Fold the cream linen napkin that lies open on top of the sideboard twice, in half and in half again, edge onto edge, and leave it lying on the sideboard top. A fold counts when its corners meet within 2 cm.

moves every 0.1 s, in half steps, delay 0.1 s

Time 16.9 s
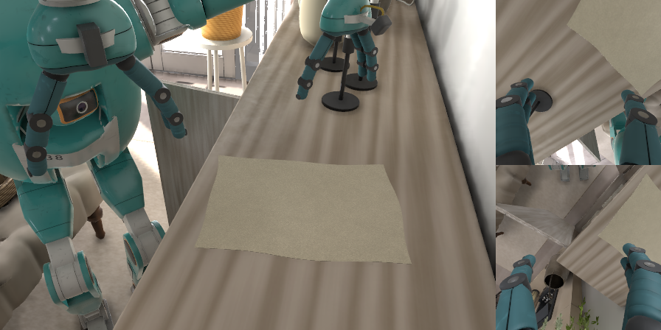C538 R459560338500600500585500552126t500425646i512574647m488574647e387518333 L536580411500600501414500448126t500575645i512426647m488426647e525542481

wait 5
L500502500500498500500
L498502500
L498502500500498500500
hold
L500502500500498500500
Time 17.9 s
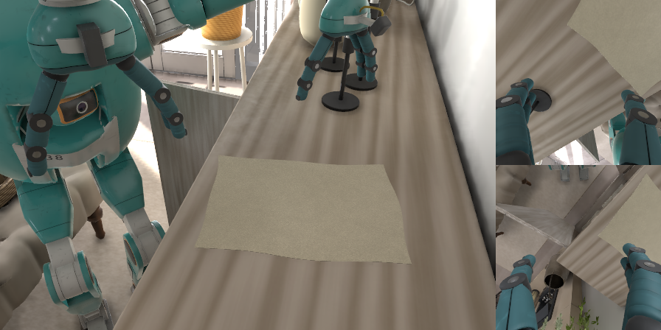C538 R459560338500600500585500552126t500425646i512574647m488574647e387518333 L535580411500600501415500447126t500575645i512426647m488426647e525542482

L498502500498496500500
L498502500
L498502500500498500500
L498504500500496500500
L496504498500496500500e506506498
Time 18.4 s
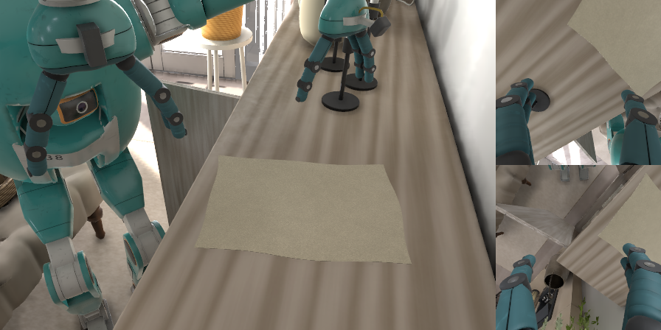C538 R459560338500600500585500552126t500425646i512574647m488574647e387518333 L535581411500600500417500445126t500575645i512426647m488426647e525542482

L496504498500496502500e504510498
L496502498498496502500e504508498
L498504498500496500500e502506500
L496504496500494500500e502502498
L496504496e502504500
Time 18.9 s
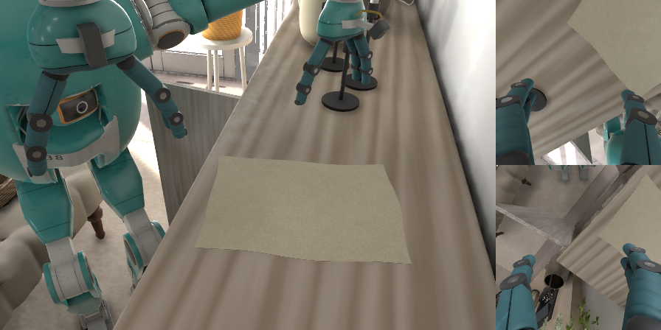C538 R459560338500600500585500552126t500425646i512574647m488574647e387518333 L534582410499600499419499442126t500575645i512426647m488426647e526544482

L496504496498496502500e502506500
L494506496498494502500e504508498
L494504494e504508496
L494504494500496502500e502502496
L494506494500494502500e504508496
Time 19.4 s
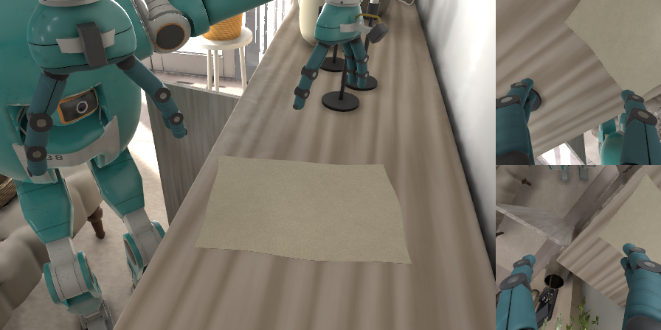C538 R459560338500600500585500552126t500425646i512574647m488574647e387518333 L532583409498600498421497438126t500575645i512426647m488426647e527545481

L492504492498494502500e504506494
L493502490498496502500e504506494
L492504492500496502500e504506494
L491504489500496502500e504504492
L491504489500496502500e505504490
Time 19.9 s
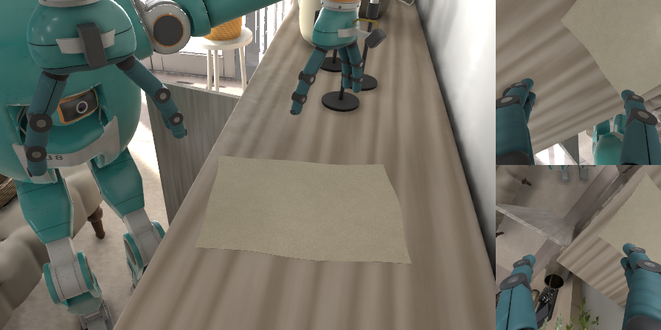C538 R459560338500600500585500552126t500425646i512574647m488574647e387518333 L530584406496600498424496435126t500575645i512426647m488426647e528547480

L489502489498496502500e502500492
L489502487498496502500e502500494
L489502487500496502500e505502490
L489500487500496502500e505502488
L489500487500496502500e505502486
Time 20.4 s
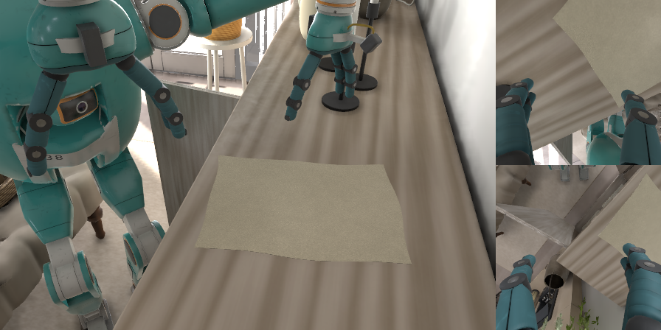C538 R459560338500600500585500552126t500425646i512574647m488574647e387518333 L527585403495600497427494432126t500575645i512426647m488426647e529547477

L487498487500496502500e503496490
L487498489e502498492
L487498489500496500500e502498492
L487498489e503496486
L485494489500498502500e501490488
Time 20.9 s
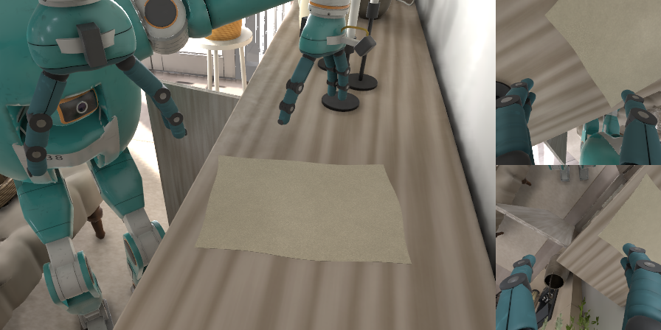C538 R459560338500600500585500552126t500425646i512574647m488574647e387518333 L523585400494600497430493429126t500575645i512426647m488426647e530547474

L485496489500498502500e501490490
L486494491500496500500e501492490
L486494491e501492488
L486494491502498500500e501490490
L488494493502496498500e499486490
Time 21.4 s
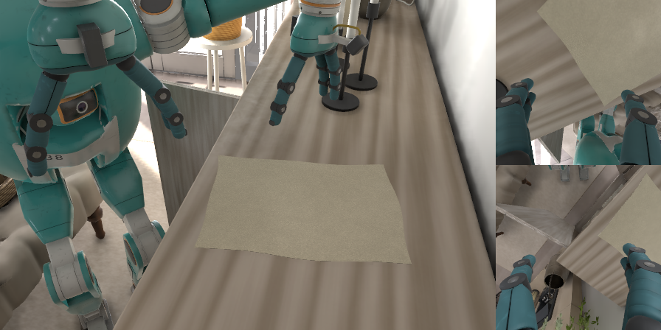C538 R459560338500600500585500552126t500425646i512574647m488574647e387518333 L519583397494600497431494428126t500575645i512426647m488426647e530545471

L488494495e498488494
L486494495500498500500e498490494
L488494495500498500500e498490494
L488492497502496498500e498488494
L488492497502496498500e498488494
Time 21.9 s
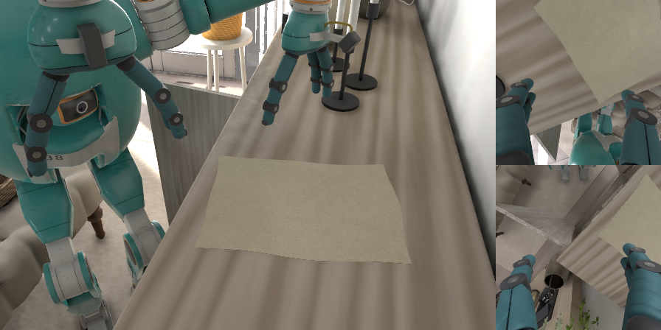C538 R459560338500600500585500552126t500425646i512574647m488574647e387518333 L516581396495600498433495426126t500575645i512426647m488426647e530542469

L490492497e498490498
L490494499500498498500e496488498
L490494499500496498500e496488498
L492492502502496498500e498490498
L494494502e498490498
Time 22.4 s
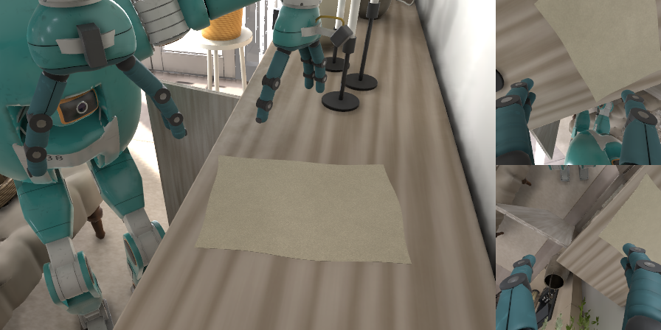C538 R459560338500600500585500552126t500425646i512574647m488574647e387518333 L513579396497600499435497424126t500575645i512426647m488426647e529538468

L494496502500498498500e496490500
L494494502500496498500e496490502
L494494502e498494500
L494496502500498498500e498494500
L496496502500498498500e498494502
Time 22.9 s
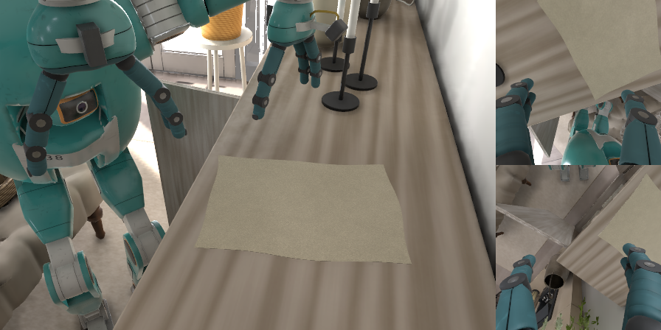C538 R459560338500600500585500552126t500425646i512574647m488574647e387518333 L512578396498600500437499422126t500575645i512426647m488426647e528536468

L498496502e496490500
L498498502502498500500
L496498502
L498498502500498500500
hold
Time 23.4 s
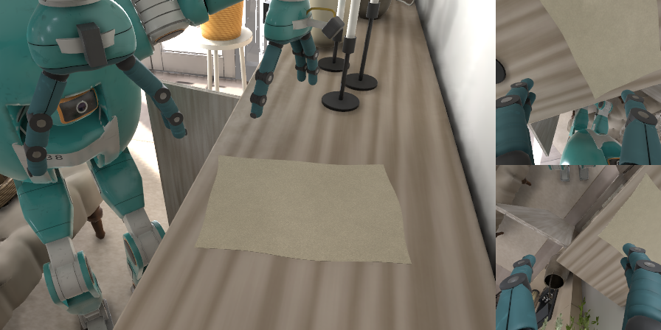C538 R459560338500600500585500552126t500425646i512574647m488574647e387518333 L511577397499600501438500421126t500575645i512426647m488426647e528534468

L498498500
L498498500
L500498500500500498500
hold
hold
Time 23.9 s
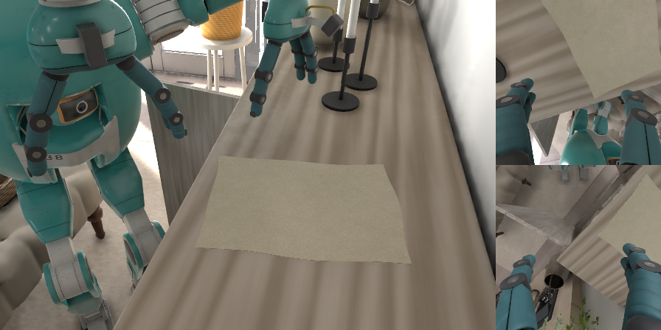C538 R459560338500600500585500552126t500425646i512574647m488574647e387518333 L511577397500600500439500421126t500575645i512426647m488426647e528534468

R504502506500496500500t500502500i500498500m500498500 L500500492500496500500t500497500i500503500m500503500
R509504513500490500500t500511500i500489500m500489500 L501498482500494500500t500489500i500511500m500511500
R519512521500484500500t500512500i500488500m500488500 L506496468500490500500t500488500i500512500m500512500
R527518529500478500500t500511500i500489500m500489500 L508494452500486500500t500489500i500511500m500511500
R532524538500472500500t500508499i500490499m500490499 L515496441500484500500t500492500i500511500m500511500
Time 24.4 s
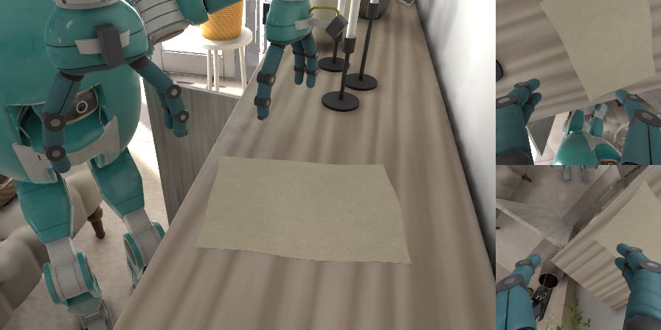C538 R462562342500600500580500560110t500436646i512563647m488563647e389518334 L511576392500600500444500417111t500565646i512437647m488437647e528533464

R536530542500470500500t500506500i500489500m500489500 L523498435500482500500t500494500i500511500m500511500
R536534542500472500500t500505500i500489500m500489500 L533504438500482500500t500495500i500511500m500511500
R536538542500472500500t500506500i500488500m500488500e533514516 L539508442498484500500t500494500i500504500m500504500e494490454
R534540540500472500500t500507500i500489500m500489500 L545512448498484500500t500493500i500504500m500504500
R532540540500470500500t500508500i500490500m500490500 L551514453498482500500t500496500i500500499m500500499
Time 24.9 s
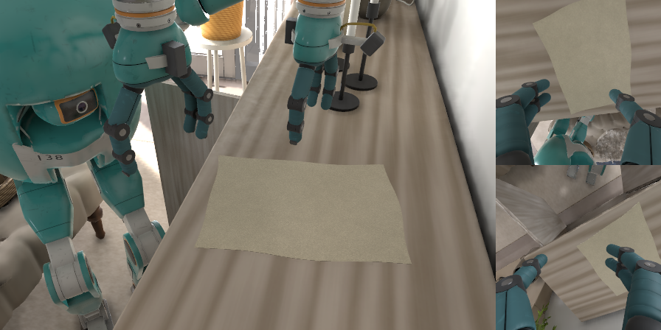C538 R472571353499600500561501579086t500445646i512547647m488547647e399523338 L520577375500600500458500409089t500555646i512449647m488449647e527529450

R530542538500472498500t500508500i500495500m500495500 L556522461500482500500t500496501i500508500m500508500
R530546538500472498500t500509500i500496500m500496500 L560528467500482498500t500500499i500502500m500502500
R530546536500472500500t500509500i500498500m500498500 L559532475498484498500t500499499i500502500m500502500
R528548536500472500500t500504500i500493499m500493499 L559536483498484500500t500485499i500510500m500510500
R528548534500472498500t500499500i500499500m500499500e527522517 L557540489500482500500t500498500i500499500m500499500
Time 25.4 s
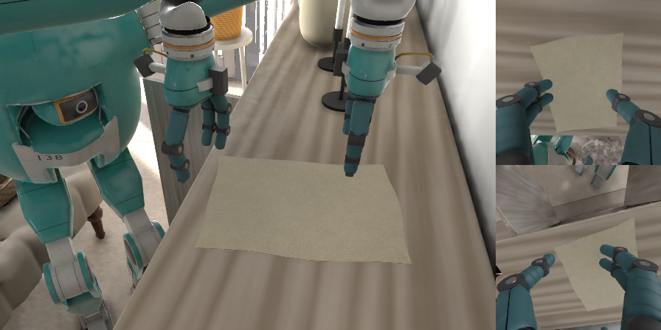C538 R480583363500600500538500593066t500457646i512540647m488540647e408530342 L535584366499600500473500404081t500551645i512453647m488453647e527531440

R525548529502472500500t500504500i500497500m500497500 L554542493500482498500
R521546525500472500500t500502499i500503500m500503500 L548540497498484498500i500494500m500494500
R519540521500474500500t500503500i500502500m500502500 L540536502498486500500e502506496
R513530517500480500500 L526528503500488500500e500502498
R506518508500488498500 L514516503500492498500e502506500
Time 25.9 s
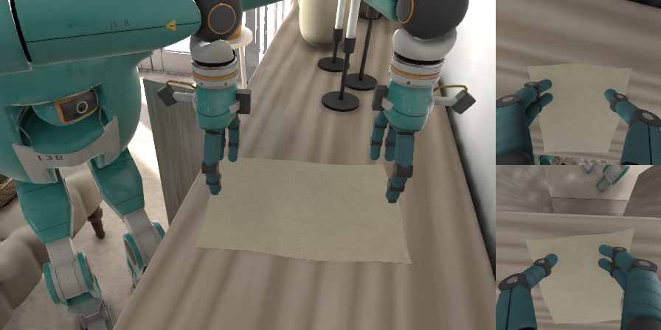C538 R486595370499600500513500599062t500459645i512539647m488539647e415537346 L548595365499600500488500401080t500549646i512453647m488453647e528536437

R502508502 L506510502
hold
R500500502500500500500 L500498500
hold
R500500500
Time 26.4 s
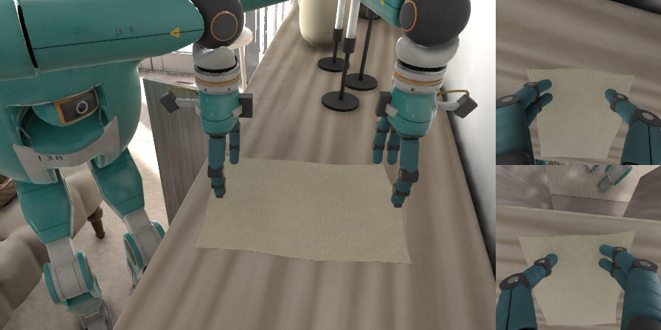C538 R486597371500600500509500600062t500460646i512539647m488539647e416538347 L549597365500600500491500400080t500549646i512452647m488452647e528536437

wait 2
Le494484498
Le490474495
Le490476495
Le490478495
Le488476493
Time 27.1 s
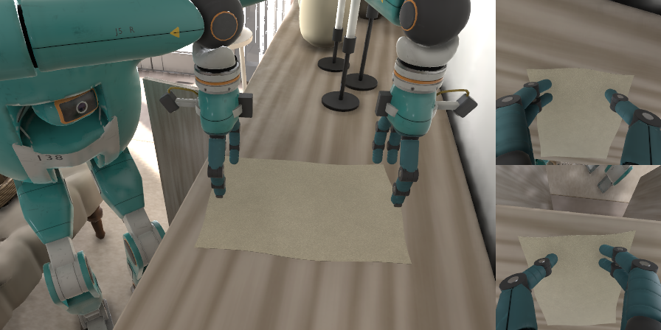C538 R486597371500600500509500600062t500460646i512539647m488539647e416538347 L549597365500600500491500400080t500549646i512452647m488452647e527532437

hold
hold
hold
hold
R500514498 L498518502
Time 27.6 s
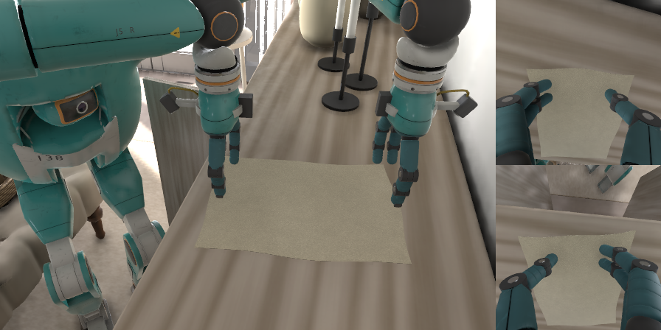C538 R487597371500600500509500600062t500460646i512539647m488539647e416539347 L549597365500600500491500400080t500549646i512452647m488452647e525529436

R500526498500498500500 L498536506500498500500
R500532498 L498544508
R500532498 L498542506
R500526498 L498530504
R500520498 L500522502
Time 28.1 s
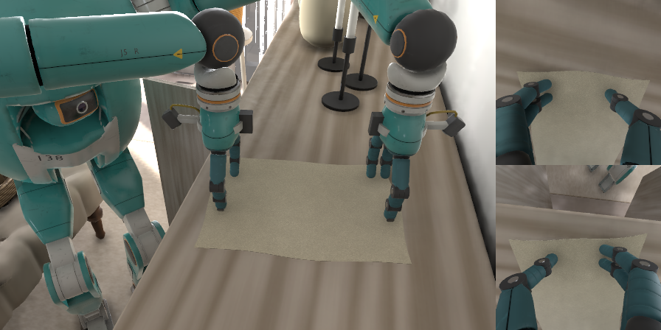C538 R487604370500600500508500600062t500460646i512539647m488539647e416542345 L548606367500600500491500400080t500549646i512452647m488452647e527532437

R500516500 L500516500
R500512500 L500512498
Re498498500
hold
Rm500501500
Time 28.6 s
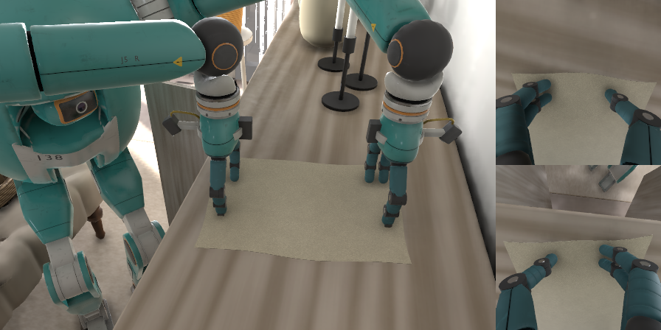C538 R487605370501600500508500600062t500459646i512539646m488539646e416543345 L548608366500600501491501400081t500549646i512451646m488451646e527533436

Ri500501501
Rt500504500i500496501m500496501 Lt500495500i500505500m500505500
R500508500t500505499i500495500m500495500 Lt500494500
R500506500t500505500 Li500505500m500505500
Rt500505500i500495500m500495500 L500506500i500506501m500506501
Rt500505500i500495500m500495500
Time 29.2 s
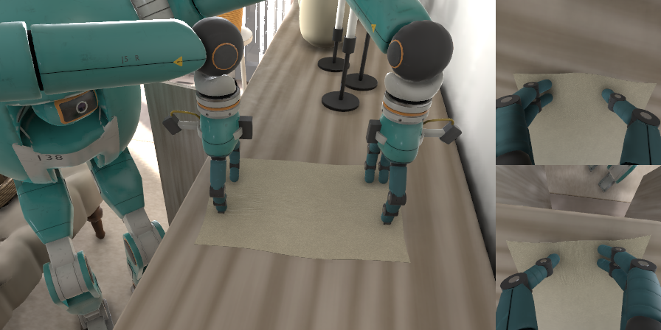C538 R487605371501600500508499600056t500463645i512536646m488536646e416543345 L548608367500600501491501400074t500544646i512453646m488453646e527533436

Rt500505500m500495500 Li500506501m500506501
Rt500505500i500495500m500495500 Lt500496500i500505500m500505500
Rt500505500m500495500 Li500505500m500505500
Rt500505500i500496500m500495500 Lt500496500i500505500m500505500
Rt500505500i500496500m500495500 Lt500495500i500505500m500505500
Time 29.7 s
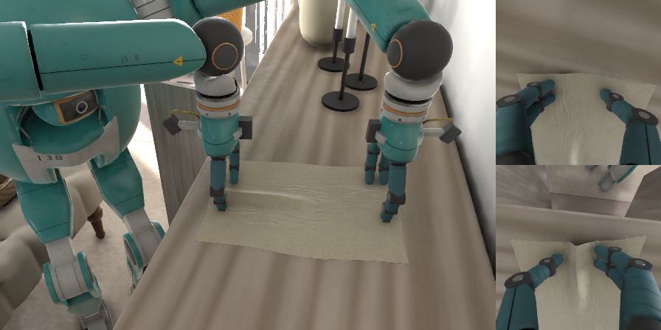C538 R487605370501600500508500600045t500469645i512531646m488530646e416543345 L548608367500600501491501400067t500541646i512457646m488457646e527533436

Rt500505500i500496500m500495500 Lt500495500i500505500m500505500
Rt500505500i500496500m500495500 Lt500495500i500505500m500505500
Rt500505500i500496500m500495500 Lt500495499i500505500m500505500
Rt500505500i500496500m500495500 Lt500495499i500505500m500505500
R500504500t500505500i500496500m500495500 Lt500495500i500505500m500505500
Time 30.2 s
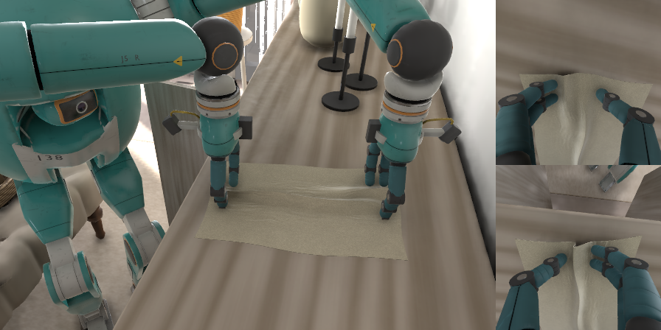C538 R487605370501600500508500600035t500474645i512527646m488525646e416543345 L548608367500600501491501400057t500535646i512461646m488461646e527533436

Rt500505500i500496500m500495500 Lt500496500i500505500m500505500
R500502500t500505500i500496500m500495500 Lt500496501
Rt500504500i500496500m500496500 Lt500495500i500505500m500505500
R500500500t500504500i500496500m500495500
Rt500504500i500496500m500495500 Lt500495500i500504501m500504501
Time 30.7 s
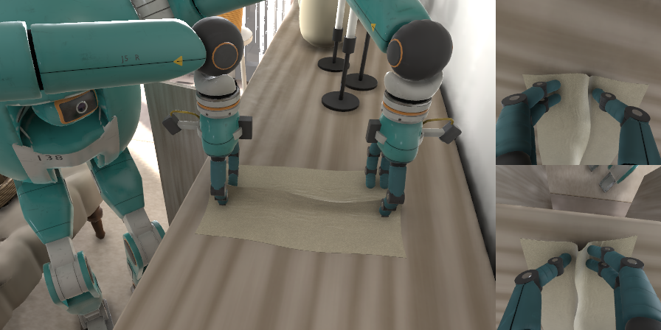C538 R486605370500600500508500600021t500481645i512521646m488518646e416543345 L548608367500600500491500400046t500529646i512466646m488466646e527533437

R500498498t500504500 L502506500t500495500i500504501m500504501
Rt500504500i500496500m500495500 L502504500t500495500i500504500m500504500
R502498500t500504500m500495500 Lt500495500i500505500m500505500
Rt500504500i500496500m500495500 L500502500t500495500i500505500m500505500
Rt500504500i500496500m500495500 Lt500495500
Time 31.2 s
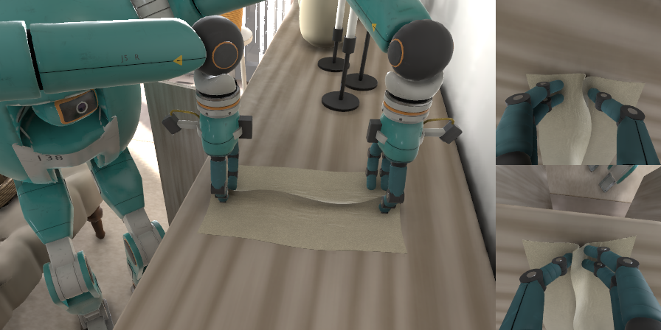C538 R486605370500600500508500600011t500486645i512516646m488512647e416543345 L548608367500600501492501400036t500523645i512470646m488470646e527533437

Rt500504500m500495500 L500500500t500495500i500505500m500505500
Rt500504500i500496500m500495500 Lt500495500i500505500m500505500
Rt500505500i500496500m500495500 Lt500495500i500505500m500505500
Rt500505500m500495500 Lt500495500i500505500m500505500
Rt500505500i500496500m500494500 Lt500495500i500505500m500505500
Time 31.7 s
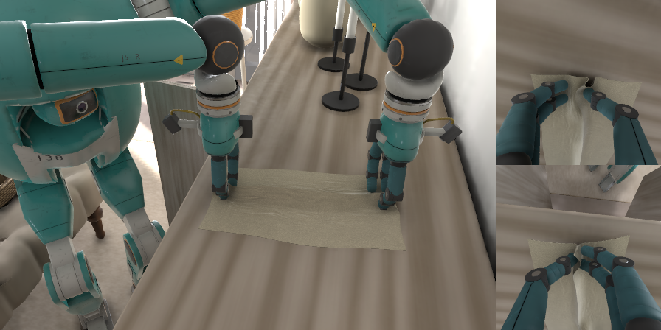C538 R487605370500600500508500600000t500492646i512511646m488506647e416542345 L548608367500600500491500400021t500515645i512477646m488477646e527533437

Rt500506499i500496500 Lt500495500i500505500m500505500
Rt500501499i500496500m500497498 Lt500495500i500505500m500505500
Ri500495500m500497498 Lt500495500i500505500m500505500
Ri500495500 Lt500495500i500505500m500505500
Ri500494500 Lt500495500i500505500m500505500
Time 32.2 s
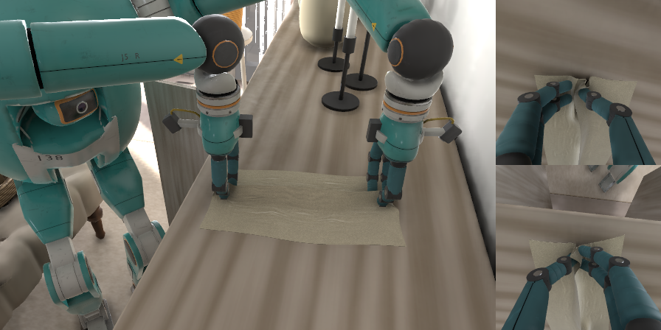C538 R487605370500600500508500600000t500492646i512507647m488505648e416542345 L548608367500600500491500400007t500508646i512484646m488484647e527533437

Ri500494500 Lt500495500i500505500m500505500
Rt500508497i500494497m500492497 Lt500495500i500505500m500505500
Rt500520490i500485492m500483492 Li500505500m500505500
Rt500530481i500477486m500475486 Lt500498499i500506499m500506499
Rt500532479i500476485m500473484 Li500507499m500507499
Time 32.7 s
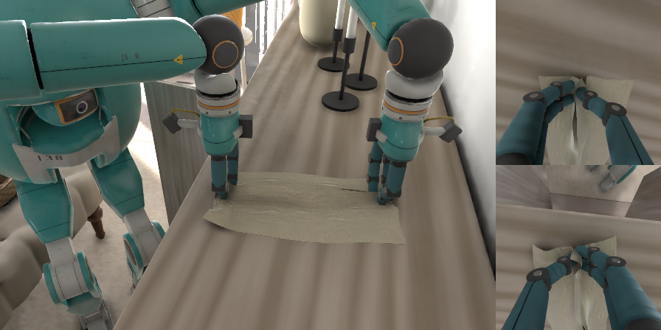C538 R486605370500600500508500600000t500493646i512504647m488505648e416542345 L548608367500600500491500400000t500505647i512488648m488488648e527533437

Li500508499m500508499
Rt500530480 Li500503499
Li500503499m500503499
Lt500483492i500513494m500512494
Lt500473484i500522489m500521489
Lt500466476i500528484m500527484
Li500528485m500527485
Lt500467477
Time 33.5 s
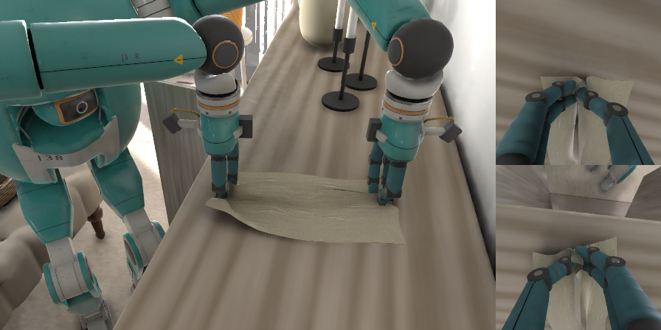C538 R486605370500600500508500600000t500494645i512503646m488505647e416542345 L548608367500600500491500400000t500506646i512490647m488491647e527533437

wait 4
L500496500t500469478i500526486m500525486
L500490500t500482488i500515492m500514492
L500492496t500505497i500497498m500496498
L500496494t500518499i500487499m500485499
L500500494t500520500i500485500m500483500
L498500494m500486501
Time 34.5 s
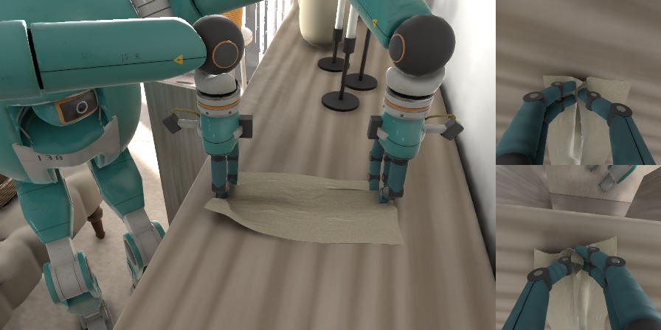C538 R486605370500600500508500600000t500495645i512503646m488505647e416542345 L548606366500600500492500400004t500510644i512488646m488489645e527533437

L498500494t500507501i500494501m500494501
L500500494t500501500i500499500
L500500494
L500500494m500501500
L500500494
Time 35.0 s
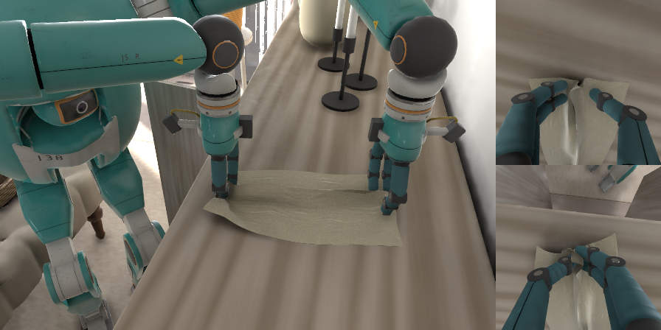C538 R487605370500600500508500600000t500495645i512503646m488505647e416542345 L548606365500600500492500400032t500525645i512476647m488476647e527533435

L498500494
L498500494
L500502494
L500506496
L500510498
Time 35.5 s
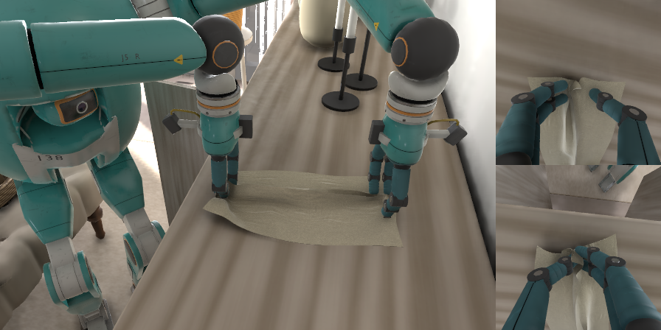C538 R486605370500600500508500600000t500495645i512503646m488505647e416542345 L548606363500600500491500400032t500525645i512476646m488476647e526533433

L500512500
L500512500
hold
L502508500
hold
hold
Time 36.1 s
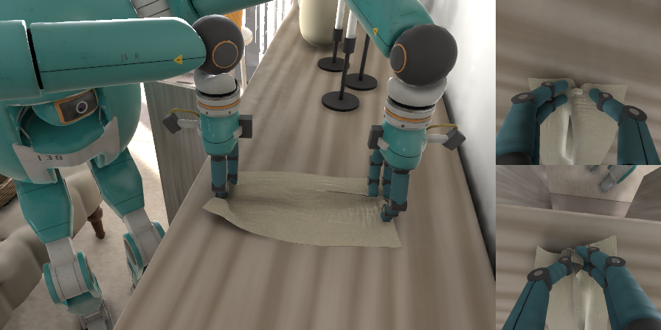C538 R486605370500600500508500600000t500495645i512503646m488505647e416543345 L548608363500600500491500400031t500525645i512477646m488477646e526534433

L502508502t500496500i500504500m500504500
L502508506
L502508508t500496500
L502508508t500496501i500504501m500504501
L502508508t500496501
L502508508t500496501i500503501m500503501
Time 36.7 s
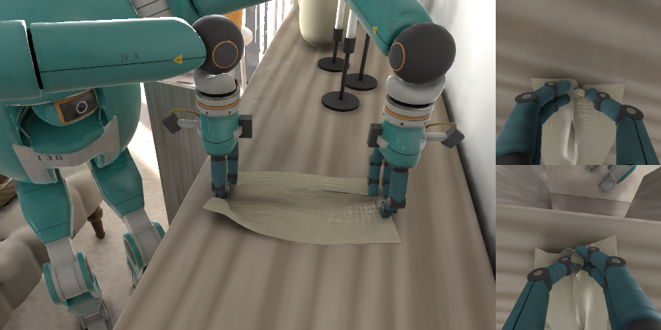C538 R486605370500600500508500600000t500495645i512503646m488505647e416543345 L548608364500600500491500400022t500520646i512482646m488481646e527534434

L501508510t500494500i500505500m500504500
L501506510t500494499i500505500m500505500
L501504510t500493499i500505500m500505500
L501502510t500494499i500505500m500505500
L502500508t500495500i500505500m500505500
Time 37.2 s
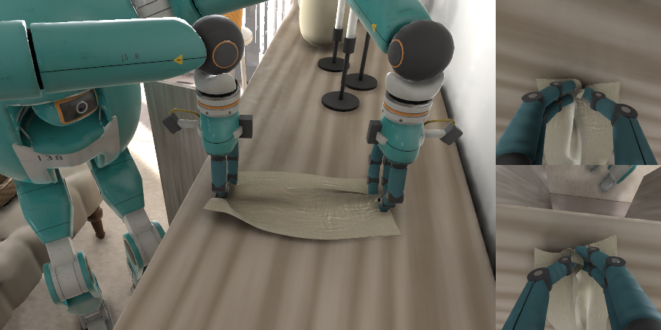C538 R486605370500600500508500600000t500495645i512503646m488505647e416543345 L548608366500600500491500400010t500514646i512488646m488487647e527534436

L502498504t500495500i500504500m500505500
Lt500495500i500505500m500505500
L500500500t500494500i500505500m500506500
Lt500494499i500505500m500506499
Lt500494500i500505500m500506500
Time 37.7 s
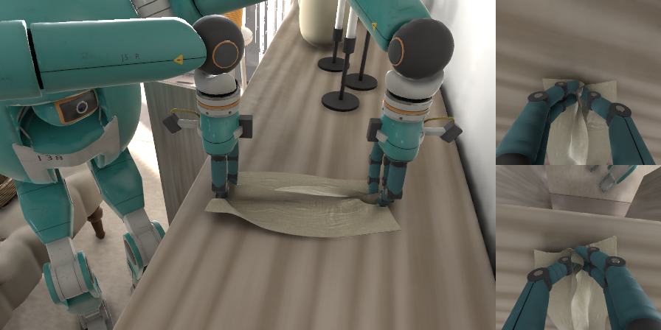C538 R486605370500600500508500600000t500495645i512503646m488505647e416542345 L548608367500600500491500400000t500508646i512494647m488492647e527533437

Lt500498499i500506499m500507499
Lt500496498i500505498m500506498
Lt500482491i500514493m500514493
R500498500498500500500 L500498500498498500500t500471483i500522488m500521488
R500492498496498500500 L500492500494498500500t500465477i500527484m500527484
R499478490492496502500 L498480496490498501500
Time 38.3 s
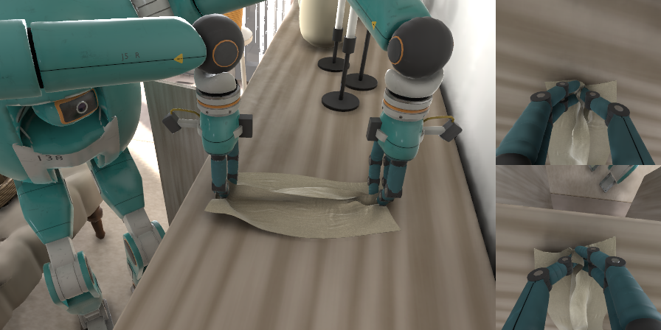C538 R486604370500600499508501600000t500495645i512503646m488505647e416542345 L548607367500600499492499400000t500507646i512495648m488495647e527533437

R495466476488492501500 L496468494488492501500
R495454450482482499500 L494454492484482499500
R496448428480470499500 L492448494480472499500
R503444410478460499500e477466489 L492444498478460499500e503500548
R513446403476454497500e477470487 L494448502478452497500e503506552
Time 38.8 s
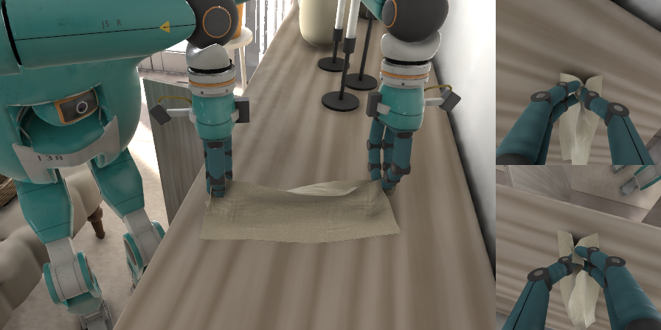C538 R486593357502599485490515598000t500495645i512503646m488505647e414536345 L547596364502599484509484402000t500507646i512495647m488495647e528531445

R521454405476450493500e479482485 L493456510478450495500e505508554
R529466413478450491500e481492483 L491466516478450493500e503510554
R538478422479448489500e485502483 L489478519480448491500e503516548
R546486426479448487500e487508481 L487486519481448489500
R550494430481448487500 L483496517483448487500
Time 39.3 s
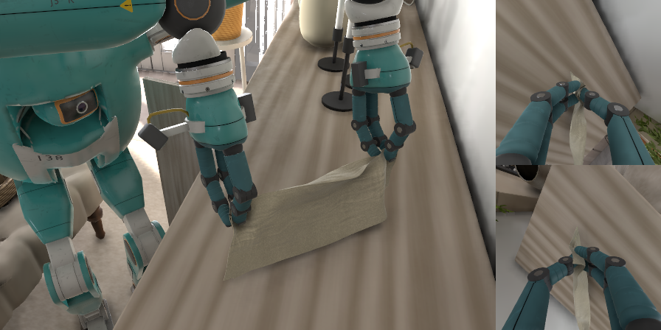C538 R493583335518594471454534582000t500496645i512502646m488505647e408532341 L545586367518594470546465418000t500507646i512495647m488495647e529534459

R549498434483450485500 L479500513485450487500
R551504443487454485500 L477502511489452487500
R546502456491462489500 L482500507493460490500
R535500476494472492500 L488500505494472494500e503504484
R523500489496482494500 L494502508496482498500e502506492
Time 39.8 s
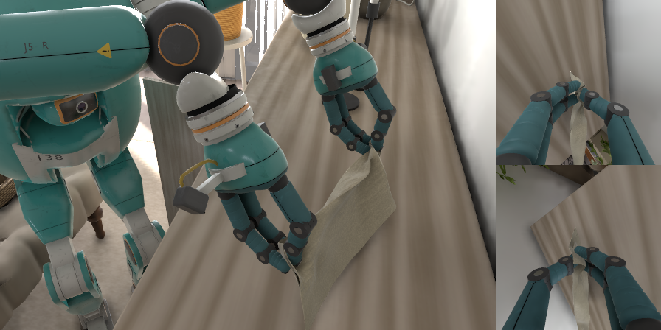C538 R508583318543586473429551548000t500496644i512502646m488505647e408539337 L540585371544585472571448452000t500506646i512495647m488495647e528534461

R512500497 L498502506
L500498502500498500500
L500500500
hold
hold
hold
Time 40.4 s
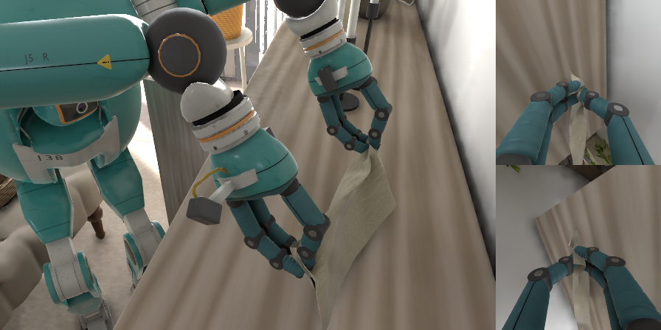C538 R510583317547585474427553543000t500496644i512502646m488505647e409541337 L540585371546585474573447457000t500506646i512495647m488495647e529535460

hold
hold
R496512504 L496512502
R490524507 L490524505
R475536513502498502500 L477538513502500500500
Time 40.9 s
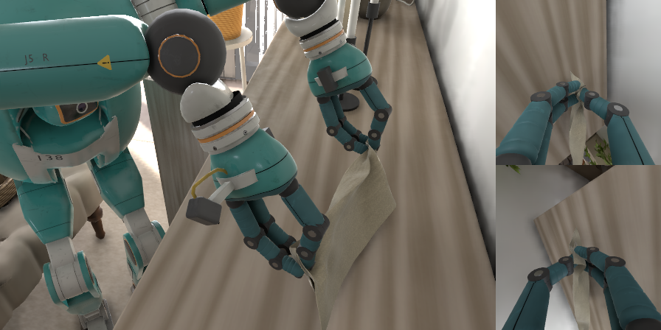C538 R510583317547585474427553543000t500496644i512502646m488505647e408541337 L540586371546585474573447457000t500506646i512495647m488495647e529535460

R463542520502498504500e468502470 L463544520502500504500
R451538527504500508500e461496472 L449538527504500506500
R440530533505500510500e463490474 L440532533505500510500
R438530535507500512500e463494476 L438530533507500512500
R438532533507500512500e469498478 L440532533507500512500
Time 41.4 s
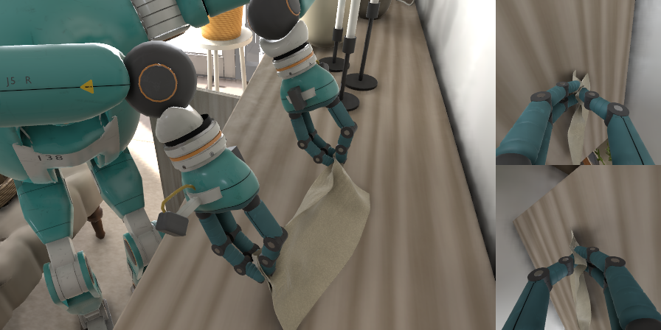C538 R499593324542588476425548544000t500496644i512502646m488505647e400541329 L528596378542588476575452455000t500506646i512495647m488495647e529537462

R442536533509500515500e475502483 L442536531507500514500
R446534531509500515500e481502487 L444536529507500514500
R459528524507500512500 L457528524507500512500
R473516515504500508500 L473518515506500508500
R486508507 L488508505
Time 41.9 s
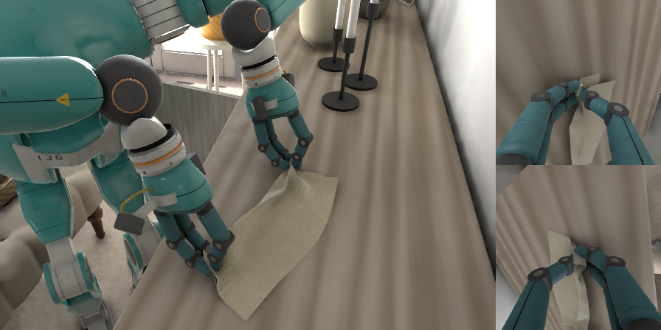C538 R483602332532593483420536547000t500496644i512502646m488505647e393541325 L513605386531593483580464453000t500507646i512495647m488495647e529537462

hold
L500500500
hold
Rt500527481i500479487m500474484 Lt500468479m500526485
R500498500t500513490i500493494m500488492 L498496502t500482488i500512492m500512492
R498494502t500484500i500520501m500516499 L498494502t500513499i500484500m500484500
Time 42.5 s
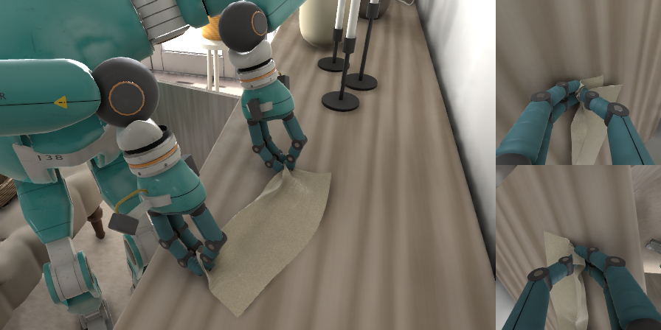C538 R482603333530594483419534548000t500496644i512502646m488505647e392542324 L512606387530594484581466452000t500507646i512495647m488495647e530537462

R496492502t500463502i500533502m500535500 L496492502t500535500i500465500m500468500
R496490502t500461503i500541502m500537501 L496490502t500537500i500464500m500467500
R496488502t500469501m500530500 L496488502t500531500i500470499m500470499
R496482504t500487499i500516499m500514499 L496484502t500513499i500486499m500485499
R494470506502504500500m500505499 L500470496502506500500
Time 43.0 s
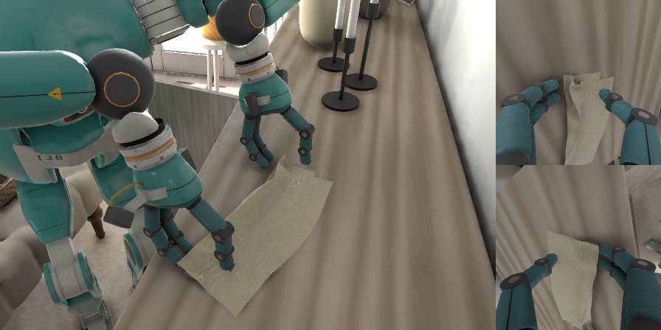C538 R480601334530594483419534548066t500457646i512540647m488541647e392540324 L511603388530594483581466452066t500543645i512460647m488461647e529537462

R489458509504512500500i500501500 L507458486502514502500i500499500
R479460515506524500500 L512460471506524504500
R475466525510536503500e491466510 L514466457510536505500
R474474535514548503500 L515474439512548505500
R478482543514556503500 L512480429512556505500e497482448
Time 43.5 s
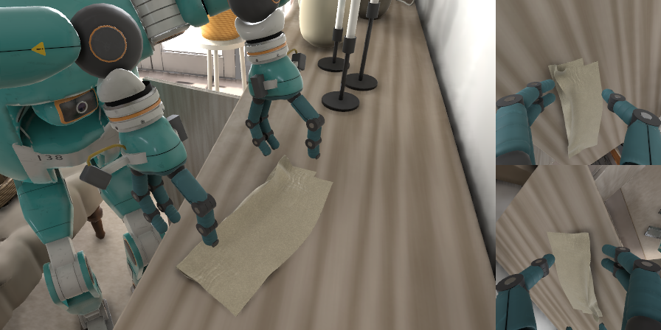C538 R476591338526595483431530566071t500455645i512543647m488543646e390534325 L513594380523596483569471434071t500544645i512457647m488457647e529535460

R490490548514558503500 L506488428514560505500e493480440
R505494552516558503500 L500492432514560505500
R519496551516560503500 L495496438514560505500
R531500550516560503500e552494541 L491498447514560505500
R540504544516560503500e556498545 L486502459512560507500
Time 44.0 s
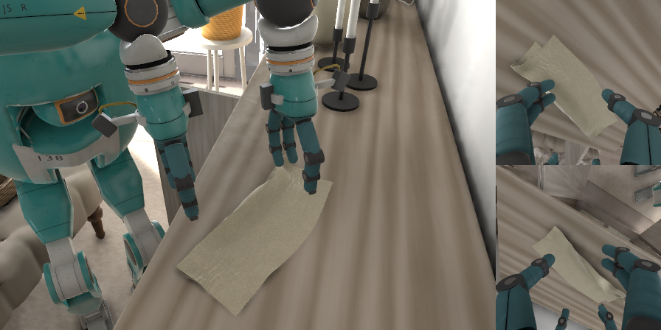C538 R476589352514598485477518596071t500455645i512543647m488543646e397530332 L513592362509599487524485404071t500544645i512457647m488457647e527531444

R544504538516560503500e556508545 L482504465512560507500
R546508530516558503500e550514543 L479508473514562505500
R543510522514556503500 L481510481514560505500
R539510518512550501500 L485510487512552505500
R533514514510542501500 L488512493510542505500
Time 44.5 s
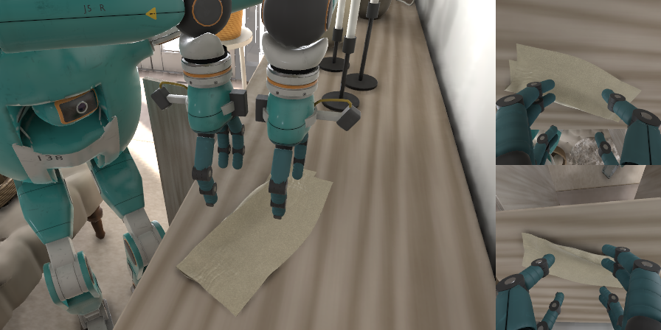C538 R487591361505600494530504595071t500455645i512543647m488543646e411532344 L508594354498600498470497405071t500544645i512457647m488457647e525532430

R524516509508528500500 L494514500506528502500
R514516505504516500500 L498514504504516502500
R508508504502508500500 L500508502502508500500
L500504500
R500500500
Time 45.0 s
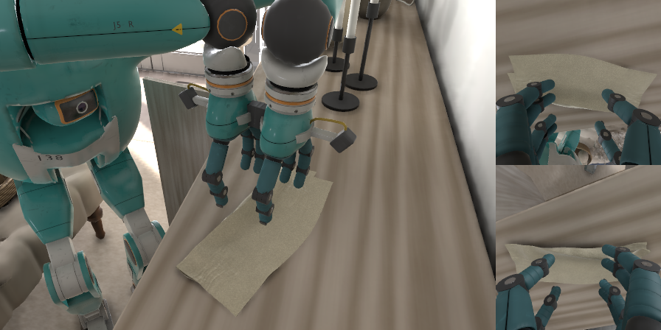C538 R492594363504600498549500587071t500455645i512543647m488543646e417536349 L507596354497600503452501413071t500544645i512457647m488457647e525534426

hold
Lt500496500i500504500m500504500
R496500496 L500498504t500490500i500505500m500510500
R493498490 L497498510500498500500t500495500i500505500m500505500
R487496483 L495496520500486500500t500495500i500505500m500505500
R481496477 L494494530500472500500t500496500i500505500m500504500
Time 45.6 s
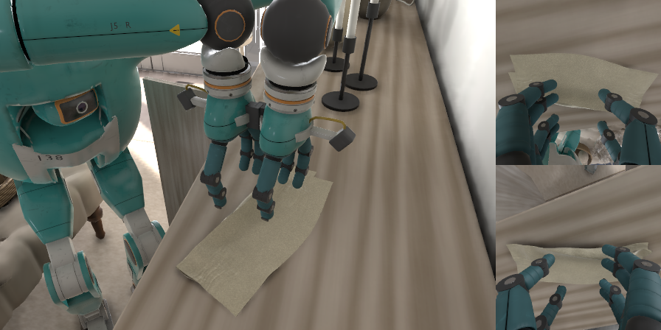C538 R491594362504600498548500588071t500455645i512543647m488543646e416536348 L506596355497600503452501412059t500538645i512461647m488463647e525534427

R477496473e477488477 L496494540500454500500i500505500
R476494469 L498494546500438500500t500492499i500506499m500507499
R476494469 L499496550500428498500t500499500i500502500m500501500e507490550
R476496469 L503500550500424498500e505492550
R478496469 L507500548500422498500e505496550
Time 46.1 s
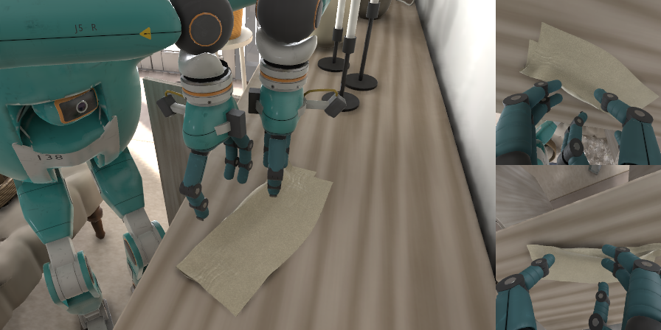C538 R485592354504600498548499588071t500455645i512543647m488543646e410534341 L506595366497600501497501400047t500532645i512468646m488469646e527532438

R479496473 L509502549502422500500e505500548
R485496481 L513506549502424500500
R491498489 L516508547500424498500
R496500496 L516508541500428498500
L516506535502434498500
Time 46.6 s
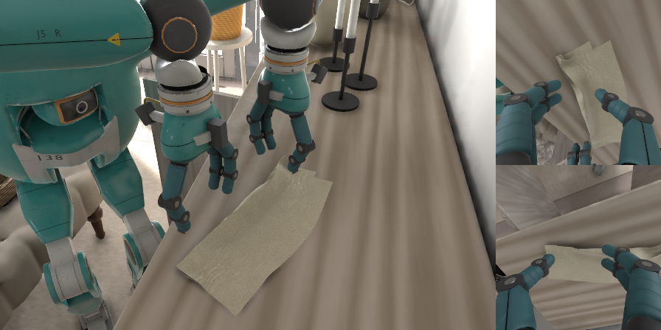C538 R481591348504600498548499588071t500455645i512543647m488543646e405533337 L509596380499600500564500423050t500534645i512467647m488467647e529533452

L513506525502454500500
L509504515500472500500
L504502506500486500500
hold
hold
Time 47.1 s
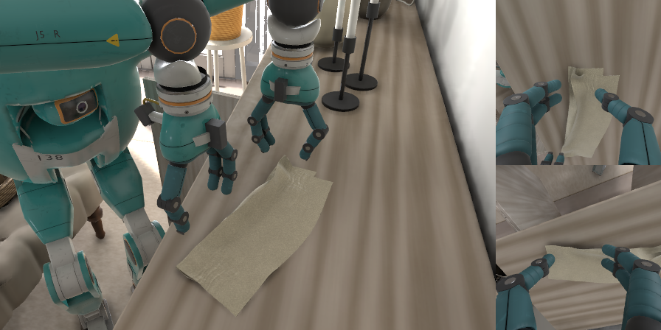C538 R481591348504600498548499588071t500455645i512543647m488543646e405533337 L511597386500600500588500453050t500534645i512467647m488467647e529535459

hold
L496514502502492502500
L492528504504482506500
L492538504502482506500
L496540504502488504500
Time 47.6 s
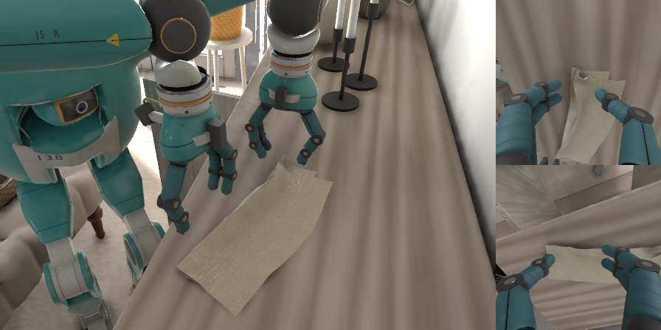C538 R481591348504600498548499588071t500455645i512543647m488543646e405533337 L510601386497600501592503461050t500534645i512467647m488467647e529535458

L498532502
L498522500
L500514500e498494498
L500510500e498494500
hold
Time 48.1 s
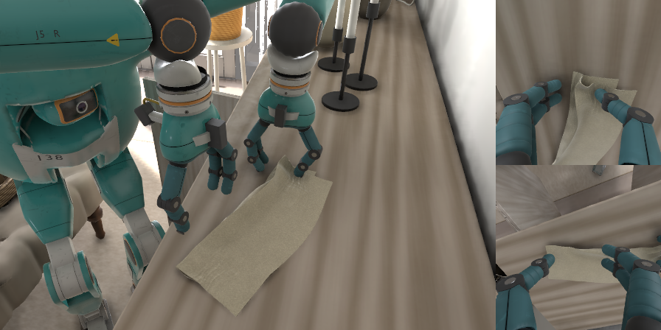C538 R480591348504600498548499588071t500455645i512543647m488543646e405533337 L510607386496600502593504464050t500533645i512467647m488467647e530536457

hold
hold
L500502500t500496501i500505500m500505500
L500498500500500502500
L498496500i500505500m500505500
L498498502t500495500i500505500m500505500
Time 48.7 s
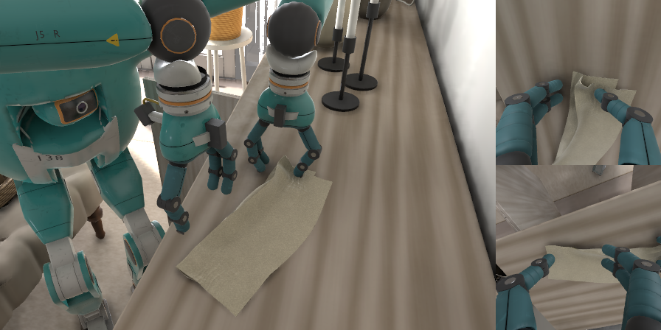C538 R481591348504600498548499588071t500455645i512543647m488543646e405533337 L510607386496600501593504464045t500532646i512470647m488470647e530536457

Lt500494500i500505500m500505500
Lt500494500i500505500m500505500
L498500500t500494500i500505500m500505500
Lt500494500i500505500m500505500
Lt500494500i500505500m500505500
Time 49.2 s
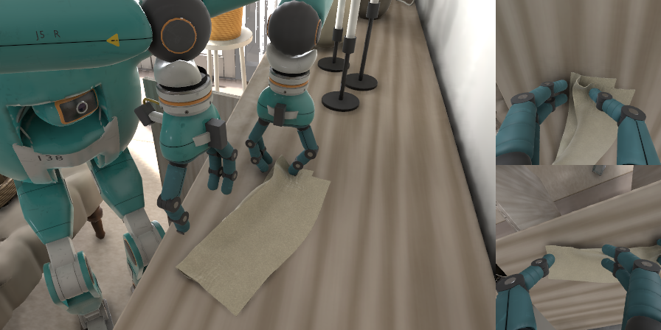C538 R481591348504600498548499588071t500455645i512543647m488543646e405533337 L509607387496600501593505464031t500524646i512476647m488477647e530536458

Lt500494500i500505500m500505500
Lt500494500i500505500m500505500
Lt500494500i500505500m500505500
Lt500494500i500505500m500505500
Lt500494500i500505500m500505500
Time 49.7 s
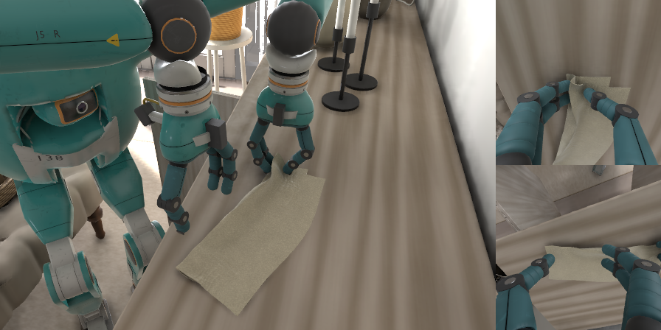C538 R481591348504600498548499588071t500455645i512543647m488543646e405533337 L509607387496600501593505464015t500516646i512483647m488483647e530536458

Lt500494500i500505500m500505500
Lt500494500i500505500m500506500
Lt500494500i500505500m500506500
Lt500494500i500505500m500506500
Lt500493499i500506499m500507499
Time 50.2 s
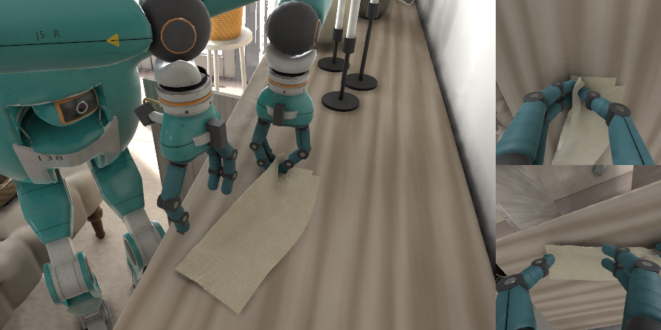C538 R481591348504600498548499588071t500455645i512543647m488543646e405533337 L509607387496600501593505464002t500508646i512489647m488490647e530536458

Lt500497499i500507499m500508499
Lt500498498i500508499m500504498
Lt500489495i500508497m500509496
Lt500476487i500516491m500517491
Lt500466479i500524486m500525487
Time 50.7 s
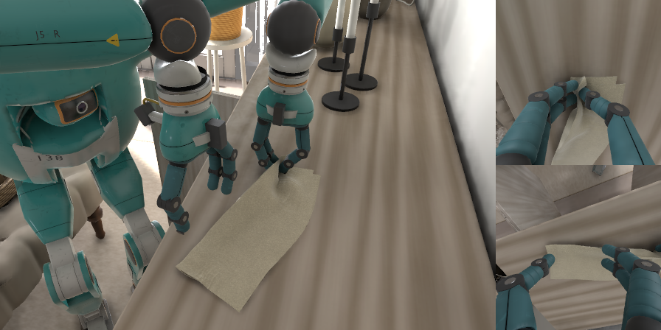C538 R481591348504600498548499588071t500455645i512543647m488543646e405533337 L509607387496600501593505464000t500508647i512492648m488492647e530536458

Lt500464476i500527485m500527485
hold
L500498500500500498500
L500494500498500496500
L498488500496500492500
L496482502495500486500
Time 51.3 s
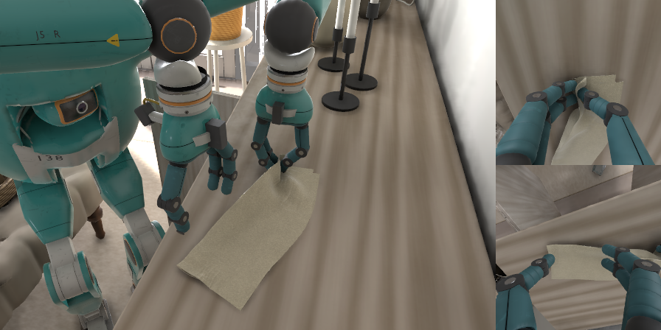C538 R481591348504600498548499588071t500455645i512543647m488543646e405533337 L509606387498600501593502464000t500506647i512490648m488493647e530536458

L494478504493500482500
L492478504493500480500
L492478504493500482500
L494484502495500484500
L496490502495498488500
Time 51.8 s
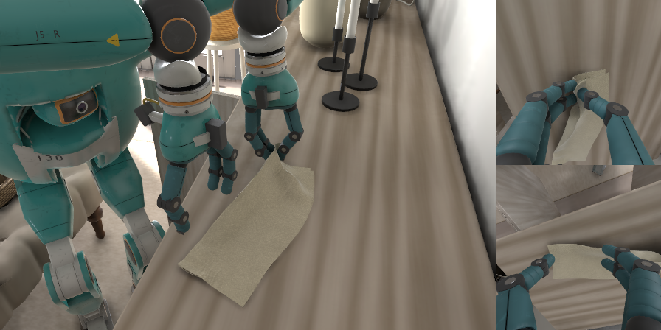C538 R481591348504600498548499588071t500455645i512543647m488543646e405533337 L508601387513599495592486464000t500506647i512490648m488493647e529534459

hold
L500498500
hold
hold
hold
Le504510498
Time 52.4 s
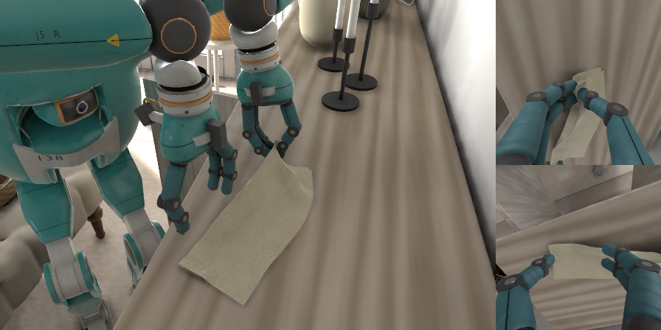C538 R481591348504600498548499588071t500455645i512543647m488543646e405533337 L507599387518598492592480465000t500506647i512490648m488493647e529534459

Le506518496
R500500500 L500502502e506522496
Le506522496
Le506520498
Le506520494
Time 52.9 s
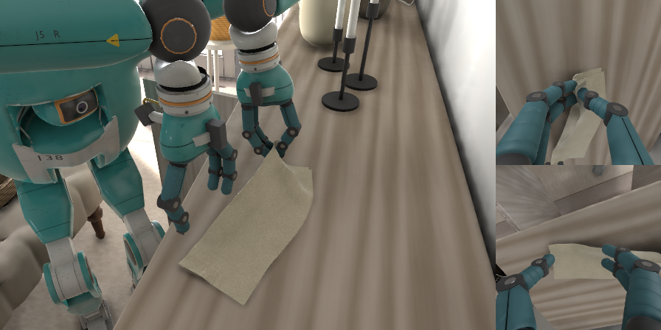C538 R480591348504600498548500588071t500455645i512543647m488543646e405533337 L507599387518598493592480465000t500506647i512490648m488493647e530538459

Le506522496
Le506526492
L500500500502500500500e506524492
Le507526490
Le506526492
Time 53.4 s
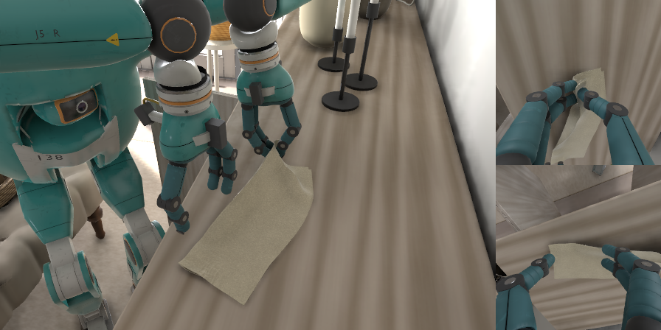C538 R480591348504600498548500588071t500455645i512543647m488543646e405533337 L507599387518598493592480465000t500506647i512490648m488493647e532544458

Le506526494
Le506532492
L500502500500502498500e506532492
L500500502498502496500e504524496
L498498508497506490500e502508504
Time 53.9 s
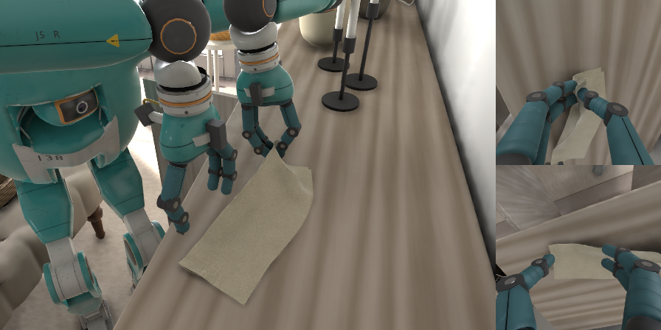C538 R480591348504600498548499588071t500455645i512543647m488543646e405533337 L507599387518598493592480465000t500506647i512490648m488493647e534552456

L497500516495510484500
L497504522493512482500
L497512526493512488500
L499518528496512494500
L501522524500514498500t500466477e494496540
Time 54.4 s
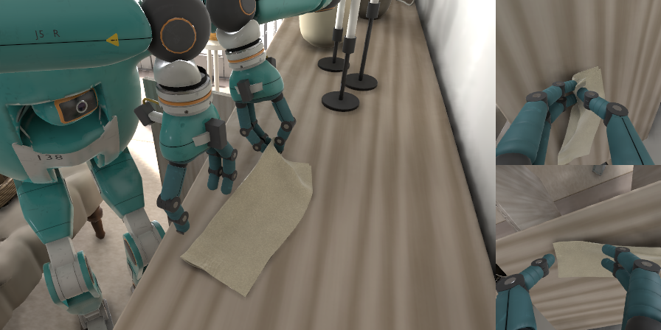C538 R480591348504600498548499588071t500455645i512543647m488543646e405533337 L507600392529595486585467459000t500506647i512490648m488493647e533551461

L499520518502512500500e499518524
L501518514500508500500e503542516
L501514510500504500500e506554504
L502510508e506556496
L502506504e504536496
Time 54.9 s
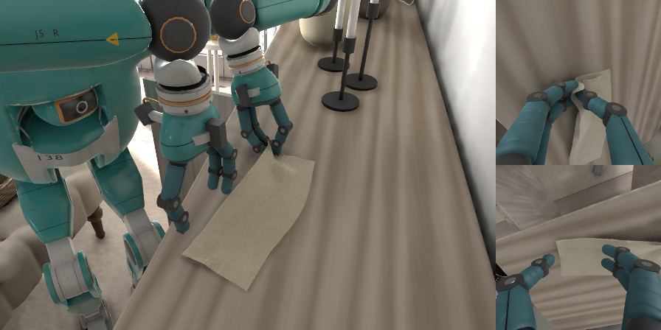C538 R481591348504600498548499588071t500455645i512543647m488543646e405533337 L507605397529594483581467451000t500504646i512492647m488493647e533557467

hold
hold
hold
hold
hold
L498500502502500504500t500469478i500525486m500525486
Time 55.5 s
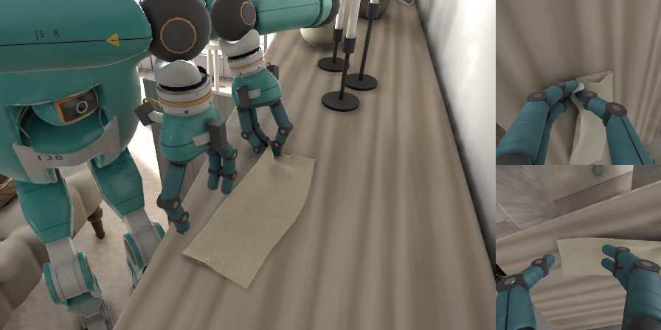C538 R480591348504600498548499588071t500455645i512543647m488543646e405533337 L507606397529594483581467451000t500504646i512492647m488493647e533562467

L494498502504500508500t500482487i500514492m500514492
L490498505505500510500t500512499i500488500m500487500
L485500509507500510500t500533500i500470500m500467500
L481500511509500513500t500541501i500470501m500466501
L477498513509500515500i500471500m500470500
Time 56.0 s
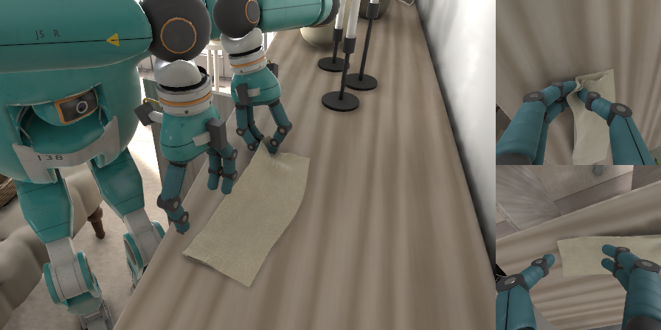C538 R480591348504600498548499588071t500455645i512543647m488543646e405533337 L505606398522597487583474450011t500512645i512484647m488485646e533562467

L475498515509500516500t500516499
L477496515507500514500m500490499
L481488511505500510500i500497500m500498500e498484504
L487478509506500508500e496468504
L494470508504500508500
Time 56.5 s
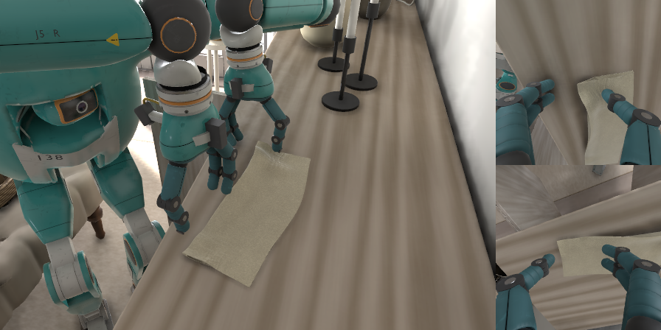C538 R481591348504600498548499588071t500455645i512543647m488543646e405533337 L499604402510599494585489449072t500544645i512456647m488455646e533561467

L498466506504500508500i500501500
L504470504
L506478502502500502500
hold
L502496500
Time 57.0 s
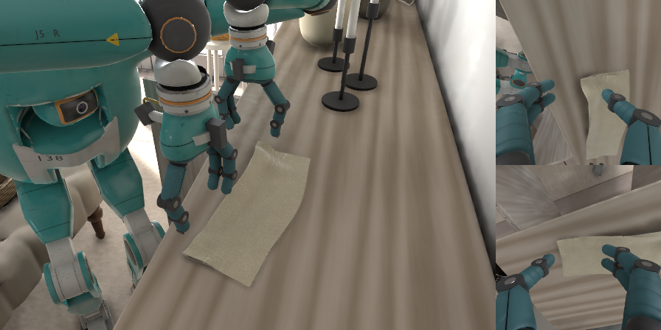C538 R481591348504600498548499588071t500455645i512543647m488543646e405533337 L498597404504600497586495449071t500544645i512457647m488457647e533556468

hold
hold
hold
Le496480508
Le491462516
Le489460513
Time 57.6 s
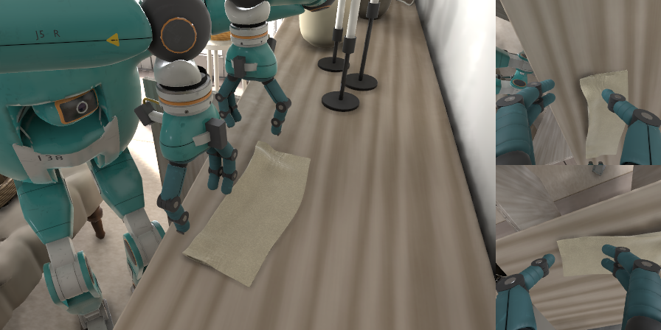C538 R481591348504600498548499588071t500455645i512543647m488543646e405533337 L499596404505600497586495449071t500544645i512457647m488457647e532554468

Le491468514
Le491474510
Le494480508
hold
Le496484506
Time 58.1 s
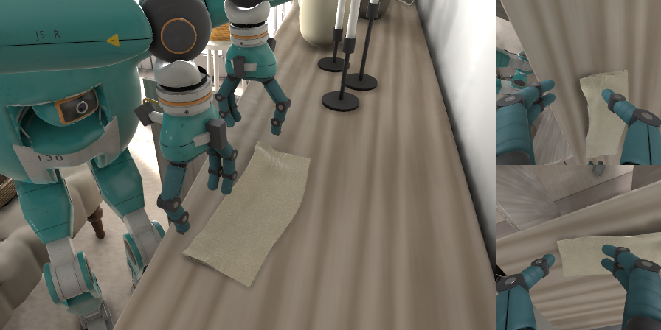C538 R480591348504600498548500588071t500455645i512543647m488543646e405533337 L498596404505600497586495448071t500544645i512457647m488457647e530546471

hold
Le496488504
hold
Le496488504
hold
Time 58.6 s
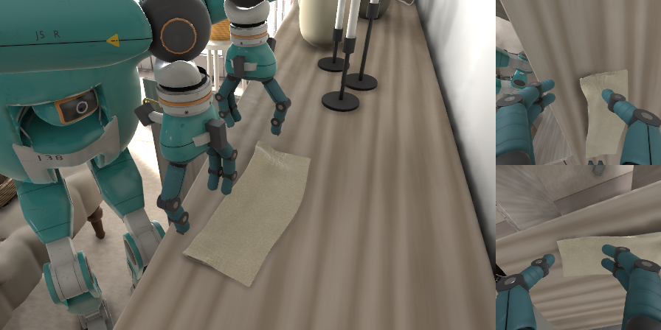C538 R480591348504600498548500588071t500455645i512543647m488543646e405533337 L498596404505600498585495448071t500544645i512457647m488457647e529543472

hold
L500502500e498494502
Le496488504
hold
hold
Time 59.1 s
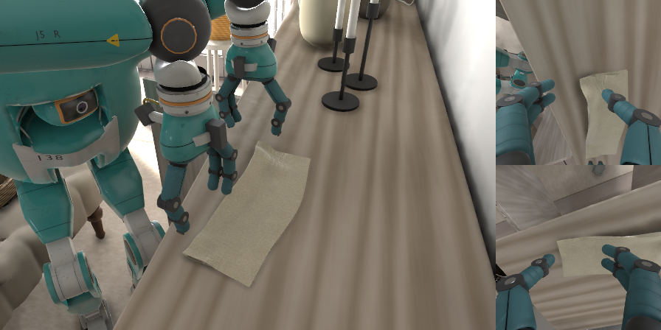C538 R480591348504600498548499588071t500455645i512543647m488543646e405533337 L498596404505600497585495448071t500544645i512457647m488457647e528540473

Le498494502
hold
hold
Le496490504
hold
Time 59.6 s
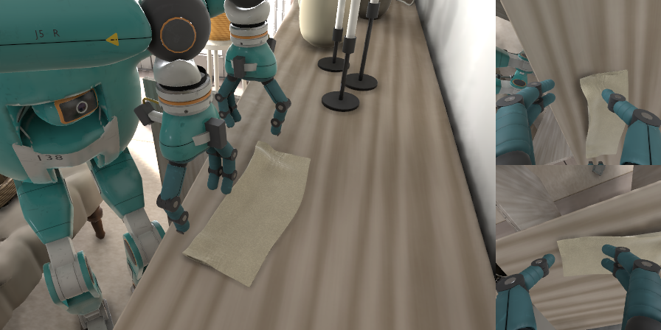C538 R480591348504600498548499588071t500455645i512543647m488543646e405533337 L498596404505600498586495448071t500544645i512457647m488457647e528539473

hold
L498500500500500502500e496490502
L500502500
hold
hold
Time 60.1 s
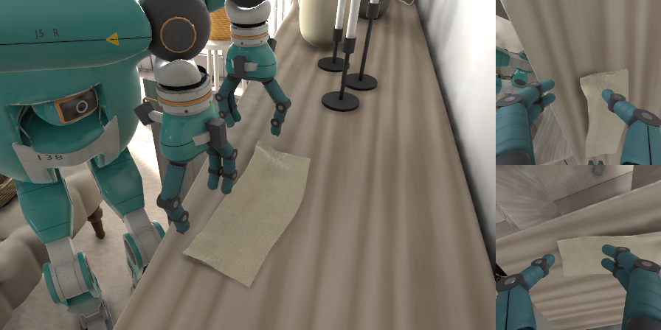C538 R480591348504600498548499588071t500455645i512543647m488543646e405533337 L498596404504600497586495448071t500544645i512457647m488457647e527537474

hold
L500498492500506500500
L501498484500514500500
L504496470500528500500
L506494456502542500500e504484460
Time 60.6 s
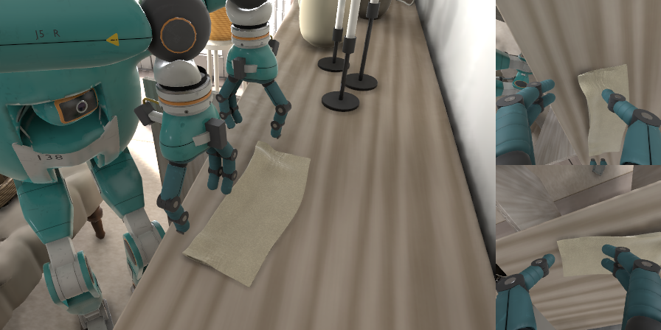C538 R480591348504600498548500588071t500455645i512543647m488543646e405533337 L499596401504600497581495442071t500544645i512457647m488457647e527536472

L509494442502552502500e507490446
L509494434502558502500e507494440
R502500504 L511494435502562502500e503492438
R505502510500498500500 L511496437502562502500e501494440
R513502521500496500500 L511498439500562502500e499494446
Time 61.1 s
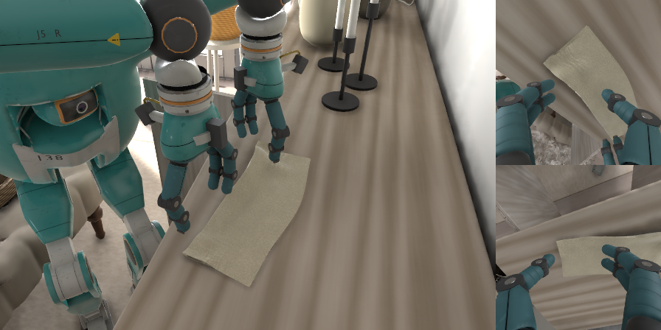C538 R481591349504600498548500588071t500455645i512543647m488543646e405533337 L501594385500600499541499409071t500544645i512457647m488457647e528533458

R518504531500494500500 L513500443500562502500
R524504539500492500500 L515500449502562502500
R526506543500492500500 L516502453502560502500
R528506544500492500500 L516506455500554502500
R528506546500492500500e526502533 L516506459500548502500
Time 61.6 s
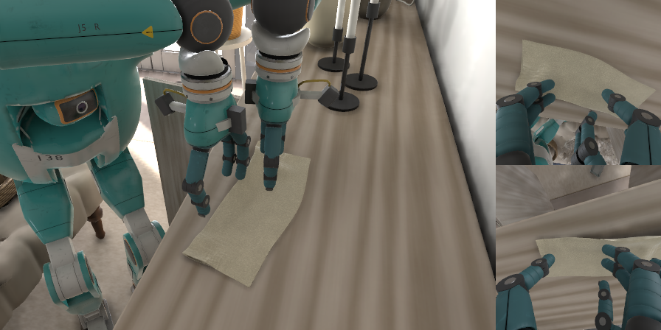C538 R487593358504600499542500591071t500455645i512543647m488543646e411535342 L505595370497600501486501401071t500544645i512457647m488457647e528532443

R526504543500492498500e524500531 L514506465500534500500
R522504537500494498500e525500529 L511506473500520500500
R517502527500496500500e515506521 L509504482500510500500
R511502517500496500500e511504515 L507502488
R504502508
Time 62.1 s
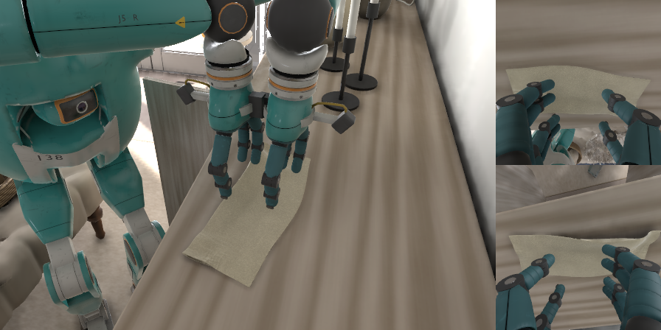C538 R492594368504600499537500593071t500455645i512543647m488543646e417535350 L508597363496600503463501407071t500544645i512457647m488457647e527533435

hold
R500500500
hold
R502504500 L500504500
R502518504 L502518504
R503534510500502500500 L506534508500502500500
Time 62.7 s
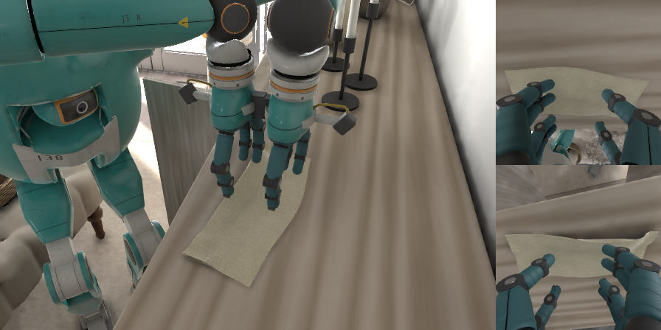C538 R493594368504600499536499593071t500455645i512543647m488543646e418536351 L508597362496600502464501407071t500544645i512457647m488457647e527534434

R505542512 L505542510
R505540510500502500500 L505540510500502500500e504506506
R504534506 L504532506
R500522502 L500522502
R500514500 L500516500
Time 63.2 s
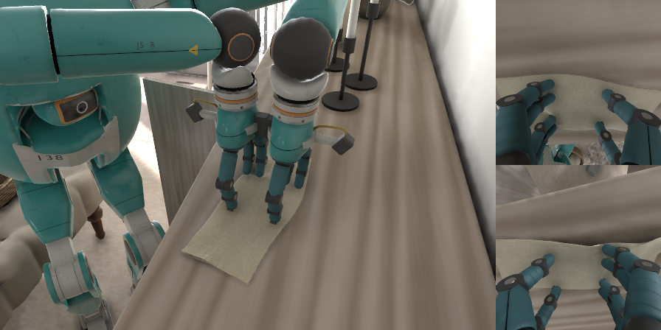C538 R494603371504600499538499593071t500455645i512543647m488543646e420541351 L509606364496600502462501407071t500544645i512457647m488457647e528536436

R500512500 L500512500
hold
hold
hold
Rt500501500
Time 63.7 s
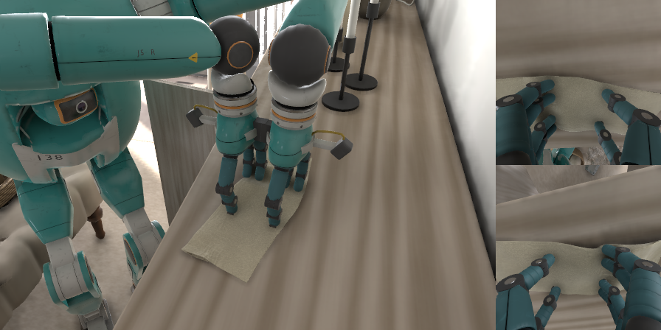C538 R494605371505600500538499593070t500455645i512543646m488543646e420542351 L509608365497600503462501407071t500544645i512457646m488457647e528537435

Rt500505500i500495500m500495500 Lt500495500i500505500m500505500
L500508500
Rt500505500m500495500 L500506500t500495500
R500506498t500505500i500495500m500495500 Lt500495500i500505500m500505500
Rt500505500m500495500 Lt500495500i500505501m500505500
Rt500505500i500495501m500495500 Lt500495500i500505501m500505500
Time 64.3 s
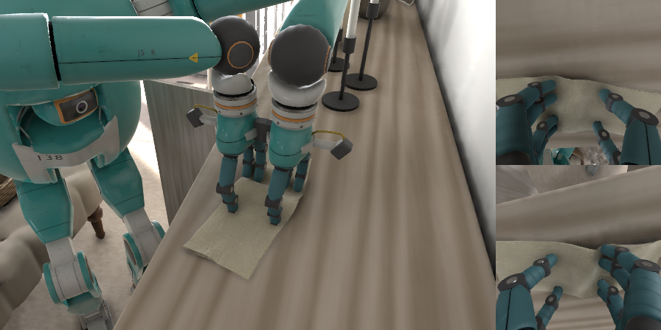C538 R494605371505600499538499593063t500459645i512541646m488538646e420542351 L509608365497600503462501407063t500540645i512459646m488460646e528537435

Rt500505500i500495501m500495500 Lt500495500i500505501m500505500
Rt500505500i500495501m500495500 Lt500495500m500505500
Rt500505500m500495500 Lt500495500i500505500m500505500
Rt500505500i500495500m500495500 Lt500496500m500505500
Rt500505500m500495500 Lt500496500i500505500m500505500
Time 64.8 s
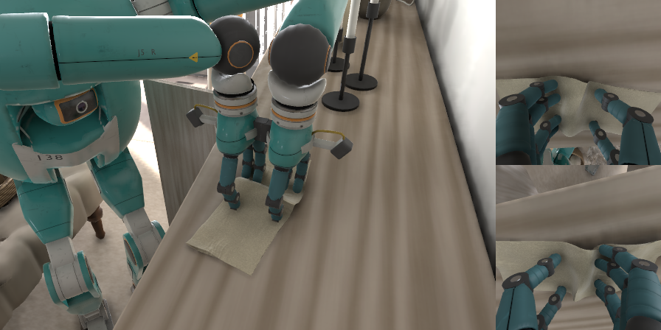C538 R494605371505600500538499593053t500465645i512538646m488532646e420542351 L509608365497600503462501407053t500533645i512462646m488465646e528537435

Rt500505500i500500501m500495500 Lt500496500i500505500m500505500
Rt500505500i500501500m500495500 L500506498500500500500t500496500m500505500
Rt500505500m500495500 Lt500495500i500504501m500505500
R500508498500500500500t500505500m500495500 Li500504501m500505500
Rt500505500m500495500 Lt500496500i500504500m500505500
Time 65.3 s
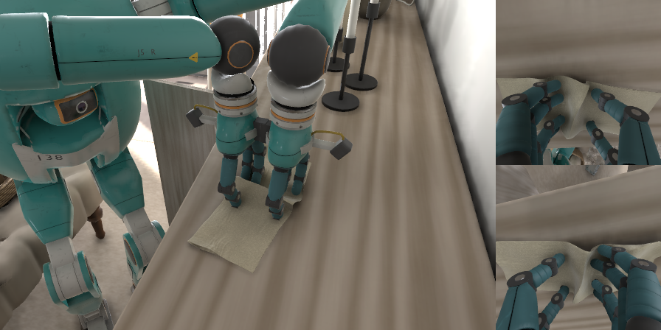C538 R494605371505600499538499593043t500471645i512536646m488526646e420542351 L509608365497600503462501407043t500528645i512466646m488470647e528537435

R502506500t500505500m500495500 L502506500t500496500i500505500m500505500
Rt500505500m500495500 L502504500t500496500m500505500
R502504502t500505500m500495500 Lt500496500i500504500m500505500
R500502500t500505500m500494500 L500502500t500496500i500504500m500505500
R500502500502500500500t500505500m500494500 L500500500t500496500i500504500m500505500
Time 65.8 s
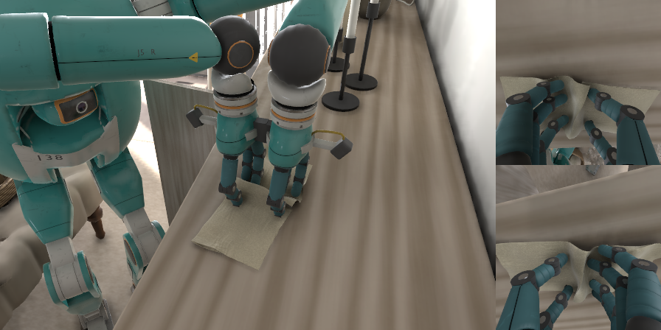C538 R494605371505600499538499593036t500476646i512537646m488520647e420542351 L509608365497600503462501407031t500522645i512471646m488476647e528537435

R500500500t500505500m500494500 L500500500502500500500t500496500i500504500m500505500
Rt500505500m500494500 Lt500496500i500504500m500505500
Rt500505500m500494500 Lt500496500i500504500m500505500
Rt500506500m500493500 Lt500496500i500504501m500505500
Rt500506500m500493500 Lt500496500i500504501m500505500
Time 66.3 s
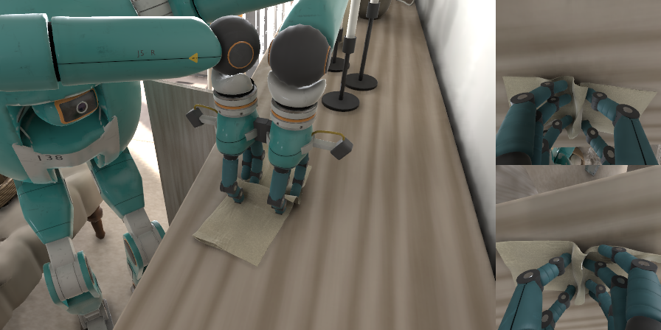C538 R494605371505600500538498593026t500482646i512537646m488513647e420542351 L509608365497600504462502407019t500516645i512477646m488483647e528537435

Rt500506500m500493499 Lt500496500i500504500m500505500
Rt500506500m500492499 Lt500496500i500505500m500505500
Rt500506500m500492499 L500500498t500496500i500505500m500505500
Rt500507500m500492499 Lt500496500i500505500m500505500
Rt500507499m500497498 Lt500495500i500505500m500506500
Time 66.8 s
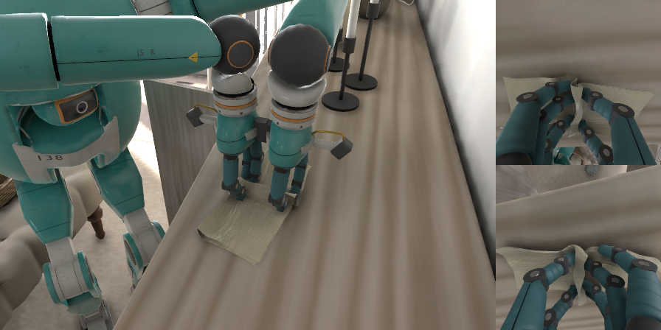C538 R494605371505600500538498593017t500489647i512537646m488508648e420542351 L509607365497600504462502407008t500511645i512483647m488490647e528537435

Rt500504499m500495498 Lt500495500i500505500m500506500
Rt500513493i500491499m500487494 Lt500495500i500505500m500507499
Rt500524486i500481497m500477489 Lt500498500i500505500m500505499
Rt500532478i500473494m500469483 Lt500499499i500506500m500503498
Li500506499
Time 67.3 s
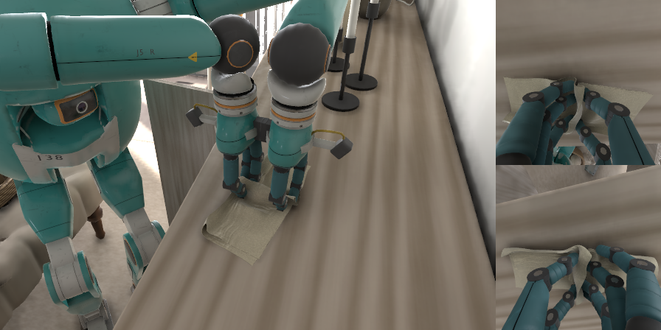C538 R494605371505600500538498593008t500494645i512530645m488508648e420542351 L509607364497600504462502408002t500508647i512488647m488492648e528536435

Rt500529480m500468483 Li500507499
Rt500529480i500488496 Li500507499
Rm500467482 L502502500
Rt500529480 Li500507499
Lt500489495i500508496m500508497
Lt500477488i500517491m500517492
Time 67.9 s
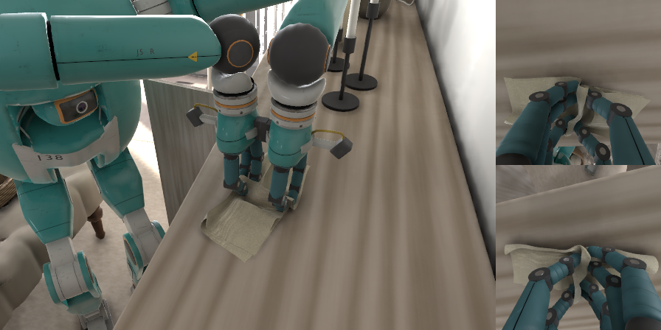C538 R494605371505600500538498593001t500497644i512521644m488508648e420542351 L509607365497600504462502407001t500511647i512494648m488493647e528536435

Lt500467479i500525485m500525486
Lt500466478m500526485
hold
Li500525485
R498502500 L502500500
R498498500502500500500 L502494500
R498488500 L502484500
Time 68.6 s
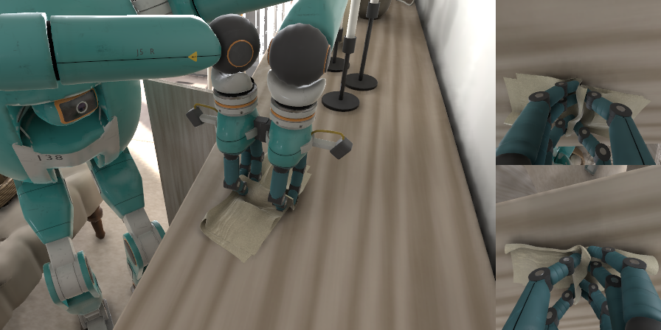C538 R494605371505600500538498593000t500497644i512521644m488508649e420542351 L509607365497600504462502407000t500510646i512494647m488493647e528536435

R498470500 L502468500
R498452500e499472510 L500452500
R498434502e497464514 L500434500
R500424502e497464518 L500422500
R500420500e497466520 L500418500
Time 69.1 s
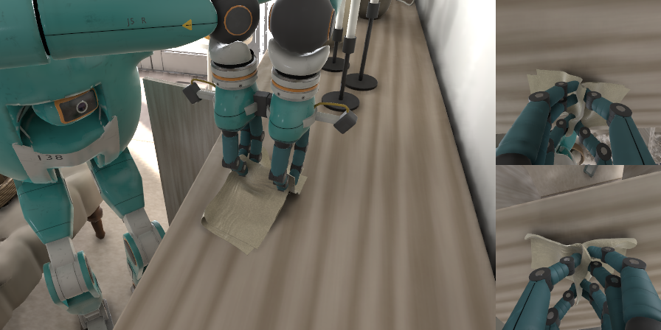C538 R494592371505600501538497593000t500498644i512520643m488509649e419537352 L509595365497600504462502407000t500509646i512494647m488493647e527533436

R500422500e499468522 L500420500
R498434500e501472520 L500430500
R498448500i500488497 L500446500502500500500
R500466500 L500464500
R500480500 L500478500
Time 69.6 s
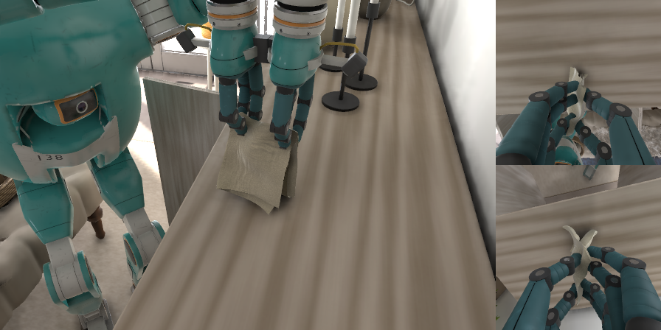C538 R494575371505600501537497593000t500498644i512520644m488509649e419529357 L509577365497600504462503407000t500509646i512494647m488493647e525528436

R500490500i500488496
Rt500529480
hold
hold
hold
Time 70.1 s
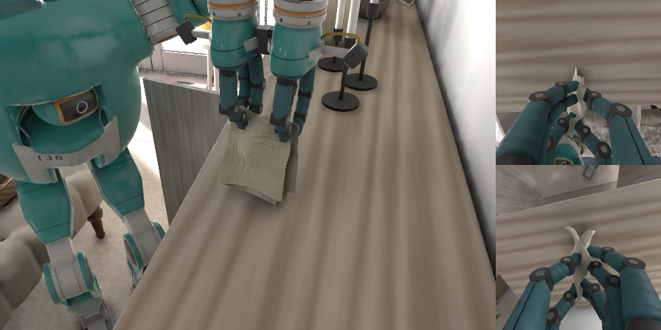C538 R494573371505600501538497593000t500498644i512520644m488509649e419528358 L509575365497600504462503407000t500509646i512494647m488493647e524527435

hold
hold
hold
hold
hold
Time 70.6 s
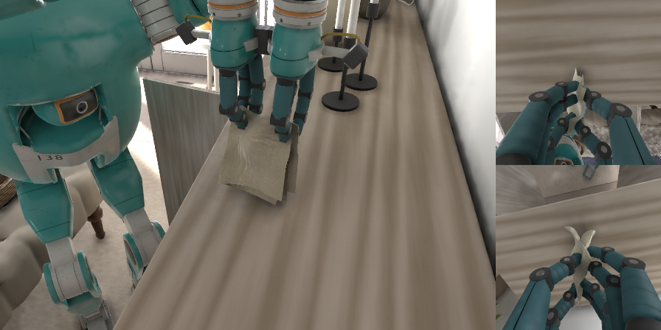C538 R494573371505600501538497593000t500498644i512520644m488509649e419528358 L509575365497600504462503407000t500509646i512494647m488493647e524527435

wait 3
R500500508506498498500 L502498508506498498500
R501500516514494495500 L503498520514494495500
R503500526524488491500 L504500534524488491500
R502502536533484490500 L506502544531484490500
R504502542537482488500 L507502550535482490500
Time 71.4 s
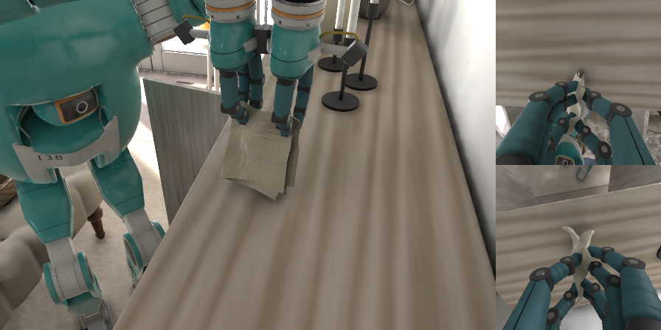C538 R494573374509599511533486594000t500498644i512520644m488509649e418529355 L510575369500599515467514407000t500509646i512494647m488493647e523526434

R504500542537482490500 L509500553539482490500e491490485
R504502542538482492500 L507500550538482492500e489486485
R506502540538482492500 L507502548536482492500e483476487
R504502530528486495500 L506504538530486496500e480472491
R503502520518492497500 L503502524520492497500e482476493
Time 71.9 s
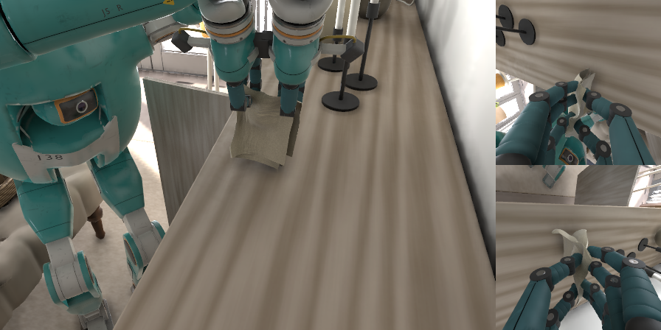C538 R496573387512588546514452587000t500499644i512520644m488509649e417539348 L512575384503588547485547413000t500509646i512494647m488493647e521522431

R500508504510496499500i500489496 L502506506510496499500e489488489
R497518488t500527481 L501516488
R496530466 L498528466
R493540448e487518475 L495536448
R490538431e485518473 L492536431
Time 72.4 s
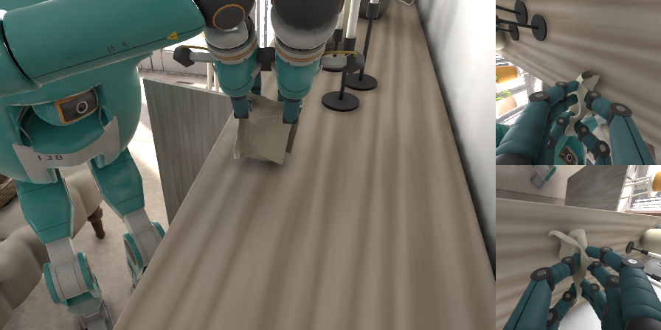C538 R496576386511583554510445583000t500500644i512518643m488510650e417544345 L512579384502583556489556418000t500509646i512494647m488493647e517520426

R488534421e481520473 L490534421
R488536417e485520477 L490534417
R488540415 L490538417
R488540419494500502500 L492540419494500500500
R488544421488500503500 L492540421488500499500
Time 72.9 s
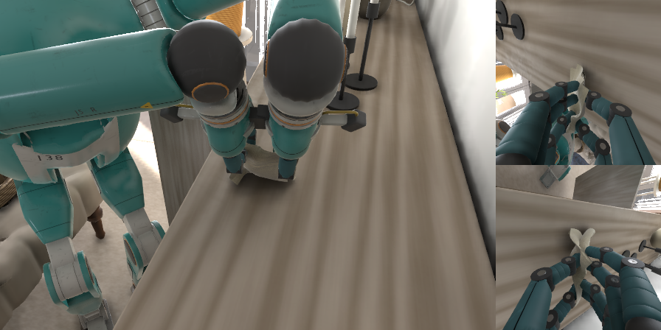C538 R494586366511583555510444582000t500500644i512518643m488510650e413550339 L509589364502583556489556418000t500509646i512494647m488493647e509527405

R488544423484500503500 L492542423482500501500
R488546425480500503500 L492544425480502503500
R488544429480502503500 L494542432480502501500
R489540437480502503500 L495538440482500501500
R492530454484500503500 L496528456486500501500
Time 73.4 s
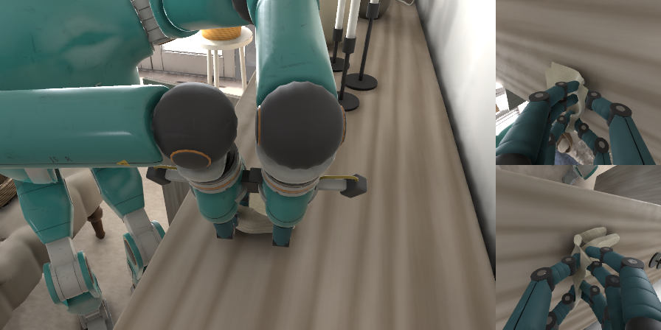C538 R491598346510590543511456589000t500500644i512518643m488510650e413554338 L507600344501590544488544411000t500509646i512494647m488493647e502537392

R495518472490500503500 L499518472490500501500
R497510484 L501508486494500500500
hold
hold
hold
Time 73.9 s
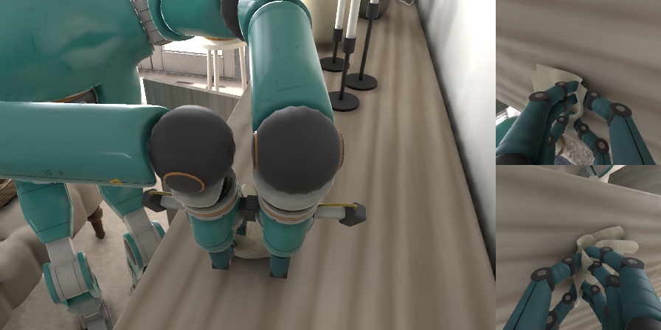C538 R490602339509593537511463592000t500500644i512518643m488510650e413555338 L506605337500593538488537408000t500509646i512494647m488493647e499541389

hold
R498492498 L502490500
R498478500 L504476502
R500454508 L506454508
R503434516e505458514 L507434516498502500500
R507422528500504500500e509448520 L508420530500504500500
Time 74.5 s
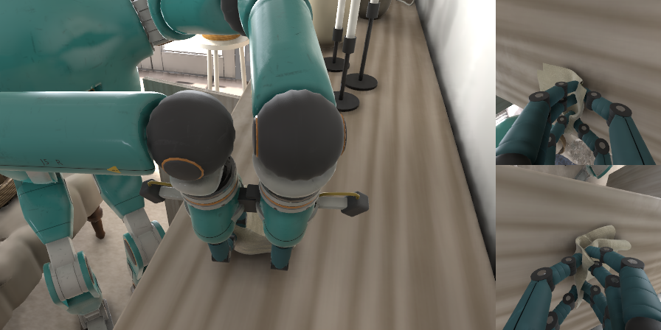C538 R490597340509593536511463592000t500500644i512518643m488510650e414552339 L506600337500593538488537408000t500509646i512494647m488493647e499538390

R510416543502506500500e509452524 L512414541502504500500e512446539
R513420557504508500500 L517420555504506500500e517444549
R517424567504508500500 L519426565506508500500
R520446577508508500500 L522448575508508498500
R522468581510508499500 L524468577510508499500
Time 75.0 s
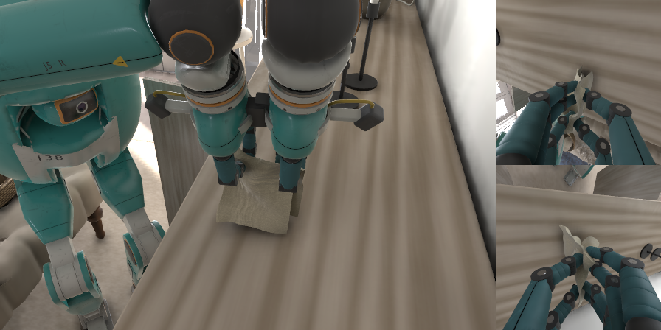C538 R494576352512592538516461591000t500500643i512518643m488510650e416540346 L509579349503592540483539410000t500509646i512494647m488493647e504524401

R522484581510510499500 L524486577512510499500
R522494581512510499500 L522496575512510499500
R522500583512510497500 L522500577512508497500
R522500585512510497500e502500504 L522502579512508497500
R522500583512510497500 L522502579512510497500
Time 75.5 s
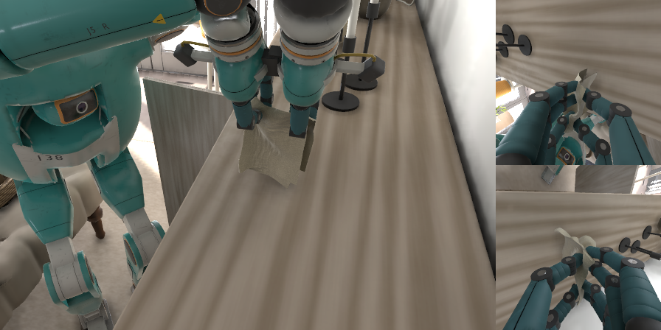C538 R500572375516587546522452585000t500500643i512518643m488510650e418540348 L515574370508587548477548415000t500509646i512494647m488493647e513520417

R522500583512510497500 L522500577512510497500e519490559
R520500575512508497500 L520500571510508497500e511484553
R516500569510508497500 L517502563510508497500e508486546
R515500557508506496500 L515502553510506499500e506490538
R512500545506504496500 L512502543508504498500e504494530
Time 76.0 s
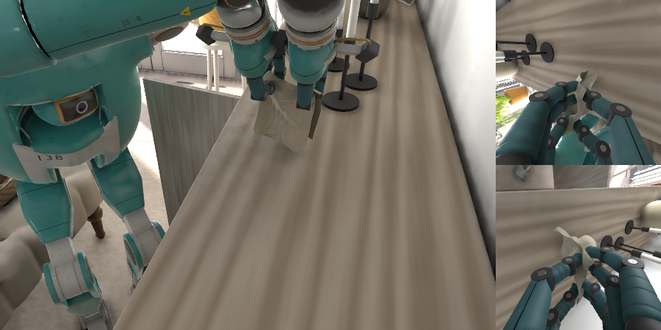C538 R505572396523582553527442577000t500500643i512518643m488510650e420540352 L521574390515582556473558423000t500509646i512494647m488493647e517517432

R508500530506504498500 L509500528504504498500e503496522
R503500518 L505500516e501498512
R501500510 L502500506502502500500
L502500502
hold
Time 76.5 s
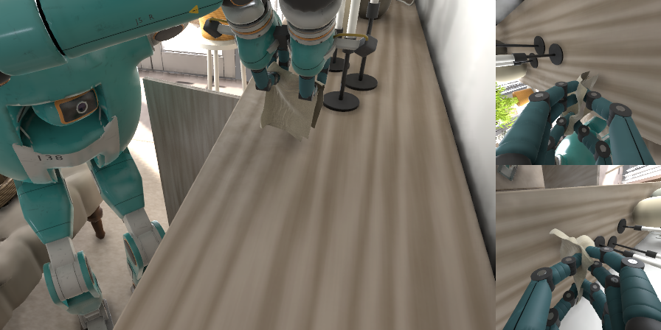C538 R507572403525579555528439574000t500500643i512518643m488510650e422541354 L523574397517579558471561426000t500509646i512494647m488493647e518516437

hold
hold
hold
hold
hold
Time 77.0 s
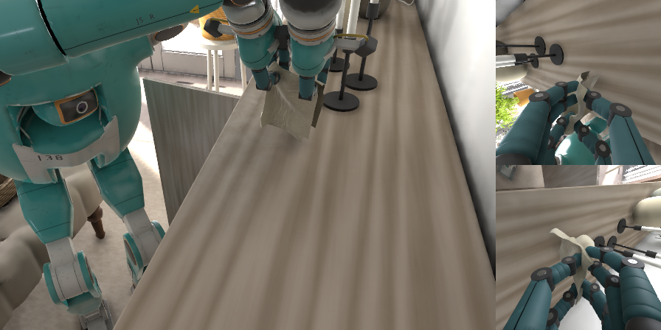C538 R507572403525579555528439574000t500500643i512518643m488510650e422541354 L523574397517579559471561426000t500509646i512494647m488493647e518516437

L500502498
R496506496 L498506494
R495514488 L497514488
R491526476 L493524478500500498500e503516474
R486534465502500498500 L488532465
R481534451504500498500 L483532451502500498500
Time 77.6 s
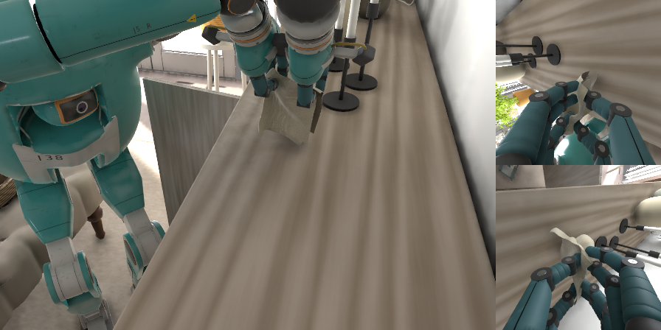C538 R506575401526579555528439574000t500500643i512518643m488510650e420543351 L522577395518579559471561426000t500509646i512494647m488493647e518517434

R477528443504500498500 L479526441504500498500
R475518439506500498500 L477518437506500496500
R475512437508500498500e462516454 L475512437508500496500
R473510435508500498500 L475510435508500496500
R473514435508500496500 L475512435508500496500
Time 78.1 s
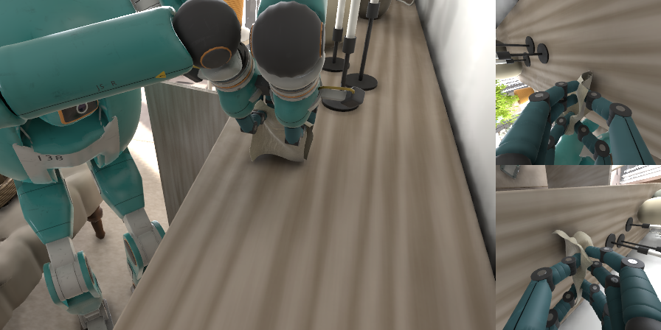C538 R501581387527576559527435571000t500500643i512518643m488510650e412549338 L517583381519576562472565429000t500509646i512494647m488493647e512520416

R475518437510500497500 L475516435508500496500e450520423
R475522437508500498500 L477520437508500496500e442520425
R475528439506500498500 L477526439506500496500e442526429
R477534443506500498500 L479530443504502498500e447534437
R479536449 L481534449502502498500e451536445
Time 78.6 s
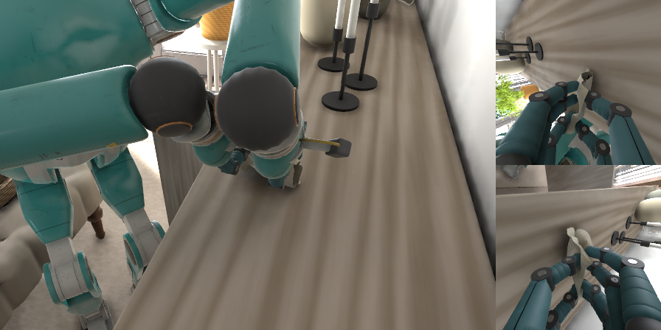C538 R494586369529570565525429566000t500500643i512518643m488510650e404557329 L510588363521570568475571435000t500509646i512494647m488493647e499526395

R482534457502500500500 L484534455e456538454
R487526471 L490524469e472530466
R493518484 L495516484500500500500e483518483
R496508492
L500502498
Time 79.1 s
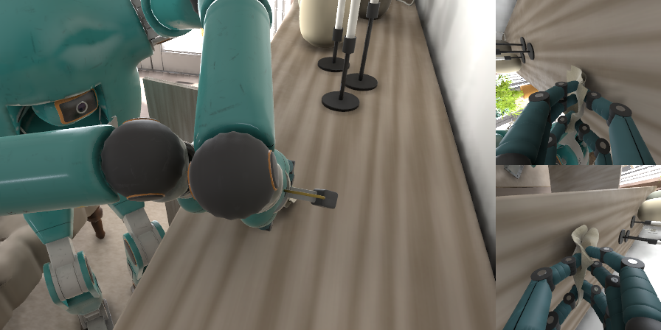C538 R491593359530568566524427564000t500500643i512518643m488510650e399562325 L506596353522569569475573436000t500509646i512494647m488493647e489535385

hold
hold
hold
R496506494498500502500 L500508494498500500500
R495510488496500502500 L499518488496500502500
R493516484494502502500 L497526484494500502500
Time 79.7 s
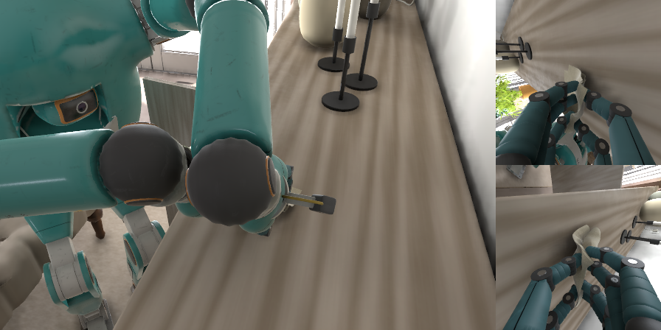C538 R490594358530569566524428565000t500500643i512518643m488510650e399562325 L505597352522569569475572435000t500509646i512494647m488493647e488536384

R493518484492500504500 L495528482494500502500
R493514486494500504500 L497524484494500502500
R495510490496500504500t500527481 L499518490494500502500
R496506494 L500508494
R498500498498500500500 L502504498
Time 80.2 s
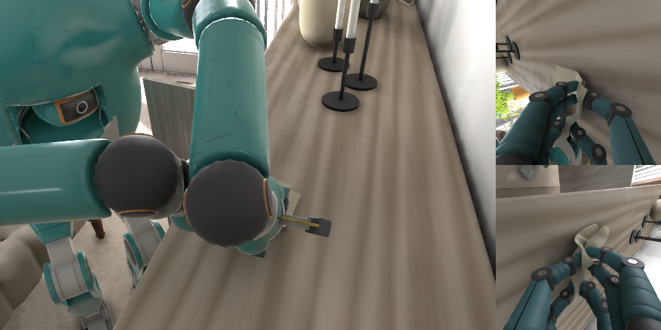C538 R489598354528573562526432568000t500500643i512518643m488510650e398562325 L504603348520573565473568432000t500509646i512494647m488493647e487540382

R500498500i500489497
hold
Rt500526482 Lt500468479m500525486
R498498498t500512491i500496499m500479488 L502498498t500477486i500516491m500517491
R496494494t500484501i500510502m500506496 L500496494t500496495i500499497m500500497
R493488490498500502500t500464502i500519503m500524497 L497490490498500500500t500510499i500487499m500488499
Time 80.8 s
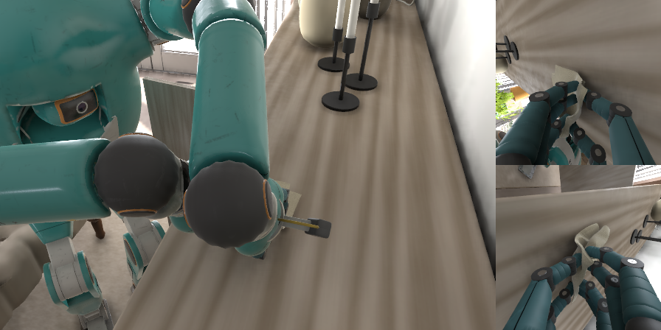C538 R489598353528574561526432569000t500500644i512518644m488510650e398562324 L504603348520573565473568432000t500509646i512494647m488493647e487540382

R491484487496500502500t500462503i500521503m500525498 L495484486496500502500t500513500i500485500m500486500
R489476485492500502500t500469501i500514501m500526499 L493476484492500504500t500515501i500485501m500486501
R485470485488500505500t500487499i500506500m500513499 L495470484488500503500t500507501i500493501m500493501
R484466499486500507500t500496500 L496462492484496501500t500501500i500498500m500498500
R483462515482500509500e498450504 L500456504480490499500i500501500
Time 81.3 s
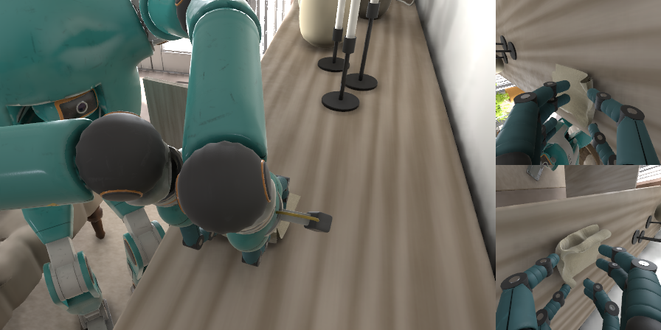C538 R485593350526578557528437573059t500461645i512538646m488536646e397558324 L502598343519578560472563428027t500523645i512479646m488479646e486539382

R481458523477500511500e498440506 L507458516476488497500t500499500m500501500
R478458529473500511500e501438512 L513466529474486495500
R476462531471498513500e501440516 L518476543470484494500e564436585
R474468531473498515500e505444520 L521484555470484496500e579456598
R476476531473498513500 L523488559470484496500e583474604
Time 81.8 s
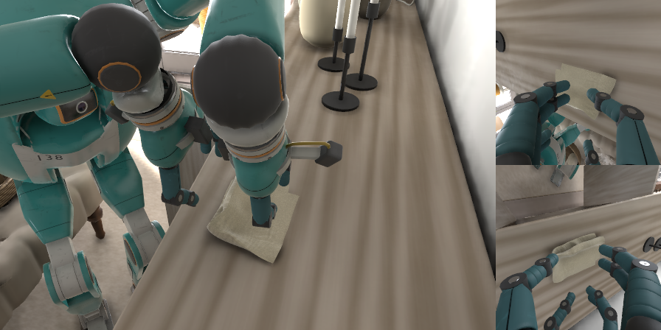C538 R480583356518590538533458584060t500461646i512538646m488538646e396543326 L504589349516589543483546413025t500522645i512480646m488480646e497522397

R476490531471500513500 L523500561472484495500e581496604
R476496531471500515500 L521508561472484495500e577514604
R476498531473498515500 L523514559472486497500e569526604
R478498531475498513500 L521522555474486497500e557532595
R481498525478500509500 L517528549476488497500e546536581
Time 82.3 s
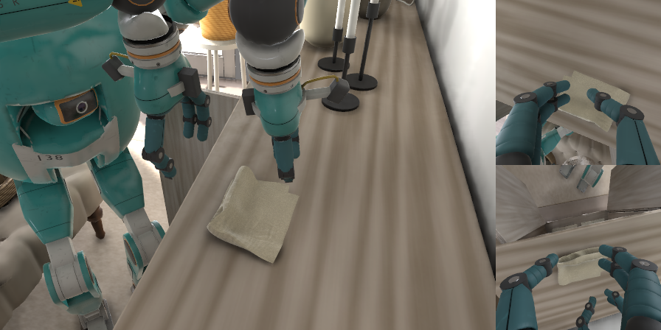C538 R472580363506599513536485592060t500461646i512538646m488538646e399531333 L510589364516597519498519402025t500522645i512480646m488480646e518521426

R487500517484500507500 L512536533484492497500e533534556
R491502510492500506500 L507542518492494498500e519526527
R496500504 L504528508496496500500
hold
R500498502500500500500
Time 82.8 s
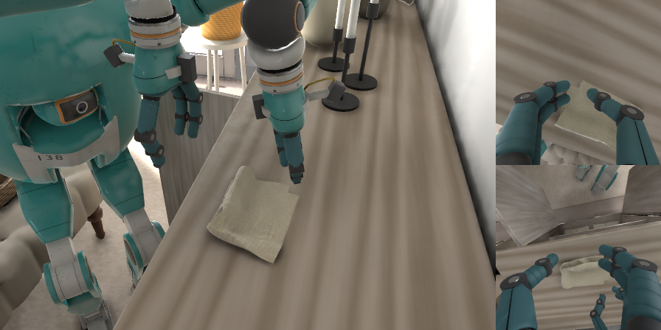C538 R469580367500600500536500593060t500461646i512538646m488538646e401526337 L513597372517598506506505400025t500522645i512480646m488480646e526528440

R500500500
L500504500
L500516500500506500500
L500530498500510500500
L502536498500508500500
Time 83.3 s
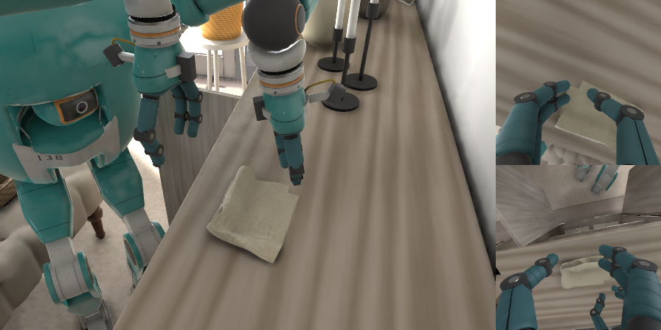C538 R469580367500600500536500593060t500461646i512538646m488538646e401526337 L513599372517598506505505400025t500522645i512480646m488480646e526529440

L502538500500506500500
L500528500
L500520500
L500514500
L500512500
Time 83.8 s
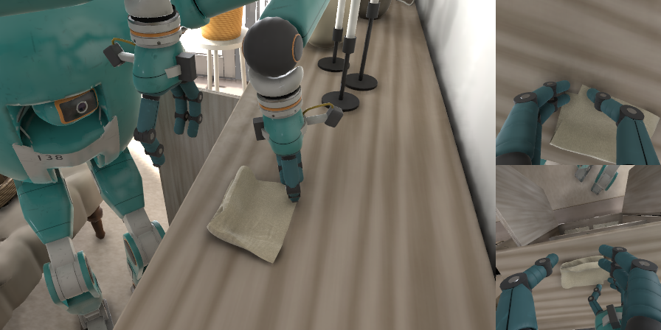C538 R469580367500600500536500593060t500461646i512538646m488538646e401526337 L513606372517598505500505400025t500522645i512480646m488480646e527532439

hold
L500508500t500494498i500504499m500504499
Lt500489497i500508498m500508498
Lt500485495i500511497m500512497
Lt500490496
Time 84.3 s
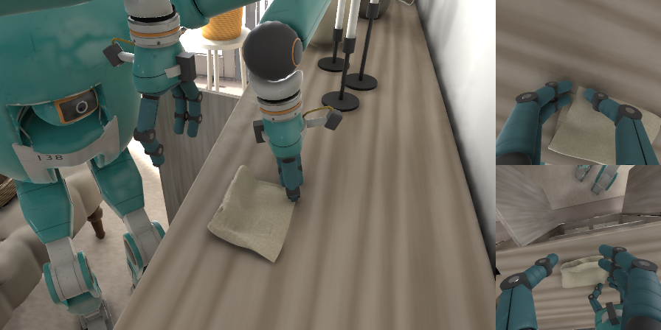C538 R469580367500600500536500593060t500461646i512538646m488538646e401526337 L513608372517598505500505400014t500515643i512484645m488484645e527532438

Lt500495499i500505499m500506500
Lt500501502i500501501m500501502
Lt500504503i500498502m500498502
Lm500498502
Li500499501
Lt500502502i500499501
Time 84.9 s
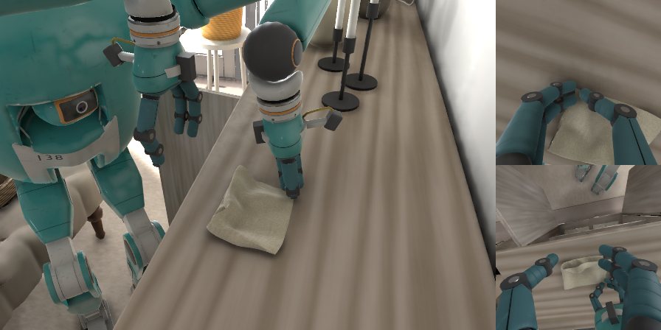C538 R469580367500600500536500593060t500461646i512538646m488538646e401526337 L513608372517598505500505400004t500510643i512489645m488491644e527532438

Lt500503502i500499501m500497502
Lt500498500i500502499m500500501
Lt500488494i500511495m500509497
Lt500478488i500519491m500517493
Lt500478487i500518491m500517492
Lt500485492i500512495m500513495
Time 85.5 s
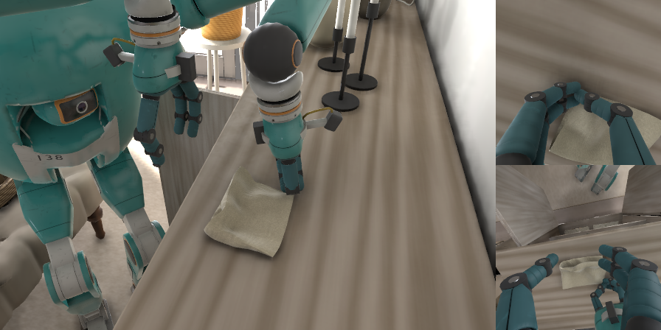C538 R469580367500600500536500593060t500461646i512538646m488538646e401526337 L513608372517598505500505400000t500502640i512496642m488497642e527532438

Lt500490495i500508497m500509497
Lt500494498i500506499m500506499
L500500500t500497499i500504499m500504499
L500496500t500500501i500501500m500501500
L500492500t500501501i500500501m500500501
L500488500t500504502i500497502m500498502
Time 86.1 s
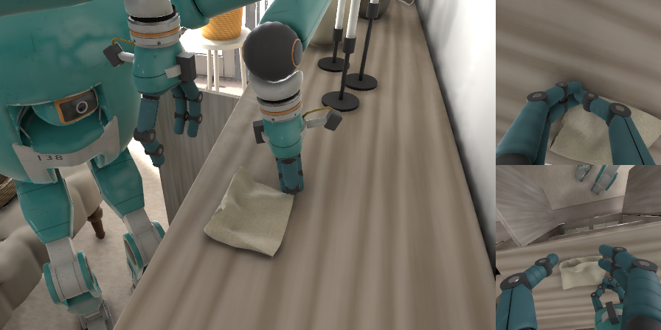C538 R469580367500600500536500593060t500461646i512538646m488538646e401526337 L513608372517598505500505400000t500503642i512496644m488496644e527532438

L500482500m500498502
L500478500t500503502
L500472500t500507502i500495501m500494501
L500470500t500506502m500495501
L500472500i500496501
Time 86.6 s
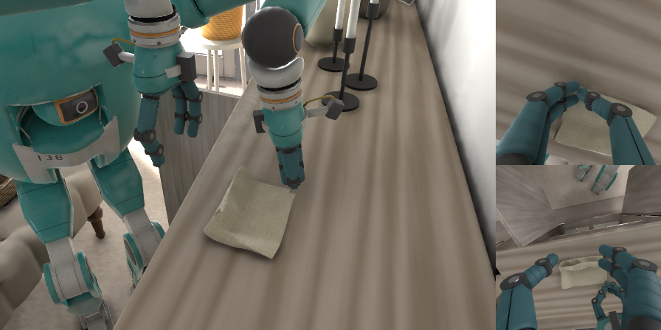C538 R469580367500600500536500593060t500461646i512538646m488538646e401526337 L513603372517598505500505400000t500507644i512493646m488493646e527531439

L500478500
hold
hold
hold
L498502502500490500500t500506500i500494500m500494500e496494496
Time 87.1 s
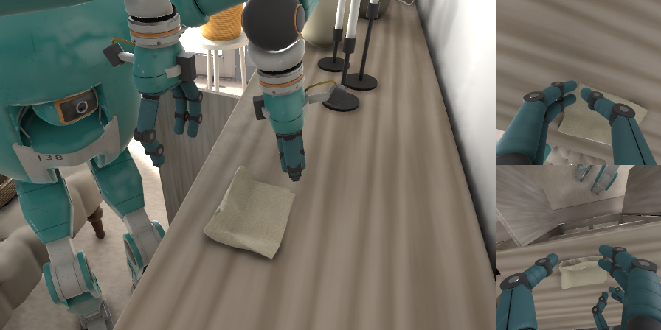C538 R469580367500600500536500593060t500461646i512538646m488538646e401526337 L513598372517598505500505400005t500512645i512489646m488490647e526530440

L496504502500478500500t500508500i500492500m500492500e494490494
L496508502500470500500i500493500
L496510504500466500500
L496514506500462500500t500501500
L494516506500462500500
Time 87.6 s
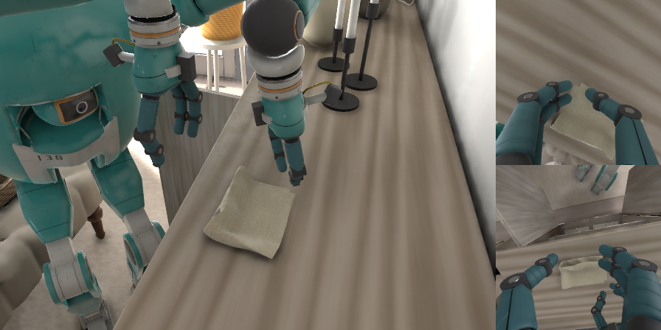C538 R469580367500600500536500593060t500461646i512538646m488538646e401526337 L513600373516598508521505402020t500519645i512482647m488482647e526529439

L494520504502462500500
L496520504502464500500
L498518504500470500500
L498516504500474502500
L498516502500486502500
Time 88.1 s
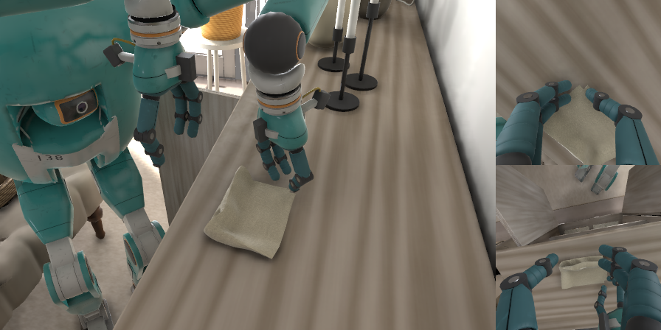C538 R469580367500600500536500593060t500461646i512538646m488538646e401526337 L511604374512598514552505415021t500519645i512482647m488482647e526530436

L500514500500496500500
L500510500
L500508500
L500506500
L500508500
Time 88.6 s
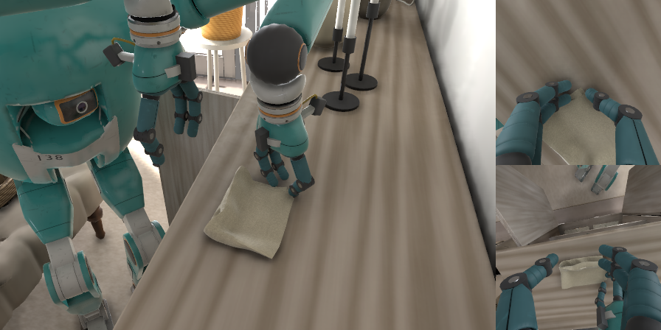C538 R469580367500600500536500593060t500461646i512538646m488538646e401526337 L511607374511598515558506419021t500519645i512482647m488481646e526531435

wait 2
Lt500496500i500505500m500504500
hold
Li500505500
L500508500t500496500i500505500m500504500
Lt500496501i500504500
Lm500504501
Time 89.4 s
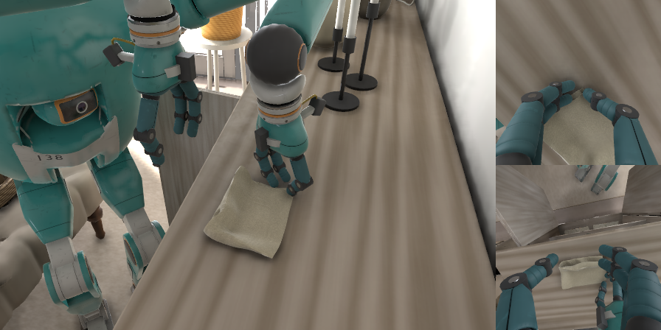C538 R469580367500600500536500593060t500461646i512538646m488538646e401526337 L511607374511598515558506419014t500516645i512487647m488484646e526531435

Lt500497500
Lm500504500
Lt500494498i500504499m500503499
Lt500485493i500512495m500511496
Lt500477487i500518491m500517492
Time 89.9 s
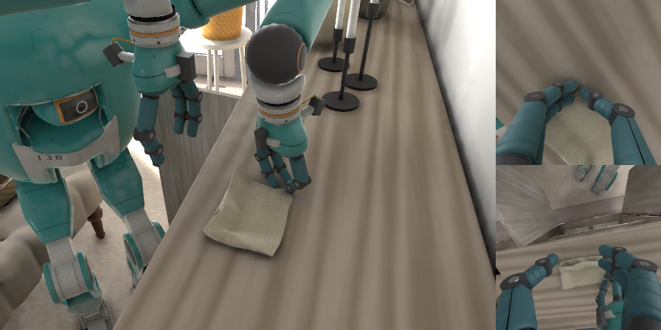C538 R469580367500600500536500593060t500461646i512538646m488538646e401526337 L511607374511598515558506418006t500511645i512490647m488487646e526531435

Lt500483490i500514493m500515494
Lt500491496i500508497m500507498
Lt500510505i500493503m500494505
Lm500493506
Li500494502m500492506
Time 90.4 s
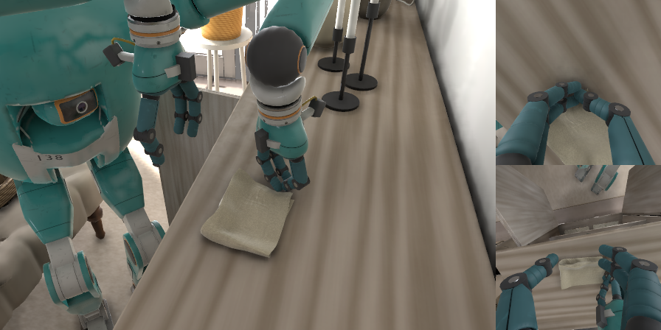C538 R469580367500600500536500593060t500461646i512538646m488538646e401526337 L511608374511598515558506418000t500504643i512495645m488495644e526531435

Lm500491505
Lt500503501m500490504
Lt500503501m500488504
Lt500503501m500487505
Lt500503501m500487505
Lt500505501i500498500m500485505
L500500504t500514501i500490500m500475504
L500488504t500525500i500482500m500465502
L500474502t500528499i500476500m500457498e496486506
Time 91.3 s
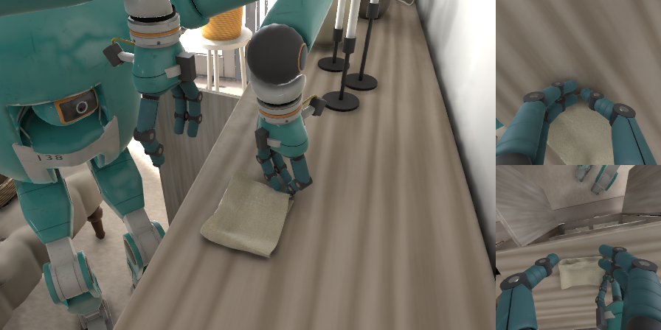C538 R469580367500600500536500593060t500461646i512538646m488538646e401526337 L511607374511598514558506419009t500514646i512488646m488488647e526531436

R500500500 L500462500t500516499m500479497e494482508
L500452496t500506500m500498498e494482506
L500446492t500499500m500510500e492482500
L501440484
L503438478t500499500
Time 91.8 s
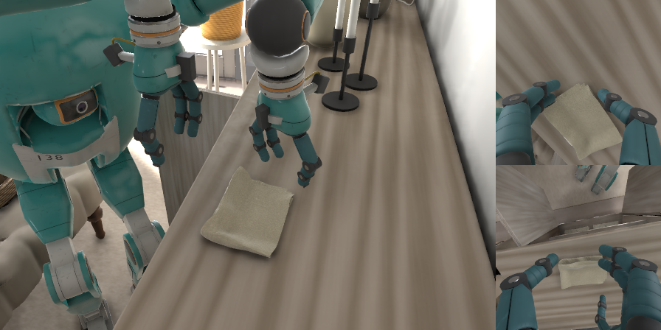C538 R469580367500600500536500593060t500461646i512538646m488538646e401526337 L511598374511598515558506419060t500538645i512465647m488457646e524527437

L503442474
L503448472
L503462476
L501474482
L501486490
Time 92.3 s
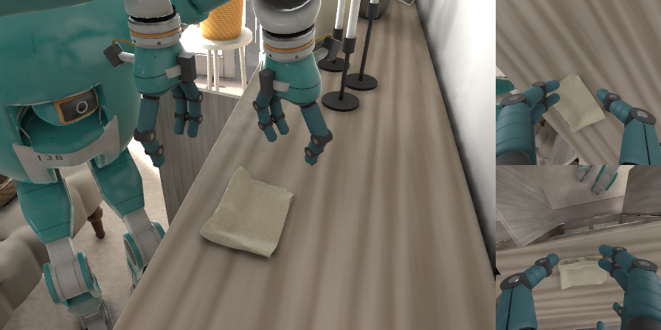C538 R469580367500600500536500593060t500461646i512538646m488538646e401526337 L512582367511598515558506419056t500537645i512464646m488464647e521523432

hold
hold
hold
hold
L498510506500490504500t500494500i500506500m500506500
L493518512502480506500t500488500i500512500m500512500
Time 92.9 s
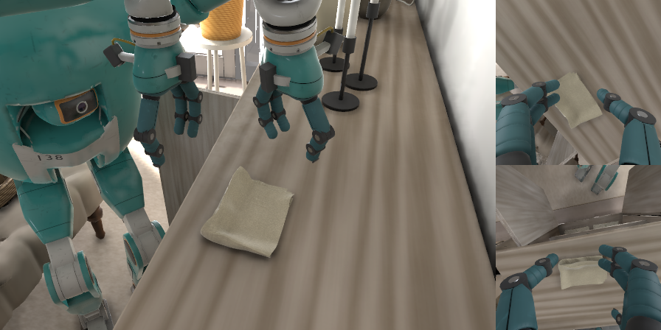C538 R469580367500600500536500593060t500461646i512538646m488538646e401526337 L512580365511598515558506419056t500537645i512464646m488464647e520522430

L491528516506472508500t500488500i500512500m500512500
L491538516505468510500t500488500i500512500m500513500e506508504
L493546516505466510500t500498500i500501500m500502500
L493548518505468510500t500491498i500507499m500507498
L493542518503468510500t500497500i500503500m500504500
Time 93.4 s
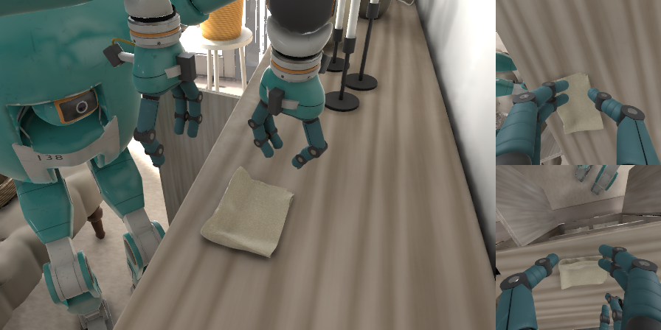C538 R469580367500600500536500593060t500461646i512538646m488538646e401526337 L509590370498598521578515439029t500523645i512477647m488477647e522525432

L493534518503468510500t500496500i500505500m500505500
L491534518505468510500i500501500m500501500
L491538516506468508500t500486495i500511496m500510496
L489536515504474508500t500499500i500502500m500502500
L489530513502480506500t500492497i500507498m500507498
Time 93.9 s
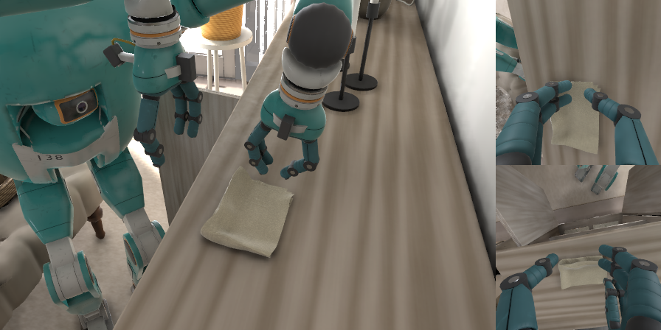C538 R469580367500600500536500593060t500461646i512538646m488538646e401526337 L507600375483596522591524465012t500514643i512485645m488485645e525530435

L491526510502490504500t500506503i500497502m500497502
L492522504
L496518502500500500500
L498512500
L498508500t500501500
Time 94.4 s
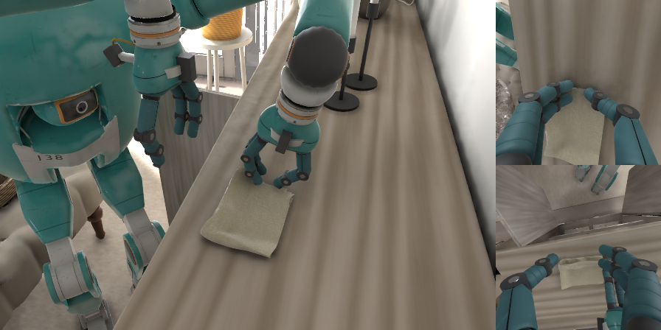C538 R469580367500600500536500593060t500461646i512538646m488538646e401526337 L505606377479595522592527472016t500517645i512484646m488484646e527533437

L498508500
L500508500
L500508500t500503501
hold
Lt500505502
hold
Lt500506502
Lt500511502i500495500m500495500
L498506500498504496500t500519502i500489500m500489500
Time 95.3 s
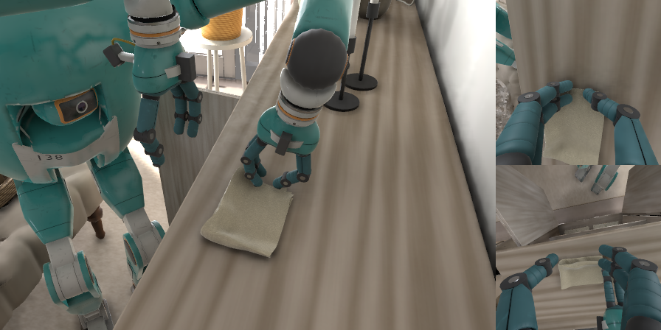C538 R469580367500600500536500593060t500461646i512538646m488538646e401526337 L505607377479596521592526472015t500516644i512484646m488484646e527533437

L500506498497508490500t500521502i500490500m500490500
L504506496497508488500t500521502
L506508498497508490500t500518502e494490496
L506508498496506492500t500515502
L506508498498506494500t500514502
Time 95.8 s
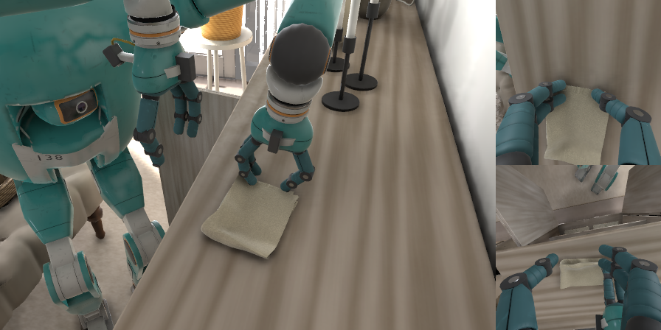C538 R469580367500600500536500593060t500461646i512538646m488538646e401526337 L505607376489598519592517465039t500529644i512473646m488473647e526531436

L504508498500504496500t500499501i500504499m500504499
L504508498500502496500t500485497i500511497m500511497
L504508500500502498500t500474492i500519494m500519494
Lt500472490i500520494m500520494
Lt500484495i500513497m500513497
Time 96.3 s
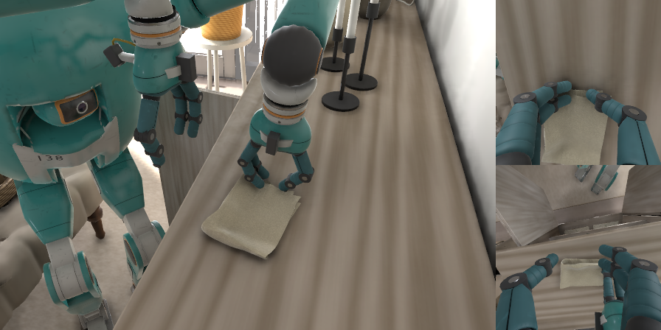C538 R469580367500600500536500593060t500461646i512538646m488538646e401526337 L506608376494598518592513463013t500515641i512486643m488485643e526530436

Lt500498502i500504501m500504501
Lt500508506i500497503m500497503
Lt500511507i500493504m500494504
hold
Lt500509503i500490503m500489503
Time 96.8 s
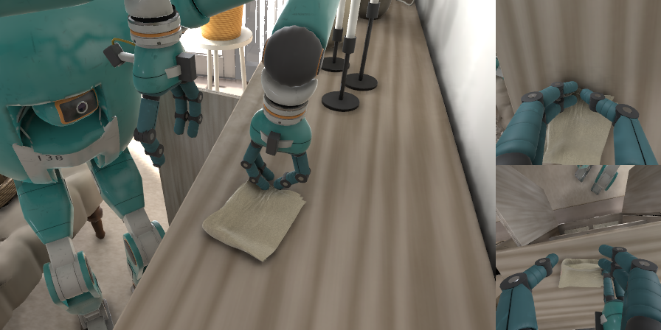C538 R469580367500600500536500593060t500461646i512538646m488538646e401526337 L506608376493598518592513463006t500513643i512490644m488490644e526530436

Lt500516502i500484502m500480502
Lt500518502m500479502
Lt500518502m500483501
Lt500515502i500496500m500496500
Lt500513502m500502500
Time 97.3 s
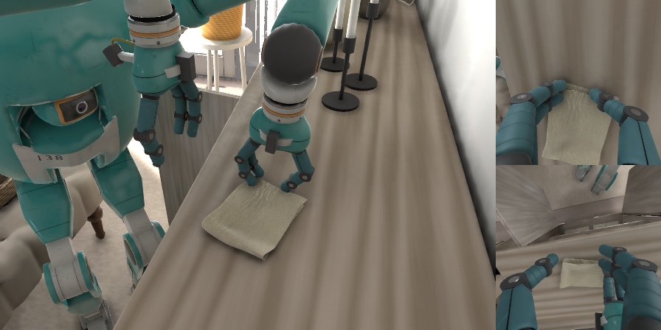C538 R469580367500600500536500593060t500461646i512538646m488538646e401526337 L505607376493598518592513462036t500525644i512474647m488470647e526530436

Lm500505500
hold
hold
L502502500
L502496500t500507502
L502488500t500504502
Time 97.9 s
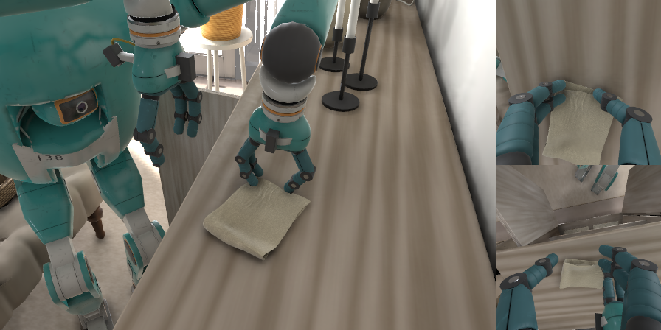C538 R469580367500600500536500593060t500461646i512538646m488538646e401526337 L505607376494598518592513462042t500532645i512473647m488473647e526530436

L500476500t500499501
L502462498t500493499
L508454494t500492499
L515450487
L521450481
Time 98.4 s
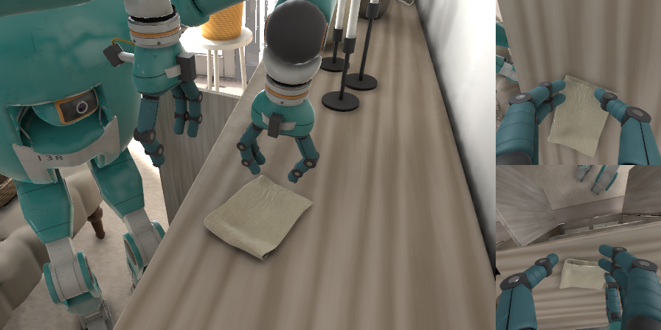C538 R469580367500600500536500593060t500461646i512538646m488538646e401526337 L506599375493598518592513463042t500531646i512473647m488473647e525528437

L525454477
L527460477
L525470479
L521480481
L513490487
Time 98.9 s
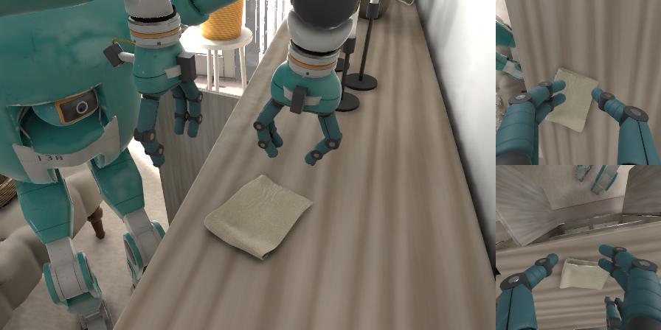C538 R469580367500600500536500593060t500461646i512538646m488538646e401526337 L513588369493598518592513463039t500529646i512473647m488473647e523526434

hold
hold
hold
hold
hold
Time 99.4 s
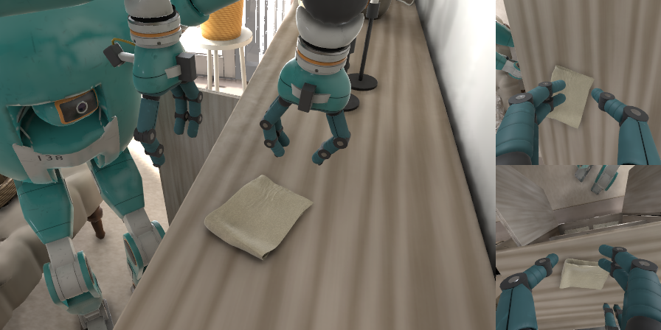C538 R469580367500600500536500593060t500461646i512538646m488538646e401526337 L515586368494598518592513463039t500529646i512473647m488473647e523526432

hold
hold
hold
hold
hold
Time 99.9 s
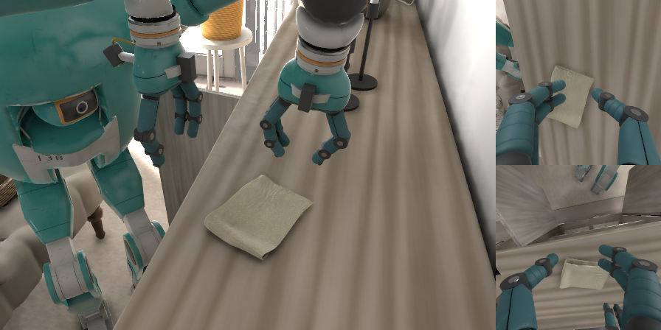C538 R469580367500600500536500593060t500461646i512538646m488538646e401526337 L515586368494598518592513463039t500529646i512473647m488473647e523526432

done
